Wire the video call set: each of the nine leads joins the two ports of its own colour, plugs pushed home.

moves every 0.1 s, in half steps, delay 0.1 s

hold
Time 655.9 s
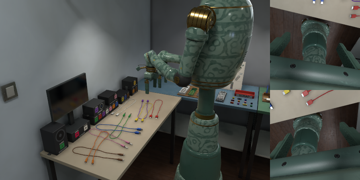C522 R546661667499600500548500588110e613606637 L519647604500600500548500588110e557605545

R500498500 L500498500
Re499506498 Le503506503
R500500500 L500500500
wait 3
R496496501
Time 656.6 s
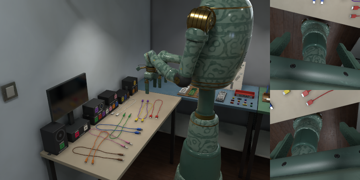C522 R546661667499600500548500588110e613607636 L519647604500600499548500588110e558606545

R477486506503498505500
R451470511506494514500e485502523
R425450516509490521500e480498542
R404430516509486526500e469490558
R385412515512484530500e461480570
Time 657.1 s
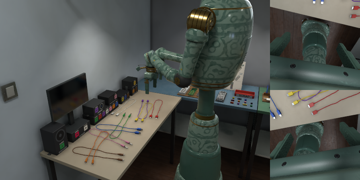C522 R531651669486599505542501591110e608606644 L519647604500600499548501588110e558606545

R378398511515480535500e456472581
R379386507515476535500e455460593
R387380501515474533500e452446603
R401384499514474531500e455434608
R419390500513474527500e461420609
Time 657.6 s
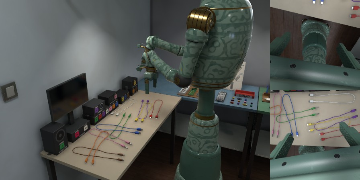C522 R502623671456589512522497597110e595594668 L519647604500600499548501588110e558606545

R442402508513478520500e469406610
R465418521513482514500e480396607
R487434540510488507500e492388602
R506448558508496502500e507382593
R522456577505504497500e520380583
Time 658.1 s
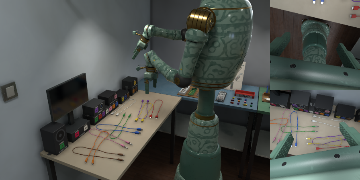C522 R494603678446582516510488599110e591567695 L519647604500600499548501588110e558607545

R536464591499512496500e532386569
R549468599497518495500e542396558
R557470601495524496500e549404547
R560472598490526497500e552414538
R560474590488528499500e554430528
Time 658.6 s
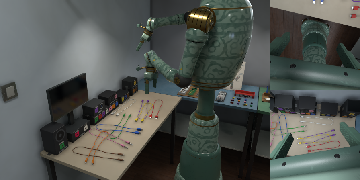C522 R506595703452585522526490596110e603540709 L519647605500600499548501588110e558606545

R559478579490526499500e550442520
R552482565490524499500e544452514
R544488550491520502500e537466510
R531488536493516502500e527476506 Le499498498
R521492522496510501500e516486502
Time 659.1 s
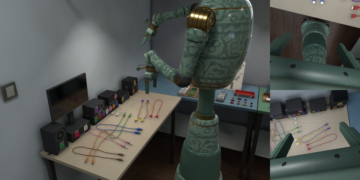C522 R519591719455586524545499589110e614529713 L519646605500600499548501588110e557606545

hold
hold
R500500500500500500500
hold
hold
L501498502500502500500
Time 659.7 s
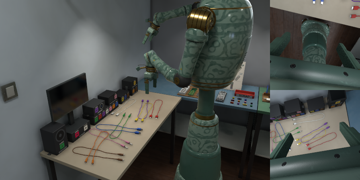C522 R520591721456587524547500588110e615529713 L519647605500600499548501588110e558606545

R501498498 L503494518504508499500
L507486541511516497500
L512478568516528496500e467490520
L517470588522540496500e449484525
L525462603524548494500e437476530
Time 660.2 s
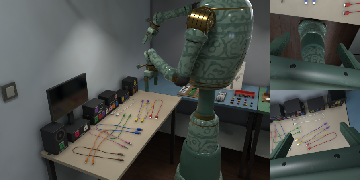C522 R520590721456587524547500588110e615529713 L521643615502600508561492579110e551604549

L534454609527556493500e428466536
L540450607527562493500e420456540
L541450597527566493500e416446539
L538450588524566494500e414432540
L525456572522560496500e414422540
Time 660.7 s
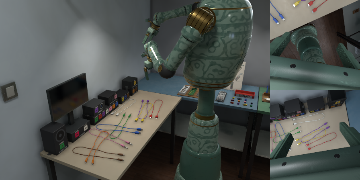C522 R520590721456587524547500588110e615529713 L530632642517595525591475533110e531591560

L509460557519554497500e417414537
L487462546516546501500e422406532
L462460539516536502500e430398528
L438456534515526506500e438394522
L416452532516518511500e448392514
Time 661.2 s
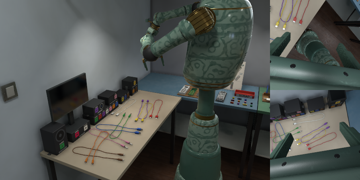C522 R520590721456587524547500588110e615529713 L528621657528591529596474489110e512567569

L402446530519510514500e457400511
L394438528520504516500e467408507
L398436523518500518500e477418502
L403436520518496518500e482426499
L419442514514496516500e488440499
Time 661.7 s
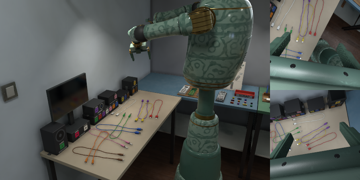C522 R520590721456587524547500588110e615529713 L502606664518589542597490480110e504543570

L437452511511496513500e494456500
L460468508508498508500e497472497
L483486501
L496496499
hold
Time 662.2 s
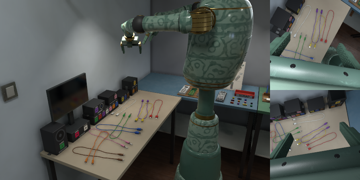C522 R520591721456587524547500588110e615529713 L490597666510587549598500481110e503537570

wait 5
L502498499
hold
hold
L501500498
hold
R500504500 L501504498
R500510500e500516500 L502510499e499522496
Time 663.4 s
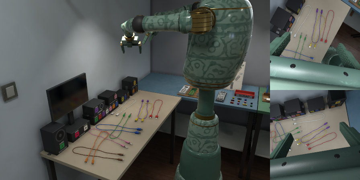C522 R520591721456587524547500588110e615529713 L491598666510587549598500481110e503537570

R501518498e502530501 L502518499e499536496
R502524499e504538501 L500524500e501540498
R500528500e502540501 L500528500e501542498
R502536499e502548501 L502536501e499550498
R502542499e502554501 L502542499e499558498
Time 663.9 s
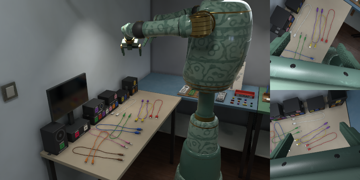C522 R520597721456587524547500588110e615539713 L491604666510587549598500481110e503548570

R501546498e500558500 L502548501e501562498
R500554500e500560500 L500552500e501564498
R500558500e500562500 L500558500e502566499
R500554500e500560500 L500554500e501562498
R501548498e500556500 L502548501e501556498
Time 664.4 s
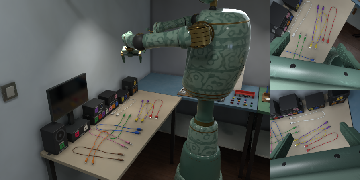C522 R520611721456587523547500588110e616554713 L491618666510587549598499481110e503565569

R501546498e500552500 L502544499e499552498
R501542498e500550500 L501542498e499550498
R500540500e500546500 L501540498e499548498
R500538500e499544502 L500538500e498544499
R502542499e499548502 L500542500e498548499
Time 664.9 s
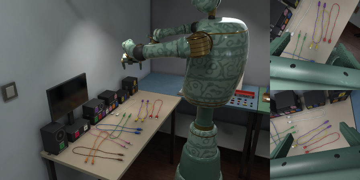C522 R520623721456587524547500588110e616567713 L491629666510587549598500481110e503578569

R502544499e499552502 L500546500e496552499
R500546500e499552502 L502546501e497552497
R500546500e499552502 L502546499e497554497
R501544498e499550502 L501544498e497552497
R501540498e499546502 L501542498e496548499
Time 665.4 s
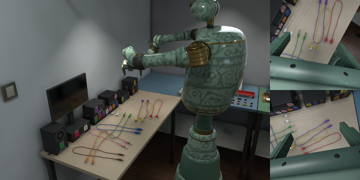C522 R520635721456587524547500588110e616581714 L491642666510587549598499482110e502592569

R502540501e499546502 L500540500e496546499
R502546501e499550502 L500544500e496550499
R500544500e499548502 L500544500e494550498
R500544500e497550503 L501546498e494550498
R501542498e499548502 L501542498e494548498
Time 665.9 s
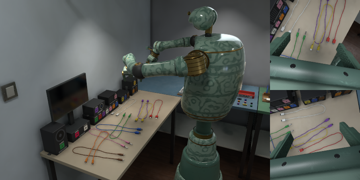C522 R520646721456587524547500588110e616594715 L491654666510587549598500481110e501605569

R501540498e499546502 L501540498e494546498
R501538498e497544503 L502538501e494546498
R501542498e497546503 L502542501e494548500
R500542500e499546504 L500540500e492548498
R502544501e499548504 L500542500e492550498
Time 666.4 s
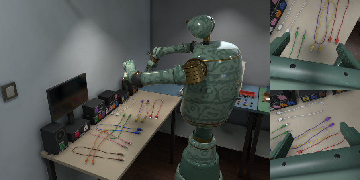C522 R520658721456587524547500588110e616606715 L491665666510587549598500482110e499617568

R502542501e499550504 L500542500e492550498
R501542498e499550504 L502544499e492550498
R501538498e497544503 L501538498e490546497
R500542500e497546503 L501542498e490548499
R500540500e496546505 L500540500e490548499
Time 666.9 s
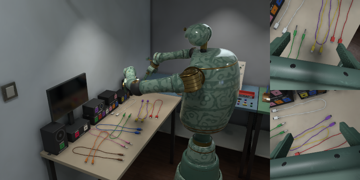C522 R520669721456587524547500588110e616618717 L491676666510587549598500481110e497630568

R501544498e498550506 L500544500e490550499
R501542498e498550506 L500542500e490550499
R502542501e498550506 L501542498e490550499
R502542501e498548506 L502540499e490550499
R502540501e498548506 L502540499e488550499
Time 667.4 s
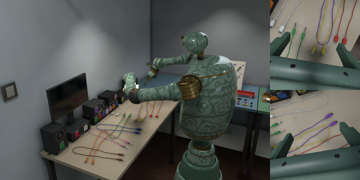C522 R520680721456587524547500588110e616631718 L490687666509587549598500482110e494643567

R501538498e498548506 L502538501e488548499
R501534498e496546505 L500536500e485546500
R500526500e498542506 L500528500e486540498
R502520501e499534504 L501520498e490532499
R501512498e499522502 L502512499e496522499
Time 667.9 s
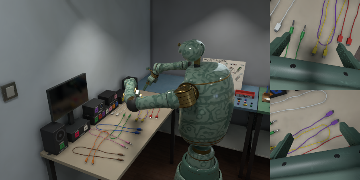C522 R520689721456587524547500588110e616642719 L490696666509587549598500482110e491654567

R502506499e498514499 Le500512500
hold
hold
hold
R501506498 L500506500
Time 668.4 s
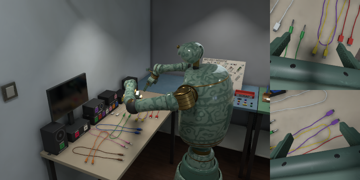C522 R520690721456587524547500588110e616644719 L491697666509587549598500482110e491656567

R500520500e496532501 L500520500e498528501
R500538500498502499500e496558501 L500538500e494552500
R500552500499500498500e495570503 L500552500e491564502
R498550499e497564503 L498550501e491560502
R501546498e497560503 L502546499e489556501
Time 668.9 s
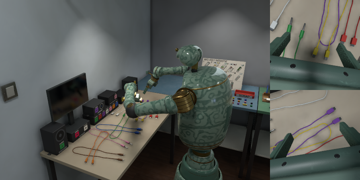C522 R520699721457587523547500588110e615657720 L490706666510587549598500482110e489668568

R502530499e499552504 L502530499e485546500
Re501536502 Le488526499
R502500501501502502500 L501500498
hold
R502500499500500500500
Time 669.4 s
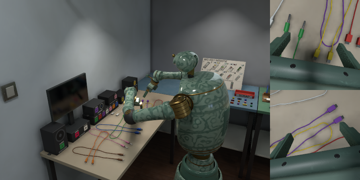C522 R520704721456586524548500588110e615665720 L491711666509587549598500482110e487673568

hold
L500502500500500500460
L495504503500500500460
L490508506500500500460
L490510507500500500463
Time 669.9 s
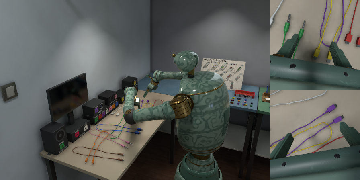C522 R520704721456587524547500588110e615665720 L490712667509587549598500482070e488674568

L490508507
L495504505
hold
hold
hold
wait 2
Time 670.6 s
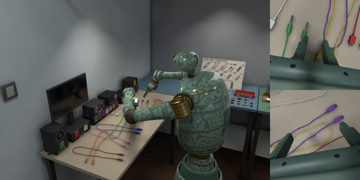C522 R520704721456587524547500588110e615665720 L488713668509587549598500482033e488674569

B503500500
B508501500
B513502501
B516503501
B519503501
B521503501
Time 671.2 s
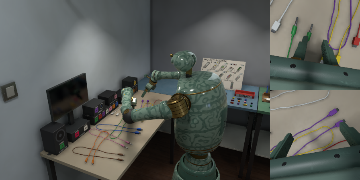C522 R514704722456587524547500588110e608665723 L483713670509587549598500482033e482674571

L500500500 B522503501
B521503501
B519503501
B517503501
B514502501
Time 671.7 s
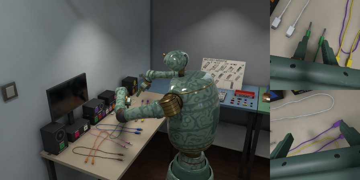C522 R504704726456587523547500588110e598665726 L472713673509587549598500482033e472674575

B509501501
B504501500
hold
hold
hold
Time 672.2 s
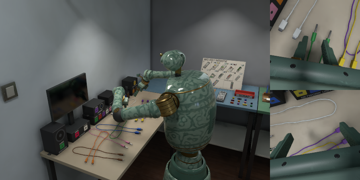C522 R500704727456587523547500588110e595665727 L469713674509587549598500482033e469674575

L501514504500502500500
L502530507500504500500
L503550511500508500500
L504560514500510500500
L504558514502508501500
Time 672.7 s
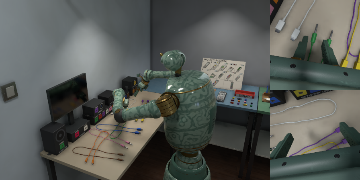C522 R500704727456587523547500588110e595665727 L469721676511587548598499478033e473678578

L502546509
L501532504499502502500
L499520502499502502500
L502510501
hold
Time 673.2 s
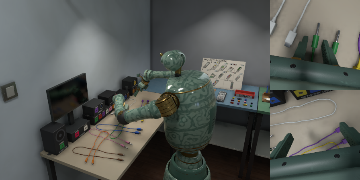C522 R500704727456587523547500588110e595665727 L469731678512587548597500475033e476681580

hold
L501502498500500500467
hold
hold
hold
hold
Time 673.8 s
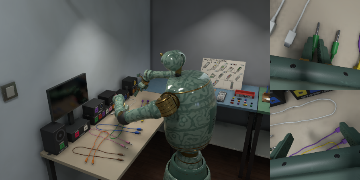C522 R500704727456587523547500588110e595665727 L469731678512587548597500475013e476682580

L500498500
L499486498500498500500
L497468495500496500500
L492450485500488500500
L483438472500476500500
L469440456500460500500
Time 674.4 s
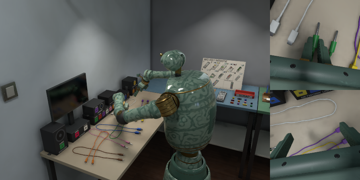C522 R500704727456587523547500588110e595665727 L468723676509587549598501481012e472678576

L454454435498444499500
L445468422498432499500
L442476417501428498500
L442486417500428500500
L442496417500428500500
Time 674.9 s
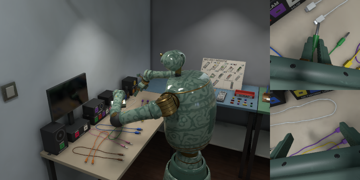C522 R500704727456587523547500588110e595665727 L455713658482586547594500535012e464675559

L439504422498428499500
L434510433498432499500
L433514450498440501500
L439518474499454502500
L451516490500468500500
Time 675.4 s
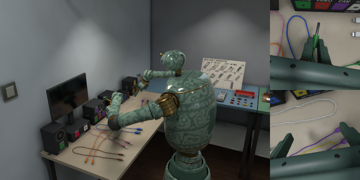C522 R500704727456587523547500588110e595665727 L439715641459587529558500581012e463674554

L467512499500482500500
L481506501499492502500
hold
hold
hold
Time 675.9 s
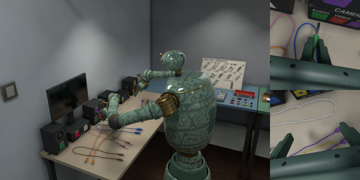C522 R500704727456587523547500588110e595665727 L432718640456587523548501588012e464675556

L493508502501498498500
L486516506
L480518511
L480516511
L485510510502500501500
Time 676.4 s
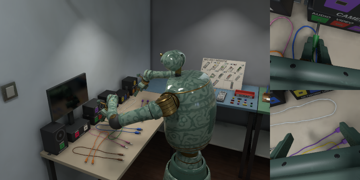C522 R500704727456587523547500588110e595665727 L428722642456587523547500588012e465676559

L488504507
L488498505
L488498505
hold
hold
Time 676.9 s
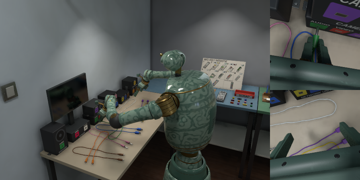C522 R500704727456587523547500588110e595665727 L425722644456587524547500588012e465676560

hold
L490498506
L478498512
L473498515
L473498515
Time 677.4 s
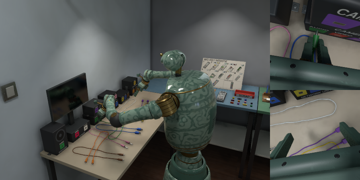C522 R501704727456587523547500588110e595665727 L422722645457587523547500588012e465675563

L473498513
L478498512
L478498510
hold
hold
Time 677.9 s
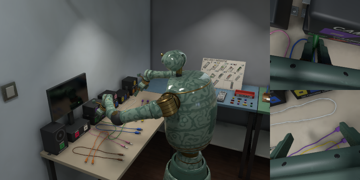C522 R501704726456586523547500588110e595665727 L421722646458588522547500588013e466674566

hold
L486498506
L493498504
L498498501
L502498501
L502498501
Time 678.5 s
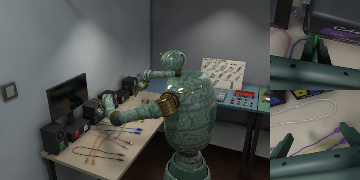C522 R500704727456587523547500588110e595665727 L421722646457588523547500588013e466675565

hold
hold
L502498501501500502521
hold
hold
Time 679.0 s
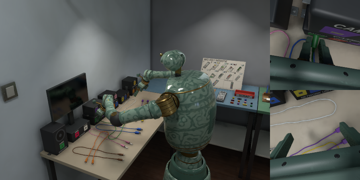C522 R500704727456587523547500588110e595665727 L421722646456587523547500588034e466675564

hold
L503490497
L507474496
L525460501500512500500e489482487
L553456513500530500500e489482480
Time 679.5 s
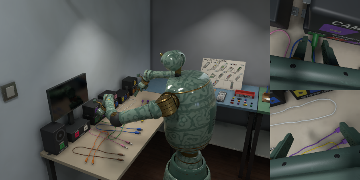C522 R500704727456587523547500588110e595665727 L422719646456587524547500588034e465673562

L578464524500550500500
L594480535500564500500
L603494542498572499500
L602500543499572498500
L602504543501572498500
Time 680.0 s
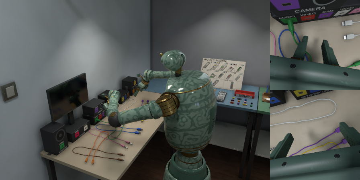C522 R500704727456587523547500588110e595665727 L444713654473587542584501554034e464673560

L602508543501574498500
L603510542500572500500
L595510539502568501500
L584510534502560499500
L567508527501548498500
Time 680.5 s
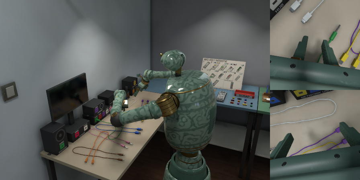C522 R500704727456587523547500588110e595665727 L470715665503586550600500493034e467677567

L549506518500534500500
L534504512500524500500
L519502505500514500500
hold
hold
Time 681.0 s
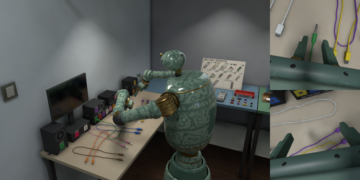C522 R500704727456587523547500588110e595665727 L479717669516587548595500469034e469677571

L500498500
hold
hold
hold
L500498500
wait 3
L501510502
L503524505
L504540507
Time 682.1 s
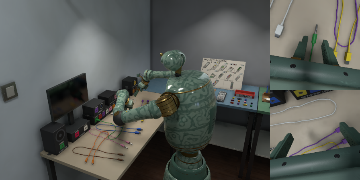C522 R500704727456587523547500588110e595665727 L479719670516587548595500469034e470679572

L506548508
L504546507
L503536505
L501526502
L502516501
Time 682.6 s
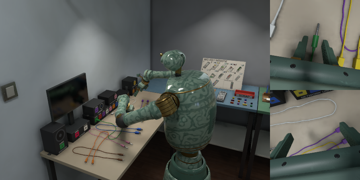C522 R500704727456587523547500588110e595665727 L480730672516587547595500469034e474684573

hold
L501502498
hold
hold
L501502498500500500467
hold
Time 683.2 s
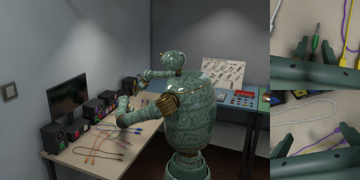C522 R500704727456587523547500588110e595665727 L480731672515586548595500469016e474684573

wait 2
L500500500
L500496500
L499484498498498499500
L496466493
L487452480500494500500
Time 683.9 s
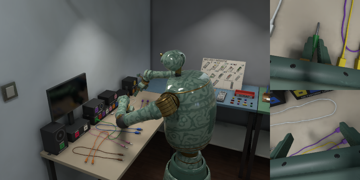C522 R500704727456587523547500588110e595665727 L480729671515587547595500470012e473683573

L477446464500488500500
L458452442500480500500
L442466419500474500500
L430478403500468500500
L426484396500466500500
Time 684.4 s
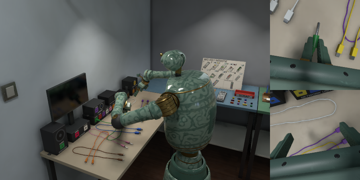C522 R500704727456587523547500588110e595665727 L470717657507586550599500486012e465678555

L424486395498464499500
L422488393499464498500
L422488393501464498500
L424490395500464500500
L426492396498464499500
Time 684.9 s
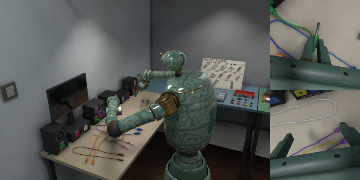C522 R500704727456587523547500588110e596665727 L449714629491586550598500518012e464673529

L424492395498464499500
L422494393500464500500
L424496395500466500500
L424496393499464502500
L426496396498464501500
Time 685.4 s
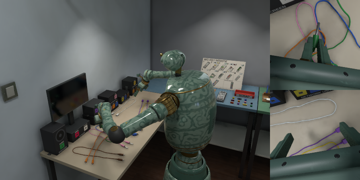C522 R500704727456587523547500588110e596664727 L429712602476586544587499549012e470667509

L424498393498464499500
L422500395500464500500
L421502403500464500500
L422504417499464502500
L424510439499464502500
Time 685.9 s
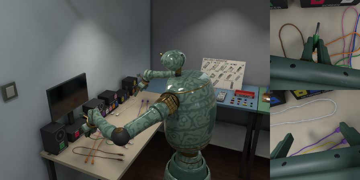C522 R500704727456587523547500588110e595664727 L409712575463587534567499574012e474663500

L431516464499468502500
L444514486498474501500
L463510500498482499500
L480506505500490500500
hold
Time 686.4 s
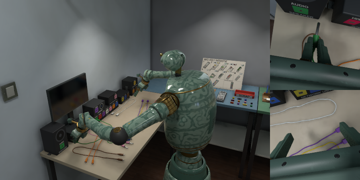C522 R500704727456587523547500588110e595665727 L394716568457587524548500588012e471666506

hold
hold
hold
L490504491
L478510481
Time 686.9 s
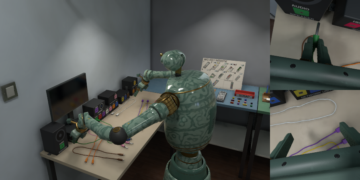C522 R500704727456587523547500588110e595665727 L393716568456587524547500588012e471666506

L468518472
L465522469
L468520474
L474514482
L479508492
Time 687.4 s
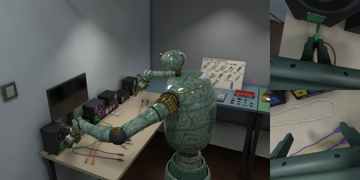C522 R500704727456587523547500588110e595665727 L385721561457587524547499588012e470668509

L483502501
L486498504
L490498506
hold
hold
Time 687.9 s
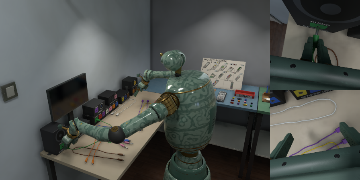C522 R500704727456587523547500588110e595665727 L382722562457587524547500588012e468669513

L500498500
hold
L498498501
L488498507
L478498512
L470498517499500502500
L470498517
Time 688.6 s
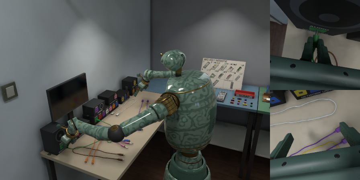C522 R501704727456587523547500588110e595665727 L379722563458588523548500588012e466669518

L470498517
L473498513
L480496511
hold
hold
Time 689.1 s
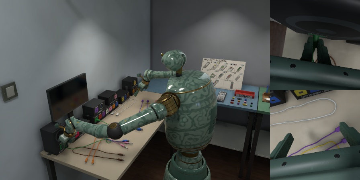C522 R501704726456587523547500588110e595665727 L377722564459588522548500588012e465669522

L478498510507500512500
L478498512508500515500
L478496510503500505500
L478494510498500493500
L480496511499498498500
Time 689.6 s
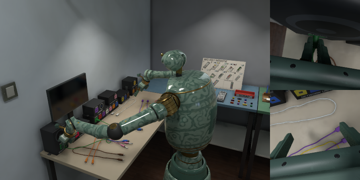C522 R501704727456587523547500588110e595665727 L377722565461589522548500588012e464668524

L480496513506498510500
hold
L480496511506500510500
hold
hold
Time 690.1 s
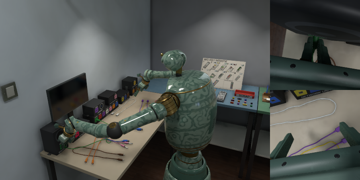C522 R501704727456587523547500588110e595665727 L377722565459589522548500588012e464669523

L488496507
L495496505
L499498502
L502498501e502496484
hold
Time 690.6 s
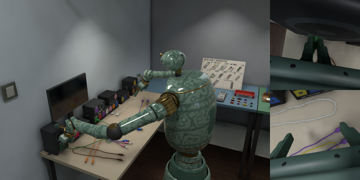C522 R500704727456587523547500588110e595665727 L376722565457587523548500588012e465669520

hold
hold
hold
L502498501502500501519
hold
hold
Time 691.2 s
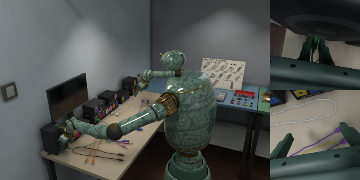C522 R500704727456587523547500588110e595665727 L377722565456587524547500588031e465669520

hold
L503490497
L508474494
L518460482500488500500
L528456460500464500500
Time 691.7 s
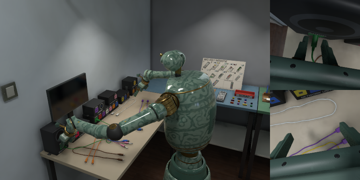C522 R500704727456587523547500588110e595665727 L378718563456587522545500589031e466667516

L535464443498442499500
L537480434500432500500
L536492431500426500500
L536498431500426500500
L536498431498426499500
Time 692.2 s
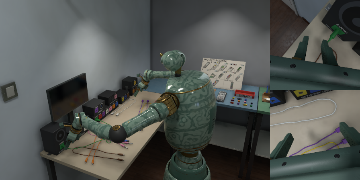C522 R500704727456587523547500588110e595665727 L388712547450586494487500599031e471663505

L536498431499424498500
L536500431501424498500
L536502431500424500500
L539502430498424499500
L538500432498426499500
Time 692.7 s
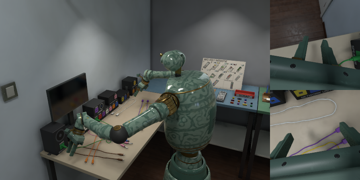C522 R500704727456587523547500588110e595665727 L397712529465587464428499569031e472662503

L538500432498424499500e498488501
L538500432499424498500
L536500439501430498500
L531500449500440500500
L524500459498454499500
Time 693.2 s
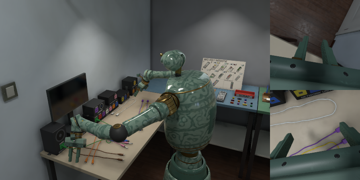C522 R500704727456587523547500588110e595665727 L406713513494587451401500512031e471659503

L516500473498470499500
L510500486500484500500
L504498493
L501498498500498500500
hold
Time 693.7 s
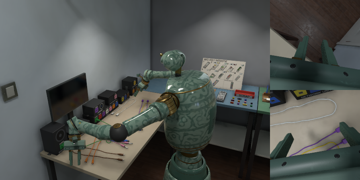C522 R500704727456587523547500588110e595665727 L408713509501587450400500497031e471659503

hold
B500497500
B500486500
B500472500
L505494505 B500458501
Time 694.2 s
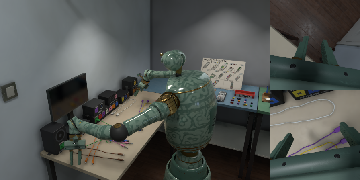C522 R503704731456587524547500588110e598665732 L411713513502587450400500497031e474659508

B500450501
B500446501
B500449500
B500455500
B499465501
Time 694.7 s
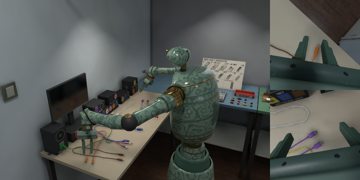C522 R515704755456587523547500588110e610665755 L424713537501587450400500497031e486659530

B499479501
hold
hold
hold
hold
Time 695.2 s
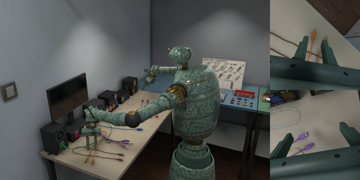C522 R517704759456587523546500589110e613665759 L426713540502587450400500497031e489659534

hold
hold
hold
L502514494
L503532490500498500500
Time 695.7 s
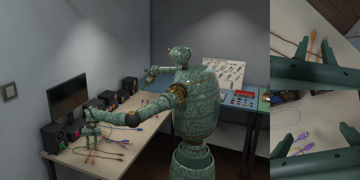C522 R518704759456587523547500589110e613665759 L427714541502587450400500497031e489659534

L503552482
L502562480500498500500
L501558482500498500500
L502546486
L502534492
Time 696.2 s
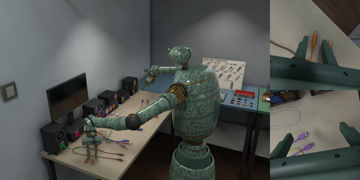C522 R518704759456587523547500589110e613665759 L427728536503587450400501495031e490664536

L501522496
L500510500
hold
hold
L501504498500500500469
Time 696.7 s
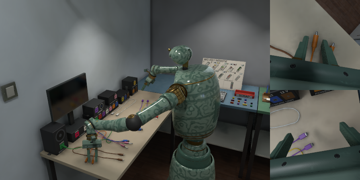C522 R518704759456587523547500589110e613665759 L427730536503586450400500495031e490665536

hold
L502504499
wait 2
L502500499
L502494499
L503480503
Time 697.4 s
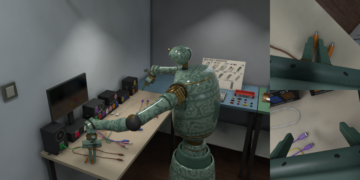C522 R518704759456587523547500589110e613665759 L427730536503586450400500495011e490665536

L505462512500504500500
L509450527500510500500
L512448545500516500500
L519460574501526498500
L524472600501536498500
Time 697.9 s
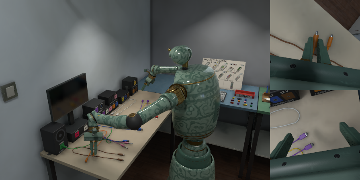C522 R518704759456587523547500589110e613665759 L429719546496587450400500507011e491661533

L528482614500540500500
L529486618500542500500e480488526
L529488618501542498500e474474532
L529488618501544498500e472476540
L530490621501544498500e472488548
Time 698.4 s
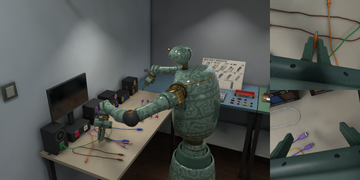C522 R518704759456587523547500589110e613665759 L436715576478586455410500544011e486658540

L530490621502542501500e475502553
L530492621502542501500
L528492620500544500500
L528492620500544500500
L528494620501542498500
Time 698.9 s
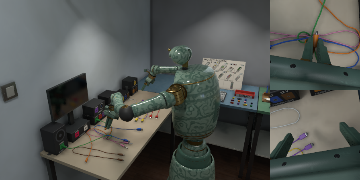C522 R518704759456587523547500589110e613665759 L444713608462586467434500575011e479659556

L530496621502542499500
L531496619502544501500
L531498619502544501500
L528498620500544500500
L528500620500542500500
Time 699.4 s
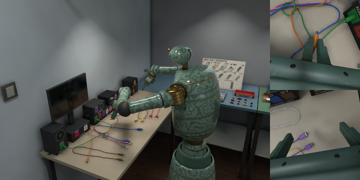C522 R518704759456587523547500588110e613665759 L451713640453587484468501595011e477663577

L531500619502542501500
L531500619502544501500
L531500619502544501500
L529500618502544501500
L525502617502544501500
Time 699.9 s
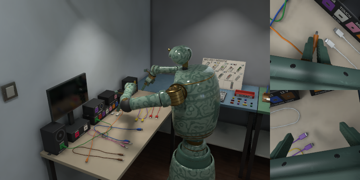C522 R518704759456587523547500588110e613665759 L459713672450587503507501600011e481667598

L513506610502544501500
L502510596502542501500
L486512577502538501500
L478514556502532501500
L478512535502524501500
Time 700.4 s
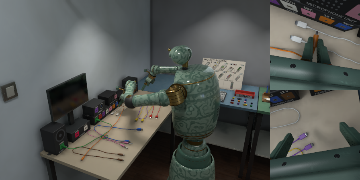C522 R518704759456587523547500589110e613665759 L459716695454587520541501591011e488669612

L482508520502516501500
hold
hold
L499500498
hold
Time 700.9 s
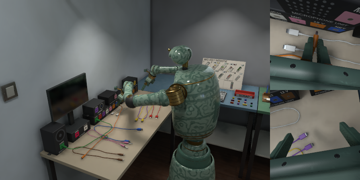C522 R518704759456587523547500589110e613665759 L456717698456586524547500588011e488669613

L500502500
L493512502
L486524506
L483524510502500501500
L482514512
L483504510
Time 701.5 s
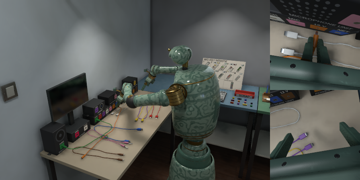C522 R518704759456587523547500589110e613665759 L454722700456586524547500588011e490670616

L485500508
L488498505
hold
hold
hold
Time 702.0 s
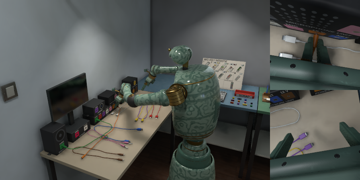C522 R518704759456587523547500589110e613665759 L452722701456587524547500588011e491670617

L486502504
L481502509
L478502510
L481500509
L479500509
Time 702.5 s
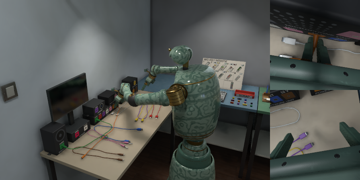C522 R518704758456586523546500589110e613665759 L451722701457587523547500588010e492669619

hold
hold
L486500506
L491500502
L496500499
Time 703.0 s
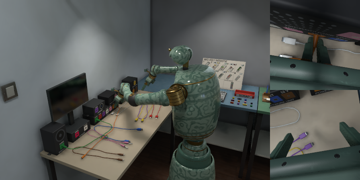C522 R518704759456587523547500589110e613665759 L451722701457587523547500588010e492669619

L501500498
hold
hold
L501500498500500500521
hold
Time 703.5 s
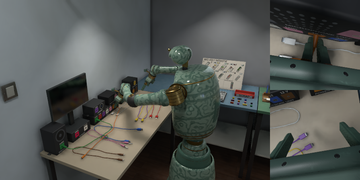C522 R518704759456587523547500588110e613665760 L451722701456586524547500588022e491670618

hold
L502498501
L502496501
L505482497
L507466490500498500500
L501458459500488500500e473484463
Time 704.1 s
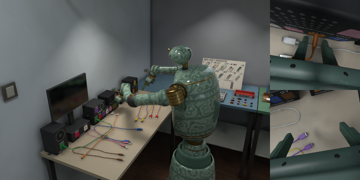C522 R518704759456587523547500589110e613665759 L451720701456586524547500588031e490669616

L490460424500478500500
L477474396500470500500
L469486381500464500500
L465496376499460498500
L465500374499460498500
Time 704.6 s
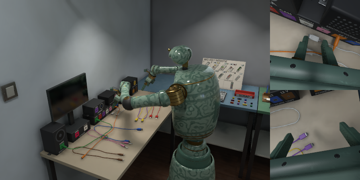C522 R518704759456587523546500589110e613665759 L447713678451586514525499597031e481668597

L464500371498460499500e480492415
L464500371498460499500
L465500374498460499500
L465502374498460499500
L465504374498460499500
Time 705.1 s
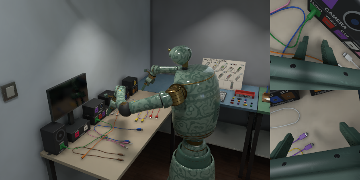C522 R518704759456587523546500589110e613665760 L437713645450586495490499599031e478666575

L465504374498460499500
L465504374500460500500
L466504376500460500500
L467504374498460499500
L466504376498460499500
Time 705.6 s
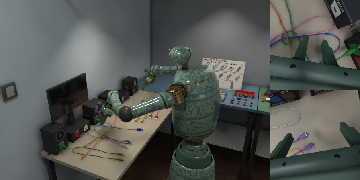C522 R518704759456587523546500589110e613665760 L428714612455586478455500590031e481664556

L465504376500462500500
L466504376500462500500
L466504376500460500500
L466506376500460500500
L469506383500464500500e510486474
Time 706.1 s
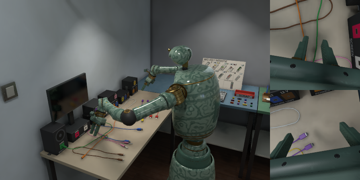C522 R518704759456587523546500589110e613665760 L419716580466587464427500568031e485662544

L471504390500466500500
L476502410499472502500
L481504428498478501500
L487502451498484499500
L492500471500490500500
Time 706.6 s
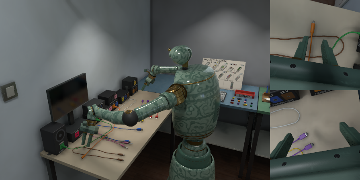C522 R518704759456587523547500589110e613665759 L412717555477587456411500547031e486661541

L497498489
hold
hold
hold
hold
L500510494
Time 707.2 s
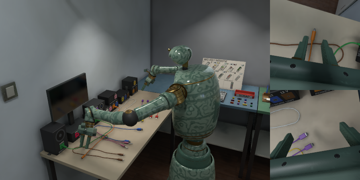C522 R518704759456587523547500589110e613665759 L412717553478587455410500544031e486661541

L497524489500502500500
L496538484
L496548484500504500500
L496546484
L497536489
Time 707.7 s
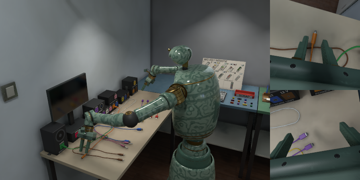C522 R518704759456587523547500589110e613665759 L411726550478587455411500546031e486664542

L500524494
L501516498
L500508500
hold
hold
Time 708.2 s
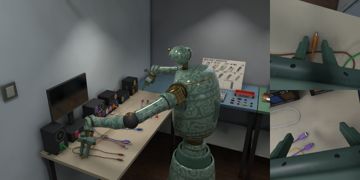C522 R518704759456587523547500589110e613664759 L410730548477586455411500546031e486666543

L500504500500500500469
hold
hold
hold
hold
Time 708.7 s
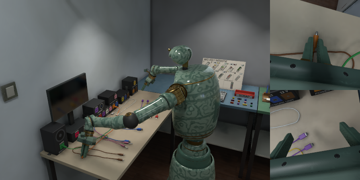C522 R518704759456587523547500589110e613665759 L410730549476586455411500546010e486666543

R502496499 L502500499
R503494497 L502494499
R507492496 L503480503501502498500
R510490494 L505462512500504500500
R514486494 L511450528500506500500
R517484492 L517448544500510500500
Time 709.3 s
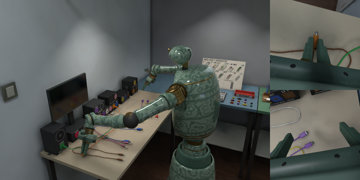C522 R520702758456587523546500589110e614663760 L411724551476586456412500548010e487663541

R519480491 L524458575500518500500
R520478489 L532472599500526500500
R520478489 L535480612501528498500e489494518
R520478489 L538484617501528498500
R520480489 L539488619500528500500
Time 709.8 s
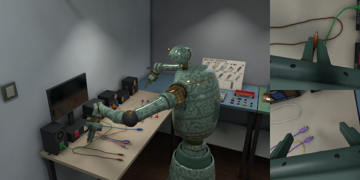C522 R525697755456587523546500589110e618660760 L419716577467587462425500566010e485661543

R519482491 L540490617500530500500
R517484492 L538490617501530498500
R514484494 L538490617501530498500
R510486493 L537492619500528500500
R510488494 L537494619500528500500
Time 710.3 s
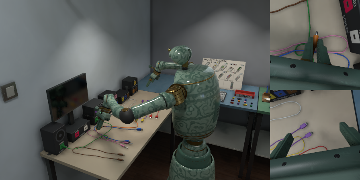C522 R528693753456587523547500588110e621657760 L429714608458587472445500584010e480664557

R509490496 L537494619500530500500
R507492496 L539494619500530500500
R505494497 L539496619502530501500
L538498617502530501500
R502498499 L538498617500530500500
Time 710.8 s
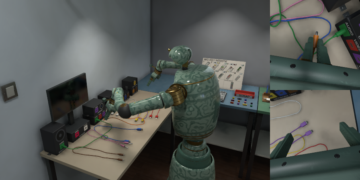C522 R530691752456587523547500588110e622656760 L439713639452587484469500595010e478666577

L537496619500530500500
L537496612502528501500
L535498603502526501500
L528498585502522501500e514496562
L522498569502518501500
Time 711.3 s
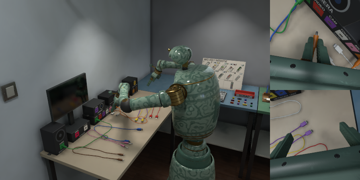C522 R530691752456587523547500588110e623656760 L448713667450587496493501600010e481667598

L516498546502512501500
L511500528500508500500
L505500512
L501498502
hold
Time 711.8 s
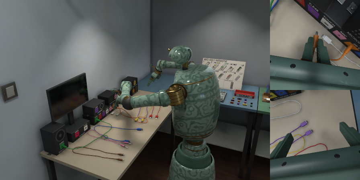C522 R530691752456587523547500589110e623656760 L450713675450587499500500600010e483667603

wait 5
R502498499 B500498496
B501493486
B501485472
B501478457
B502471444
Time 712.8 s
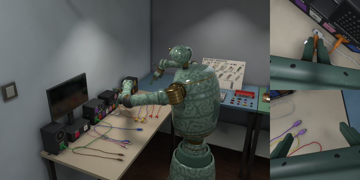C522 R543691762458587527553500585110e636656763 L457713691450587503507500600010e484667617

B502466435
B501463428
R502500501 B501462426
B501462427
B502465432
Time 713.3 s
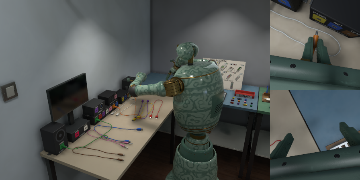C522 R590691789466587536573500569110e680656767 L489713742452587516532501595010e497667664

B502469439
B501474450
B501481463
B501489478
hold
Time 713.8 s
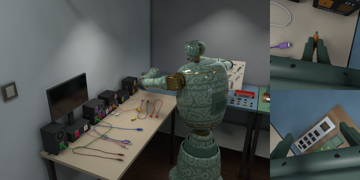C522 R625691800472587541583500556110e709656763 L517713770455586523547501588010e511667691

hold
hold
hold
hold
hold
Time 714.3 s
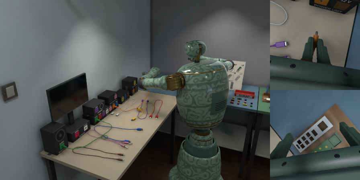C522 R624691800472587541583500555110e709656763 L517713770456587523547500588010e511667691

hold
L488498505
L475500514
L456504523
L444510528
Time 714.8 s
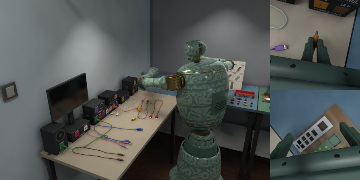C522 R624691800472587541583500555110e709656763 L511713773456587523547501588010e512666692

L444516528
L454518524
L468516516
L481510509
L491504504
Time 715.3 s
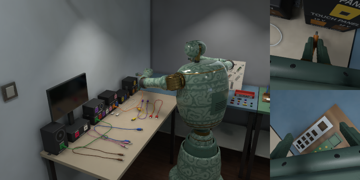C522 R624691800472587541583500555110e709656763 L501718778456587523547501588010e514667694

L498500501
hold
hold
hold
L493510504502500499500
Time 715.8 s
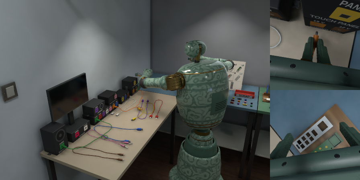C522 R624691800472587541583500555110e709656763 L500718779456587523547501588010e514667694

L483522508
L478522510
L480514511
L483504510
L486500506
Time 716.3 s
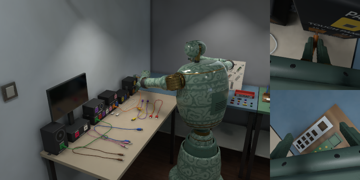C522 R624691800472587541583500555110e709656763 L496722781457587524548500588010e517668696

L488498505
hold
hold
hold
L488500505
L483500510
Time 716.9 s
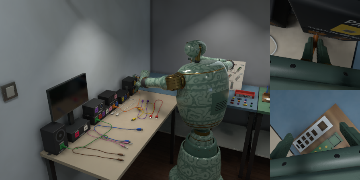C522 R624691800472587542583500555110e709656763 L495722781457587524547500588010e518667697

L478500510
L480500511
L481498509
hold
hold
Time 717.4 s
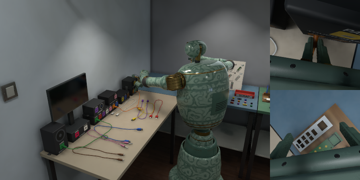C522 R625691799472587542583500555110e709656763 L494722782458588522547500588010e520666698

L488500507
L493500502
L498500501
L502500499
hold
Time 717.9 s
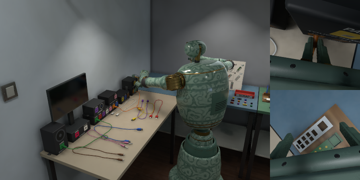C522 R624691800472587541583500556110e709656763 L494722782457587523547500588010e518667697

hold
hold
hold
R501500498500500500460 L502498499500500500517
R501498498500500500460
R501498498500500500460
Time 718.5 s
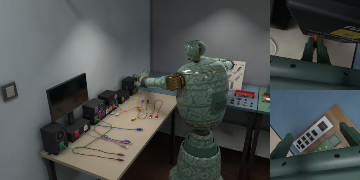C522 R624691800472587541583500555086e709656763 L494722782456587524547500588027e518667696

R500498500500500500469
hold
hold
R498498499 L501496498
R490498506 L503484497
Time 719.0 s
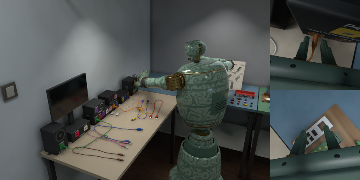C522 R624691800472587541583500556040e709656763 L494722782456587524547500588027e518667696

R476500512 L507468490
R454500522 L504458464e453488466
R434500533 L496456432e430492441
R417498543 L486470403e418500416
R410500547 L481486384e418506402
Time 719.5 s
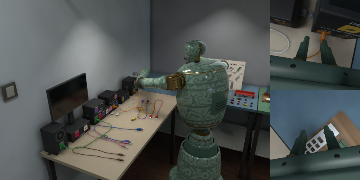C522 R611691807472587541583500556040e694661771 L494713769456586525548499588027e504666685

R415498544 L477496383
R422498540 L478496388
R437498532 L483498406
R451498526 L486498425
R467498520 L490500447
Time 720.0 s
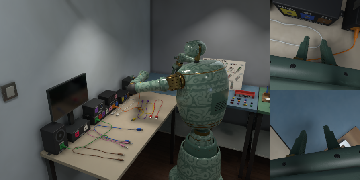C522 R592691817473587541583500555040e674664776 L489711744456586525548499588027e490666661

R480498511 L495500467
R491500504 L499500483498500499500
hold
hold
R502498501
hold
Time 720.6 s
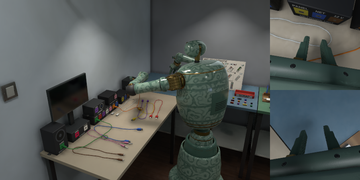C522 R589691819472587541583500556040e671664777 L488712739456586524548500588027e489666658

B499503501
B497508502
B495514504
B493520506
B491525508
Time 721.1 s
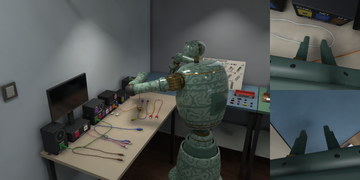C522 R585691815472587541583500556040e666664773 L485711735456586524547500588027e485666652

B489530509
B487535510
B486540512
B484544513
B483548514
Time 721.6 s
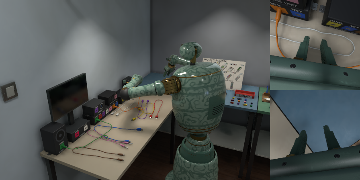C522 R568691798470587540581500559040e649664758 L470711714455586522543500590027e473666630

L501498498 B481551515
B481553516
B480556517
B479557517
B479557517
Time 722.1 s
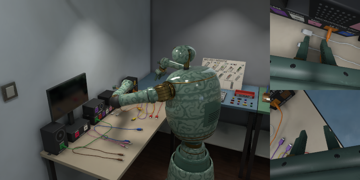C522 R541691771468587538577500564040e625664735 L449711681454587520538500592027e457666597

B479557517
B479557517
B479556517
B480555517
B481552516
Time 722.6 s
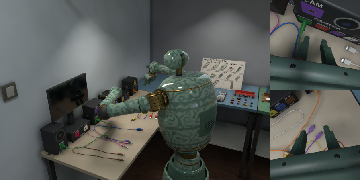C522 R515691739466587536573500568040e601664709 L429712644453587517532499595027e442666561

B482549515
B484545513
B485541512
B487537511
B488533510
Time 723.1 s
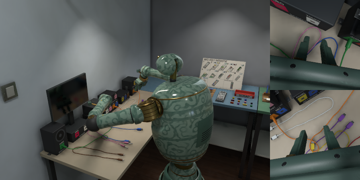C522 R496691713464587535569500572040e584664688 L414712614452587514528499596027e432666532

B490528508
B492522506
B495516505
B497510503
hold
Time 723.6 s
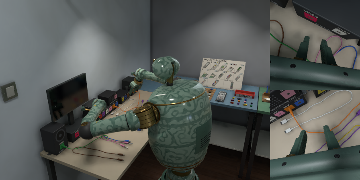C522 R486691699463587534567500574040e576664678 L408711598452587513525499597027e428666519

hold
hold
R508504494500490500500
R518510486500476500500
R533520478500456500500
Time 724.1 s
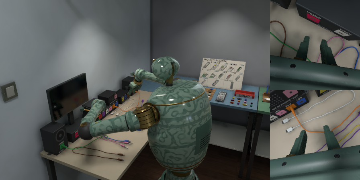C522 R487692698462587532564500577040e579665678 L407712598452587513525500597027e428666519

R545526473500442500500
R551532467500432500500
R552532465500430500500
R553534465500428500500
R553532465498430499500
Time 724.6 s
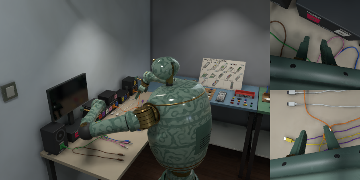C522 R499700691451587507513499599040e598669676 L407711598452587513525500597027e428666519

R553532465498430499500
R553534465500428500500
R553534465500428500500
R553532465500430500500
R553532465498430499500
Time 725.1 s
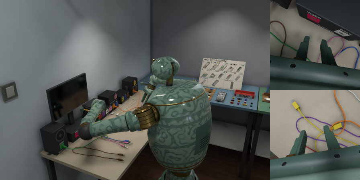C522 R513708682456587476451500587040e606670674 L407711598452587513525500597027e428666519

R553532467498432499500
R548528470500440500500
R540522476500450500500
R528516483501464498500
R515510490501478498500
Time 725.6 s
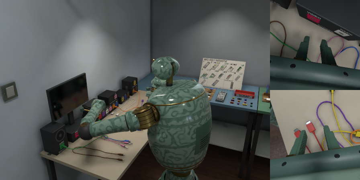C522 R525716674474586456413500550040e607671673 L407711598452586513525500597027e428666519

R507504496500490500500
hold
hold
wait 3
R499498498
hold
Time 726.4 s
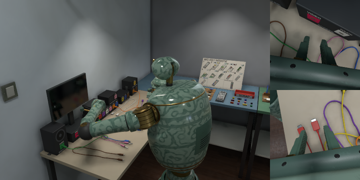C522 R526717674478586455410500544040e607672673 L407711598452587513525500597027e428666519

hold
hold
R499510496500496500500
R498524491500492500500
R496540486500486500500
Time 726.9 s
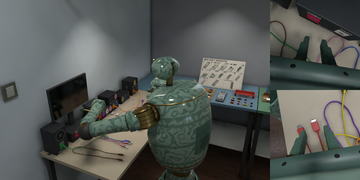C522 R526719673479586454409500542040e606673673 L407711598452586513525500597027e428666519

R494548484500484500500
R496546486500486500500
R496536491502490501500
R497526495
R501516498
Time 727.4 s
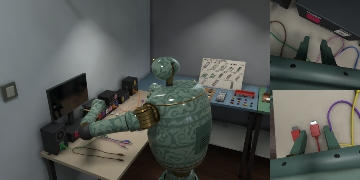C522 R525730670484587453405500532040e602679671 L407711598452587513525500597027e428666519

R501508498500500500500
R500502500
hold
hold
R500502500501500498460
hold
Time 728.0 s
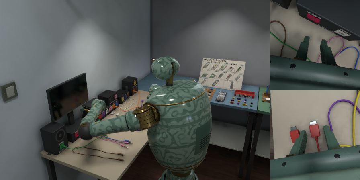C522 R524730670484587453405500532023e601679671 L407711598452587513525500597027e428666519

hold
hold
R502500499500500500500
R502498499
R499486498
R493468496500504500500
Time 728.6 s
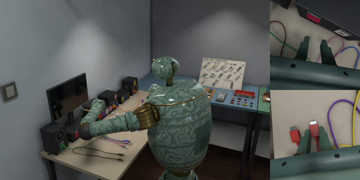C522 R524730670484587453405500532020e601679671 L407711598452587513525500597027e428666519

R479452494500512500500
R461444491500522500500
R436448484500536500500
R407460478500552500500
R385472474499562502500
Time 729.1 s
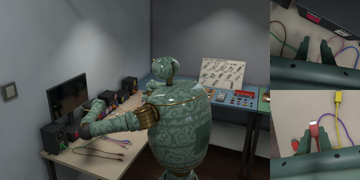C522 R511718667473587459417501555020e596676674 L407711598451586513525500597027e428666519

R377476471499568502500
R375482471501570502500
R375486471501570502500e414520488
R373490470501570502500e402520480
R375492471502570501500e393514474
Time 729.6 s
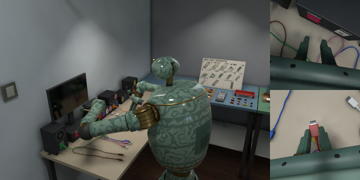C522 R478713659454587482465501594020e575680672 L407711598451586513525500597027e428666519

R379498472502570501500
R379502474502568501500
R384506477501566502500
R393508482501562502500
R410512489502552501500
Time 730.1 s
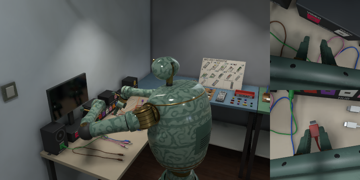C522 R447714653452587511524501597020e544680659 L407711598452587513525500597027e428666519

R428516498502542501500
R449516502502532501500
R468512503502520501500
R482506503502510501500
hold
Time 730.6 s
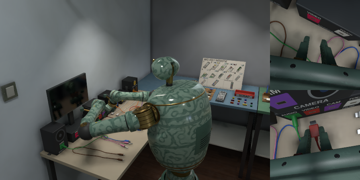C522 R434717653456587524547500588020e530677648 L407711598452587513525500597027e428666519

hold
hold
hold
R490512507
R480522513
R475520514500502500500
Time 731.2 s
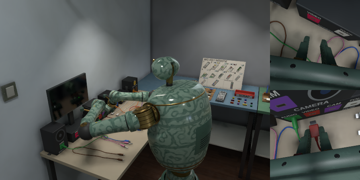C522 R433719654456587524547500588020e528676646 L407711598452586513525500597027e428666519

R480514511
R483506510
R487500509
R492500506
hold
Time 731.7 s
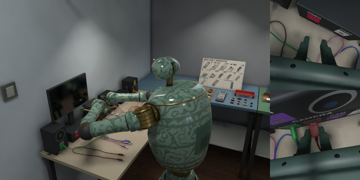C522 R429722657457587524548500588020e525674642 L408711598451586513525499597027e428666519

hold
R490500507
R483500510
R480502513
R480502511
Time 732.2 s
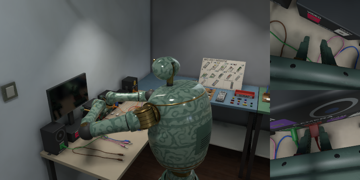C522 R427722657458588523548500588020e523672640 L408711598451586513525499597027e428666519

R482502512
hold
hold
hold
hold
R487502509
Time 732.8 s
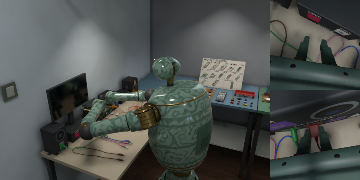C522 R427722657458588523548500588020e522672640 L408711597451586513525499597027e428666519

R493502504
R498500501
R500500500
R500500500
R500500500
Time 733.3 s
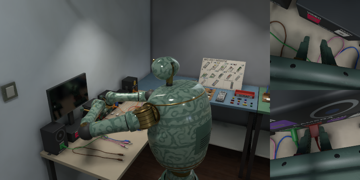C522 R427722657457587524548500588020e524673642 L407711598452587513525500597027e428666519

hold
hold
R502500501500500500520
hold
hold
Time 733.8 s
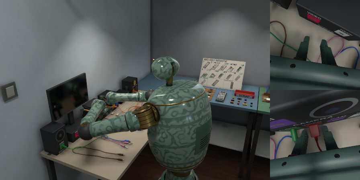C522 R428722657456587524547500588040e524674642 L407711598452587513525500597027e428666519

R501498498
R503490497
R505474495
R525462499500492500500
R558456502500478500500
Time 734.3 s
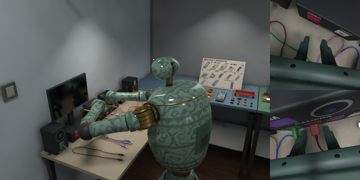C522 R430717657456587523546500589040e526674645 L407712598452587513525499597027e428666519

R589464509500462500500e593526589
R611478513500448500500e616526591
R620494515498440499500e625522579
R626496517498438499500
R627498515498438499500
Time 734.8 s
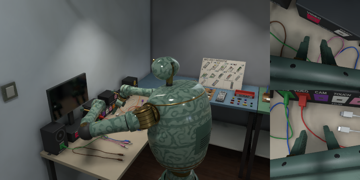C522 R458712660450586502503500600040e556680666 L407711598452587513525499597027e428666519

R627502515498436499500
R626504517498436499500
R628504518500438500500
R629504516501438498500
R629506516499436498500
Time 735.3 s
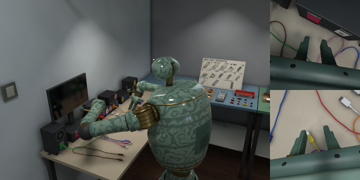C522 R491713664457587476450499586040e586678673 L407711598452587513525500597027e428666519

R628506518498436499500
R630508518498436499500
R624506516498438499500
R615506514498444499500
R601506512498450499500
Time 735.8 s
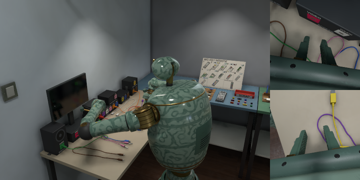C522 R522715669476587456412499548040e605672673 L407711598452587513525499597027e428666519

R584506511501460498500
R560506509501470498500
R540502505501480498500
R522502502498490499500
R510500501
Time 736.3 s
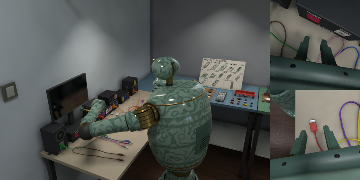C522 R537716671487587452403500525040e612669672 L407711598452587513525500597027e428666519

R504500499500498500500
hold
hold
R499510496500502500500
R499524489
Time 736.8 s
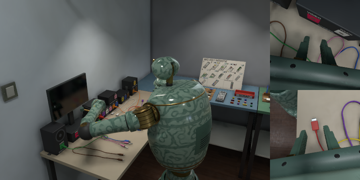C522 R537717670487587452403500525040e612669672 L407711598452586513525500597027e428666519

R499540483500502500500
R499548481500504500500
R500546485
R501536490
R500526494
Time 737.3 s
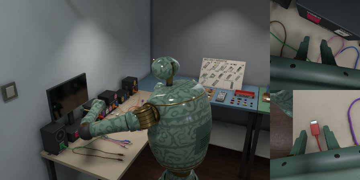C522 R537728667486586452404500527040e612674670 L407711598452587513525500597027e428666519

R501516496
R501508498
hold
hold
R500502500501502498460
hold
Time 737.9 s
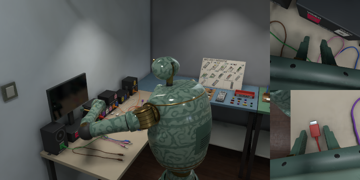C522 R537730666486587452404500527034e612675670 L407711598452586513525500597027e428666519

R502502499500500500500
hold
hold
R502500499
R502494499
R499476498500504500500
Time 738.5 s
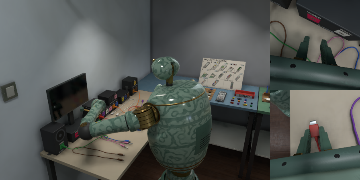C522 R536730666486587452404500528020e613674670 L407712598452587513525500597027e428666519

R488458497500510500500
R473446494500522500500
R455444489500536500500
R433456485500552500500
R416468480500566500500
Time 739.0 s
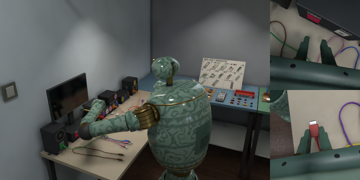C522 R529719665477587456412500547020e612671672 L407711598451586513525500597027e428666519

R408478478499572502500
R408482478499574502500
R407486478499576502500e450532500
R408488480501576502500
R408490478502576501500
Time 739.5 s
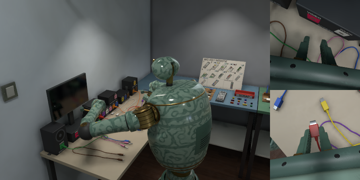C522 R506714659455587479459501591020e600677672 L407711598451586513525500597027e428666519

R410492479502574501500
R408494478502574501500
R408496478499576502500
R410496479499576502500
R412496479502576501500
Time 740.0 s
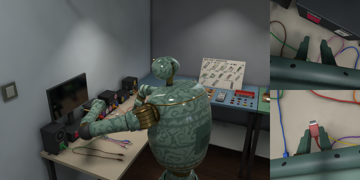C522 R482713654452587512525501597020e572683669 L407711598452586513525500597027e428666519

R412496479502574499500
R417498478502570501500
R431498480502560501500
R444500484502548501500
R462500489500534500500
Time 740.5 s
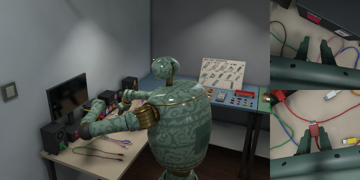C522 R461712650467587538576500565020e541681656 L407711598452587513525500597027e428666519

R477500493500522500500
R491500495
R499500498
hold
hold
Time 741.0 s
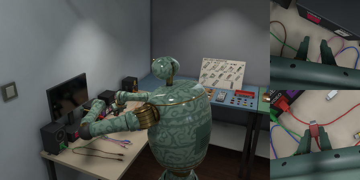C522 R456712648473587542584500554020e537681652 L407711598452587513525500597027e428666519

hold
B500500501
B500500508
B500500521
B501500536
B501500550
B501500561
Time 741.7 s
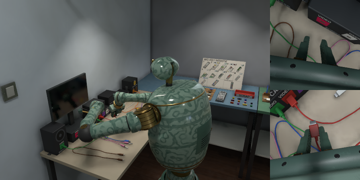C522 R449712640470587540580500560020e526681650 L404711586451586509518500598027e431666506

B501500569
B501500573
B501500574
B501500572
B502500567
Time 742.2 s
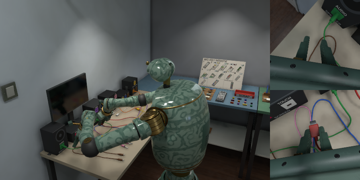C522 R427712609461587531562500579020e499681637 L397711545450587496492500600027e444666474

B501500558
B501500546
B501500532
B500500517
hold
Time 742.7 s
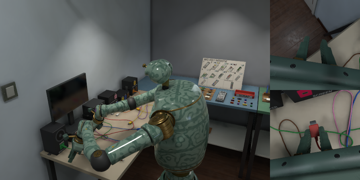C522 R417712585456587523547500588020e485681627 L399711517451587488475499597027e455666457

hold
hold
hold
hold
hold
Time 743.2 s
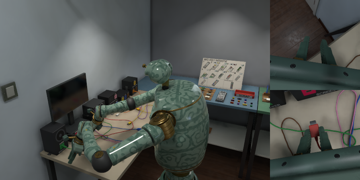C522 R417712584456587523547500588020e485681627 L399712516451587488475500597027e455666457

R490498506
R475500514
R457504525
R448510531
R448514531
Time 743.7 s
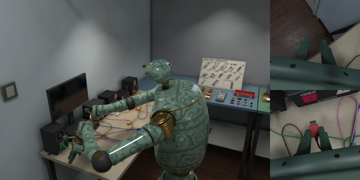C522 R409714589456587523547500588020e484678626 L399711516451586488475500597027e455666457

R456518525
R470514518
R482510512
R493504504
hold
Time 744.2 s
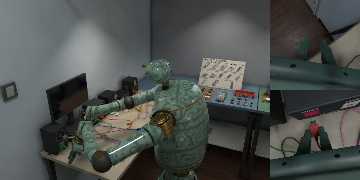C522 R402717593456587523547500588020e483677625 L399711516451587488475500597027e455666457

hold
hold
R492510506500502500500
R482520512
R478520510
R480514511
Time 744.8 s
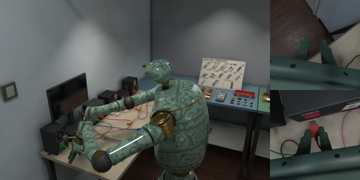C522 R399720595456587524548500588020e482677623 L399712516451587488475500597027e455666457

R483506510
R485500508
R490498506
hold
hold
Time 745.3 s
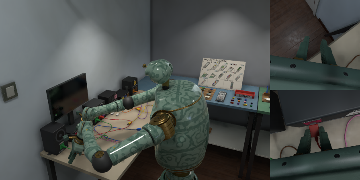C522 R396722596457587523548500588020e482676621 L399711516451586488475499597027e455666457

R488498507
R482498512
R480498513
R480498513
hold
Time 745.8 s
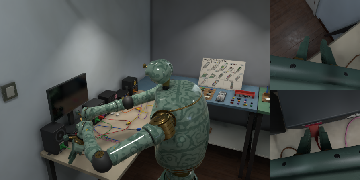C522 R395722597458588523547500588020e481675620 L400711516451586488475499597027e455666457

hold
hold
hold
R487498509
R493498504
R498498501
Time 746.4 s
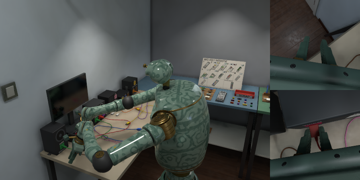C522 R395722597458588523547500588020e481675620 L399711516451586488475499597027e455666457

R502498499
hold
hold
hold
hold
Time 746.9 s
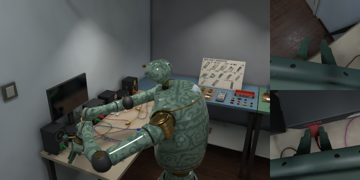C522 R395722597456587524548500588020e481676621 L399712516451587488475500597027e455666457

hold
R504496499
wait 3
R504496499500500500516
hold
hold
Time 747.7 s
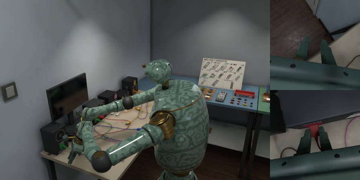C522 R395721596456587523547500588035e482676621 L399712516451587488475500597027e455666457

hold
R504492499
R507476498
R517462490500488500500
R533456478500466500500e511498549
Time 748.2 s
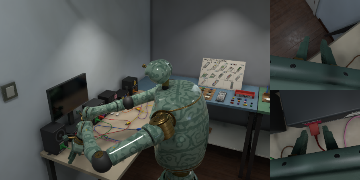C522 R396718596456587523547500588036e482676623 L399712516451587488475500597027e455666457

R546464469500446500500
R551480467500434500500
R551492467500428500500
R549498466501428498500
R549498466501428498500
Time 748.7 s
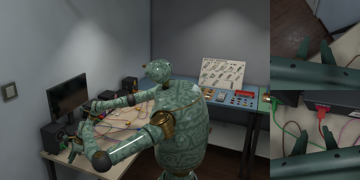C522 R408712588449586498495500600036e489678639 L399712516451587488475500597027e455666457

R550500464500428500500
R552500465498426499500
R551500467498426499500
R551500467498428499500
R552502465500428500500
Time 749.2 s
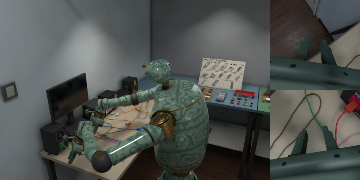C522 R421712579461586468435500576036e494680646 L399711516451587488475500597027e455666457

R553502467501428498500
R553502467501428498500
R553502467500428500500
R553504467500428500500
R552504469498426499500
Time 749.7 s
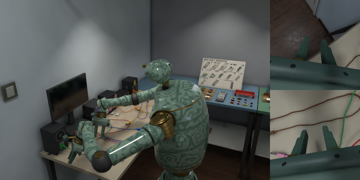C522 R435713571489587451402499522036e493680645 L399711516451587488475500597027e455666457

R550504469498426499500
R552504469500428500500
R552504469502428501500
R552504469500428500500
R552504469500428500500
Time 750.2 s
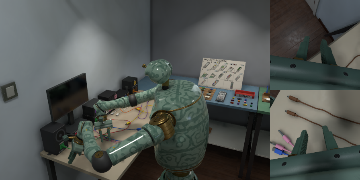C522 R449714563521587455410500456036e488679636 L399711516451586488475500597027e455666457

R552504471500430500500
R552504471500428500500
R547504472500434500500e480494445
R543504475501440498500e486496448
R535504481500454500500
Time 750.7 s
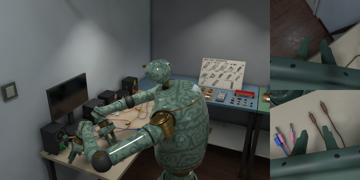C522 R461716555544587476453499412036e482677623 L399711516451587488475500597027e455666457

R522502488502470501500
R512500493502484501500
R505498497500494500500
hold
hold
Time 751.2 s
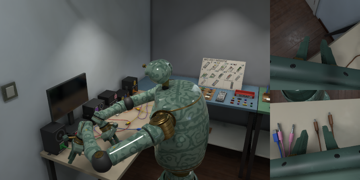C522 R465716553548587486472500404036e481676619 L399711516451587488475500597027e455666457

hold
hold
hold
R499500502
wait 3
R505512497500500500495
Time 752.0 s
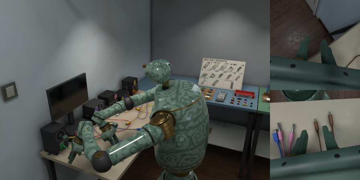C522 R465716553548587486472500404036e481676619 L399711516451587488475500597027e455666457

R509526496
R514540496
R516548496
R514546496
R509536496
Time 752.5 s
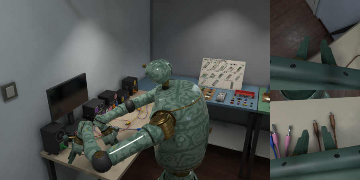C522 R468726552548586486472500404031e485683618 L399711516451587488475500597027e455666457

R505526497
R502518499
R502508501
hold
hold
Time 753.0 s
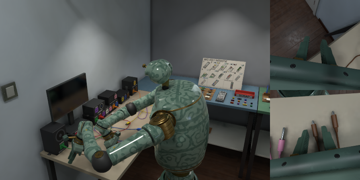C522 R469730552548587486472500404031e486686617 L399711516451587488475500597027e455666457

R502502501500498500469
hold
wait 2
R502500501
R502498501
R499486502500502500500
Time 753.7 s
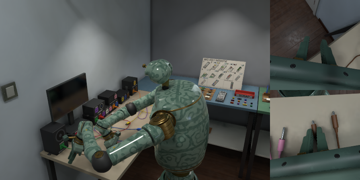C522 R469730552548587486472500404010e486685617 L399712516451587488475500597027e455666457

R498466506500506500500
R495452517500516500500
R491446531500530500500
R484452548500546500500e512486574
R480466565500560500500e531500588
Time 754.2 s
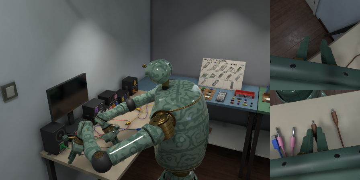C522 R467720558543587476453500412010e486680628 L399711516451587488475499597027e455666457

R475478574501570498500
R474486578501572498500
R474488578500574500500
R474488578500574500500
R474490578500572500500
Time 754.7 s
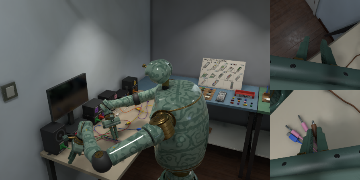C522 R460715578520587454408500460010e500681653 L399712516451587488475500597027e455666457

R473490580500572500500
R474492578500572500500
R476494578500572500500
R474494578500572500500e562496545
R473494580500574500500
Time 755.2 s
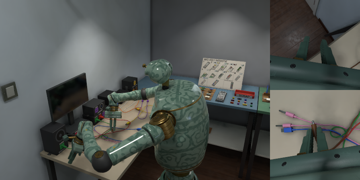C522 R453713598488587451403500525010e516679668 L399711516451587488475500597027e455666457

R473496582500574500500
R475494580502574501500
R476496578502572501500
R475496580500572500500
R475498580500574500500
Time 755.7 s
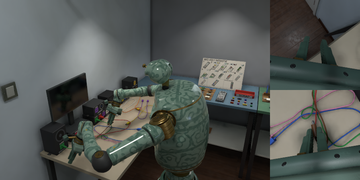C522 R445712620460587469439500580010e528675675 L399711516451587488475499597027e455666457

R475498582500574500500
R475498580502574501500
R478496579502572501500
R480498571502566501500
R482498564500558500500
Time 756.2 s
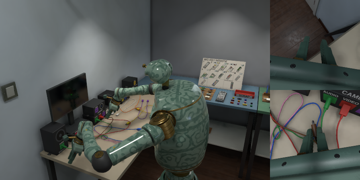C522 R439712640450587500500500600010e529673676 L399711516451586488475500597027e455666457

R486498548500544500500
R491498531500528500500
R496500515500516500500
hold
R502498501
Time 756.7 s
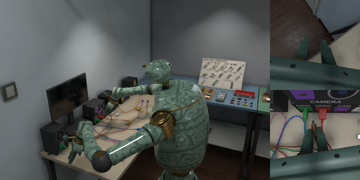C522 R436712648452587512524500597010e526674675 L399711516451587488475500597027e455666457

hold
hold
hold
B499497499
B498492497
B496485494
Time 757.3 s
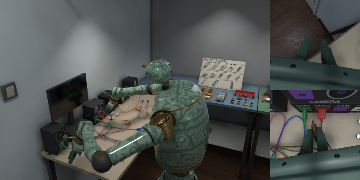C522 R438712649452587512525500597010e528673677 L399712518451587488475499597027e456666459

B494478492
B493471490
B491465488
B490460486
B488456484
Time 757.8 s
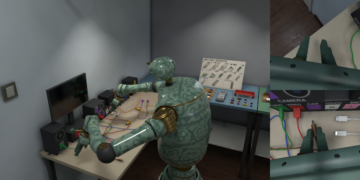C522 R450712669452587514528500596010e541673692 L406712539451587490479499598027e460666477

B487452482
B486449481
B486445480
B485444480
B485443479
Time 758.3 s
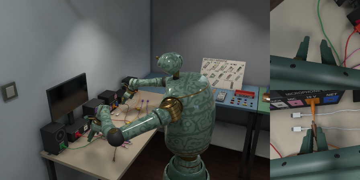C522 R473712701453587517535500594010e565673718 L421711574450587493486500599027e470666509

B485443479
B485444480
B485445480
B486448481
B487451482
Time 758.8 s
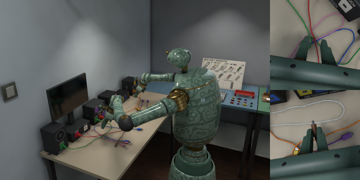C522 R500712733455587520542500591010e593673743 L438711611450586497493500600027e483666542

B488455484
B489460485
B491465487
B492470489
B494476491
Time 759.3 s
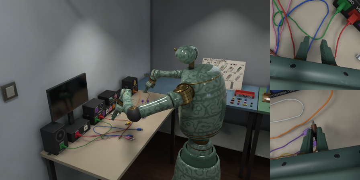C522 R520712754456587523546500589010e614673760 L452711635450586499498500600027e493666565

B496483494
B498490497
hold
hold
hold
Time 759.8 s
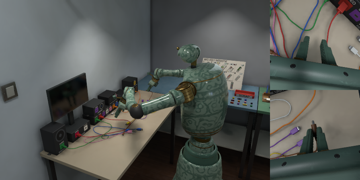C522 R525712759456587523547500588010e619673764 L456711641450586500499500600027e496666570

hold
hold
R496500515
R488500534
R476502564
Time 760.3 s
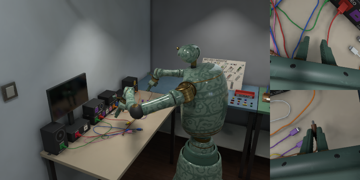C522 R524712762456587523548500588010e618673764 L456711641450587500500500600027e496666570

R467504588
R460508599
R456512596
R457516577
R461518558
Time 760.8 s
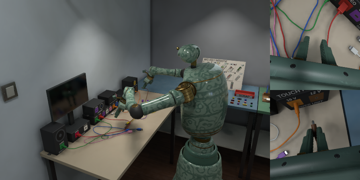C522 R513715786456587523547501588010e608674762 L456711641450586500499500600027e496666570

R469516537
R479510521
R491502510502500501500
hold
hold
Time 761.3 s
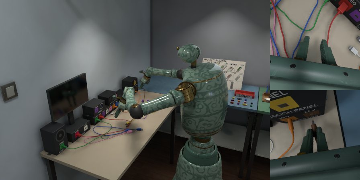C522 R508717791456587524547500588010e602674759 L456711641450586500500500600027e496666570

R501500498
hold
hold
R493510502
R484518506
R478518510
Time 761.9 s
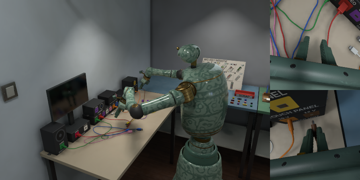C522 R506720792456587523547500588010e600675758 L456711641450586500499500600027e496666570

R478512510
R483506508500500500500
R488500507
R493498504
hold
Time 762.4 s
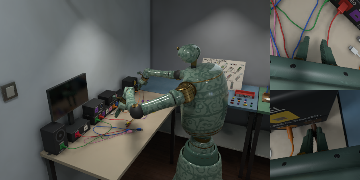C522 R503721794457587523547500588010e595674756 L456711641450586500500500600027e496666570

hold
R493500504
R488500507
R485500508
R483500510
hold
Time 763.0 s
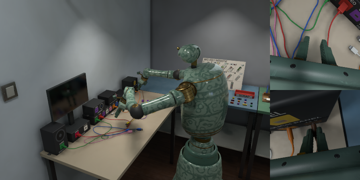C522 R502721794457588523547500588010e592674755 L456711641450586500500499600027e496666570

hold
hold
hold
R483500508504502507500
R480500511506500510500
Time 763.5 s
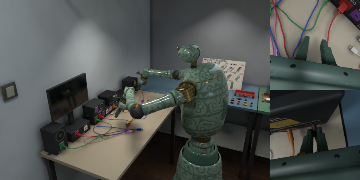C522 R502721795457588523547500588010e592674755 L456711641450586500500499600027e496666570

R480500511501500502500
R480498511496502493500
R481500509499502498500
R481500509506502510500
R483500510506500514500
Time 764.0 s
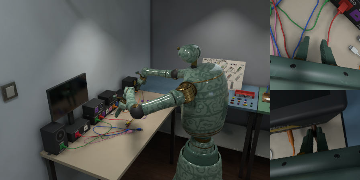C522 R501721795461590521547499588010e589672754 L456711641450586500500499600027e496666570

hold
hold
R480502511506502510500
R476502512507502512500
R478500512503500505500
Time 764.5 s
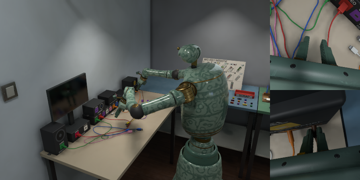C522 R501721795457587523547500588010e591674754 L456711641450586500500499600027e496666570

R480498511497500495500
R481500509499502498500
R481500509506502510500
hold
hold
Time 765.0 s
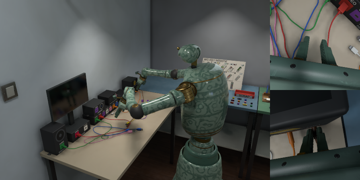C522 R500721795459588523547499588010e588673754 L456711641450586500500499600027e496666570

hold
R488500505
R493500502
R498500499
R501500498
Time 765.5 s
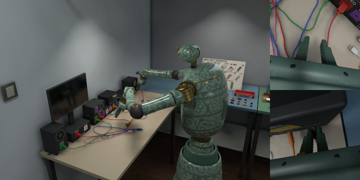C522 R500722795457587524547499588010e591673755 L456711641450586500499500600027e496666570

R501500498
hold
hold
R501500498500500500521
hold
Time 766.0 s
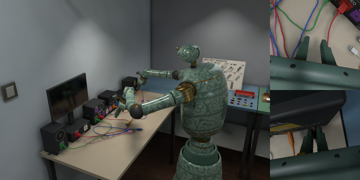C522 R500722795457587524548499588025e591674755 L456711641450587500499500600027e496666570

hold
hold
R504488499 L501498498
R507472496 L499496498
R509458476499492502500 L497492495
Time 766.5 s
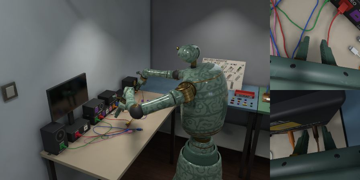C522 R501719795457587524548499588031e593673756 L455711641450587500500500600027e496665569

R506452441499480502500 L496490493
R498460410500468500500e527496514 L494486490
R491472385498458499500 L493484488
R488482372498452499500 L490480483
R489488370500450500500 L487476480
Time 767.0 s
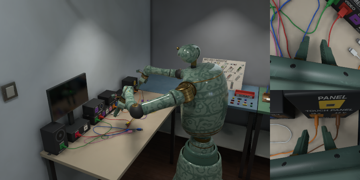C522 R500711771451587510520500598031e599674758 L454708638450587500500500600027e496664567

R488490368500450500500 L485472479
R488490366498450499500 L485470479
R486488365498450499500 L484470477
R488488368498450499500 L484470477
R488488366498450499500 L484470477
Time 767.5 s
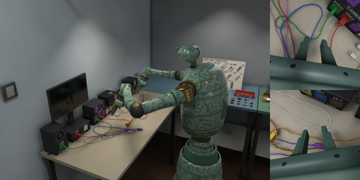C522 R497708737452587488476500597031e594676755 L449700632450587500500500600027e496660563

R488490368498450499500 L485472479
R488490368500450500500 L488476482
R490488368500450500500 L488478482
R490488368498452499500 L490480485
R490488368498452499500 L491482487
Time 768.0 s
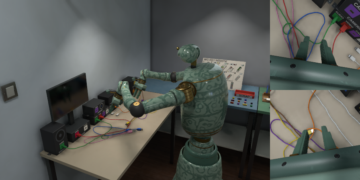C522 R494706703462587468436500577031e580676746 L446694628450587500500500600027e496657560

R489488370499452502500 L493484488
R491488371499450502500 L494486490
R492488375498452499500 L494488490
R492488381498456499500 L496490493
R493490394500462500500 L497492495
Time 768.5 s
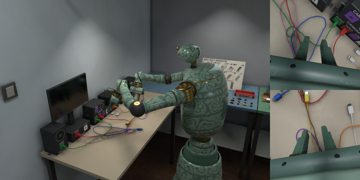C522 R491703669479587455410501543031e564674728 L444691625450587500500500600027e497656558

R493492413499468502500 L499494498
R497494439499476502500
R499494460500484500500
R500496477500492500500
hold
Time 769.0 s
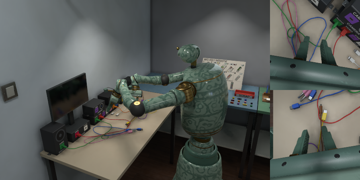C522 R490702654488587452403500524031e557671716 L444690625450587500499500600027e497655558

hold
hold
hold
B500501500
B500506500
B500517500
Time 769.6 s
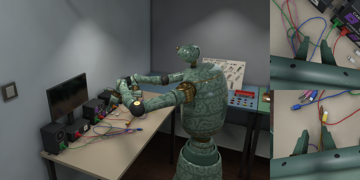C522 R490702654488587451403500524031e557671716 L444690625450586500500500600027e496655557

B499530499
R498500493 L498500493500500500500 B499540499
B499546499
B499550499
B499550499
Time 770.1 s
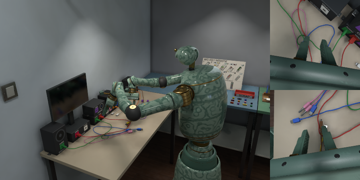C522 R482702638488587451403500524031e548671697 L435690608450586500500500600027e487655539

B499545499
B499537499
B500527499
L503498503 B500515500
hold
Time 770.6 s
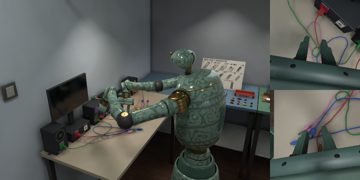C522 R473702620488587452403500525031e540671682 L426690591450586500500500600027e479655524

hold
hold
hold
hold
R504508514500498500500
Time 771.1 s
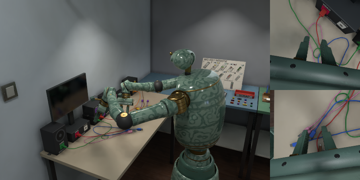C522 R473702620488587452403500524031e540671682 L426691591450586500500500600027e479655524

R510520532500494500500
R513538556500488500500
R517550571500484500500
R519552574500484500500
R516544563500488500500
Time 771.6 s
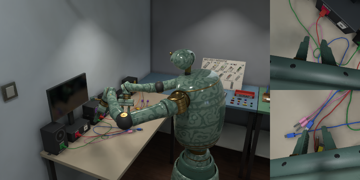C522 R475710632492587451401500516031e546677689 L426690591450586500500500600027e479655524

R511530543500492500500
R507518527500494500500
R504508514
hold
hold
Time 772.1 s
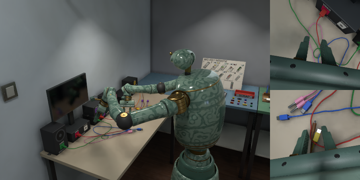C522 R477717641495586450400500510031e548679691 L426690591450586500500500600027e479655524

hold
R501498498500500500491
hold
hold
hold
R504498507500504500500
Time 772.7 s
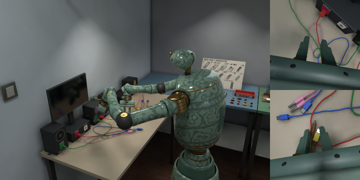C522 R477716641495586450400500510022e548679691 L426690591450586500500500600027e479655524

R511498520500510500500
R522498540502522501500
R533496559502532501500
R539496567500536500500
R536496562498534499500
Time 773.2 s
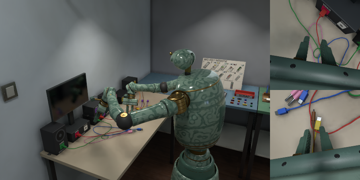C522 R484716652484587453405499531022e559682704 L426690591450586500500500600027e479655524

R528498547500526500500
R518496532500518500500
R510498517500510500500
hold
hold
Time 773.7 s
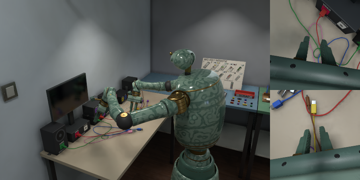C522 R488716660477587456411499545022e567683710 L426690591450586500500500600027e479655524

hold
R500516492500500500496
R499534483
R498548479
R499550481
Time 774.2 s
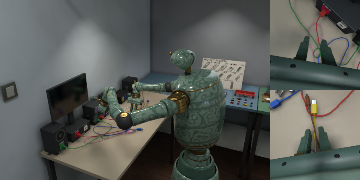C522 R487722657478587456410500545018e566686708 L426690591450586500500500600027e479655524

R499540487500500500500
R502528494
R501512498
hold
hold
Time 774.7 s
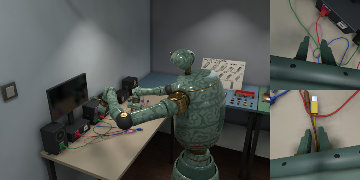C522 R487728656478587456411500545018e567689705 L426690591450586500500500600027e479655524

hold
R502500499500500500497
R502500499500500500496
hold
R500498500500500500497
hold
R500498500500500500497
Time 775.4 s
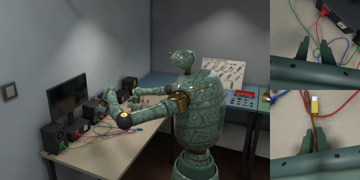C522 R487728656478587455411500545011e567689705 L426690591450586500500500600027e479655524

hold
R502498501500500500497
hold
hold
hold
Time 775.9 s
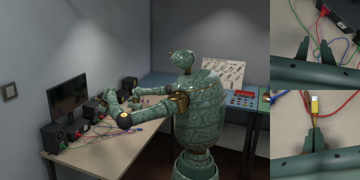C522 R487728656478587455411500545003e567689705 L426690591450586500500500600027e479655524

hold
R502490501500500500509
R503476503
R504460509500500500509
R503448518
R503452534500502500500
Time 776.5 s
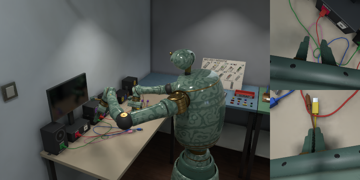C522 R488722657478587456411500545004e567685708 L426690591450586500500500600027e479655524

R499468556500504500500
R496484574498506499500
R493496583500506500500
R493508585500506500500
R492518579500506500500
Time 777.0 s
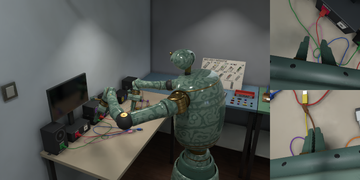C522 R487717674476587456412500548004e570681714 L426690591450586500500500600027e479655524

R495534561
R498546535502502501500
R500548515502502501500
R501540504
R500524500
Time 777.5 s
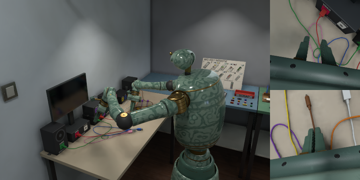C522 R486727685475587457414500551004e572684713 L426690591450586500500500600027e479655524

hold
hold
hold
hold
R502498501500500500527
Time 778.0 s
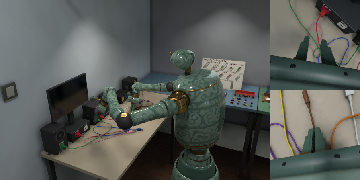C522 R485729685475587457414500551004e572685712 L426690591450586500500500600027e479655524

hold
hold
hold
R501496498
R501482498
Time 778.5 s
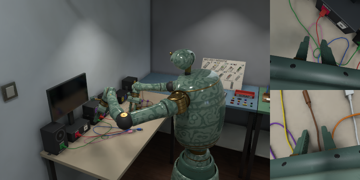C522 R486729685475587457414500551031e572685712 L426690591450586500500500600027e479655524

R499464496
R490446478500494500500
R479438457500488500500
R473454442500484500500
R471478440500484500500
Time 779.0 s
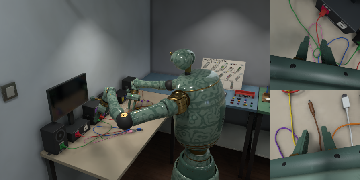C522 R483718679477587456411500546031e565679711 L426690591450586500500500600027e479655524

R478494454500486500500
R486498469
R494500486500496500500
R499500496
hold
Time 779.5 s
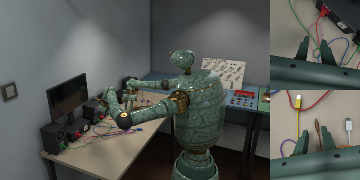C522 R478717671481587454408500538031e559678707 L426690591450586500500500600027e479655524

hold
R499510498
R496524493499502502500
R495540488
R493548488500502500500
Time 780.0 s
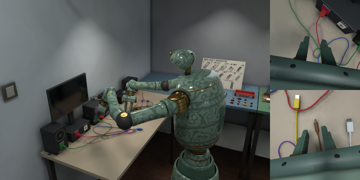C522 R477721669480587454408500539031e560681705 L426690591450586500500500600027e479655524

R493546490
R496536493
R499524496
R501516498
hold
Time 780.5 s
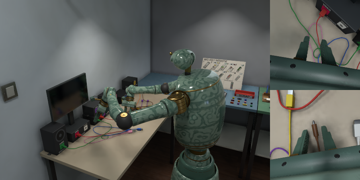C522 R476730668481587454408500539031e559684701 L426690591450586500500500600027e479655524

R501502498
hold
hold
R500502500500500500469
hold
hold
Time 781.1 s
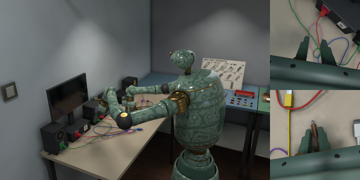C522 R476730668480587454408500540010e559684701 L426690591450586500500500600027e479655524

hold
R503500497
R503498497
R502486501500502500500
R502468507500504500500
R505452518500510500500
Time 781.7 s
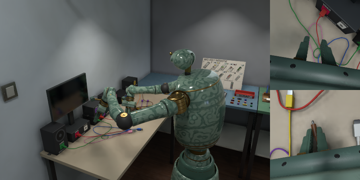C522 R476727668480587455409500541010e559683703 L426690591450586500500500600027e479655524

R509444534500518500500
R516448561500532500500
R522458590498548499500
R527470610498558499500e568496553
R529476618500564500500
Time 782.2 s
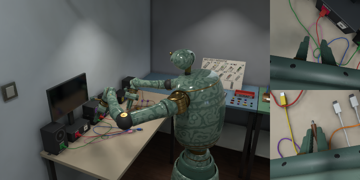C522 R481716687466587464428500569010e571680715 L426690591450586500500500600027e479655524

R531482619500564500500
R532486621502566501500
R532490621502566501500
R530494621500566500500
R530498621500564500500
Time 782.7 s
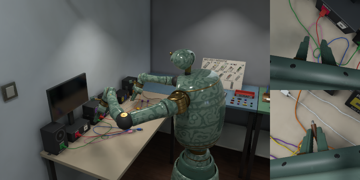C522 R489713718451587489479500598010e587677724 L426690591450586500500500600027e479655524

R531502619500564500500
R522506612502562501500
R510510603502558499500
R497514584502552501500
R484516564500542500500
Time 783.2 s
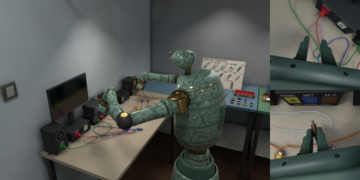C522 R493715746453587516533500594010e590675726 L426690591450586500500500600027e479655524

R479514544500530500500
R480510526502518499500
R488506511502510501500
hold
R501500498500500500500
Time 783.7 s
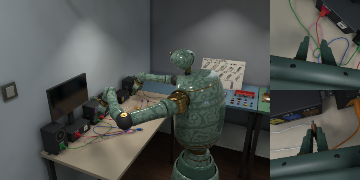C522 R489717754456587524548500588010e584675724 L426690591450586500500500600027e479655524

hold
hold
R486510504
R476520512
R473520513501500498500
R478512510
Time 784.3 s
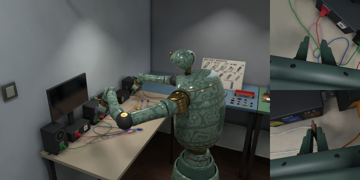C522 R486720755457587524548500588010e578675721 L426690591450586500500500600027e479655524

R481504507500500500500
R486500506
hold
R493498502
hold
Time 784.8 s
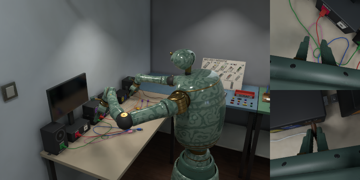C522 R483721757458588523548500588010e574674719 L426690591450586500500500600027e479655524

hold
R488498505
R483498508
R481500509
R481498509
R481498509
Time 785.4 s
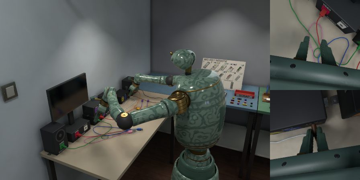C522 R481721757459588523548500588010e571673718 L427690591449586500500500600027e479655524

R481498509
hold
hold
R488498507
R493498504
R496498501
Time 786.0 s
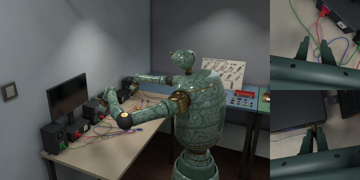C522 R481722757459588523548500588010e571674718 L426690591450586500500500600027e479655524

R499498498
R499498498
hold
hold
R499496498499498502517 L500500500500500500497
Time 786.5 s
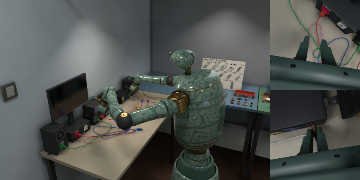C522 R481722757457587524548500588010e573674719 L426690591450586500500500600027e479655524

hold
hold
R502500501 L502498499
R502498501 L509500507
R502496499 L518504518
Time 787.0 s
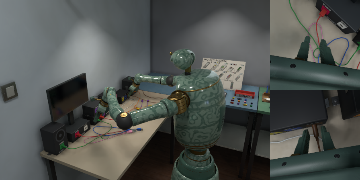C522 R481721757457587523547500588027e573674719 L426691591450586500500500600024e479655524

R502490499 L535510539500498500500
R504486499 L557516562
R504480499 L573520581500496500500
R507478498 L581524589500496500500
R510474494 L582526592500496500500
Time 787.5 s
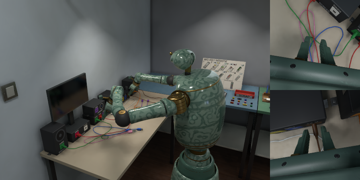C522 R482718757457587523547500588027e575674720 L441695608450586499497500600024e475657538

R512470493 L584526592500496500500
R517472490 L584524592500496500500
R524480488 L584524592
R527488487 L582526592500496500500
R525492484 L582526592500496500500
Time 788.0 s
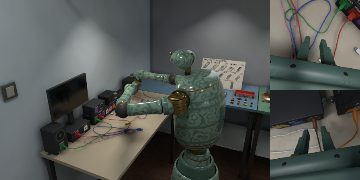C522 R487712754457587523547500588027e581673723 L463702633450586497494500600024e476656564

R525494486 L584524592e532508607
R522494488502500501500 L582524592502498501500e541512605
R520494489 L585524590502496499500e550512603
R517496492 L579524587e557512599
R512498493 L569520578500498500500e559512585
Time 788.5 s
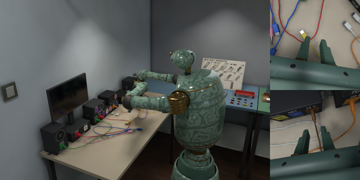C522 R493711751456587524547499588027e587674726 L484709657450587495491500600024e487658592

R510498494 L559518564502498501500
R508496494 L545512548502498501500
R505496495 L527508530
R503498497 L514504516
hold
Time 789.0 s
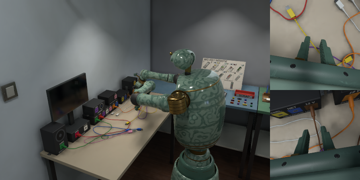C522 R494711750456587524547499588027e589674726 L495713669450586494489500599024e498660604

hold
hold
B495500500
R502498499499500502500 B483501500
B470501499
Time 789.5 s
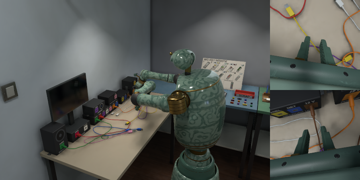C522 R496711749456587523547500588027e592674725 L496713668450587494489500599024e500660603

R507492496 L507494496 B464501499
B470501499
B485501500
hold
hold
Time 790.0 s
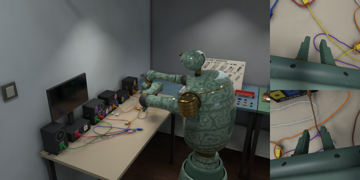C522 R507711743456586524547500588027e602674719 L507713662450586495489500599024e510660597

hold
hold
hold
hold
L498514499500502500491
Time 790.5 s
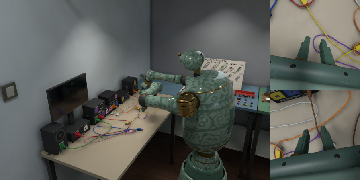C522 R507711743456587524547500588027e602674719 L507713662450586495489500599024e510660597

L496530501500506500500
L491550502500508500500
L489562503500510500500
L491560502500510500500
L496546501500508500500
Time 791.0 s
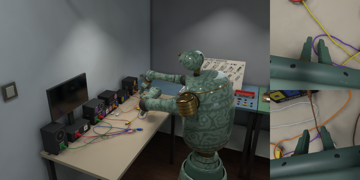C522 R507711743456587524547500588027e602674719 L505725663450587498496501600015e511669596

L498532499
L498520499
L500510500
hold
hold
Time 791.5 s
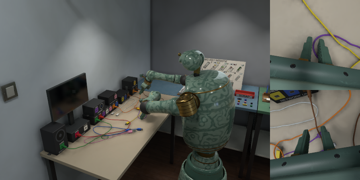C522 R507711743456586524547500588027e602674719 L504731663450586499498500600015e512671595

L502502501
L502504501
hold
L501504498501502498500
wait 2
L502504501500500500497
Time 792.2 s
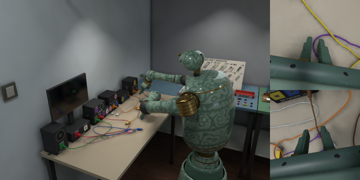C522 R507711743456586524547500588027e602674719 L504731663450587499499500600015e512672595

L502502501
L501502498498500499497
hold
L501502498501500498497
hold
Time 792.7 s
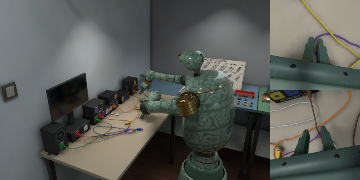C522 R507711743456586524547500588027e602674719 L504731663450586499499500600003e512672595

hold
hold
L499488496
L499470496498498499496
L500434500
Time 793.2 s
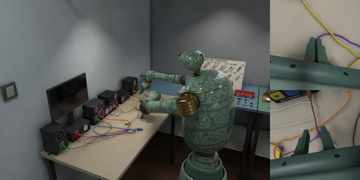C522 R507711743456587524547500588027e602674719 L504728663450587499498500600002e511670595

L500402500
L501378498
L499364498
L500358500499500502509
L500356500e496372505
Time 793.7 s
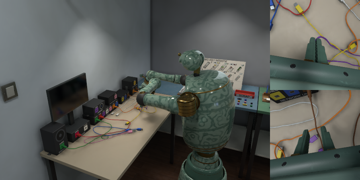C522 R507711743456586524547500588027e602674719 L504697663450587499498500600003e506651595

L500356500500500500509e506358500
L501358498e518364495
L501356498e529376494
L500364500e535402495
L500386500500502500500e530432498
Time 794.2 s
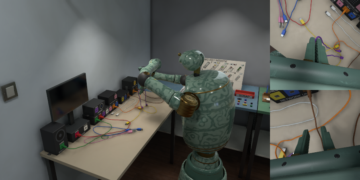C522 R507711743456586524547500588027e602674719 L504660663450587500499500600003e511618594

L500410500499506502500e525446493
L500438500499510502500e517460490
L500454500500512500500e509472490
L501466498500514500500
L499466498500514500500
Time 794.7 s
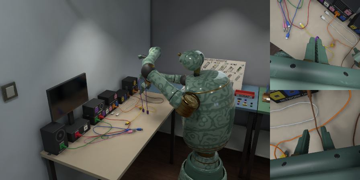C522 R507711743456586524547500588027e602674719 L504643663450587504508500600003e515608592

L500462500500514500500
L502456501500512500500
L504450501500512500500
L505450504500514500500
L510464507500514500500
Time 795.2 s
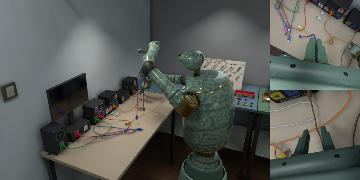C522 R507711743456586524547500588027e602674719 L505632663451587510520500598003e517605590

L516482511499514502500
L519494514499514502500
L520498516500514500500
L521500514501514498500
L521500514502514501500e499512510
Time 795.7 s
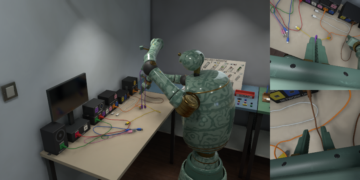C522 R507711743456586524547500588027e602674719 L509630667453587516533500595003e518605592

L521504514502514501500e498516514
L521508514500512500500
L521512514500512500500
L521514514500514500500
L516514511500512500500
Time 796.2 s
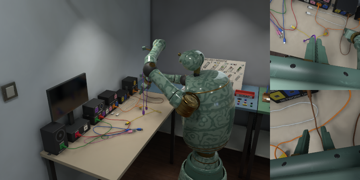C522 R507711743456586524547500588027e602674719 L514632671455587522544500590003e518609595

L510512507500508500500
L507506504
hold
hold
hold
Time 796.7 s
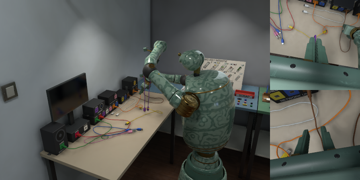C522 R507711743456586524547500588027e602674719 L516634673456587523547500588003e518610595

hold
L496506491
L492516483
L487528473
L481536464
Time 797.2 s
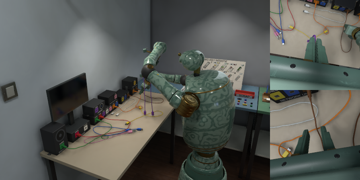C522 R507711743456586524547500588027e602674719 L514637670455586524547500588003e514612593

L479540457
L478542452
L473542442e450528450
L464540429e443530436
L452534412e442530417
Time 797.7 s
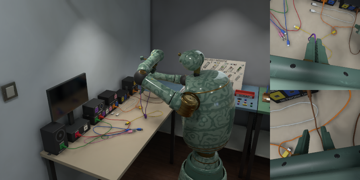C522 R507711743456586524547500588027e602674719 L507648656455586524547500588003e500618580

L447528400499500498500
L445522393
L445526393e460536393
L445530395
R500498500 L445534395
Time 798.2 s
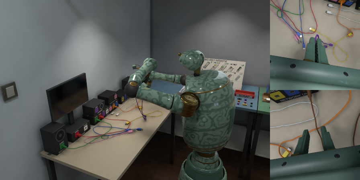C522 R507711743456587524547500588027e602674719 L493656629456587524547499588003e488627552

L447544400
L450558405e494574396
L454572412e503582401
L456580419
L460584422500500500500
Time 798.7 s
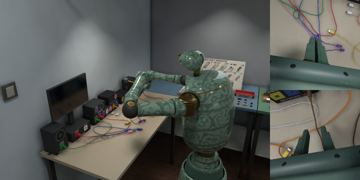C522 R507711743456587524547500588027e602674719 L479672605456587524547500588003e488645524

L462586423
L463584425
L464586429
L469586439
L475588449
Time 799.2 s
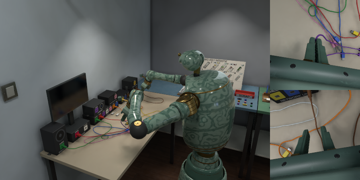C522 R507711743456586524547500588027e602674719 L470696586456587524547500588003e499659502

L482586462
L485586471
L488582476
L490578476
L493568479
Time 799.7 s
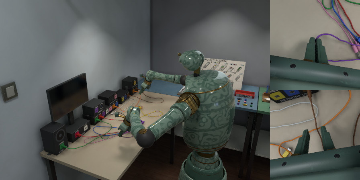C522 R507711743456586524547500588027e602674719 L465718578456587523547500588003e505665495

L494554486
L494538490
L498522493
L501510496
hold
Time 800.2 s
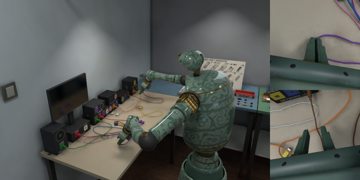C522 R507711743456586524547500588027e602674719 L464727575456587523547500588003e507667494

hold
hold
L500498500500500500533
hold
hold
hold
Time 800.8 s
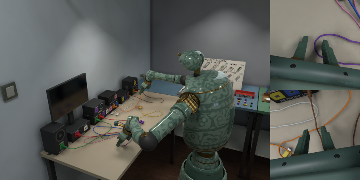C522 R507711743456586524547500588027e602674719 L464727575456587523547500588036e507667494

L500490500
L500472500
L502448501
L504426501500502500500
L518422518500516500500
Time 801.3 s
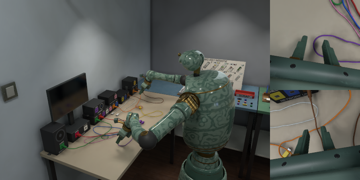C522 R507711743456586524547500588027e602674719 L464717576456586524548500588036e507664493

L545440546500540500500
L566464569500560500500
L579488581501570498500
L582502586501572498500
L584506586502574501500
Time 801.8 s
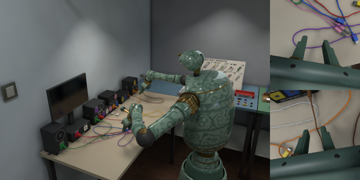C522 R507711743456586524547500588027e602674719 L481709593473587542585500553036e503665498

L584506584502574501500
L587506583501574498500
L582506579501570498500e471522573
L576506576502568501500
L566504567502560501500
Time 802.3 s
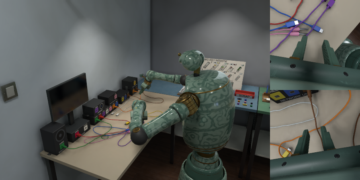C522 R507710743456586524547500588027e602674719 L502712614504587550600500491036e496672515

L556504553500548500500
L539502538500534500500
L526500524500524500500
L513500512500512500500
L505500504500504500500
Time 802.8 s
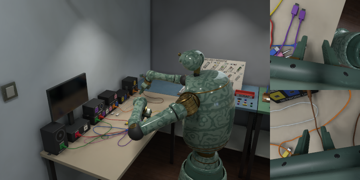C522 R507711743456586524547500588027e602674719 L511712624519587546593500462036e493675528

hold
hold
B501499500
B505496500
B510491500
B515486501
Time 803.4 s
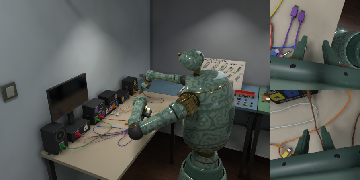C522 R506710745456586524547500588027e601674722 L511712626519587546593500462036e492675530

B518483501
B519482501
B520482500
B519483501
B516486501
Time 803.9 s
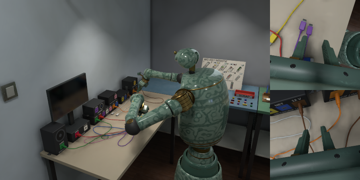C522 R501711758456587524547500588027e596674734 L506712639519587546593500462036e488675542

B511490500
B506495500
hold
hold
hold
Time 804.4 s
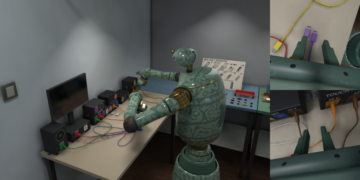C522 R499710762456586524547500588027e595674738 L505712643519587546593500463036e487675546

hold
L505512505500500500464
L508526508500502500500
L515542515
L515552519502502501500
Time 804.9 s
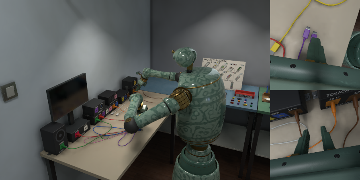C522 R499711762456586524547500588027e595674738 L506718644519587546592500462000e488678548

L514550516502502501500
L509542511
L505530505
L502518501
L500508500500500500500
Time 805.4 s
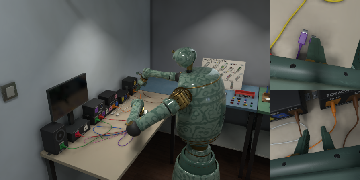C522 R499711762456586524547500588027e595674738 L508728647520587546592500461000e490684550

hold
hold
hold
L507502512
L514504525
L519504535
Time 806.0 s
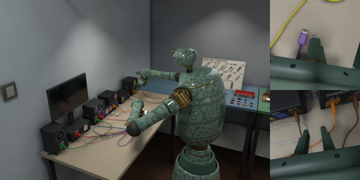C522 R499710761456586524547500588027e595674738 L509728649520587546592500461000e490684553

L520504539
L522504541
L522504541
L517504534
L513500527
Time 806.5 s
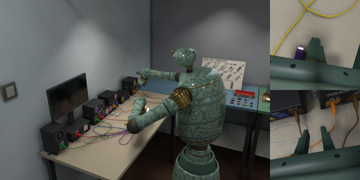C522 R499710762456586524547500588027e595674738 L513728658520587546592500461000e491686563

L508488515
L500466500
L487450480
L477448464
L476460466
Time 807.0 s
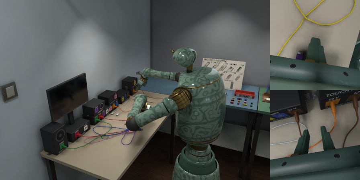C522 R500710762456586524547500588027e595674738 L513721658520587546592500461000e488681562

L486476477
L493488490
L499494496
hold
hold
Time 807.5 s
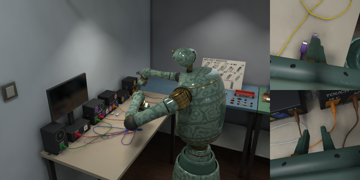C522 R499711762456586524547500588027e595674738 L510716654520587546592500461000e487679558

L507518506500504500500
L511534512500508500500
L515548515500510500500
L513550514500510500500
L510542509
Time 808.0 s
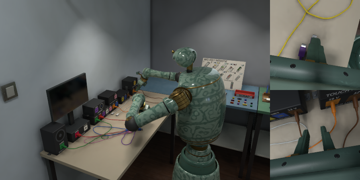C522 R499711762456586524547500588027e595674738 L512724657523587545590500455000e489684561

L505526504
L502512501
hold
hold
L507506510
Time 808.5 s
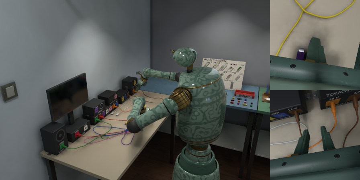C522 R500710762456586524547500588027e595674738 L513728657523586545589500454000e490685562

L515504519
L520504524
L517502521
L509488511
L500470500
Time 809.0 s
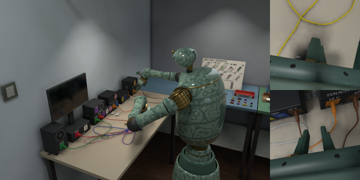C522 R500711762456586524547500588027e595674738 L516727662523587544589500454000e491686567

L486454482
L474450466
L476460468500502500500
L483476479
L493490490
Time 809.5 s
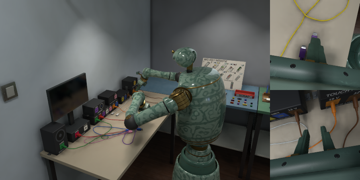C522 R499710762456586524547500588027e595674738 L511717656523587544588500453000e487679561

hold
hold
hold
L501510502500500500536
L505524505
L509540507500502500500e517532505
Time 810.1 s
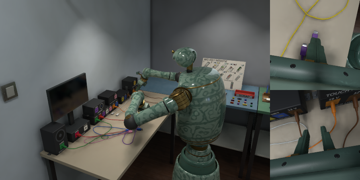C522 R499711762456586524547500588027e595674738 L511718656523587544588500453028e487680561

L508550508
L507548506500502500500
L505538505
L503526503
L502516501
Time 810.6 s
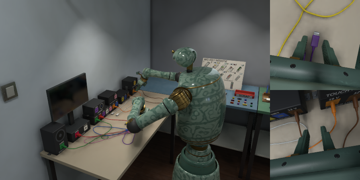C522 R499711762456586524547500588027e595674738 L513730658524587543588500452036e491687562

L500506500
hold
hold
L501504498500500500464
hold
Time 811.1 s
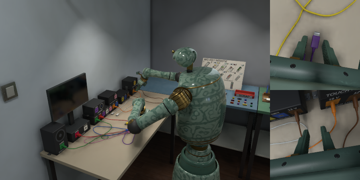C522 R500711762456586524547500588027e595674738 L513731658524587544588500452035e492687562

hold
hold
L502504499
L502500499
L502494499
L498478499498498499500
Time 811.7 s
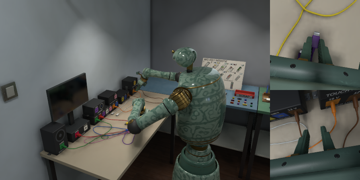C522 R499711762456587524547500588027e595674738 L512730658524587544588500452016e492687562

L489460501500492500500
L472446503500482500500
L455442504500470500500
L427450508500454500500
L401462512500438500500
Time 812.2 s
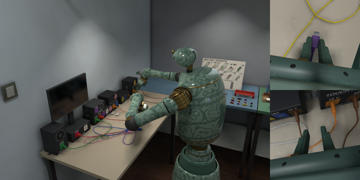C522 R499710762456586524547500588027e595674738 L503718659514587548596500473017e487680561

L389472510500430500500
L387478512499426502500
L388484512499426502500
L388490512499426502500
L387498510499428502500
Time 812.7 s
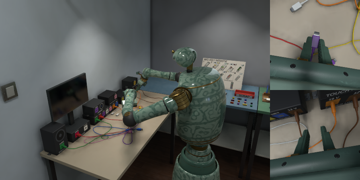C522 R499711762456586524547500588027e595674738 L473713662482587546593499537016e485674565

L387502510499428502500
L393508509499432502500
L402512510501438504500
L419514508499450504500
L436516507499462502500
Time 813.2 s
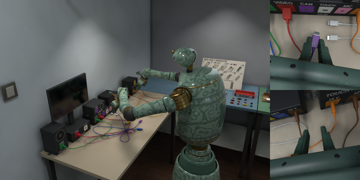C522 R499711762456586524547500588027e595674738 L446715664460587528558500582016e486672578

L457512504499476502500
L474508503501486502500
L489504501
hold
hold
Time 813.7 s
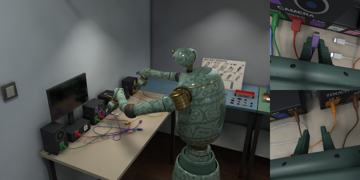C522 R499711762456586524547500588027e595674738 L440717665455586524547500588016e487672583

hold
L491508502
L482516505
L479520509
L481516509
L483510508500500500500
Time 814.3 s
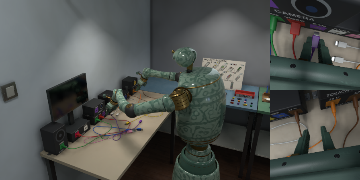C522 R499711762456587524547500588027e595674738 L436721666456587523547500588016e489672587

L485502508
L488500507
L488500505
hold
L491500504
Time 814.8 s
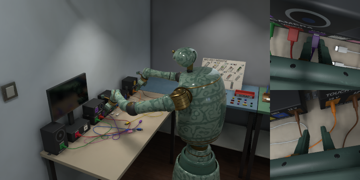C522 R500710761456586524547500588027e595674738 L434722668457587523547500588016e490671591

hold
hold
L486500506
L481500509
L476500510
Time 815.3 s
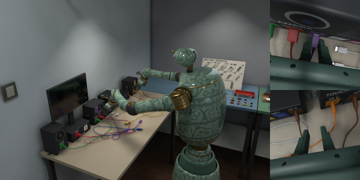C522 R500710761456586524547500588027e595674738 L433722668457587523547500588016e490670592

L478500510
hold
hold
hold
hold
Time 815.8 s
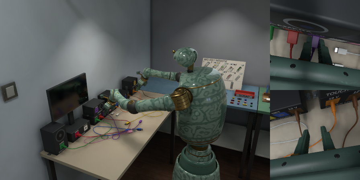C522 R500710761455586524547500588027e595674738 L433722668458588522547501588016e491670594

L484500506
L491500504
L498500501
L501500498
L502500499
hold
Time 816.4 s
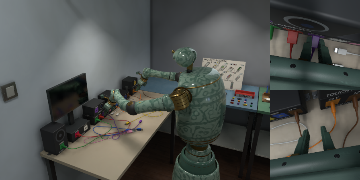C522 R499711762456586524547500588027e595674738 L433722668456587523547500588016e490671591

hold
hold
hold
L502498499501500498520
hold
hold
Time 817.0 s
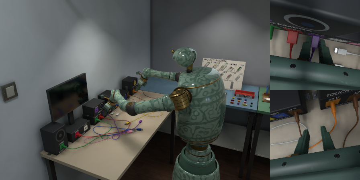C522 R499711762456586524547500588027e595674738 L433722668456587524547500588036e490671591

hold
L502492499
L505478497
L521464491500510500500
L547456482500526500500
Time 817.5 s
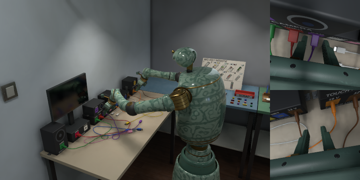C522 R499711762456586523547500588027e595674738 L435718668457587525549500587036e488671588

L574464475500544500500
L592478468498558499500e482510410
L601492466498566499500e488510411
L603500467501570498500
L604506469501570498500
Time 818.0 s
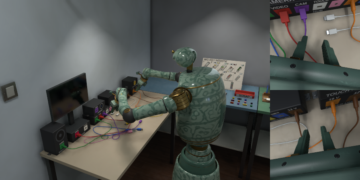C522 R499711762456586523547500588027e595674738 L457713660473586543585501552036e485674566

L605506467499570498500
L605508467499570498500
L605510467501572498500
L600510468501568498500
L592510470501562498500
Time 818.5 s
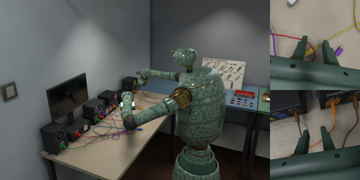C522 R499711762456586523547500588027e595674738 L483715652503587550600501493036e486676553

L582510473499556498500
L566508479499546498500
L550506485501534498500
L532504488501520498500
L519502493500512500500
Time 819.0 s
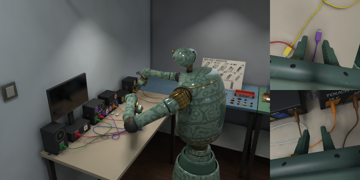C522 R499711762456586524547500588027e595674738 L499717647521587546591500458036e487678550

hold
hold
hold
L503510503500498500500
L506522508500496500500
L511538512500494500500
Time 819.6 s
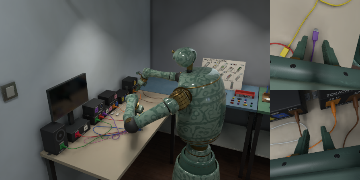C522 R499711762456586524547500588027e595674738 L500719647521587545590500457036e488679551

L511546513500494500500
L509546511
L506536508500496500500
L505526504
L502516501
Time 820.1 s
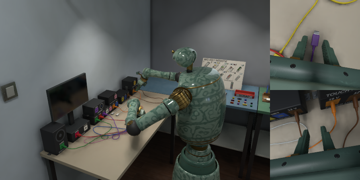C522 R499711762456586524547500588027e595674738 L502729650520587546592500461036e491685553

L502508501
hold
hold
L500502500500500500464
hold
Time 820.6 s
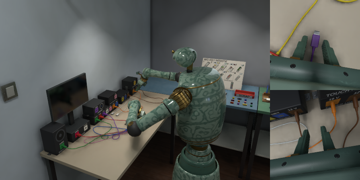C522 R499711762456586524547500588027e595674738 L502731650519587546592500461018e491686553

hold
hold
hold
L504498499
L502494499
L498478499500498500500
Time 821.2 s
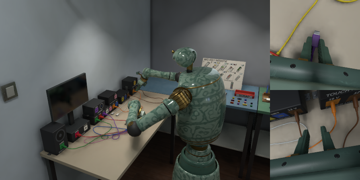C522 R499711762456587524547500588027e595674738 L502730650520587546592500461016e491686553

L492460500500494500500
L479446502500486500500
L462440504500474500500
L434446506500456500500
L410452508500440500500
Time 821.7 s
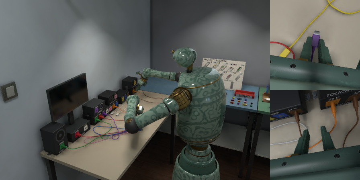C522 R499711762456586524547500588027e595674738 L493718651510587549598500480016e487678552

L398460508500432500500
L394464507499430502500
L394466507499430502500
L396466508499430502500
L395468510499430502500
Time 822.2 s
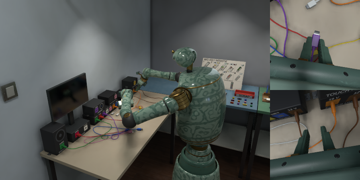C522 R499711762456586524547500588027e595674738 L466708653480587545591500541016e484671557

L396468508499430502500
L400472507499436502500
L409478507499444502500
L423486507499454502500
L440492506499466502500
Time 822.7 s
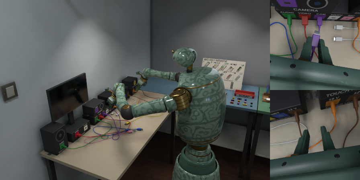C522 R499711762456586524547500588027e595674738 L441702655460587528557500582016e482665571

L460498503499478502500
L475498501499488502500
L489500501500494500500
hold
L500500500
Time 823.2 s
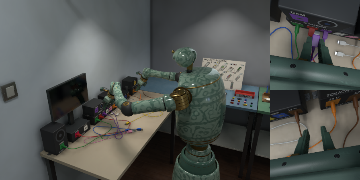C522 R499711762456586524547500588027e595674738 L435702656456587523547500588016e483664575

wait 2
L487500488
L472504473
L464506465502500501500
L462506464
L469502477
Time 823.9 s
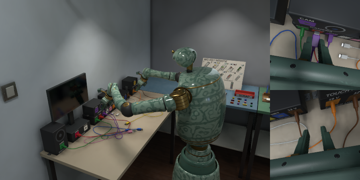C522 R499711762456586524547500588027e595674738 L429703651456587524547500588016e482664572

L476498489499500502500
L483498501
L486500504
hold
L491500504
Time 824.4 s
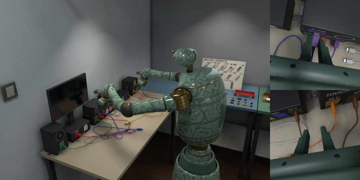C522 R500710761456586524547500588027e595674738 L424703649457587523547500588016e482664573

hold
hold
L486500506
L481500509
L478500512
L480500511
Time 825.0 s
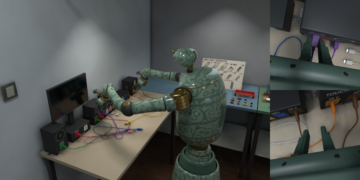C522 R500710761455586524547500588027e595674738 L423703649457588523547500588016e483663575

hold
L479500509
hold
hold
L486500506
L493500504
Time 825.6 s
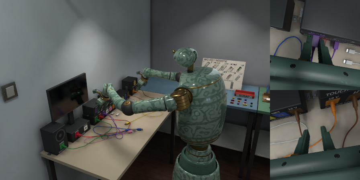C522 R500710761455586524547500588027e595674738 L423703649458588522547500588016e483663576

L498500501
L502500501
L502498501
L502498501
hold
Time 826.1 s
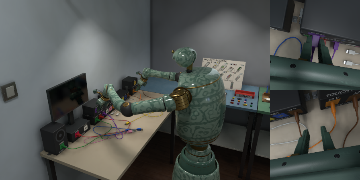C522 R499711762456586524547500588027e595674738 L423703649456587523547500588016e482664574

hold
hold
hold
L504498499
hold
hold
R502498499500500500497 L505498497500500500516
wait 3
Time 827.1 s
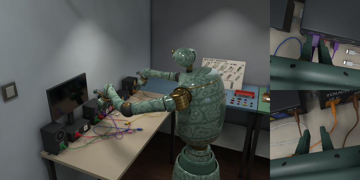C522 R499711762456587523547500588024e595674738 L423703649455586524547500588016e482664573

hold
hold
R501498498 L500498500
R502500484 L500496500
R508500465 L502492499
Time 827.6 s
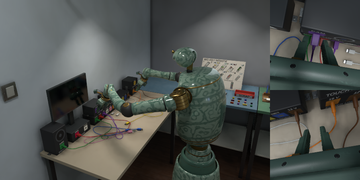C522 R499710761456587523547500588024e595674738 L423703649455586523547500588032e482664573

R515500433500502500500 L505486497
R518500405500504500500 L505480495
R521500388 L507474496
R524502380500502500500 L510470494
R525502376500504500500 L515468492
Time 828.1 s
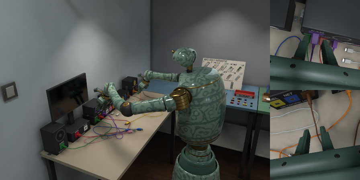C522 R504711740456586525549500587024e598677738 L425699649455586523547500588032e482662572

R523502375 L520470489
R523502375498502499500 L525478486
R525502376498504499500 L528484483
R523502375 L527490485
R522502377501504498500 L525494486
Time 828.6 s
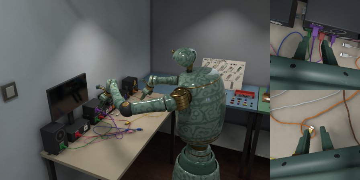C522 R510712708457586526552500586024e591682733 L430692645455586524547500588032e481660566

R522502379 L522496490
R521502388500502500500 L517494490
R518500407 L515494492
R514500427498502499500 L512496493
R510500449 L507498496
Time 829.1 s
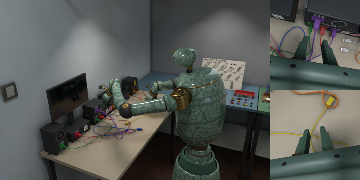C522 R516713680457586527553500585024e575684723 L435691643455586524547500588032e481660562

R507502467 L505498497
R504500485
hold
R502500499500500500500 L502498501
hold
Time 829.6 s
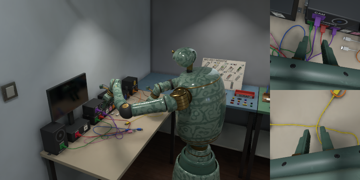C522 R517713674458587527554500584024e572683721 L436691642455586523547500588032e481660562

hold
R500498500
hold
hold
R500498500 L500500500
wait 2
L500498500
hold
B498500495
B493499482
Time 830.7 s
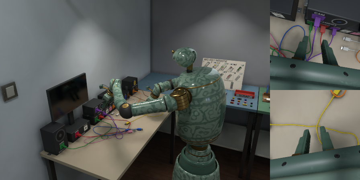C522 R517713674458587527554500584024e573683721 L436691643456586524547500588032e481660563

B486498463
L506496502500500500500 B480497447
B476497439
L502498499 B476497440
B480498449
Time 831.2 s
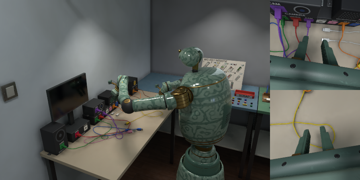C522 R541713685463587534569500573024e604683722 L456691669461586531562500578032e485660582

B486499463
B493499483
hold
hold
hold
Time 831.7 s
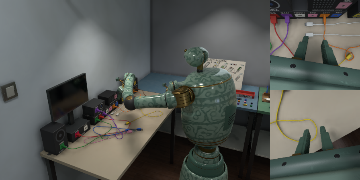C522 R550713688466587537573500568024e615683720 L463691677463586534567500574032e487660589

hold
R496514505500492500491
R489530509500484500500
R481550515500474500500
R478560521500466500500
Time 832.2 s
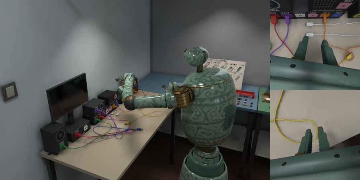C522 R547719690463587532566500575015e620689718 L464691677463586534567500574032e487660589

R480558519502468501500
R485548515501476502500
R492536508499486502500
R497524503500494500500
hold
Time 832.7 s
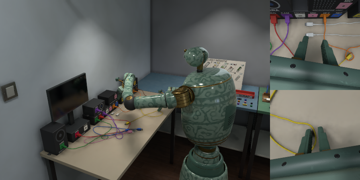C522 R543730693457587525551500586015e627693718 L464691677463586534567500574032e487660589

R501502498
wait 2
R500502500500500500497
R500500500
R500500500
R500500500500500500497
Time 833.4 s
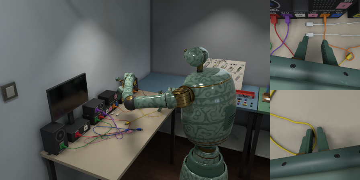C522 R543730693457587525550500586012e627693718 L464691677463586534567500574032e487660589

hold
R500500500500500500497
hold
hold
R500486500
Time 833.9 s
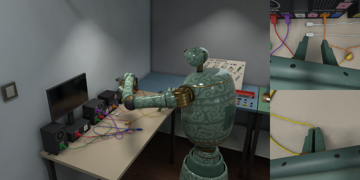C522 R543730693457587525550500587003e627693718 L464691677463586534567500574032e487660589

R500468500
R500434500500500500496
R501402498
R500376500e460434530
R498362499e452410536
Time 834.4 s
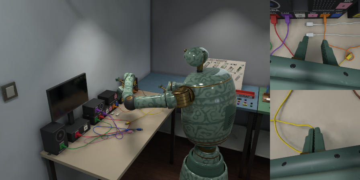C522 R543711693457586525550500587002e622684722 L464691677463586534567500574032e487660589

R498356499
R500354500500500500509
R501356498
R502354499498500499509e477370514
R501356498e484374504
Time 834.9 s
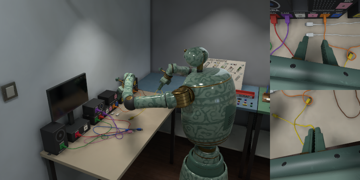C522 R543674693457587525550500587004e612652729 L464691677463586534567500574032e487660589

R500360500e491380495
R501380498500502500500e498400493
R502406499500504500500e499424489
R500436500500504500500e501444490
R500454500500506500500e501456490
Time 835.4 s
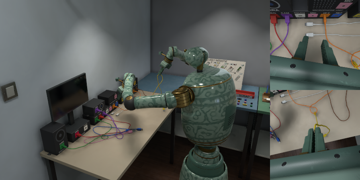C522 R543646693458587526552500586004e611628727 L464691677463586534567500574032e487660589

R500464500502506501500
R502464499501506502500
R502462499499506502500
R500456500500506500500
R494450498500506500500
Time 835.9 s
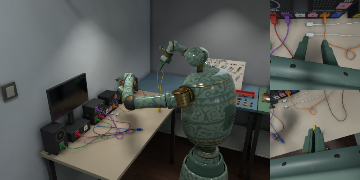C522 R543636693459587528557500582004e612619725 L464691678463586534567500574032e487660589

R487450494500506500500e490462478
R472464490500506500500e472474473
R454482487502506501500e457486469
R442494484502506501500e449500469
R438498483499506502500
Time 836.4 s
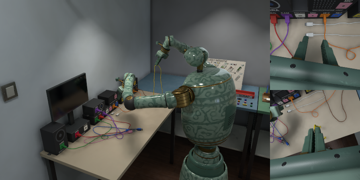C522 R534629691461587531561499579004e604612717 L463691677463586534567500574032e487660589

R439500481499506502500
R441502481501506502500
R439504481501506502500
R439508481500506500500
R439512481500506500500e447518454
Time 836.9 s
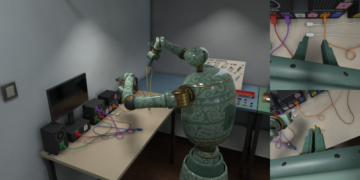C522 R518630686463587533566500575004e591613707 L464691677463586534567500574032e487660589

R440514483501506502500
R452514486501504502500
R466512488
R483508493
hold
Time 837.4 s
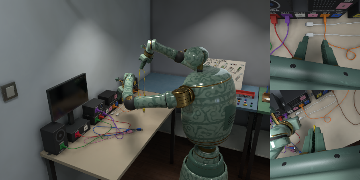C522 R507633683464587534568499573004e582617698 L463691677463586534567500574032e487660589

hold
hold
R500498500500502500500
hold
hold
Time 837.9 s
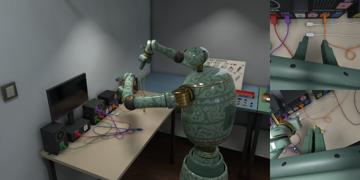C522 R506633683464587535569500573004e582617698 L463691677463586534567500574032e487660589

R507506504
R514516510
R521528521
R527538529
R530542533
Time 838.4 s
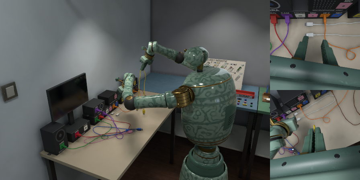C522 R510639687463586535569500573004e585621705 L463691677463586534567500574032e487660589

R533544536e528536547
R542544543e539542555
R553542555e552540560
R568534569e567536565
R579528581e581536567
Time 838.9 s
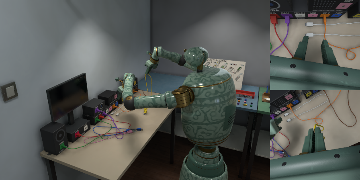C522 R523650700463586535568500573004e597631720 L463691677463586534567500574032e487660589

R584526586e587536560
R583524588e593538553
R583528588e597546546
R584534586e596548535
R578546583e596558527
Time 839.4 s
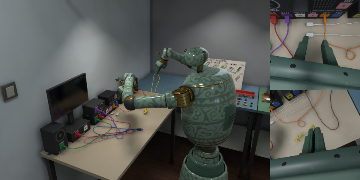C522 R544658723463586534568500573004e622643733 L464691678463586534567500574032e487660589

R575558579e595566517
R569572572e590572507
R566578567e588568498
R563584564
R563586566
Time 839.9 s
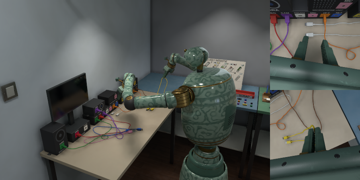C522 R562677742463587534568500573004e646661734 L463691677463586534567500574032e487660589

R560586561
R558586558
R552588550
R542588541
R531588530
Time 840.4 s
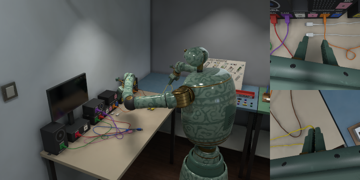C522 R576700756463587534568500573004e666669729 L464691678463586534567500574032e487660589

R523586523
R521584521
R520582518
R517570513
R512554510
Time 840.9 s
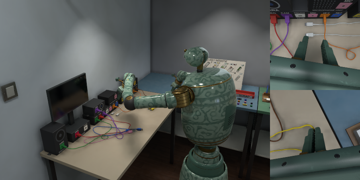C522 R581722762463587534568500573004e671674725 L464691678463586534567500574032e487660589

R509536507
R505522504
R504510501
hold
hold
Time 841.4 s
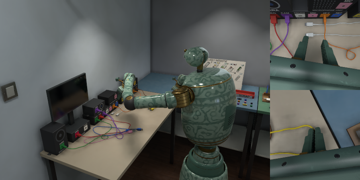C522 R582727763463586534569500573004e672675724 L464691677463586534567500574032e487660589

hold
R500498500500500500531
hold
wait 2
R500490500
R500472500
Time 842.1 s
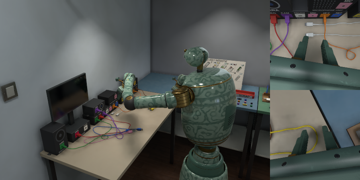C522 R582727763463587534569500573035e672675724 L464691678463586534567500574032e487660589

R501448498
R499424496500498500500
R491422474500484500500
R476440439500460500500
R465468411500440500500
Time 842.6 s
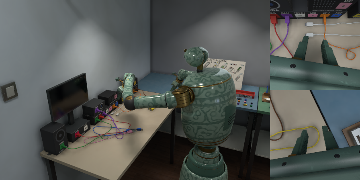C522 R581712759461586531562500578035e673669726 L464691678463586534567500574032e487660589

R459490395498430499500
R457504388498426499500
R455510386500426500500
R456510390500428500500
R462508398498432499500
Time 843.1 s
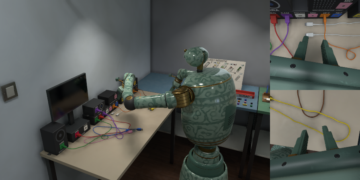C522 R570711731450587502504499600035e668673727 L464691677463586534567500574032e487660589

R467506410498440499500
R475506428499452502500e459530499
R480504445499466502500
R488502463498478499500
R493500479498488499500
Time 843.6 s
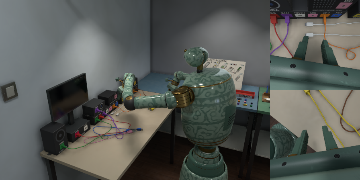C522 R563712712454587480460500592035e658679727 L464691678463586534567500574032e487660589

R498500493500494500500
hold
hold
hold
B501499503
B505497511
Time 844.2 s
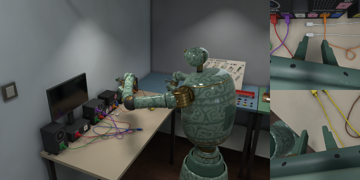C522 R562713711455587478456500590035e657680727 L463691677463586534567500574032e487660588

B510495522
B515493533
B518491541
B520489545
B521489546
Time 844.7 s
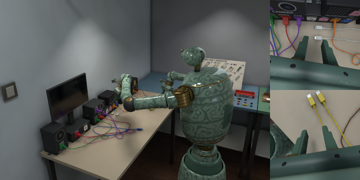C522 R548713711458587474447500585035e638680739 L453691668460586530559500581032e486661581

B520490544
B517492538
B512494528
B507496517
hold
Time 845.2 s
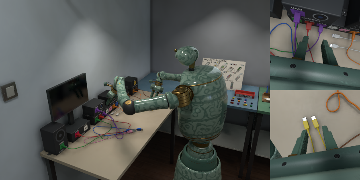C522 R529713709462587468436500577035e618680748 L441691654456587524548500588032e486661573

hold
hold
hold
hold
R499514498500496500495
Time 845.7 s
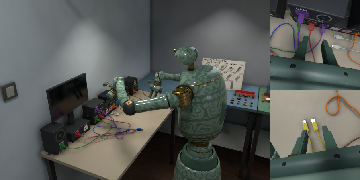C522 R529713709462587468436500577035e618680748 L441691653456586524547500588032e486661573

R495530495500490500500
R491550489500486500500
R489562488500484500500
R491562489500484500500
R494548492500488500500
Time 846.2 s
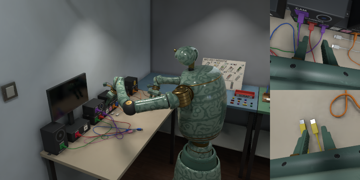C522 R526725707466587463427501568030e615686744 L441691653456586524547500588032e486661573

R495532495
R499522498
hold
R502502501502498501500
hold
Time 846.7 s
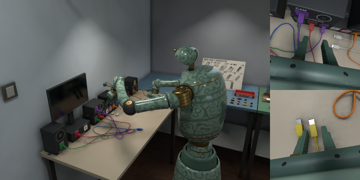C522 R526730706467587462425500566030e614689743 L441691653456586524547500588032e486660573

R500502500500500500500
hold
hold
R500502500501500498471
hold
hold
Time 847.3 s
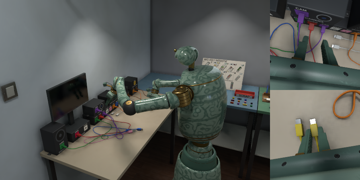C522 R526730707467587462425500566015e614688743 L441691653456586524547500588032e486661573

hold
R502502499
R502500499
R501494498500502500500
R498476499500504500500
R491456504500508500500
R478442510500518500500
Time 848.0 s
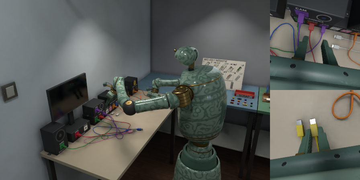C522 R525726707466587464427500568015e613687744 L441691653456586524547500588032e486660573

R464438519500530500500
R442444527500548500500
R423458536500564500500
R415472543499572502500e440502485
R415482543501574502500e434506477
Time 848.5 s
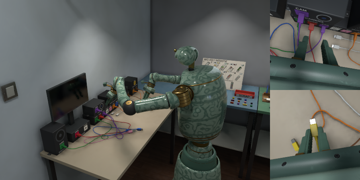C522 R509714715454587482465501594015e602683744 L441691653456586524547500588032e486661573

R415490543502574501500
R415498543502574501500
R415506543502570501500
R420512542502566501500
R431516537502552501500
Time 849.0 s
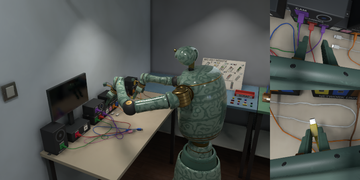C522 R486714726453587513527500596015e581683735 L441691653456586524547500588032e486660573

R444518530501538502500
R463514521501524502500
R478510510502514501500
R490506506
hold
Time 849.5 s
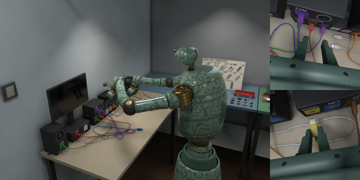C522 R477717731456587524547500588015e572681728 L441691653456586524547500588032e486660573

hold
hold
hold
R492512506
R482522512
R478522512
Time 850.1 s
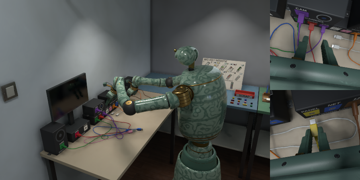C522 R475720732456587523547500588015e571681727 L441691653456586524547500588032e486660573

R482514512500502500500
R485506508
R488500507
hold
R493500504
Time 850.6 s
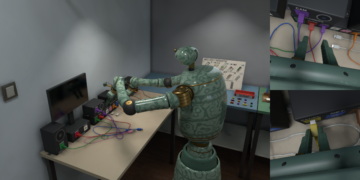C522 R472722734457587523548500588015e567680724 L442691653456586524547500588032e486660573

R495500503
hold
hold
R490500506
R483500510
R478500512
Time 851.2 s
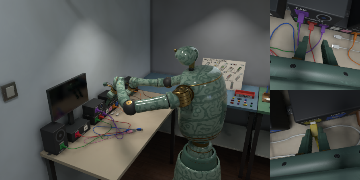C522 R471722735458588523548500588015e566679723 L442691653456586524547500588032e486660573

R475500514
R480500511
hold
hold
R488500507
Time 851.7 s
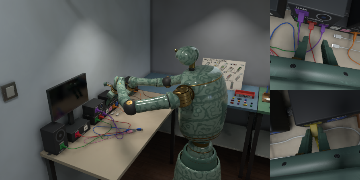C522 R470722735458588523547499588015e564678722 L442691653456586524547500588032e486661573

R495500505
R498498501
R502498499501500504500
hold
hold
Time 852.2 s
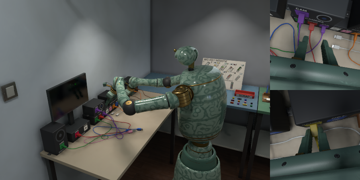C522 R470722735457587523547500588015e566679724 L441691653456587524547500588032e485661573

hold
hold
R501498498500500500520
hold
R502498499
hold
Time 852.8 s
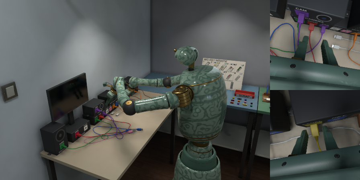C522 R470722735456587523547500588035e566679723 L441691653456586524547500588032e486660573

R502496501
R505482497
R514466494499498502500
R539458480499484502500
R568460465500468500500
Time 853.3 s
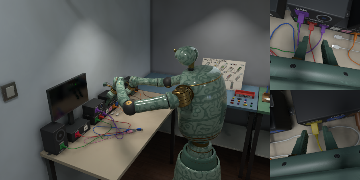C522 R472717734455587522546501589035e570680727 L441691653456586524547500588032e486660573

R590470453500452500500
R605486445500442500500e599516561
R612498440501438498500
R617504440499436498500
R617506438498434499500
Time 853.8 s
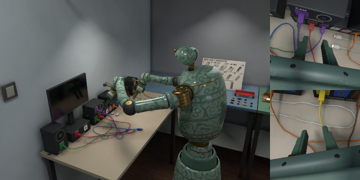C522 R497712721450586501501499600035e595684741 L441691653456587524547500588032e486661573

R616510437498434499500
R608512443499438498500
R598512449499444498500
R581510456498454499500
R566508465498464499500
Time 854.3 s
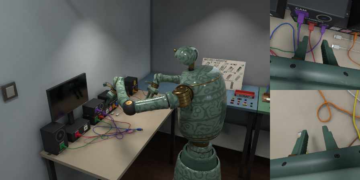C522 R525715706456587475450500587035e616682747 L441691653456586524547500588032e486661573

R546506476500474500500
R530504483500484500500
R514502494499492498500
R505500497
hold
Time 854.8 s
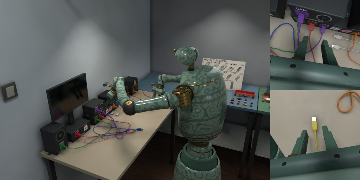C522 R534716702462587468436500577035e620681748 L441691653456586524547500588032e486661573

hold
R497510495500504500500
R492524492502508501500
R489542487502512501500
R487550486499514502500e498540477
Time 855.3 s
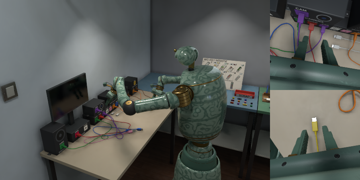C522 R532721700460587470440500580035e619684746 L441691653456586524547500588032e486661573

R489548487499512502500
R493538490500510500500
R498526493
R499518498
hold
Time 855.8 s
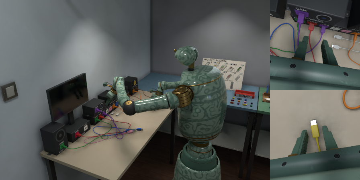C522 R530730698458586473446500584034e619690742 L441691653456586524547500588032e486661573

R500506500500502500500
hold
hold
R500506500501500498465
hold
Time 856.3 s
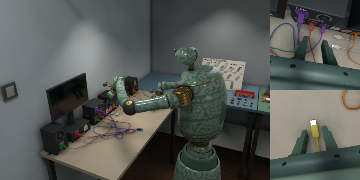C522 R530730698457586473446500584030e619690742 L441691653456586524547500588032e486661573

hold
R501506498500500500500
hold
R501502498
R501494498
R499476502500502500500
R497458512500504500500
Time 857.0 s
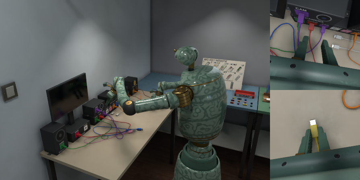C522 R530730698458587473447500585015e619690743 L441691653456587524547500588032e486661573

R492444529500510500500
R484440548500518500500
R474446578500530500500
R465456602500540500500
R460464618500546500500
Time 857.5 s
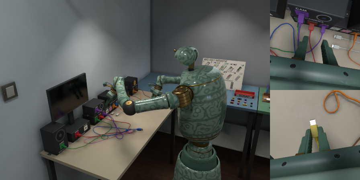C522 R526716711454587481462500593015e617681747 L441691653456586524547500588032e486661573

R461468622500548500500
R461468624502550501500
R462468620502550501500
R459468622502548501500
R460470620502548501500
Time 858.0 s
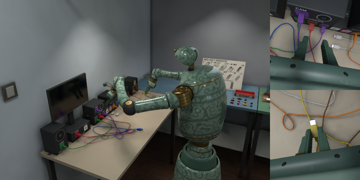C522 R515708743450587502505501600015e611676750 L441691653456586524547500588032e486661573

R460474611502546501500
R460478599502542501500
R458484582502534501500
R462490562502528501500
R472496542502518501500
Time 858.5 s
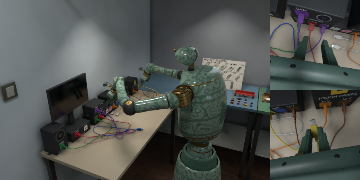C522 R504702769454587519540501591015e597672748 L441691653456586524547500588032e486661573

R481498524502512501500
R491500510
hold
hold
hold
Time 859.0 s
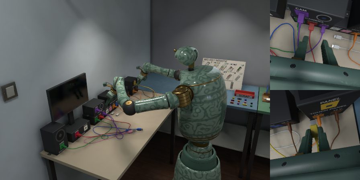C522 R501702774456587523547500588015e594672747 L441691653456586524547500588032e486661573

hold
R501500517
R503502534502500501500
R505504547
R504504551
R499502539
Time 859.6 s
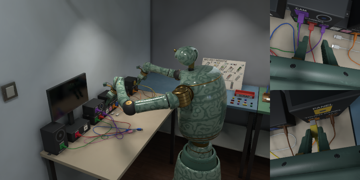C522 R501703782456587524547500588015e592671747 L441691653456586524547500588032e486661573

R493500525
R492498514
R489498509
hold
hold
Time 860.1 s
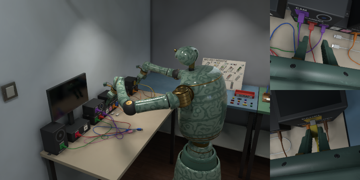C522 R500703786457587523546500589015e589669746 L442691653456586524547500588032e486661573

hold
hold
R497500503501502502500
R505498497
R509498484501500502500
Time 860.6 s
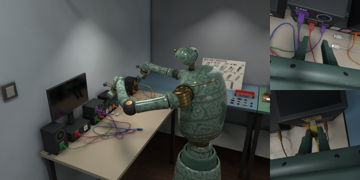C522 R500703786457587523547500588015e590669746 L441691653456587524547500588032e486661573

R511496470500500500500
R506494458
R495494453500500500500
R491496458499500502500
R494496469
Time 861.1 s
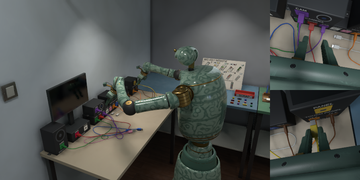C522 R500702776456587524547500588015e593672747 L441691653456587524547500588032e486661573

R498498485
hold
hold
hold
R504498516
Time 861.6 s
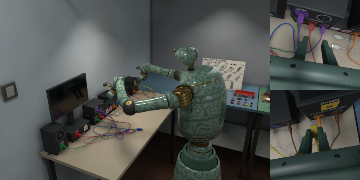C522 R500702775456587523547500588015e593672747 L441691653456586524547500588032e486661573

R505500533
R508502546
R507502550502500501500
R501500540
R495498526
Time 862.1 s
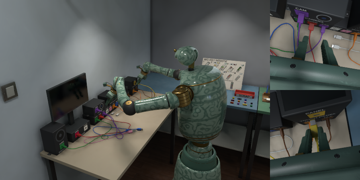C522 R501703785456587523547500588015e592670747 L441691653456586524547500588032e486661573

R489498516
R489498509
R491496504
hold
hold
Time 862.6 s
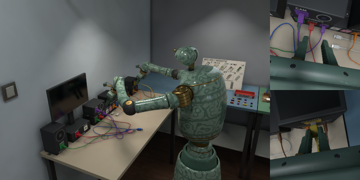C522 R499703787456587524547500588015e588669745 L441691653456586524547500588032e486661573

hold
R491498504
R483498508
R478498510
R476498512
hold
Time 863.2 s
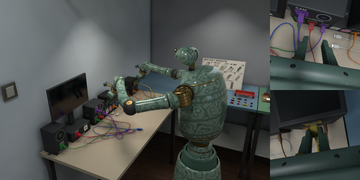C522 R498703788457588523547500588015e585667744 L442691653456586524547500588032e486661573

R480498511
hold
hold
R490498506
R500498500
R501498498
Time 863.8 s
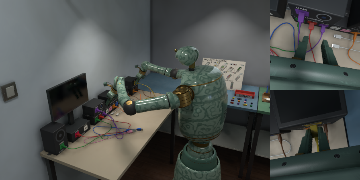C522 R498703788457587523547500588015e586668745 L442691653456586524547500588032e486661573

hold
hold
hold
R501498498499500502510
R503498497499500502507
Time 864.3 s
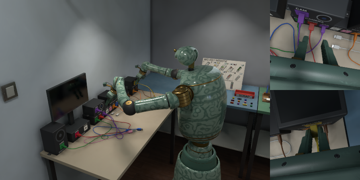C522 R498703788456587524547500588015e587669745 L441691653456586524547500588032e485661573

hold
hold
hold
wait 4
R502500499
hold
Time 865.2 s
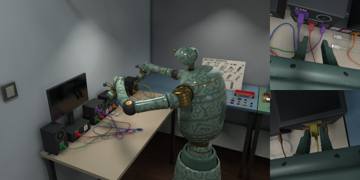C522 R499703788455586524547500588022e588669745 L441691653456586524547500588032e486661573

hold
hold
R500498500500500500478
hold
hold
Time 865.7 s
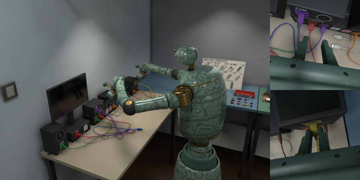C522 R499703788456586524547500588015e588669745 L441691653456586524547500588032e486661573

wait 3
R495498503
R488498505
R483498508
R481498509
R483498510
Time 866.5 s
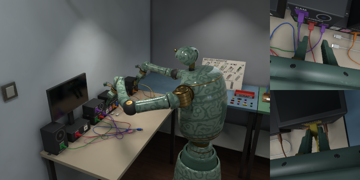C522 R499703788457587523547500588015e586668744 L442691653456586524547500588032e486661573

hold
hold
R490498507
R495498503
R500498500
R503498497
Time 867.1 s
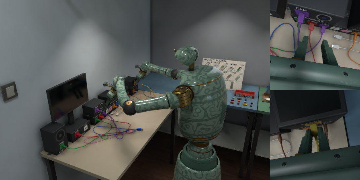C522 R499703788456587523547500588015e587669745 L441691653456586524547500588032e486661573

hold
hold
R501498496500500500516
hold
hold
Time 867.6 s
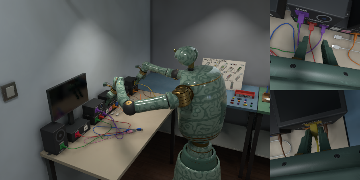C522 R499703788456586524547500588031e588669745 L441691653456586524547500588032e486661573

hold
R502496501
R504484499
R508470492500502500500
R506470471500520500500
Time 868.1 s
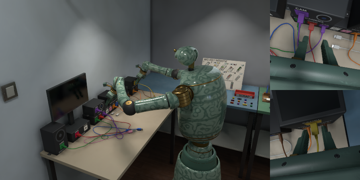C522 R500700787456586524548500588031e589669746 L441691653456586524547500588032e486661573

R503480447500540500500
R495506428500556500500
R489526420500566500500
R487536415500570500500
R487538415500568500500
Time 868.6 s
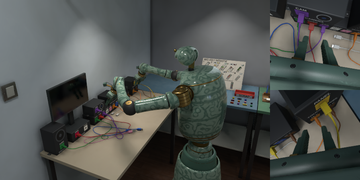C522 R498702769472586542584500555031e583673741 L441691653456587524547500588032e486661573

R487538415500568500500
R486540417501568498500
R487536420500566500500
R488534424500562500500
R493528438500552500500
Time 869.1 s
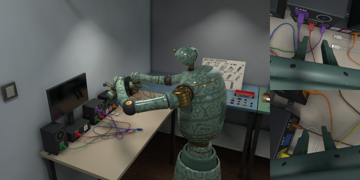C522 R494713748501587550600500498031e565678724 L441691653456586524547500588032e486661573

R494522448500540500500
R497514466500528500500
R498508479500518500500
R499504489
hold
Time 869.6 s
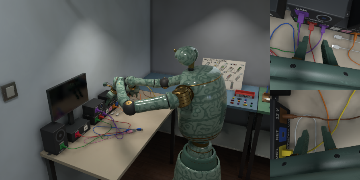C522 R493716740513587548597500475031e558677714 L441691653456586524547500588032e486661573

hold
hold
R502510507500504500484
R504524514500506500500
R507538521499510502500
R508548523499512502500
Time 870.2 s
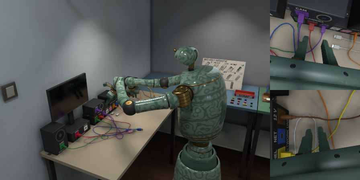C522 R494720742514587548596500472015e558677714 L441691653456586524547500588032e486661573

R507546519500510500500
R505536512502506501500
R502524507
R503518503
R502508501
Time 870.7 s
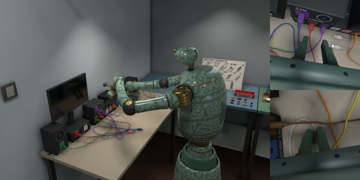C522 R495730746517586548594500466015e557677713 L441691653456586524547500588032e486661573

hold
R502504501498502499500
hold
hold
R502502501500500500497
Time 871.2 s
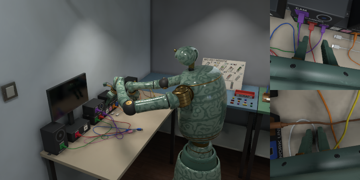C522 R495730746517586547594500465014e557677712 L441691653456586524547500588032e486661573

hold
R502500501500500500497
hold
R502500499500500500497
hold
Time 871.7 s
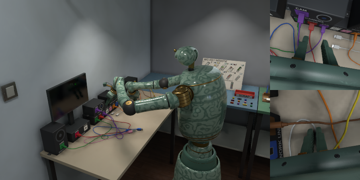C522 R495730746517586547594501465003e557677712 L441691653456586524547500588032e486661573

hold
hold
Re498488506
Re498478514
R500500500e498474516
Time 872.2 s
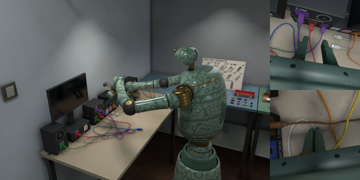C522 R495730746517586548594501465003e557675714 L441691653456586524547500588032e486660573

Re496474515
Re496472513
Re497470512
R500498500e495468509
Re494468507
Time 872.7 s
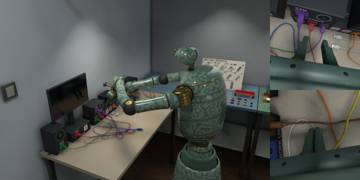C522 R495730745517586547594500465003e556667717 L441691653456586524547500588032e486661573

Re493468502
Re492470500
R500498500e490470497
Re491470495
R498498499e490470491
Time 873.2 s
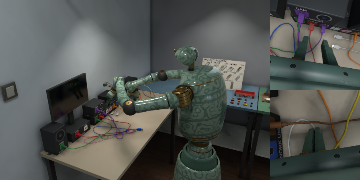C522 R495730746518586547594500465003e554659717 L441691653456586524547500588032e486661573

R498494499e492474492
R500482500e498474499 L499498496
R505464497e506464514 L498498493
R512430493e516440532 L497498489
R522400490e525416543 L494500484
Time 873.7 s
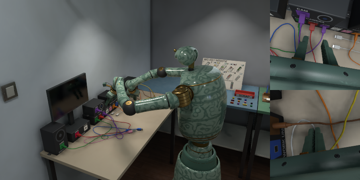C522 R496723745517586547594500465003e554649719 L441691652456587524547500588032e486661572

R529376485e534402543 L491498479
R534362483500500500500e536394533 L488498476
R535354481 L487498473
R535354481 L487498473
R529356485 L489500474
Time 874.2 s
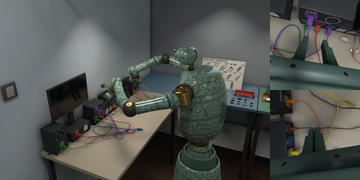C522 R504688741516586547594501466003e564623727 L437691646456586524547500588032e486661567

R522356490 L490500478
R514368494498498499500 L491498481
R505382495500494500500 L492498483
R502414499501490498500 L495500488
R500440500501484498500 L496500491
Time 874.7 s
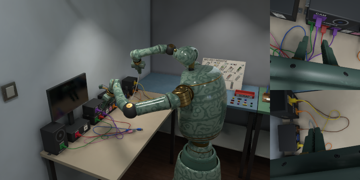C522 R507657739515587548595501470003e570606724 L435691641456586524547500588032e486661563

R500460500500480500500 L496498493
R500464500500480500500 L499498496
R502464501500480500500
R500466500500480500500
R500466500500480500500
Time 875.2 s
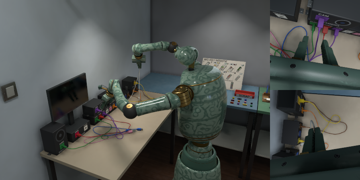C522 R507647739506587549599500488003e574603725 L434691640456586524547500588032e486661562

R500466500500480500500
R500466500502480501500 L501498498
R502466501502480501500
R502466499500480500500
R501464498500478500500
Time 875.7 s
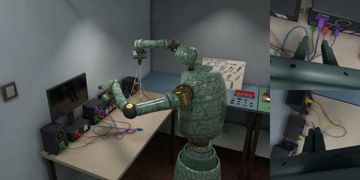C522 R507639739496586550600500506003e578601727 L434691640456586524547500588032e486661562

R500464500500478500500e509502511
R500464500500480500500
R500458500500480500500
R501446496500480500500
R500438485500480500500
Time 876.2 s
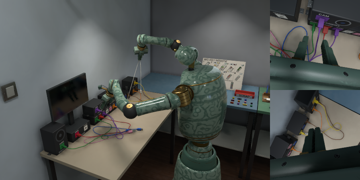C522 R506628739487587548597500526003e581600729 L434691640456586524547500588032e486661562

R497436472500480500500
R497440453502480501500
R492454440502478501500
R491472435500478500500
R491488429500480500500
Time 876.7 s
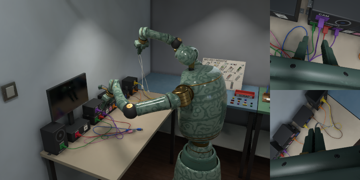C522 R504615727478586545590500544003e581594723 L434691640456586524547500588032e486661562

R489496416500480500500
R485498398500480500500e477496471
R484498381500478500500e470496460
R482500372500478500500e469492450
R481500368498480499500
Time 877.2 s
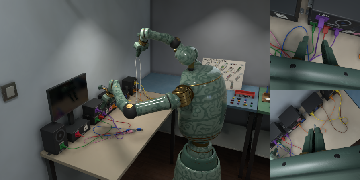C522 R500615700470586541580500560003e575592713 L434691640456587524547500588032e486661562

R482498366498480499500
R483500370500480500500
R485500377500478500500
R487502392499478502500
R488504409499478502500
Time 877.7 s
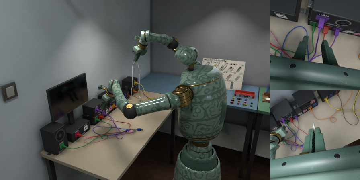C522 R496615667463586534567499574003e567590694 L434691640456586524547500588032e486661562

R490508424498478499500e476516466
R490512433498478499500
R490514439499480502500
R494512448499482502500
R498506470500488500500
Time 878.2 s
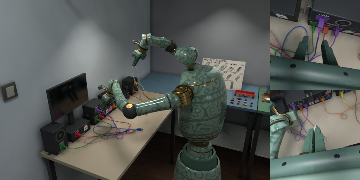C522 R493618649457586527553500585003e562593686 L434691640456586524547500588032e486661562

hold
hold
hold
hold
hold
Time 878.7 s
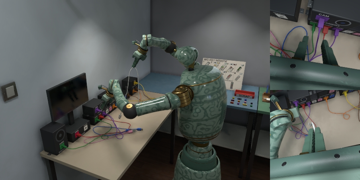C522 R493619648457586526551500586003e562594686 L434691640456586524547500588032e486661562

R502504494500496500500
R500508492500492500500
hold
R501500498
hold
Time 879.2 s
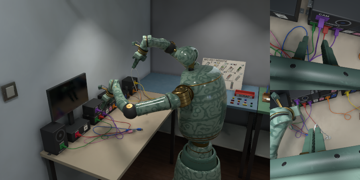C522 R492620647456587524548500588003e561594687 L434691640456586524547500588032e486661562

hold
hold
R505510505
R507522510
R512536518
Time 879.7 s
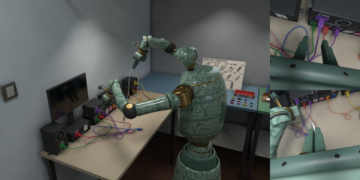C522 R493622648456586524548500588003e561595689 L434691640456586524547500588032e486661562

R514548523
R516556525
R515556527
R515556527e497528549
R517556528
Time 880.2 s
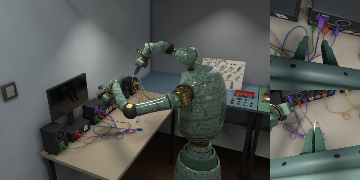C522 R497636655456586524548500588003e561600701 L434691640456586524547500588032e486661562

R520558533
R523558542
R535550566500500500500
R548540588
R558530604e558532604
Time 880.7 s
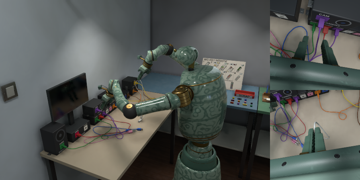C522 R504650670455586524547500588003e566606719 L434691640456586524547500588032e486661562

R561526607
R560526611
R559530608
R557540608
R556552603e588570573
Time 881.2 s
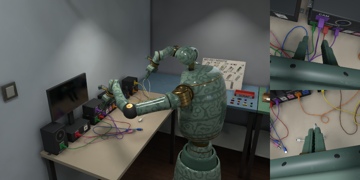C522 R520659698455586523547501588003e587618743 L434691640456586524547500588032e486661562

R552568596
R548580588
R545586583
R546588581
R544588579
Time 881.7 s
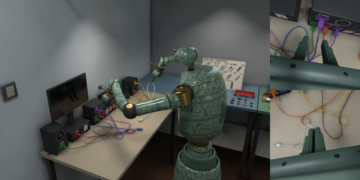C522 R532680721456586523547501588003e611639755 L434691640456586524547500588032e486661562

R543588577
R539590567
R534592557
R525592543
R518590532
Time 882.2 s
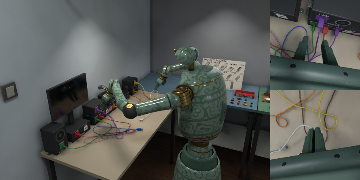C522 R541704738456587523547501588003e630650755 L434691640456586524547500588032e486661562

R514586525
R514582523
R514572518
R510558515
R507540510
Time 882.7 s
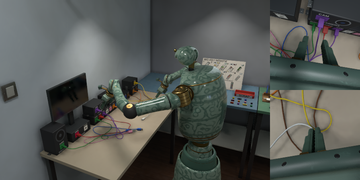C522 R544725743456587523548501588003e633656754 L434691640456586524547500588032e486661562

R505524505
R501510502
hold
hold
hold
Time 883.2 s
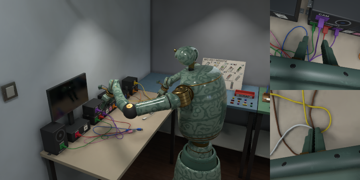C522 R544728744456587523548501588003e633657754 L434691640456586524547500588032e486661562

R502498499500500500529 L502498501500500500493
hold
hold
L501500498
R500492500 L495500495500504500500
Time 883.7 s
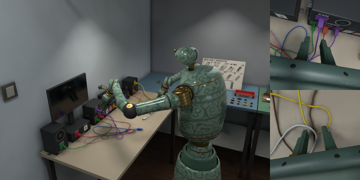C522 R545728744456587523548501588032e633657754 L434691640456586524547500588025e486661562

R500482500 L489498487500510500500
R500464500 L479504471500520500500
R500444500 L467514455500532500500
R496432501 L456534444502540501500
R488424505e499474502 L453558439502542501500
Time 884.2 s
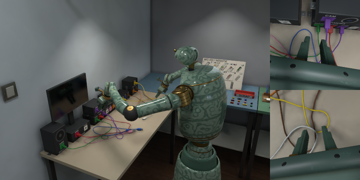C522 R544717744456586523548501588032e635653754 L427695631462587533565500576025e488663555

R473440513 L456572444500540500500
R451472526 L464574452500534500500
R444500530 L472568465500528500500
R449506527 L479556473499520502500
R464504519 L486540482499514502500
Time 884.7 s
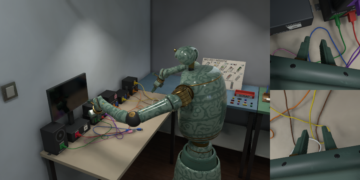C522 R533710750456587523547501588032e627652756 L418713620473587542584499554025e491670553

R478502512502500501500 L493524488499508502500
R490502507 L498514493500504500500
L499506496500502500500
R500500500
hold
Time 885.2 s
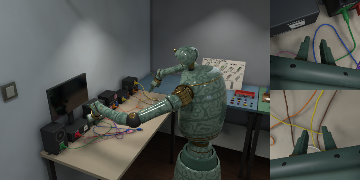C522 R530711752456586524547500588032e624653756 L417717618475587543586500551025e491671554

hold
L498510506500506500490
L497522512500512500500
L495538519500518500500
L492546521499522502500
L493546519499520502500
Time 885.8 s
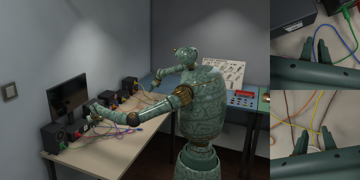C522 R530711752456586524547500588032e624653756 L416723621480587545591500542015e490673562

L496538513500514500500
L498526508500508500500
L499516502
L500508500499502502500
hold
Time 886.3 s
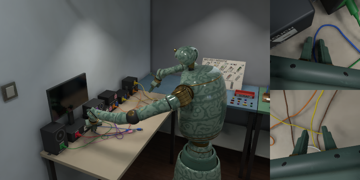C522 R530711752456586524547500588032e624653756 L415731624484587547594500533015e490674569

hold
hold
L502502499500500500497
L501500498500500500496
hold
L500500500500500500497
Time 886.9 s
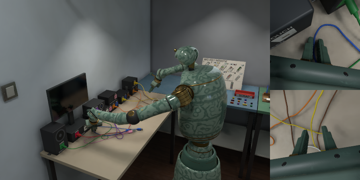C522 R530711752456586524547500588032e624653756 L415731624484586547595500532011e490674569

hold
L500500500500500500497
hold
hold
L502486499
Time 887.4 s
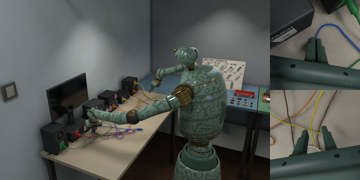C522 R530711752456586524547500588032e624653756 L415731624484587547595500532002e490674569

L505468497
L517434490500500500509
L535404481
L551378473501500498509e503462407
L561364469501500498500
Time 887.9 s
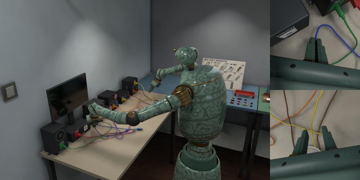C522 R530711752456586524547500588032e624653756 L420715621483587547595501533003e490670554

L566356467
L564354466
L556352470
L544356475
L527364487
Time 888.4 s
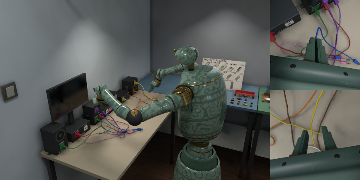C522 R530711752456586524547500588032e624653756 L435678613483586547594501533003e492655539

L512374495501498498500
L504404499500496500500
L501434498500492500500
L500454500500492500500
L500462500500492500500
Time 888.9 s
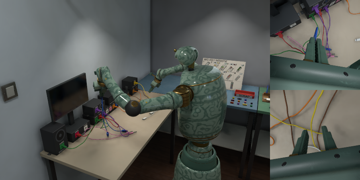C522 R530711752456586524547500588032e624653756 L437653612482587547593500536003e490643542

L500466500500490500500
L500466500500490500500
L502464501500490500500
L502464501500490500500
L501466498500490500500
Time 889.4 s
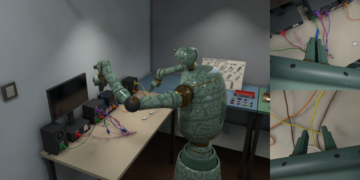C522 R530711752456586524547500588032e624653756 L437644612478587545590500544003e489638544

L501466498499490502500
L501464498499490502500
L502466501500490500500
L502466501500490500500
L500464500500490500500
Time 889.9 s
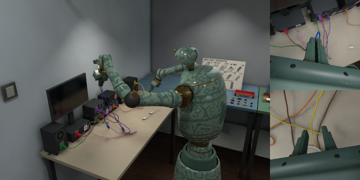C522 R530711752456586524547500588032e624653756 L437636612474587542585500552003e489633547

L501456498500490500500
L502450501500490500500
L507440506499490502500
L514436516499490502500
L524440532500490500500
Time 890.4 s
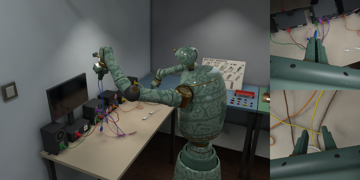C522 R530711752456586524547500588032e624653756 L438623613470587540580500560003e490623552

L535450545500490500500
L540468551499490502500
L543484554502490501500
L549494564502490501500
L557498577500492500500
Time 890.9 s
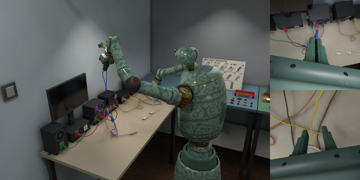C522 R530711752456586524547500588032e624653756 L447614625466586537574500567003e491615559

L568498592500492500500
L577498601500490500500
L579498603500490500500
L578498605500490500500
L578498605502490499500e522472585
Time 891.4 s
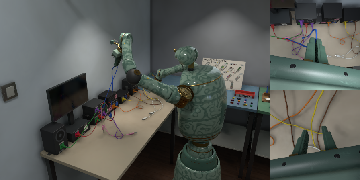C522 R530711752456586524547500588032e624653756 L465614651463587533568501574003e495606576

L582498606502492501500
L580498606502492501500
L580500606502490501500
L576500605502490501500
L574500600502492501500
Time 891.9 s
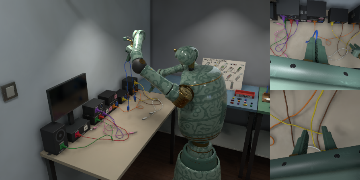C522 R530711752456586524548500588032e624653756 L486614679460587530561500580003e506599601

L565500585502494501500
L552502567500494500500
L529500537
hold
hold
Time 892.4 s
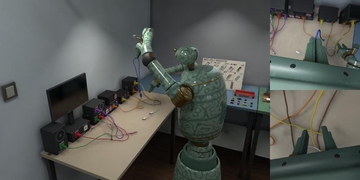C522 R530711752456586524547500588032e624653756 L499615697459587528556500583003e518598616

L499498498
hold
hold
hold
L515504519502502501500
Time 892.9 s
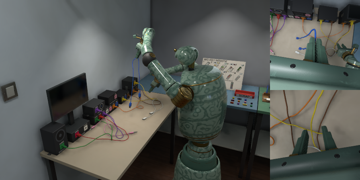C522 R530711752456586524547500588032e624653756 L499615697459587528557500582003e518598616

L532510542502506501500
L540514551499508502500
L536514543499508502500
L523512527
L511510513
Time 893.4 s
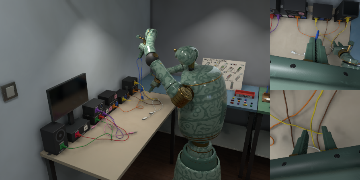C522 R530711752456586524548500588032e624653756 L506618706460587530561501579003e525601625

hold
hold
hold
hold
hold
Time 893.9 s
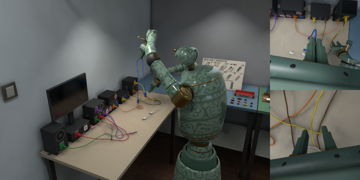C522 R530711752456586524547500588032e624653756 L507619707460586530561500579003e525601625

hold
L499508496500498500500
L497522489500496500500
L491538481500494500500
L486550475501492498500
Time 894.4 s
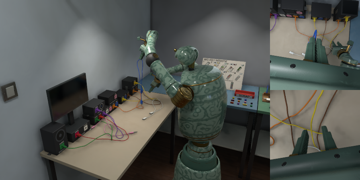C522 R530711752456586524547500588032e624653756 L506622706459586530559500581003e521602622

L487556471501492498500
L487558471498490499500
L487558471498490499500
L485558471500490500500
L483560466500492500500
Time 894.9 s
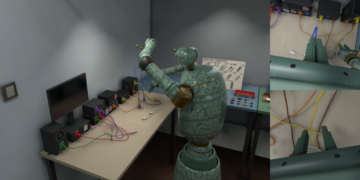C522 R530711752456586524547500588032e624653756 L503638699457586526552500585003e510606615

L478558459499492498500
L468550437499494498500e451522447
L456542415500496500500e441522421
L446534395e442518403
L442526388e449520394
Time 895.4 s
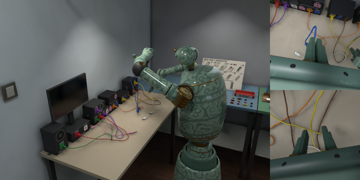C522 R530711752456586524547500588032e624653756 L494651684456586525548500588003e497611598

L442526388e456526390
L442530388e464534386
L443538392e471546390
L445550395
L448564404
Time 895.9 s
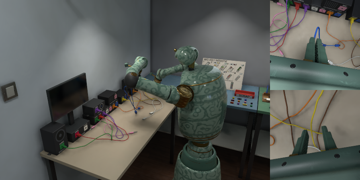C522 R530711752456586524547500588032e624653756 L479660655456586525548499588003e488622568

L453576410
L456586415
L456588419
L458590420
L460590420
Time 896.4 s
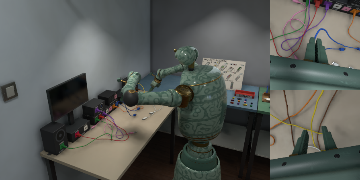C522 R530711752456586524547500588032e624653756 L466682632456586524548500588003e489640545

L466592430501500498500
L471592442
L477592456
L484588468
L487588473
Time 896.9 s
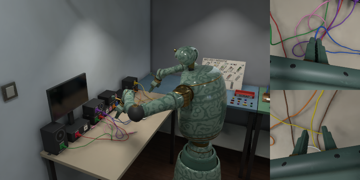C522 R530711752456586524547500588032e624653756 L458706617456587524548500588003e495652532

L489586474
L490572478
L492556483e502512499
L495540488e502508501
L498524493
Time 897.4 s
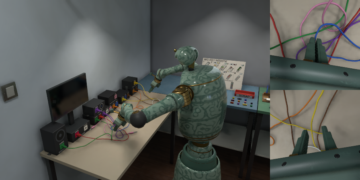C522 R530711752456586524547500588032e624653756 L455726611456587524548500588003e497657531

L499510496
hold
hold
hold
R500498500500500500503 L502498501500500500528
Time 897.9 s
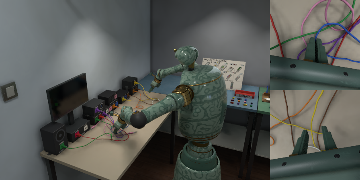C522 R530711752456586524547500588032e624653756 L455728610456587524548500588003e497658531

hold
hold
hold
R498500499500508500500 L501496498
R495500503500520500500 L501492498
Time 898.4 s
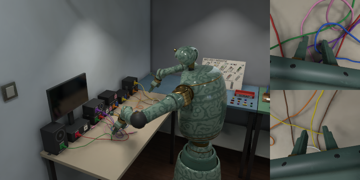C522 R530711752456586525549500587035e623653756 L455728610456587524548500588031e497658531

R488500505500536500500 L500484500
R481502507500554500500e440500500 L500474500
R477502508500566500500 L500464500
R476500510500568500500 L500458500
R479502509500568500500 L500452500
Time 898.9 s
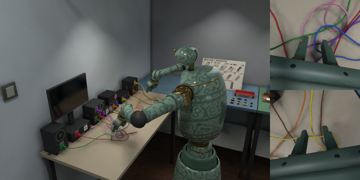C522 R525712754473587542584500555035e607653755 L455720611456587524548500588031e497655530

R479504509502570501500 L501452498
R477502508502570501500 L500458500
R477502506500568500500 L499464502
R479502507499566502500 L498474501
R481500507501562502500 L495490503
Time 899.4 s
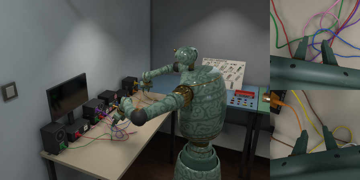C522 R519713757503587550600500495035e586653748 L454710611456587524548500588031e497652528

R486500504500548500500 L495502503
R491502502500534500500 L497506503
R496500501500518500500 L498504501
hold
R500498500
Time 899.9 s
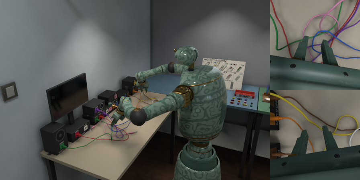C522 R516713757516587547595500468035e578652743 L453711611456587524548500588031e497652529

hold
hold
B500502500
B498507500
B497515500
B495524500
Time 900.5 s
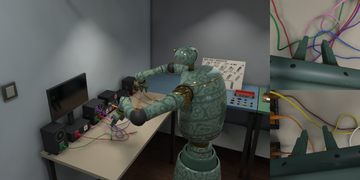C522 R516713755516587547595500469035e577652741 L453711609456587524548500588031e496653526

B494533501
B492539501
B491544501
B490549500
B489553501
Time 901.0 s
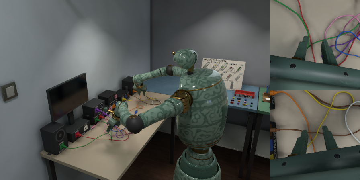C522 R509713734516587547595500469035e570652720 L446711588456587524547500588031e490652506

B488556501
B488556501
B489555500
B490553501
B490550501
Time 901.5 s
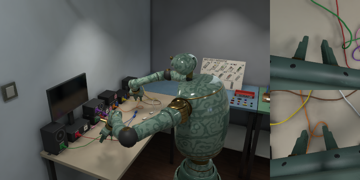C522 R500713705516587547595500469035e561652692 L438711559456587524547500588031e482652477

B490545501
B492540500
B493533501
B495525501
B496518500
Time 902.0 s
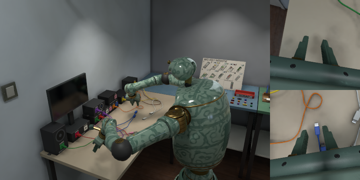C522 R494713686516587548595500469035e555652672 L432711539456587524547500588031e476653457

B498509500
hold
hold
hold
hold
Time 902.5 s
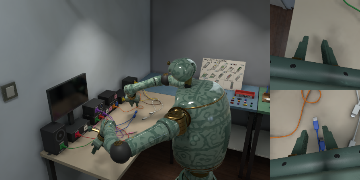C522 R493713684516587547595500469035e555652670 L431711537456587523547500588031e476652455

R500500500
R503514505500502500500
R506530510500504500500
R506548514500506500500
R508560517500508500500
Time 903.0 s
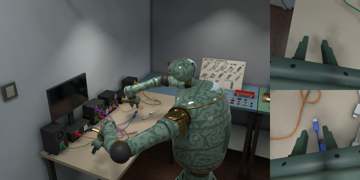C522 R494719686517587547594499467035e554655669 L431711537456587523547500588031e476652455

R508558515502508501500
R506548510501506502500
R503532505
R501520502
R502508501500500500500
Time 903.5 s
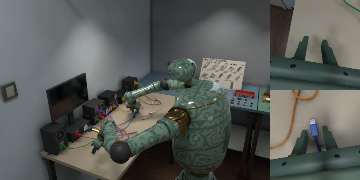C522 R495730688518587547593500463035e554662668 L431711537456587523547500588031e476652455

hold
hold
R500500500500500500465
hold
hold
hold
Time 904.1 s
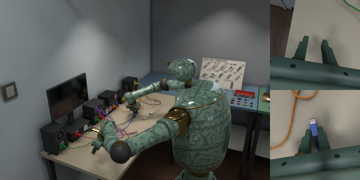C522 R495730688519586547593500463015e553662667 L431711537456587523547500588031e476652455

hold
R502496501 L502494501
R502486501500498500500 L502490499
R501468498500496500500 L502486499
R499454496500486500500 L505482497
R497446495500474500500 L505478497
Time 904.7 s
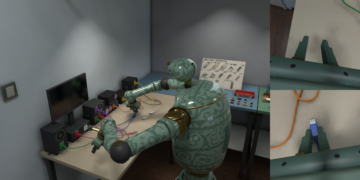C522 R495725688516587547594500467015e555659669 L432709536456587524547500588031e476652455

R495450496500460500500 L505472497
R491460493500444500500 L505468497
R491472489500434500500 L505466497
R491480489500432500500 L507466496
R491486489500432500500 L507466498
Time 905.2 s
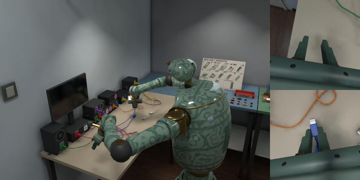C522 R492716686491586549599500517015e566656676 L433701536456587524547500588031e477649453

R491488489500432500500 L505470497
R491488487500430500500 L505474497
R491488487500430500500 L505476497
R491490487500430500500e546494513 L504480499
R491492489500432500500 L502482499
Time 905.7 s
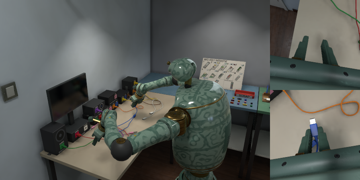C522 R490713682464586535570500572015e579656680 L434694535456587523547500588031e477647452

R493492490500432500500 L502484499
R493492488500436500500 L502488499
R494492490500448500500 L502490499
R498496493501464498500 L501494498
R497498495500478500500 L501496498
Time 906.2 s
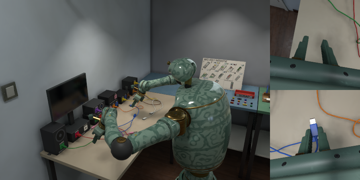C522 R488711680452587513527500596015e586656682 L435691535456587523547500588031e477646452

R499498498
hold
hold
hold
B502497498
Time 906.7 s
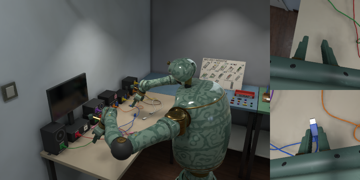C522 R488711679451586511523500597015e586656682 L435691535456587523547500588031e478646452

B505492494
R501500502 B509486489
B513481484
B516476480
B519472477
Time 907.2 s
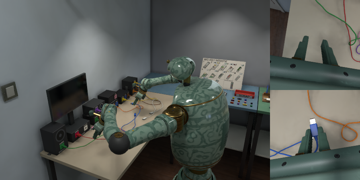C522 R493711693452586514528500596015e592656691 L434691551457587526551500586031e473646467

B521469475
B522466473
B523464471
B524463470
B524463470
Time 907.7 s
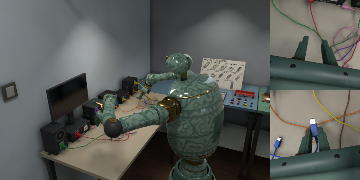C522 R508711724453586519537500593015e605656711 L434691588460587530559500581031e465646500

B523464472
B521467474
B520470476
B517474479
B514478482
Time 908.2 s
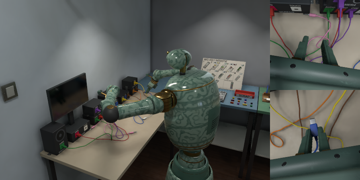C522 R524711751455586523546500589015e620656729 L438691623463587533566500575031e460646532

B511484486
B507489491
B504495496
hold
hold
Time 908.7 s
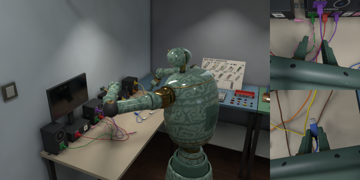C522 R529711759456586524548500588015e625656734 L440691633464587534568500573031e459646542

hold
hold
R486500492
R466500482
R436502467
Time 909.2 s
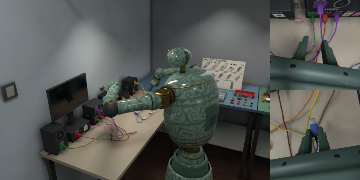C522 R526711757456586524548500588015e622656735 L440691633464587534568500573031e459646542

R414504457
R398506448
R391506446
R391510452
R398512463
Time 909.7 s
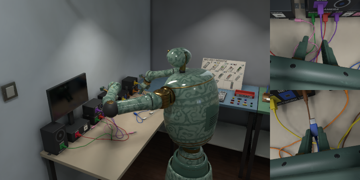C522 R500713745456587524548500588015e596660732 L440691633464587534568500573031e459646542

R413516477
R430516491e428504469
R452514499
R472508503
R489504503
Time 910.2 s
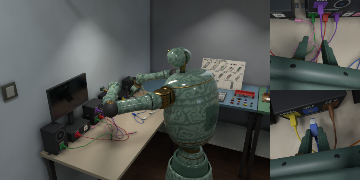C522 R483717742456587524548500588015e579661725 L440691633464587534568500573031e459646542

hold
hold
hold
hold
R491512504
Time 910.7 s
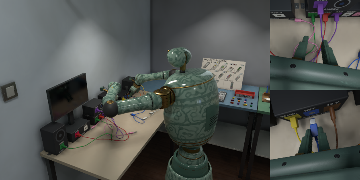C522 R483717742456586524548500588015e579661725 L440691633464587534568500573031e459646542

R483522510500498500500
R478522510
R480514511
R483506510
R488500507
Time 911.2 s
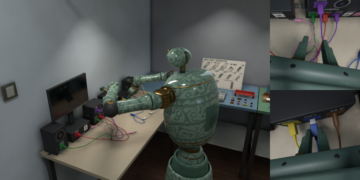C522 R478722745456587523547500588015e573664720 L440691633464587534568500573031e459646542

R491498504
hold
hold
R490500506
R483500510
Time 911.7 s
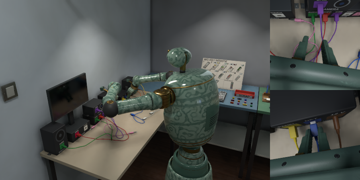C522 R477722746456587523547500588015e571664719 L440691633464587534569500573031e459646542

R478500510
R480500511
R480500511
hold
hold
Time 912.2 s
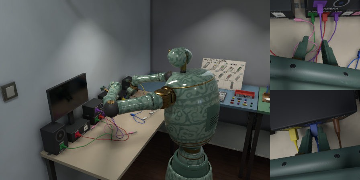C522 R476722746457588523547500588015e568664716 L441691633464586535569500573031e459646542

R488500507
R495500505
R498500501
R502498499
hold
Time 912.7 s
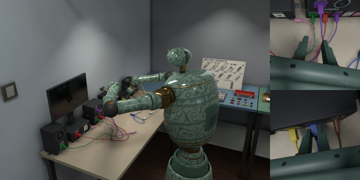C522 R476722746456587524547500588015e570664718 L440691633464587534568500573031e459646542

hold
R501498498
hold
R501498498500500500516 L501498498500500500504
hold
hold
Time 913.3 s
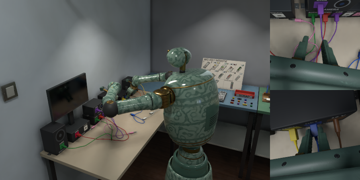C522 R476722746456587524547500588028e570664718 L440691633464587534568500573035e459646542

L502500501
R502498501 L503500503
R502494499 L512504508
R505486497 L524510517
R507476498 L546522536
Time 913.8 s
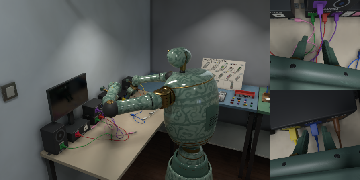C522 R476721746456587524547500588031e571664719 L441692634464587534568500573035e459646544

R511466499 L564530551500498500500
R522462504 L576536561
R537464510 L583540565499498502500
R546474519 L585540568499498502500
R552484529e550488531 L587540568500498500500
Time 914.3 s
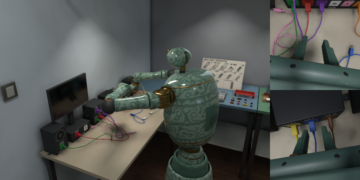C522 R482713747456586524547500588031e579660725 L459701649463587533567500574035e454650566

R551492531e549490526 L585540568500498500500
R546494528 L585540568500498500500
R540496522 L581538565502498501500
R534496518 L575534559502498501500
R527496514 L563530549e529512581
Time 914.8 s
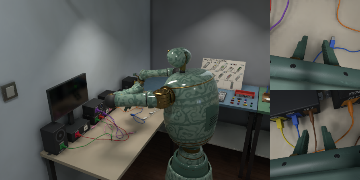C522 R494711754456586524547500588031e591659730 L481712667462587533566500576035e459656594

R521496512 L549522539e526508561
R514498508 L532514526
R510498503 L521508514
L509504505500500500500
R502498501
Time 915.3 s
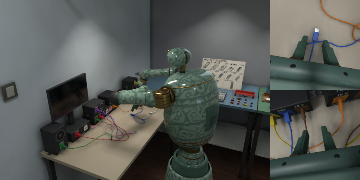C522 R498711757456587524547500588031e594658731 L491716675462586533565500576035e464658604

hold
hold
L494512507
L485526515
L478538519500502500500
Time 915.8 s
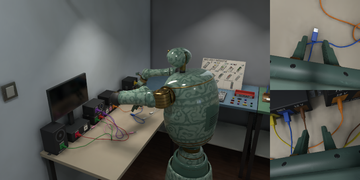C522 R498711757456587524547500588031e594658731 L490719676462587532565500576035e464660604

L478544521
L485542515
L493534509
L500526500
L506520493
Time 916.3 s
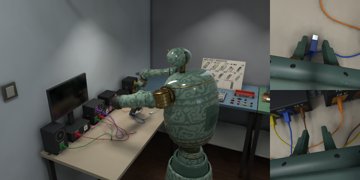C522 R498711757456587524547500588031e594658731 L486730680462587533566501575035e466667604

L511510491
L514504487501502498500
hold
hold
hold
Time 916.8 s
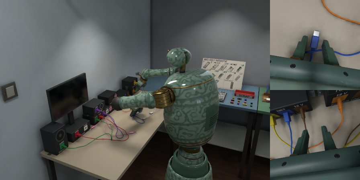C522 R498711757456587524547500588031e594658731 L488730678462586534566500575035e466668603

hold
L504504495498500499465
hold
hold
hold
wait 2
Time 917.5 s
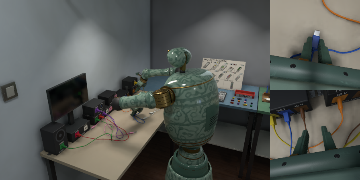C522 R498711757456587524547500588031e594658731 L488730678462586534567500575015e466668603

L501500496
L501494496
L498476499498498499500
L496456507
L488440520500496500500
L478436533500492500500
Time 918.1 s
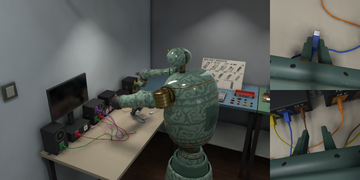C522 R498711757456587524547500588031e594658731 L487724679462587533566500575015e465663605

L460442561500486500500
L444456586500480500500
L435480596502478501500
L435498592502480501500
L442512573501486502500
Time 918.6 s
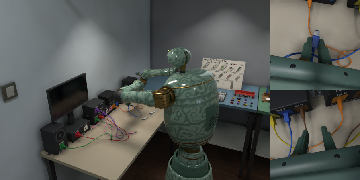C522 R498711757456587524547500588031e594658731 L474714698458587526553500585015e473659618

L451516555503490503500
L465516536
L478510521502498501500
L489506509
hold
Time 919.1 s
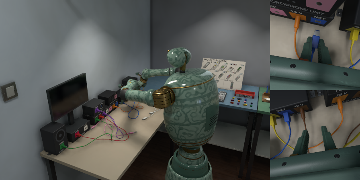C522 R498711757456587524547500588031e594658731 L464718709456587524547500588015e479661625

hold
hold
L491510504
L479520507
L476522510
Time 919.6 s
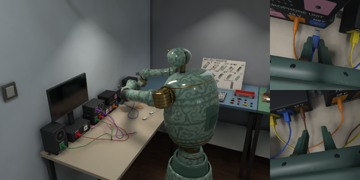C522 R498711757456587524547500588031e594658731 L462720710456587523547500588015e481662626

L478514510
L481506509
L485500508
hold
hold
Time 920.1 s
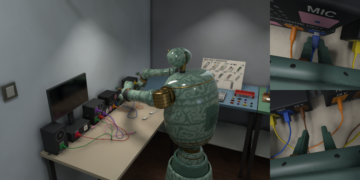C522 R498711757456587524547500588031e594658731 L458722712457587523547500588015e483663628

hold
L490500506
L483498510
L478498510
L476500512
L481500509
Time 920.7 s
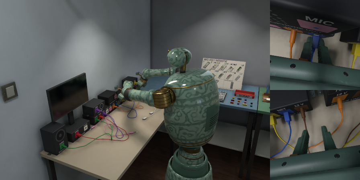C522 R499711756456586524547500588031e594658731 L456722713458588523547500588015e486663630

hold
hold
hold
L486500506
L493500504
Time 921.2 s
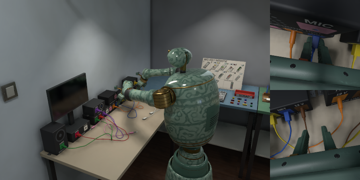C522 R499710756456586524547500588031e594658731 L456722713458588523548500588015e485663629

L498500501
L502500499e491494495
hold
hold
L502498499
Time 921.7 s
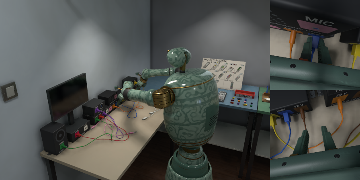C522 R498711757456587524547500588031e594658731 L456722713456587524547500588015e484662628

hold
hold
L502498499500500500516
hold
hold
hold
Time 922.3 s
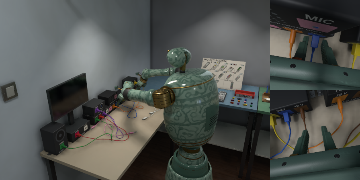C522 R498711757456587524547500588031e594658731 L457722713456587524548500588031e484662628

L501496498
L505482497
L509462490500504500500
L507442467500520500500
L503432438501540498500
L496432412499558498500
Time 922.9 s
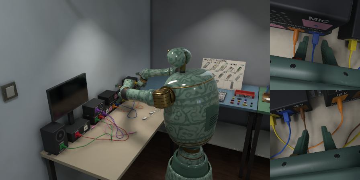C522 R498711757456587524547500588031e594659731 L458714708458586528556500583031e472658618

L493436398499570498500
L493442394500576500500
L491442393500578500500
L491442393498576499500
L493442394499576498500
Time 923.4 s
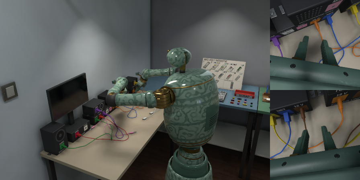C522 R498711757456587524547500588031e594659731 L456697682483586547594500534031e456654582

L493444398501574498500
L494448405501570498500
L493458421500558500500
L495466438500546500500
L498476456499532498500
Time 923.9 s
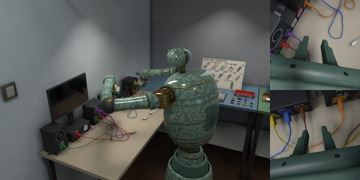C522 R498711757456587524547500588031e594659731 L454685659512586549597501475031e455651560

L499484473499520498500
L499492487500510500500
hold
hold
hold
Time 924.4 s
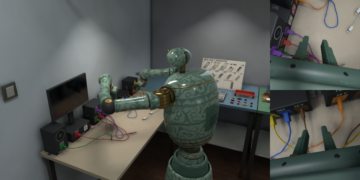C522 R498711757456587524547500588031e594658731 L454682654518586547593500463031e455650558

B499500505
B495500518
B490499536
B485499551
B482499561
B482498562
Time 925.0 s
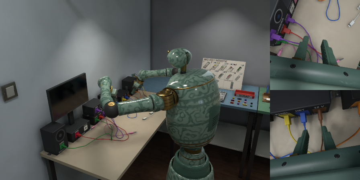C522 R484711742453587518537500593031e580658727 L452682635513587548597500474031e466650536

B485498555
B488499542
B493500524
hold
hold
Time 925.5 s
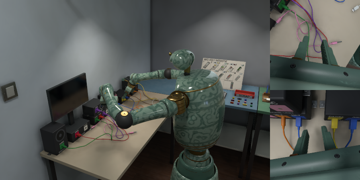C522 R469711720451587511522500597031e567658721 L453682609505586550599500489031e479650518

hold
hold
hold
hold
hold
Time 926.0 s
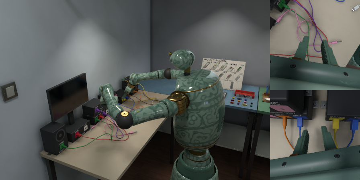C522 R469711721451587511522500597031e567658721 L453682610505587550599500489031e479650518

L500498500500500500493
hold
hold
L502500499
L500506500500496500500
L494518498500486500500
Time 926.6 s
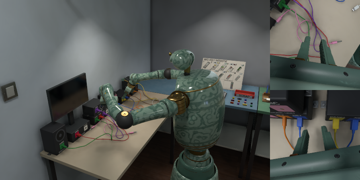C522 R469711721451587511522500597031e567658721 L453682610505587550600500490024e479650518

L484540498500472500500
L472564496500456500500
L466578497500446500500
L463584498500442500500
L468578497499444502500
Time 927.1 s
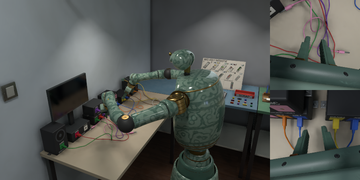C522 R469711721451587511522500597031e567658721 L445699609486587548596500529024e481656516

L474566497499452502500
L480546498500466500500
L486530498500478500500
L492516498499486502500
L498506499
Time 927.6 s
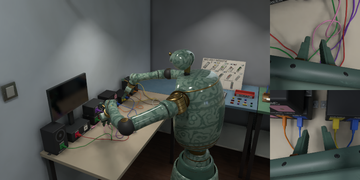C522 R469711721451587511522500597031e567658721 L440711609472587542583500555024e481661518

hold
hold
hold
L497516503500498500491
L493534510500496500500
L488556520501494498500
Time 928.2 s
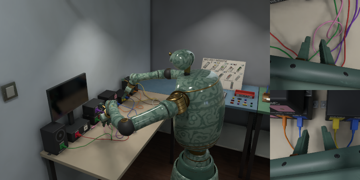C522 R469711721451587511522500597031e567658721 L439713609472587541583500556015e480663520

L487568523500494500500
L488566520500494500500
L492554514502494501500
L493536509
L499524504499498502500
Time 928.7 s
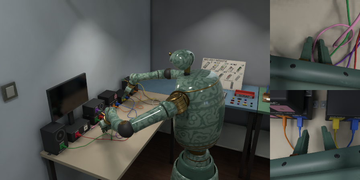C522 R469711721451587511522500597031e567658721 L436729614470587540580499561015e480670527

hold
hold
hold
hold
L500502500501500498497
hold
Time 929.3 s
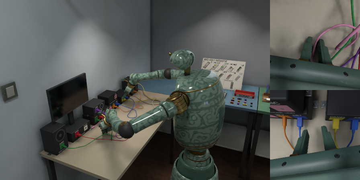C522 R469711721451587511522500597031e567659721 L436730615469586540579500561015e480671527

hold
L502500501500500500497
hold
L502500501500500500497
hold
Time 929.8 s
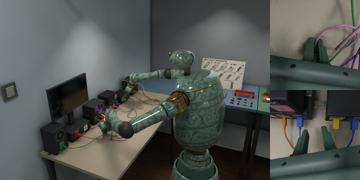C522 R469711721451587511522500597031e567659721 L436730615469587540579500561003e480671527

hold
L502486501
L502468501
L502444499
L506428500e492462492
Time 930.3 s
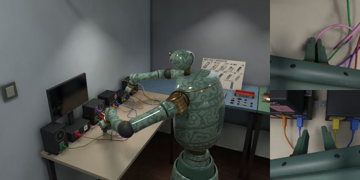C522 R469711721451587511522500597031e567658721 L436724615469587540579500561003e480668526

L512418501
L515412500
L516408501
L516408501
L516408501
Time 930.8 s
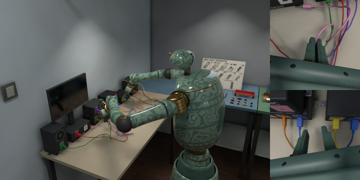C522 R469711721451587511522500597031e567658721 L440702615469586540579500561003e478657524

L516408501
L518408501
L516410501
L518410501
L518412503
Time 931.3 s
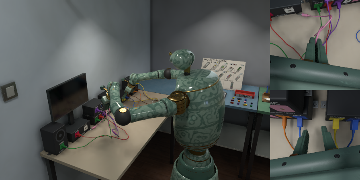C522 R469711721451587511522500597031e567658721 L444678615469586540579500561003e477646524

L516414501
L516418501
L516424501
L516430502
L516434501
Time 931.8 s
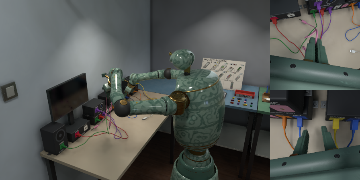C522 R469711721451587511522500597031e567658721 L449657616470586540579499561003e476635527

L516438501498498499500
L516438501
L516440502
L516440502
L515440500502498501500
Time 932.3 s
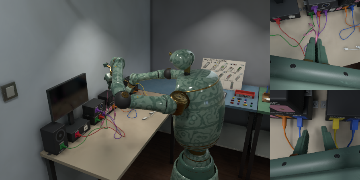C522 R469711721451587511522500597031e567658721 L453641616470587539579500562003e478625530

L515440500
L513442499499496502500
L510440501499496502500
L508440500500494500500
L506442500500492500500
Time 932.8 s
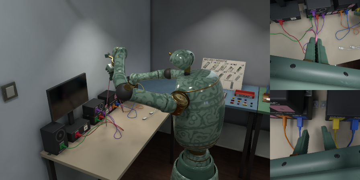C522 R469711721451587511522500597031e567658721 L455626616468587538577500564003e480615534

L504442499500492500500
L502442499500492500500
L502444499500490500500
L501444498499490502500
L502444501501490502500
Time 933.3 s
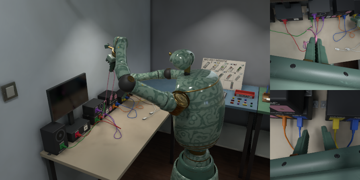C522 R469711721451587511522500597031e567658721 L456611616465587535571500570003e485605538

L502456501502492501500
L502468499500494500500
L501482498
hold
hold
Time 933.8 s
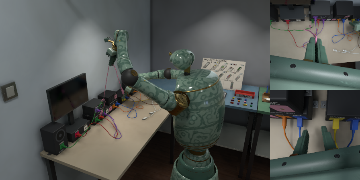C522 R469711721451587511522500597031e567658721 L456604616464587534568500574003e487600541

hold
hold
hold
L502500499
hold
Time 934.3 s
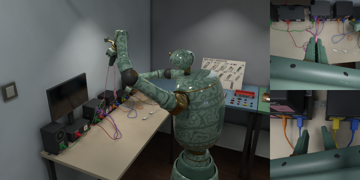C522 R469711721451587511522500597031e567658721 L456605616464587534568500573003e487600541

L502498499
hold
hold
hold
hold
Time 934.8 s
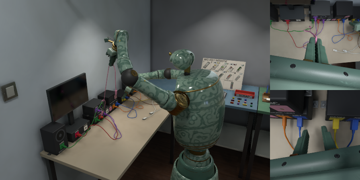C522 R469711721451587511522500597031e567658721 L456605616464587534568500574003e487600541

hold
hold
hold
hold
hold
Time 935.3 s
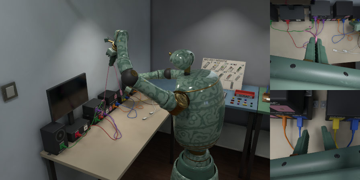C522 R469711721451587511522500597031e567658721 L456605616464587534568500573003e487600541

hold
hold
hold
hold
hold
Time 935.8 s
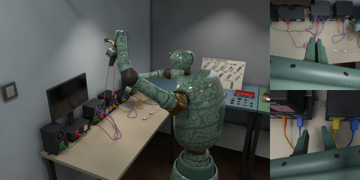C522 R469711721451587511522500597031e567658721 L456605616464587534568500573003e487600541

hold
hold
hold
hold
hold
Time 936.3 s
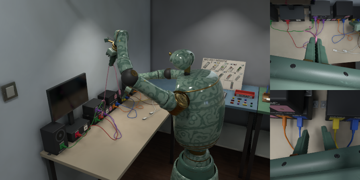C522 R469711721451587511522500597031e567658721 L456605616464587534568500573003e487600541

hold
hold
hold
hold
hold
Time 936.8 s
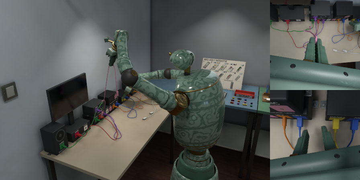C522 R469711721451587511522500597031e567658721 L456605616464587534568500573003e487600541

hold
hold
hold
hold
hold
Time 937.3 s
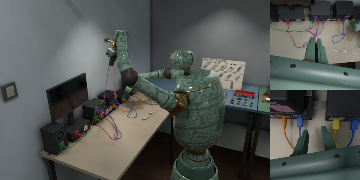C522 R469711721451587511522500597031e567658721 L456605616464587534568500573003e487600541

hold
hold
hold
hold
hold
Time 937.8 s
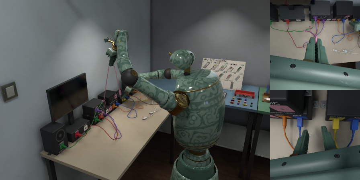C522 R469711721451587511522500597031e567658721 L456605616464587534568500573003e487600541

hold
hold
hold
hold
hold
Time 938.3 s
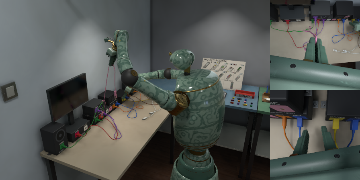C522 R469711721451587511522500597031e567658721 L456605616464587534568500573003e487600541

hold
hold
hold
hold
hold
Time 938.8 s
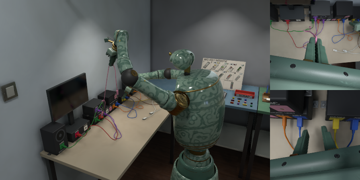C522 R469711721451587511522500597031e567658721 L456605616464587534568500573003e487600541

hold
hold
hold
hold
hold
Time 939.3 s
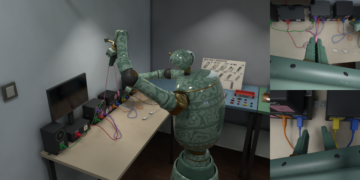C522 R469711721451587511522500597031e567658721 L456605616464587534568500573003e487600541

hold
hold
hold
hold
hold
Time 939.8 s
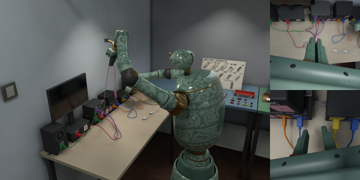C522 R469711721451587511522500597031e567658721 L456605616464587534568500573003e487600541

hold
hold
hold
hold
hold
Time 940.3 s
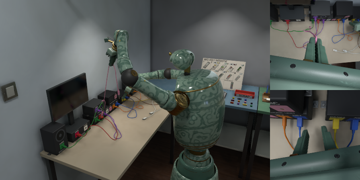C522 R469711721451587511522500597031e567658721 L456605616464587534568500573003e487600541

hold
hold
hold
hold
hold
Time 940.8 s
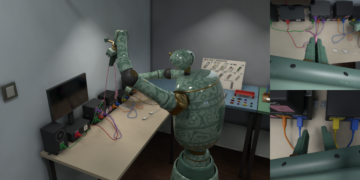C522 R469711721451587511522500597031e567658721 L456605616464587534568500573003e487600541

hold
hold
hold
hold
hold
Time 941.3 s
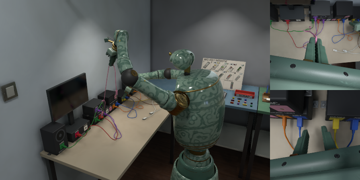C522 R469711721451587511522500597031e567658721 L456605616464587534568500573003e487600541

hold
L504484499503500503500
L508468500505500505500
L511454499506500508500
L513450499506500508500
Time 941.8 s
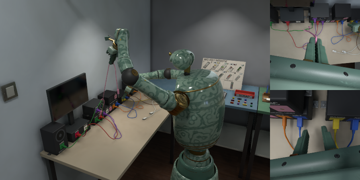C522 R469711721451587511522500597031e567658721 L457600616461585536568500574003e489598541

L513446499506500508500
L513444499508500508500
L515444498508500508500
L515442498508500508500
L515440498508500508500
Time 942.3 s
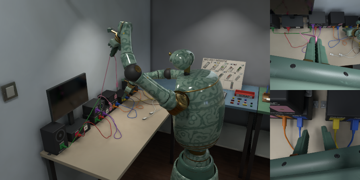C522 R468711721451587511522500597031e567658721 L459587616456580541568500574003e493593543

L513442499508500508500
L510450501506500508500
L510452501506500508500
L511450499508500508500
L511450499508500508500
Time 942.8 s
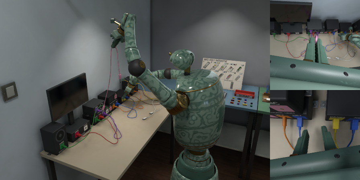C522 R469711721451587511522500597031e567658721 L462573616450574546568500574003e498588546

L511450499506500508500
L510448501506500508500
L510448501508500508500
L513448499508500508500
L511448497506500508500
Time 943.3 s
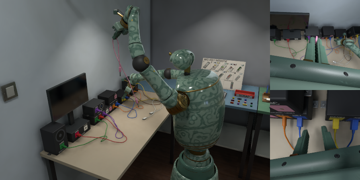C522 R469711721451587511522500597031e567658721 L464560616446567550568500574003e504583550

L511448499506500508500
L510448501508500508500
L511450499509500507500
L509458498507500506500
L506470500
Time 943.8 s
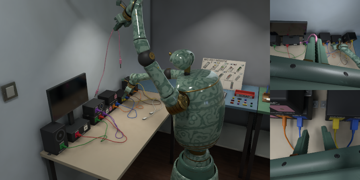C522 R469711721451587511522500597031e567658721 L467547616442561554568499573003e511578556

L504484499
L502494499501498502500
hold
L501500498
hold
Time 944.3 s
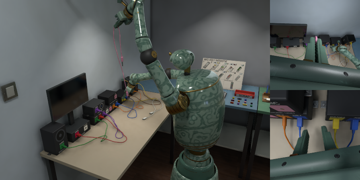C522 R469711721451587511522500597031e567658721 L467545616441560554567500574003e513577557

hold
hold
hold
hold
hold
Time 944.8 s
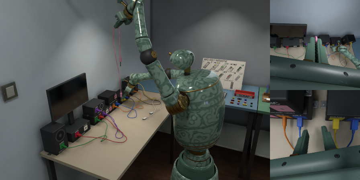C522 R469711721451587511522500597031e567658721 L467545616441560554568500574003e513577557

hold
hold
hold
hold
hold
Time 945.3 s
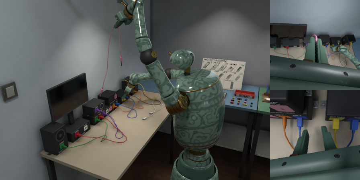C522 R469711721451587511522500597031e567658721 L467545616441560554568500574003e513577557

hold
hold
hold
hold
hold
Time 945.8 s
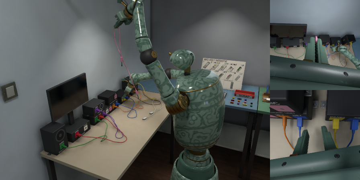C522 R469711721451587511522500597031e567658721 L467545616441560554568500574003e513577557

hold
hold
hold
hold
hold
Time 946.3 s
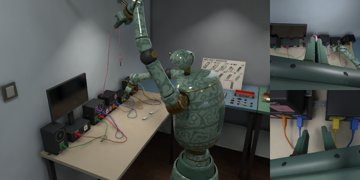C522 R469711721451587511522500597031e567658721 L467545616441560554568500574003e513577557

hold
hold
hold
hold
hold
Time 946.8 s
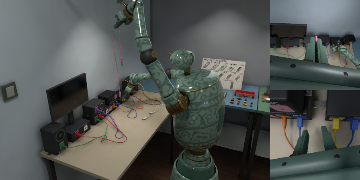C522 R469711721451587511522500597031e567658721 L467545616441560554568500574003e513577557

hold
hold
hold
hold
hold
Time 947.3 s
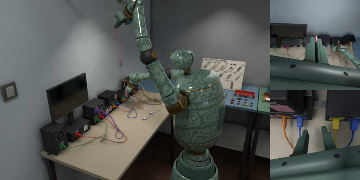C522 R469711721451587511522500597031e567658721 L467545616441560554568500574003e513577557

L505506505499500498500
L510516515497500497500
L517532530493500494500
L520544541492498492500
L525554551491498489500
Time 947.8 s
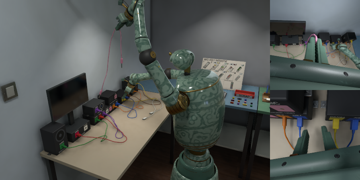C522 R469711721451587511522500597031e567658721 L470552622443564551567500574003e511578558

L528558556491498489500
L530560556489500488500
L530560556489500487500
L530562556489498487500
L530560556491498489500
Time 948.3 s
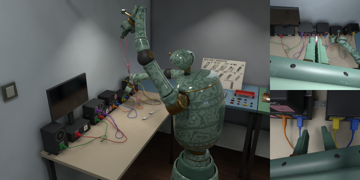C522 R469711721451587511522500597031e567658721 L477568637450575544566500575003e509581566

L532560557491498489500
L530560556491498487500
L530560556489498487500
L528560554489498488500
L526562549491500489500
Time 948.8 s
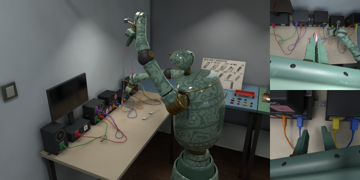C522 R469711721451587511522500597031e567658721 L484584652458584535564500577003e511584577

L521562537493500490500
L508562515
L498560493
L490558476
L488556470
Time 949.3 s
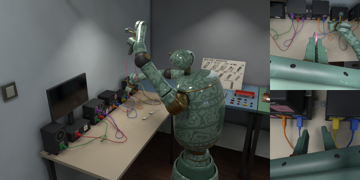C522 R469711721451587511522500597031e567658721 L486600655461586532564500577003e503589575

L481558455499498498500
L472558438499496498500
L459556416500494500500
L454550400500494500500
L451548393498494499500
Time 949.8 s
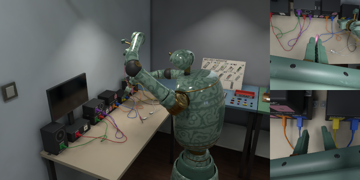C522 R469711721451587511522500597031e567658721 L477615638460586531561500579003e490596554

L453548393499494498500
L455550396498492499500e475552404
L455556396498492499500
L460564399498492499500
L467572405498492499500
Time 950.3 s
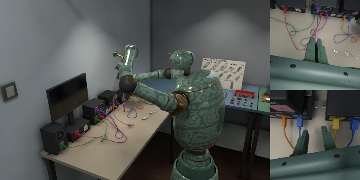C522 R469711721451587511522500597031e567659721 L465630610458586529556500583003e484610528

L475584412498492499500
L480592417499492498500
L483596420498492499500
L483596422500492500500
L483590427500492500500
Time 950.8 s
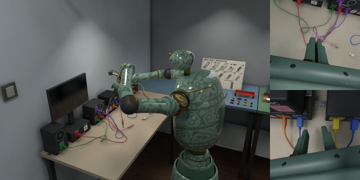C522 R469711721451587511522500597031e567659721 L459654589456586525550500587003e488629506

L484584431
L485572442
L484564448
L481562449
L478566444501502498500
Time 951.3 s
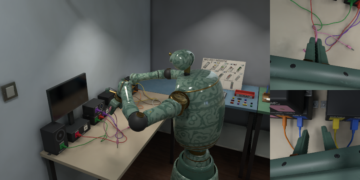C522 R469711721451587511522500597031e567659721 L454674573456587524548500588003e498641492

L472570436500504500500
L466572428500506500500
L467572426500508500500
L467574426500510500500
L469576433500510500500
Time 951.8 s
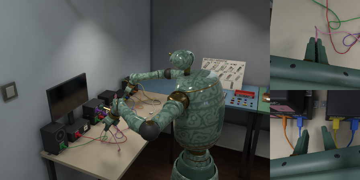C522 R469711721451587511522500597031e567659721 L445694555458587527554500584003e511646482

L471576440500508500500
L478576452499508502500
L483572464499508502500
L491546479
L498516493
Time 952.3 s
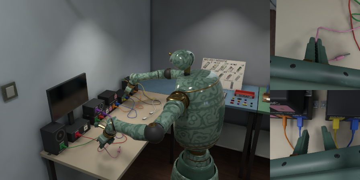C522 R469711721451587511522500597031e567659721 L440712543460587529560500580003e514647480

hold
hold
hold
hold
L499498502
hold
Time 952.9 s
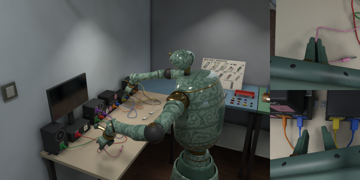C522 R469711721451587511522500597031e567659721 L440712544460587529559500580003e514647480

hold
L500498500
hold
L501504498
L497530489502504501500
L491558481500506500500
L490566478500508500500
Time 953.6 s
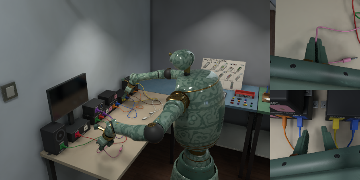C522 R469711721451587511522500597031e567659721 L439716542460587530561500579003e512647481

L491556481500506500500
L494538486500504500500
L498522491
L499510496
hold
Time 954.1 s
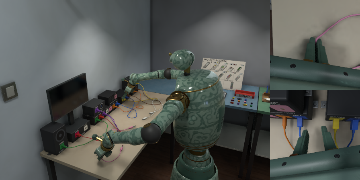C522 R469711721451587511522500597031e567659721 L437727539462587532564500577003e510648482

hold
hold
hold
hold
L502498501500500500530
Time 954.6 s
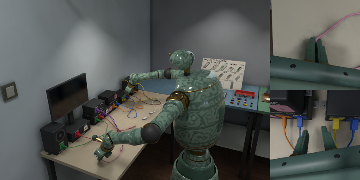C522 R469711721451587511522500597031e567659721 L437728538462587532564500577003e510648482

hold
hold
hold
hold
hold
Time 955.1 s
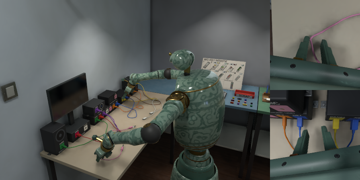C522 R469711721451587511522500597031e567659721 L437727539462587532564500577033e510648482

L500498500
R502496499 L496486505
R505494497 L490468512
R509490496 L485446523500504500500
R514488494 L480430534500512500500
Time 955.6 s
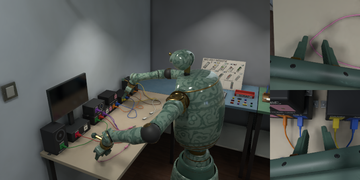C522 R470710720451587511523500597031e568658722 L435721541462587532564500576033e510648483

R517484490 L492436552500532500500
R520480489 L508456567502554501500
R525476486 L522478575502570501500
R530472483 L528492570500574500500e458498530
R532468484 L530498569500574500500e457496536
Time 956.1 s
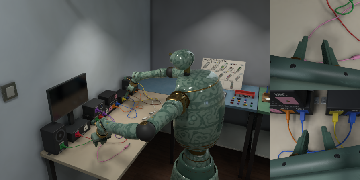C522 R475705717451586511522500597031e573655725 L437712558482587546593500538033e502648488

R534468483 L531498567502572501500e456500539
R532470482 L533502566500572500500e451504547
R530472483 L531500565500574500500e449504554
R527474487 L531500567500574500500e450504561
R524476488 L533502568502572501500e450506567
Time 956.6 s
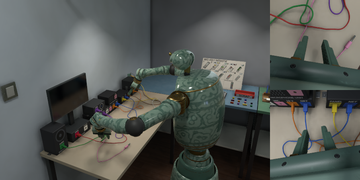C522 R483697713451586511522500597031e579651728 L445712575514587548596500472033e489648501

R522478488 L533500568502572501500
R520482489 L531500565500574500500
R517484490 L532502563500572500500
R517486492 L530502563500570500500
R512486493 L526500555500564500500
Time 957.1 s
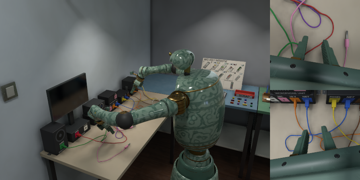C522 R488693710451587511523500597031e583649730 L453713592541586529559500419033e477651523

R510490494 L522498548500554500500e478498579
R507494496 L515500533500536500500
R505494497 L510500522500524500500
L506500508
R501498498
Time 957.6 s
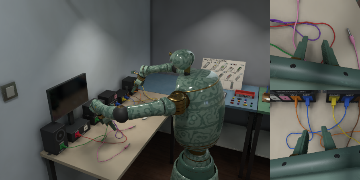C522 R490691709451587511522500597031e584648730 L457713601548586515530500405033e474651536

L501498498499500502500
hold
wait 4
L501500498
hold
hold
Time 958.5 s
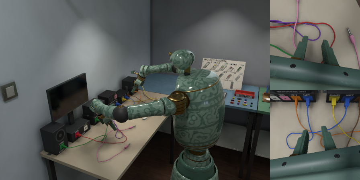C522 R490691709451587511522500597031e583648730 L457713600548587515530500405033e474651536

hold
B500498501
B500490505
B501478512
L503498503500500500500 B502466519
B503456524
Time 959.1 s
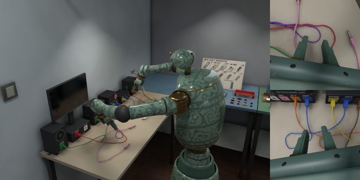C522 R489691713451587510519500598031e583648737 L460713603547587517533500406033e479651539

B504448528
B504441532
B504438534
L502498501 B505437534
B505440532
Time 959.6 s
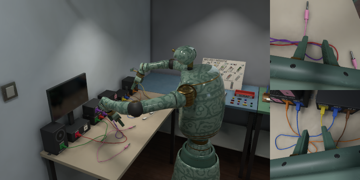C522 R488691728450587504508500600031e578648762 L472713616545587522544500410033e497651554

B504443530
B503450527
B502459522
B502471516
B501483509
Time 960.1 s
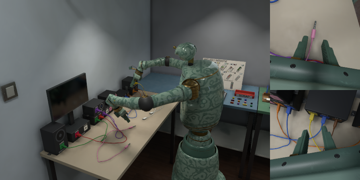C522 R486691740450587499499500600031e572648782 L479713626543587526552500414033e511651567

hold
hold
hold
hold
hold
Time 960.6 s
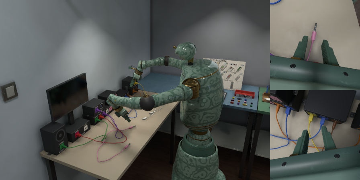C522 R485691740450587499498500600031e571648783 L480713627543587526552500415033e512651568

L506514502
L510530503
L512550508
L514560510
L514558508
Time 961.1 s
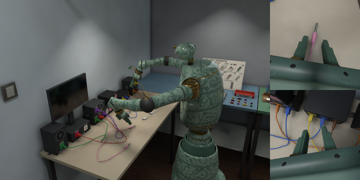C522 R485691740450587499498500600031e571648783 L482723628543587526552500415033e512656569

L511546505
L506532502
L504520501
L502508501
L502502501500498500500
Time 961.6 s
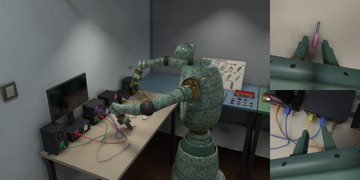C522 R485691740450587499498500600031e571648783 L483731629543587526552500415033e512661570

hold
hold
L500500500500500500467
hold
hold
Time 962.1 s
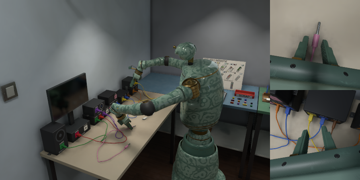C522 R485691740450587499498500600031e571648783 L483731629543586526553500415012e512661570

hold
L502498499
L502496499
L500486500500498500500
L499468504500496500500
L496452513500486500500e499470489
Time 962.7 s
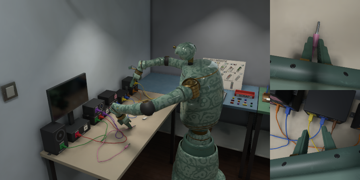C522 R485691740450587499498500600031e571648783 L483729629543587527554500416012e512659569

L491444524500474500500e499466489
L485448537500460500500e501472490
L480460550500444500500e503478490
L477472560500434500500
L476478562500430500500
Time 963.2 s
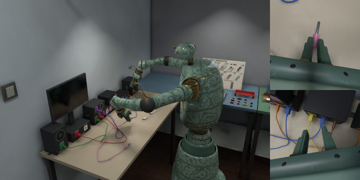C522 R485691740450587499498500600031e572648783 L479717638531587539579499439012e512652567

L476482562501430502500
L474486561501430502500
L474488561500430500500e491474516
L474492561500430500500e485466531
L474496561499430502500
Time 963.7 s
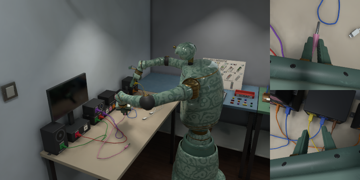C522 R485691740450587499498500600031e571648783 L472713655501587550600499498012e510646570

L475498559499430502500
L475500559499430502500
L472502561499428502500
L468506562499430502500
L466510563499432502500
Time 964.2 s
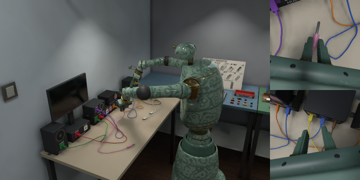C522 R485691740450587499499500600031e571648783 L465713671471587541581500558012e506638589

L463514556500440500500
L466514548500452500500
L471514536499468502500
L481510522499480502500
L489506509500488500500
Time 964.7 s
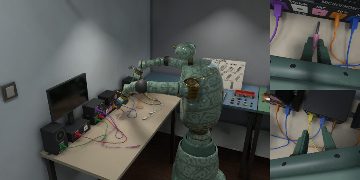C522 R485691740450587499499500600031e571648783 L457717684457587525550500586012e506640609

hold
hold
hold
L492512506
L482522512
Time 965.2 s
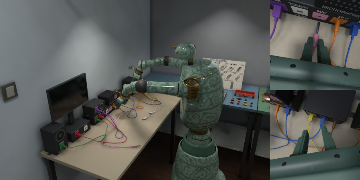C522 R485691740450587499498500600031e571648783 L456718685456587524547500588012e506642611

L479522515
L480512511
L483506510
L485500508
hold
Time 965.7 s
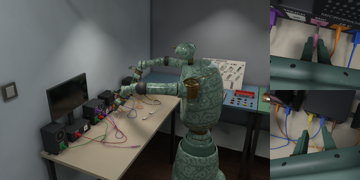C522 R485691740450587499498500600031e571648783 L450722688456587524547500588012e507647616

L498498501
hold
hold
hold
hold
L490498506
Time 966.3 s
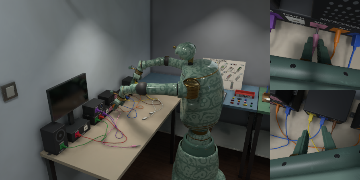C522 R485691740450587499498500600031e571648783 L450722688456587524547500588012e507648616

L478498512
L472498517
L472498519
L470498517
L473498515
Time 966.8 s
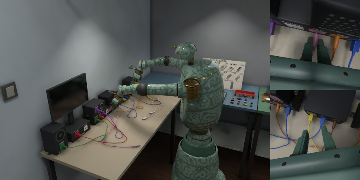C522 R486691740450587499498500600031e571648783 L446722690458588523547500588012e509652622

hold
hold
hold
L478498512507500512500
L477498514508500515500
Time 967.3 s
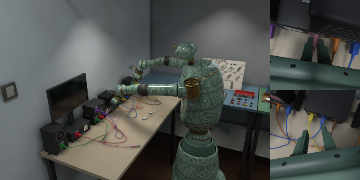C522 R486691740450587499498500600031e571648783 L445722690458588522547500588012e509652623

L478496512503500503500
L480494513496500493500
L480496513499500498500
L482496512506500510500e501492502
L484498512509500513500
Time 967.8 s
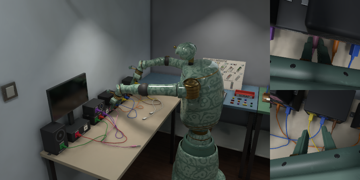C522 R486691740450587499498500600031e571648783 L444722691461590520547501588012e510653626

hold
hold
hold
L480498513507500510500
L477498516509500513500
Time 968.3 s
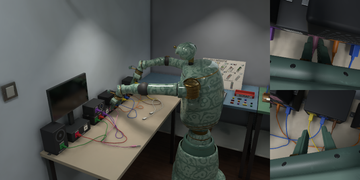C522 R486691740450587499498500600031e571648783 L444722691458588522547501588012e509652625

L475496516503500503500
L479494515498500493500
L480496513501500498500
L482498514506500510500
hold
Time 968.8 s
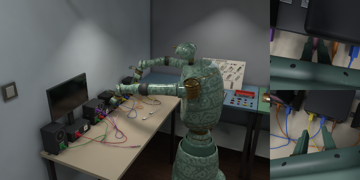C522 R486691740450587499498500600031e571648783 L444722691460589520547501588012e511653627

hold
L482498512507500506500
hold
hold
L490496507
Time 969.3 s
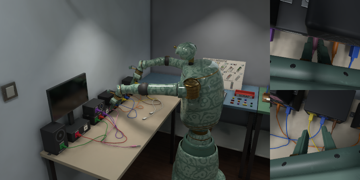C522 R486691740450587499498500600031e572648783 L444722691458588522547501588012e510653626

L499498504
L501498502
hold
hold
L501498504502502501510
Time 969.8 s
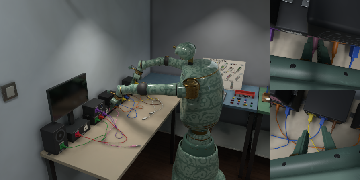C522 R485691740450587499499500600031e571648783 L444722691456587523547500588012e509651624

L501498504502500501508
hold
L500498500
hold
L507498496
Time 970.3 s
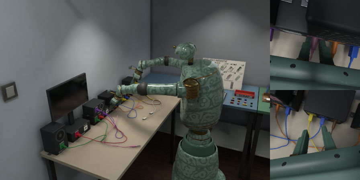C522 R485691740450587499499500600031e572648783 L444722691456587523547500588020e509651623

L514500494
L512500493
hold
hold
hold
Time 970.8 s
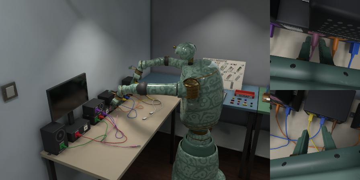C522 R485691740450587499498500600031e572648783 L446722690456587524547500588020e508650621

L500498500500500500480
hold
hold
L502500501
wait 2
L495500505
L487498509
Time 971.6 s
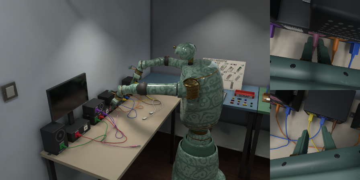C522 R485691740450587499498500600031e571648783 L445722690456587523547500588012e508650622

L482498512
L477498514
hold
hold
hold
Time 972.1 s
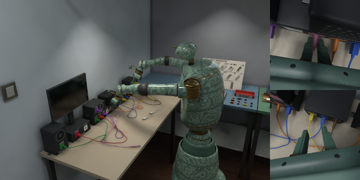C522 R486691740450587499498500600031e571648783 L445722690459588522547500588012e509652624

hold
L485498508
L492498506
L497500503
L502500501e496486491
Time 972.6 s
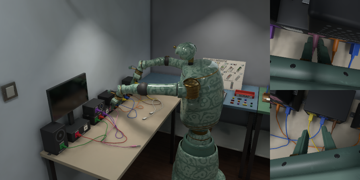C522 R485691740450587499499500600031e571648783 L445722691457588523547500588012e508651622

L504500501
hold
L504498501500502500500
hold
hold
L504498501500500500521
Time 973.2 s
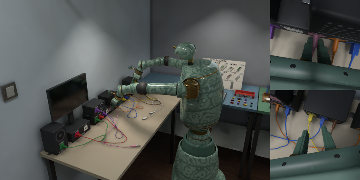C522 R485691740450587499499500600031e571648783 L445722691456587523547500588012e508649622

hold
hold
hold
L501498498
R503498503 L505484497
R505498505 L508468492500504500500
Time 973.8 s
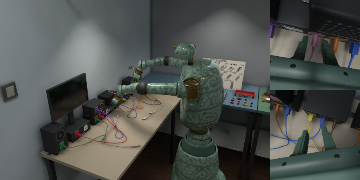C522 R485691741450587499498500600031e572648783 L446721690456587523547500588033e508648621

R507498510 L518458468500518500500
R509500513 L528458439500534500500
R512498518 L533472412501552498500
R514498523 L536486396501564498500
R516500525 L538494388501570498500
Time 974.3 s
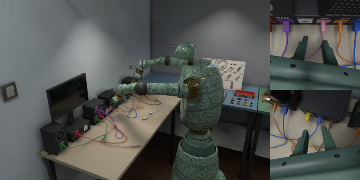C522 R488691745450587499498500600031e576648785 L452713674467587537574500567033e505642594

R516500525 L537496390501572498500
R516500525 L538498388501574498500
R514498523 L538500388501572498500e533528405
R511498520 L536502388501572498500e534522422
R508498517 L536502388500572500500e530520440
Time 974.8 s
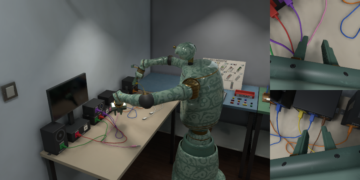C522 R491691751450587499498500600031e581648788 L462712645495587549600500509033e512649566

R506500514 L537504386501574498500e526518453
R506500510 L536504388501572498500e521512464
R505498505 L536504388501572498500e518508472
R505498505 L537504386501572498500e514506479
R503498503 L537506384501572498500e511504484
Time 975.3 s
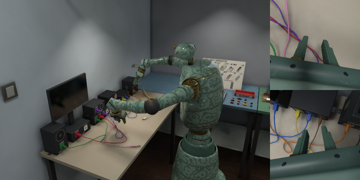C522 R492691753450587499498500600031e583648789 L471713615526587542585500447033e518652556

L537506386501572498500e510502488
L537506384500572500500
L537508386500572500500
L532508393499566498500
L529506406499558498500
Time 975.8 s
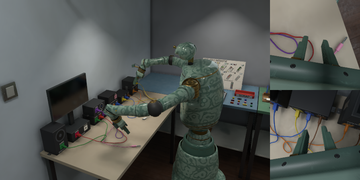C522 R493691753450587499498500600031e583648789 L480715586546587519538501407033e521653552

L524504422498548499500
L520504437500538500500
L512504458500528500500
L508502473498518499500
hold
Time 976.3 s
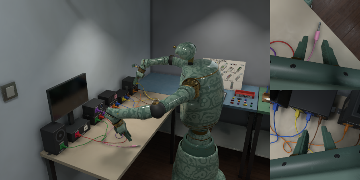C522 R493691753450587499498500600031e583648789 L484716572549587504507500400033e524653548

L503500497
hold
hold
L504510499
L511524499500502500500
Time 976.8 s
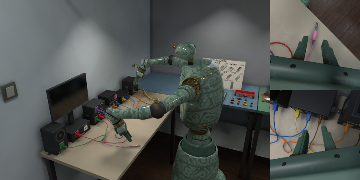C522 R493691753450587499498500600031e583648789 L484717571550587503507500400033e524653548

L515540500
L518548501502502501500
L516544501
L511536499
L504526499
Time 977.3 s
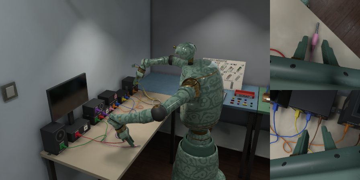C522 R493691753450587499498500600031e583648789 L488728571550587503505500400033e526659548

L504518499
L502508501
hold
hold
hold
L502500501500502500467
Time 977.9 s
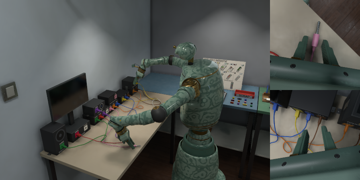C522 R493691753450587499498500600031e583648789 L488731571550587503505500400033e526660548

Le496494501
hold
hold
hold
L500496500
L499486502500498500500
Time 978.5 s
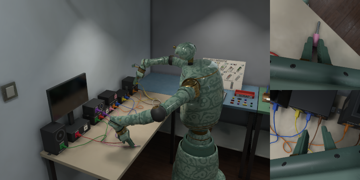C522 R493691753450587499498500600031e583649789 L488731571550587502504500400013e526659548

L500468506500494500500
L499452518500488500500
L496444536500478500500
L490450564501464498500
L486462592501446498500
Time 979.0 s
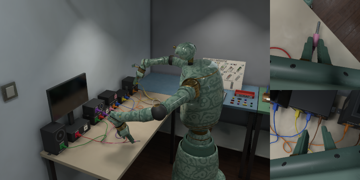C522 R493691753450587499498500600031e583648789 L488721577549587508517500401013e525654547

L482472614500434500500
L482478622500428500500
L482480624500428500500e491492510
L480482623502428501500e491490510
L480482623501426502500
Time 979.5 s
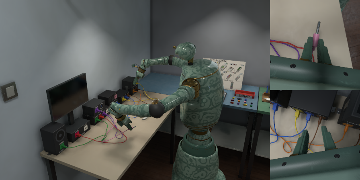C522 R493691753450587499498500600031e583649789 L483714607536587534569499428013e522652550

L480482621501426502500
L480480621500426500500
L478480623500428500500
L478480623501428502500
L480480623501426504500e466470555
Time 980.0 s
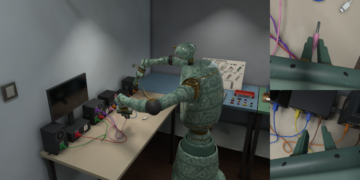C522 R492691753450587499498500600031e583648789 L477709639508587549599499486013e517650558

L480480621501426502500
L479480619499428502500
L479482619499428502500
L477482618499428502500
L475482611501432504500
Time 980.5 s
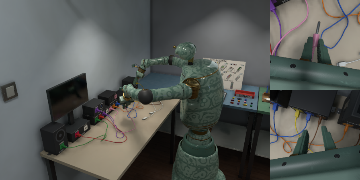C522 R492691753450587499499500600031e583648789 L472705670476587543587499549013e507640583

L471484602501436504500
L468488584499446502500
L467492565499456502500
L471494544501470502500
L478496527501480502500
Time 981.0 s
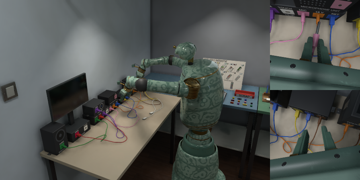C522 R492691754450587499499500600031e583648789 L464702692459587527554500584013e506637611

L487498515499490502500
L496498507499496502500
hold
hold
hold
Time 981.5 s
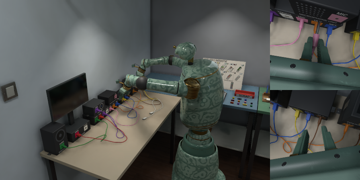C522 R493691753450587499498500600031e583648789 L462702695456587524548500588013e507637615

L504500516
L507502533
L512504547498498499500e513506549
L509504548e516504554
L502502538501500498500
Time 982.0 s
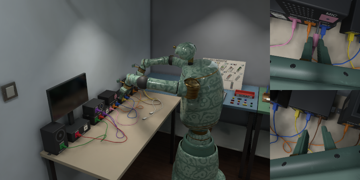C522 R493691754450587499499500600031e583649789 L463703704456587523547500588013e509638624

L495498524
L490498512
L487498509
hold
hold
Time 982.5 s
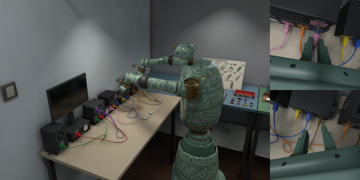C522 R492691753450587499498500600031e583648789 L461703708457587523547499588013e511641629

hold
L490498506
L478498512
L473498515
L470498517
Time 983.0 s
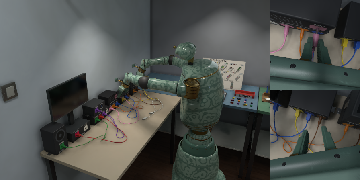C522 R493691753450587499498500600031e583648789 L458703709458588522547500588013e512643633

L470498517
L464496517
L471496515
hold
hold
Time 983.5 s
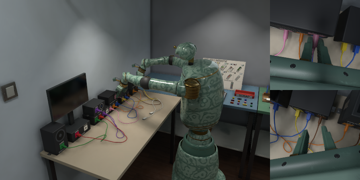C522 R493691753450587499498500600031e583648789 L456703710459589522547500588013e515646637

hold
L480496511
L478496512
hold
hold
L485496508
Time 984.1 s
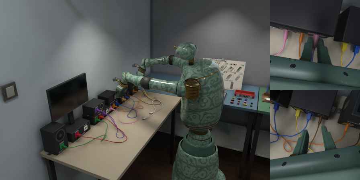C522 R493690753450586499498500600031e583648789 L456704710460589521547500588013e515646638

L491496504
L498496501
L500498500
L502498501
hold
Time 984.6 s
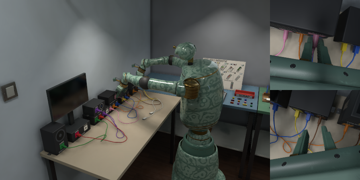C522 R492691754450587499499500600031e583648789 L456704710458588523547500588012e513644635

L502496501
hold
R502498499500500500505 L502496501501500502517
hold
hold
R500498500 L501498498
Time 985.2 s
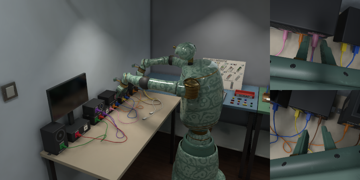C522 R493691753450587499498500600031e583648789 L456703710457587523547500588029e513644634

hold
hold
R503498497 L502496499
R509504490500494500500 L504484499
R517510478500486500500 L507472491
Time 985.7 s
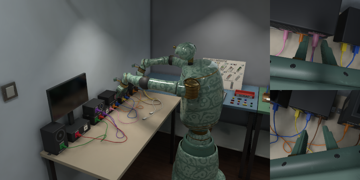C522 R493691753450587499498500600036e583649789 L456703710457587523547500588029e513643633

R532522459500474500500 L513458470
R546532440500464500500 L516454444e477446433
R557538425500456500500 L516464415e474448407
R563544418500452500500 L515480396
R566548413500448500500 L512490385
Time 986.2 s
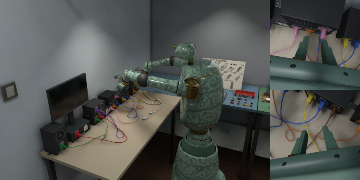C522 R503699739452587485469500595036e588653790 L459693697456587524547500588029e507632614

R564546414500448500500 L512492385
R560540421498452499500 L512492391
R555536430498458499500 L512494399
R545530444501466498500 L509496417
R533524455501472498500 L508496436
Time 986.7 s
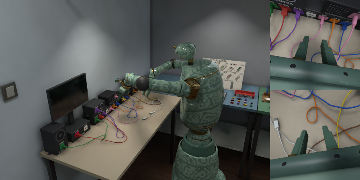C522 R519710719463586466433500574036e589658790 L462691670456587524547499588029e507629587

R523516469500482500500 L504496455
R516510482500490500500 L504498472e507494477
R508504492500494500500 L502500486e505490491
Le501498498
hold
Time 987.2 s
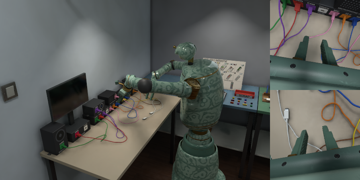C522 R523713713468587462423500564036e588660789 L463691661456587524547500588029e509628581

hold
hold
hold
L502498501
L502498501
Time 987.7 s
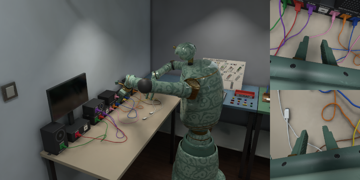C522 R523713713468587462424500565036e588660789 L463691661456587524547500588029e509628581

hold
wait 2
B500502499
B500510496
B500520491
B500531486
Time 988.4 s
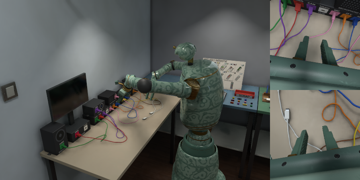C522 R523713711467587462424500565036e588660786 L462691660457587524548500588029e507628578

B500540482
B500548477
B500554475
B500559473
B500563471
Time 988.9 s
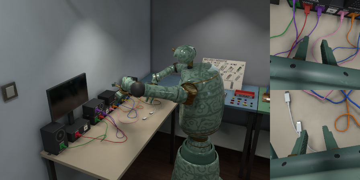C522 R521713694464587465430500571036e593660763 L457691648459587527555500583029e495628563

B501564470
B501563471
B500559473
B500555474
B500548477
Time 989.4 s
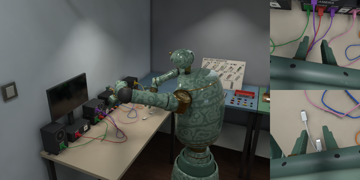C522 R517713673461587469438500578036e595660735 L448691633462587532564500577029e477628546

B500541481
B500532486
B500522491
L502498501499500502500 B500510495
hold
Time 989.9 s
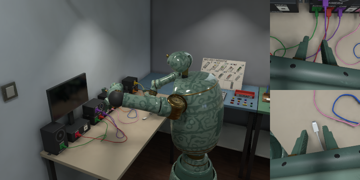C522 R514713663459587471442500581036e596660721 L443691627463587534567500574029e469628538

hold
hold
hold
hold
hold
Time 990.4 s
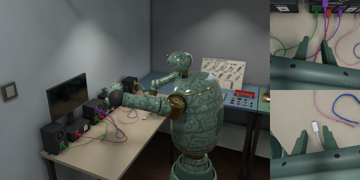C522 R515713664459587471442500581036e596660722 L444691628463587533567500574029e469628539

R499514498500498500500
R495532495500494500500
R492552492500492500500
R493562490500492500500
R494560490500492500500
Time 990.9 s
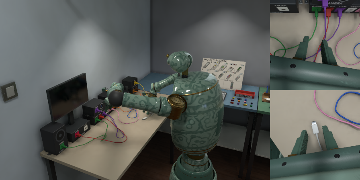C522 R513723662461587469438500578036e593666720 L444691628463587533567500574029e469628539

R496548493500494500500
R497532497500496500500
R499520498
R500510500
hold
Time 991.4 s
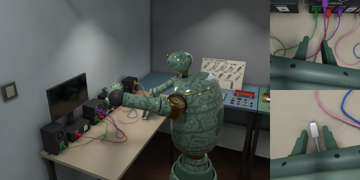C522 R512730661462587467435500576036e592669719 L444691628463587533567500574029e469628539

hold
hold
R502506499500500500464
hold
hold
hold
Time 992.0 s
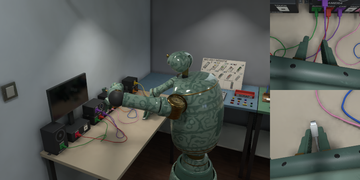C522 R512730661462586467435500576016e592669719 L444691628463587533567500574029e469628539

R500506500
R500502500
R498494499
R494478500500502500500
R487460503500506500500
R471446506500516500500
R452440509500528500500
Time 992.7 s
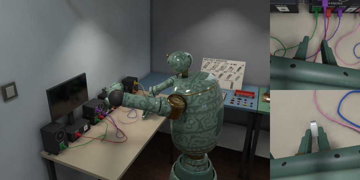C522 R509724662460586469439500579016e590667719 L444691628463587533567500574029e469628539

R421448515500544500500
R394460522500558500500
R378470526502566501500
R376478527502568501500
R375488529501570502500
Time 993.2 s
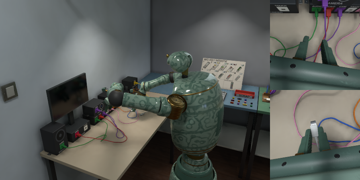C522 R482714668451587492485500599016e569664713 L444691628463587533567500574029e469628539

R378496528501570502500e395492437
R385506526501564502500e402492429
R396510523501556502500
R415514520502544501500
R433516516502532501500
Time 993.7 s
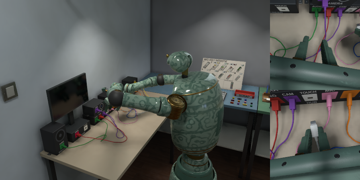C522 R454715674454587519538500593016e544663694 L444691628463587533567500574029e469628539

R455514512501520502500
R473512507499512502500
R488506505500506500500
hold
hold
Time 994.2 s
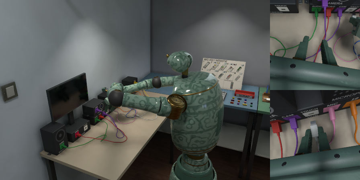C522 R446718676456587524548500588016e539664687 L444691628463587533567500574029e469628539

hold
R490508506
R477518508
R474518509
R478512510501498502500
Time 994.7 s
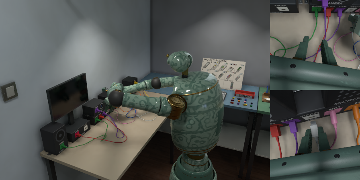C522 R443721678457587524548500588016e536665682 L444691628463587533567500574029e469628539

R483506510
R488502507
R490500506
hold
hold
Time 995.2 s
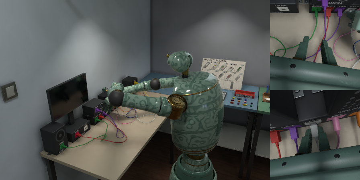C522 R440721679456587523547500588016e535665679 L444691628463587533567500574029e469628539

hold
R490500507
R483500510
R480500511
R482500512
hold
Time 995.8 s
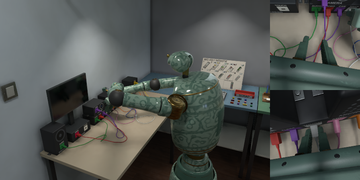C522 R439721679457587523547500588016e533665676 L444690627463586533567500574029e469628539

hold
R482500512
hold
hold
R487500509
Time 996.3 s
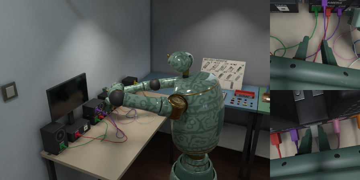C522 R439721679457588523547500588016e533665676 L444690627463586534567500574029e469628539

R493500504
R498498501
R501498498
R502498499
hold
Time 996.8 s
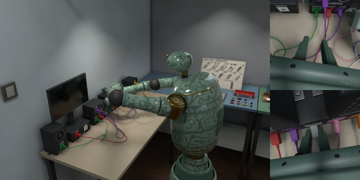C522 R439722679456586524547500588016e535665679 L443691628463587533567500574029e468628539

hold
R501498498500500500516 L502498499500500500507
hold
hold
L500500500
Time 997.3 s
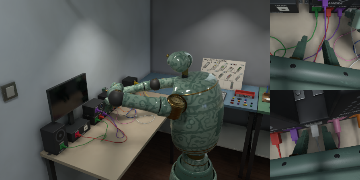C522 R439721679455586524547500588032e535665679 L444691628463587533567500574036e469628539

R502498501 L502500501
R504488499 L512504508500506500500
R509476498 L524510519500512500500
R516458502 L544520535500522500500
R528446512e519472545 L563530549500530500500
R542442528 L578538562500536500500
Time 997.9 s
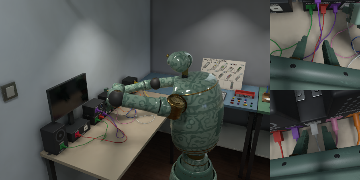C522 R442715679455586524547500588032e537662685 L450694633467587537575500566036e468631543

R554444544 L585542568500540500500
R561448557 L588544571500544500500
R564452562 L588542571502544501500
R564454562 L588542571502544499500
R562456561 L587540568501542498500e515534565
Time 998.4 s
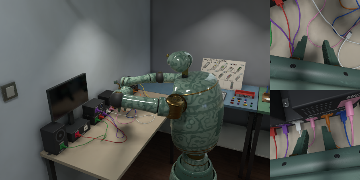C522 R456702692455586524547500588032e551656703 L472705651483587547594501533036e469641558

R557460556 L580538562500538500500e518530561
R550464550 L573534558502536501500e520532555
R541470539 L560528546502530499500
R531476530 L546522536500524500500
R521484521 L533514524500516500500
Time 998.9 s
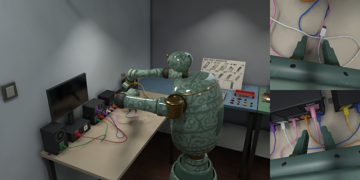C522 R469693705455586524547500588032e564653713 L491715666499587550600500502036e474648572

R513490512 L521508514500508500500
R507494504 L509502507502504501500
hold
hold
hold
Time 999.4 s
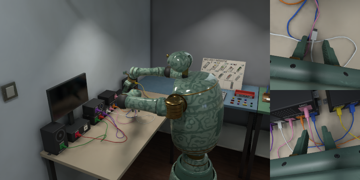C522 R472691707456586524547500588032e565652714 L495717669502587550600500495036e475650574

hold
hold
L500500500
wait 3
L501510504496500499495
L501522513492500500500
L501534517489500501500
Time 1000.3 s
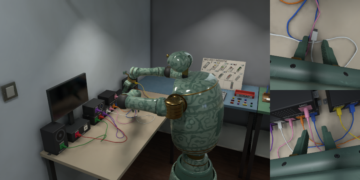C522 R472691707456586524547500588032e565652714 L494719670502588548600500496031e477651577

L502538515492502500500
L502534509494502500500
L501530504
L500522500
L502516501
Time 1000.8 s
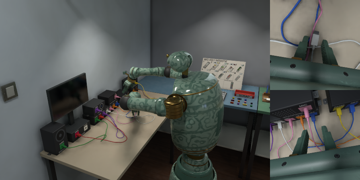C522 R472691707456586524547500588032e565652714 L495728673503590543600500495031e480657581

L500508500
hold
hold
hold
L502484494502500499500
L501466490506500500500
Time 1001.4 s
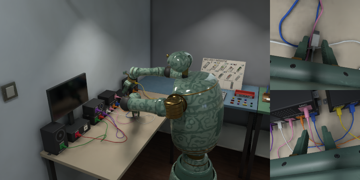C522 R472691707456586524547500588032e565652714 L495729673502590543600500495031e480657581

L500450485508500500500
L499444483508500500500e479462471
L500454485506500500500
L501472490504500499500
L501486496
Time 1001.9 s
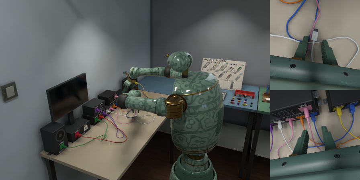C522 R472691707456586524547500588032e565652714 L494717669502587549600500495031e476650575

hold
hold
hold
L503510505498500499500
L503524511494498500500
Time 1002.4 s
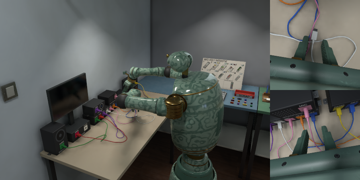C522 R472691707456586524547500588032e565652714 L494717670503587549600500495031e476650575

L501536517489498501500
L501538517489500501500
L501534511494500500500
L501530502
L500524500
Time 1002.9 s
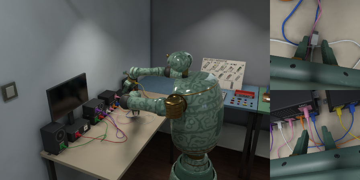C522 R472691707456586524547500588032e565652714 L494726673502590543600499496031e480655581

L502518501
L502508501
hold
hold
L501482498
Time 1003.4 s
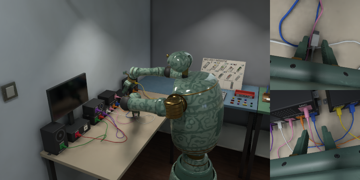C522 R472691707456586524547500588032e565652714 L495729673502590543600500496031e481657582

L502466494500496500500
L502464471504482501500
L503474445506468502500
L505486433508462500500
L505496437508464500500
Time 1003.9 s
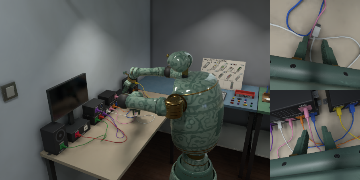C522 R472691707456586524547500588032e565652714 L495722664493588546599500515031e475649574

L505502454506472502500
L502502470504482501500
L502500486502490501500e497494495
L502500494
hold
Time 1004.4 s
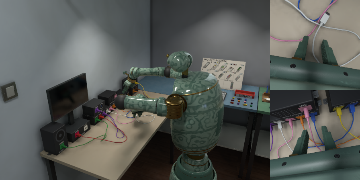C522 R472691707456586524547500588032e565652714 L496722657485586548595500530031e473648570

hold
L500510500500500500483
L500520500
L502528499
L502530499
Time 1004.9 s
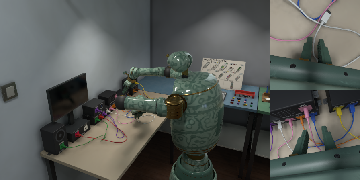C522 R472691707456586524547500588032e565652714 L496726657485587548595500530014e474651571

L500526500
L500516500
L501508498
hold
hold
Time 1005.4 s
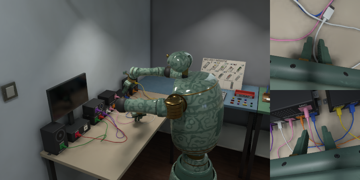C522 R472691707456586524547500588032e565652714 L496730657485587548595500530014e474654571

hold
L500502500
L500504500
hold
hold
L500502500500500500497
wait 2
L502502501498500499497
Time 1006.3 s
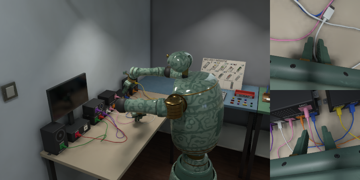C522 R472691707456586524547500588032e565652714 L496730657485586548595500530012e474655571

hold
L502502501500500500497
hold
hold
L500486500
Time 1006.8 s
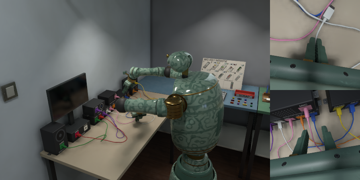C522 R472691707456586524547500588032e565652714 L496730657485587548595500530003e474654571

L501470498
L499456489
L499454475500502500500
L498466449
L494482432500504500500
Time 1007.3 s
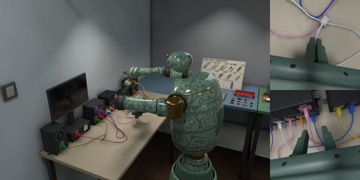C522 R472691707456586524547500588032e565652714 L495721651486587548596500529003e471648565

L493494421500504500500e480486432
L494498419500504500500
L496500420500504500500
L494502417498504499500
L494504419
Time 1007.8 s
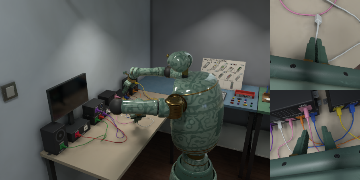C522 R472691707456586524547500588032e565652714 L493721630487586549597500525003e467646545

L496510426500504500500
L497526445
L499540466
L501540484
L500528494
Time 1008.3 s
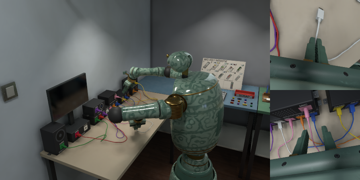C522 R472691707456586524547500588032e565652714 L492728618488586549597500523003e467652532

L501514498
hold
hold
hold
L500498500500500500533
hold
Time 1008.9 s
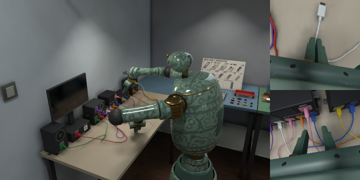C522 R472691707456586524547500588032e565652714 L492730617488587549597500524006e467653532

hold
hold
L502490501
L502476501e498476501
L498454508
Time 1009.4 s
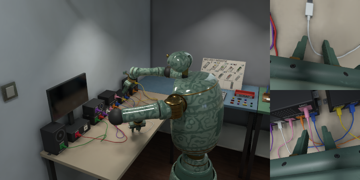C522 R472691707456586524547500588032e565652714 L493728618488587549597500524036e467651533

L493436523
L491440539
L487464553
L487486553
L491494539
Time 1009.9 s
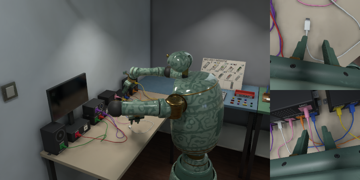C522 R472691707456586524547500588032e565652714 L490716627488587549597500524036e467642541

L496498520
L500498506
hold
L500498500
hold
L496506499500498500500
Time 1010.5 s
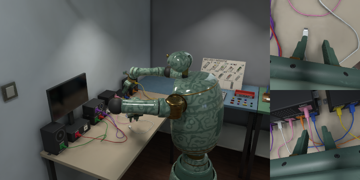C522 R472691707456586524547500588032e565652714 L489716631488587549597500524036e467642543

L489516501500494500500
L483530501500490500500
L476544504500486500500
L474548503500486500500
L481542503500490500500e502526509
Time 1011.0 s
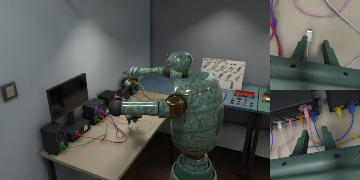C522 R472691707456586524547500588032e565652714 L485723631485587547595500531036e467649544

L487532501500494500500
L494522500
L498512499
L500506500
hold
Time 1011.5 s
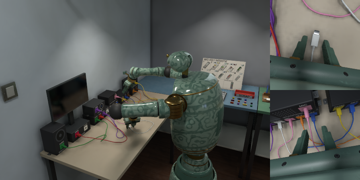C522 R472691707456586524547500588032e565652714 L482730632483587547594500535036e467652545

hold
L502498501500498500464
hold
hold
hold
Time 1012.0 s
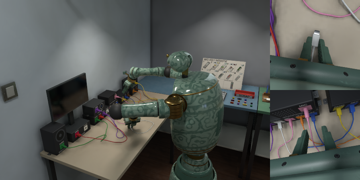C522 R472691707456586524547500588032e565652714 L482730632483587546593500536016e467652546

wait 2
L500494500
L497478497
L491460495500498500500
L479448492500494500500
L463442490500488500500
L435448481500480500500
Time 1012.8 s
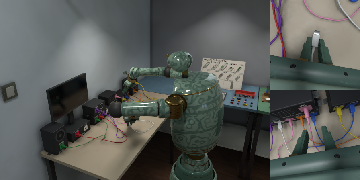C522 R472691707456586524547500588032e565652714 L479722631481587546592500538016e467645542

L410458474500472500500
L395470468499468502500e502474465
L389478466499466502500e502480471
L387484466499466502500e502488480
L387490466500466500500
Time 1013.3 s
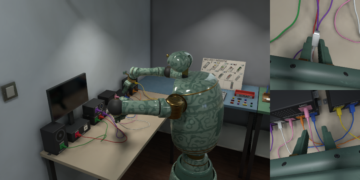C522 R472691707456586524547500588032e565652714 L454713623470587539579500561016e467639534

L387496466500466500500
L390502469499466502500
L397508475499468502500
L407512484499472502500
L423514493499478502500
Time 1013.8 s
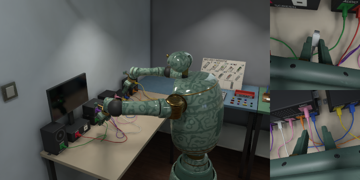C522 R472691707456586524547500588032e565652714 L425713615460587529557500582016e467641535

L438514499499484502500
L460510503501490502500
L474508503501494502500
hold
hold
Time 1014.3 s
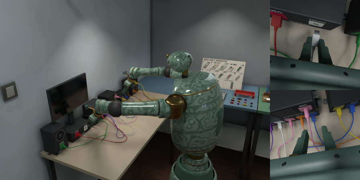C522 R472691707456586524547500588032e565652714 L412717615456587524548500588016e467645541

hold
hold
L492514500e499506512
L483526501499500498500e500514521
L481526507
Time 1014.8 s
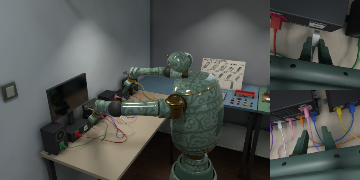C522 R472691707456586524547500588032e565652714 L410720615457587524548500588016e467646543

L483514510
L485504508
L488498507
L490500506
hold
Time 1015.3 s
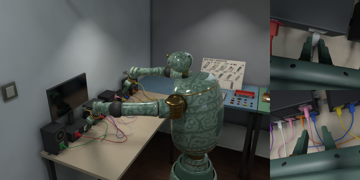C522 R472691707456586524547500588032e565652714 L408722617458588523548500588016e467649547

hold
L486500506
L478500510
hold
hold
hold
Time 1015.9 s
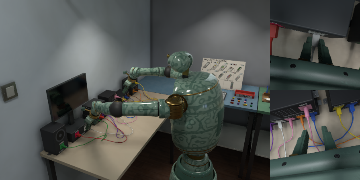C522 R472691707456586524547500588032e565652714 L406722618458588523548500588016e467650549

hold
L483500508504500507500
L478502510506500510500
L476500510501500502500
L478498510496500493500
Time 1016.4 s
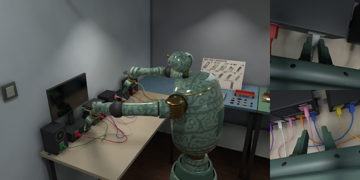C522 R472690707455586524547500588032e565652714 L406722618457587523548500588016e468650549

L478498510499500498500
L478500510506500508500
hold
L478498510506500508500
hold
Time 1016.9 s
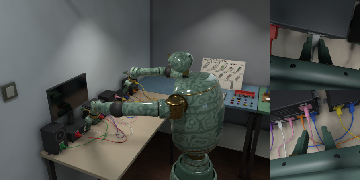C522 R472690707455586524547500588032e565652714 L406722618459589522548500588016e468651550

hold
L485498508
L491498504
L496498501
L500498500
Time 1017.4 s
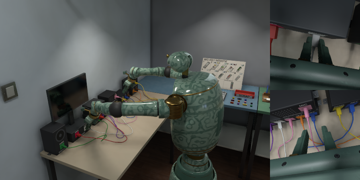C522 R472691707456586524547500588032e565652714 L406722618458588523548500588016e467650548

L502498501
hold
hold
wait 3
L502496499
hold
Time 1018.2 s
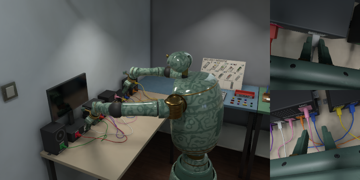C522 R472691707456586524547500588032e565652714 L406722618457587524548500588016e467650547

hold
L502496499499500502526
hold
L502496499500500500500
hold
L502492499e500488500
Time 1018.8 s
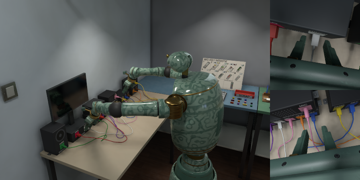C522 R472691707456586524547500588032e565652714 L406722618457587523548500588042e467650547

L507478496
L518460488
L532444476
L548438464
L561442453
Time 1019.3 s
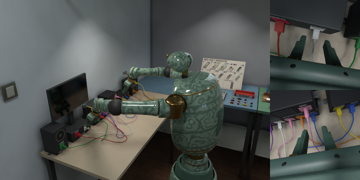C522 R472691707456586524547500588032e565652714 L413711613457587524548500588042e467641538

L567448446
L570452445e515456425
L564458450
L556464458
L540474470
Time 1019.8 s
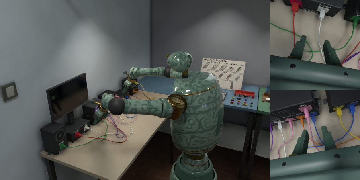C522 R472691707456586524547500588032e565652714 L429699601456587524548500588042e470631520

L526482480
L516490488
hold
L502498499
hold
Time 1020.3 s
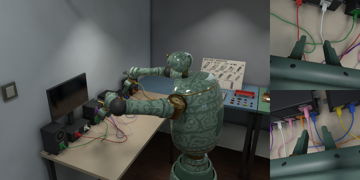C522 R472691707456586524547500588032e565652714 L433697598457587524548500588042e472630516

hold
hold
hold
L500500500
hold
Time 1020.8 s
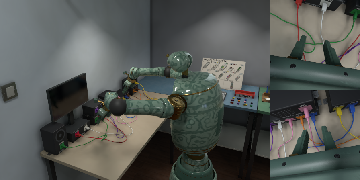C522 R472691707456586524547500588032e565652714 L433697598457587524548500588042e472630517

hold
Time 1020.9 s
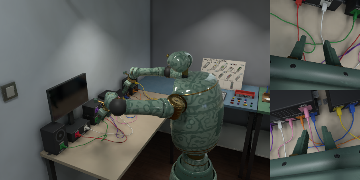C522 R472691707456586524547500588032e565652714 L433697598457587524548500588042e471630517

hold
hold
hold
hold
hold
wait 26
done
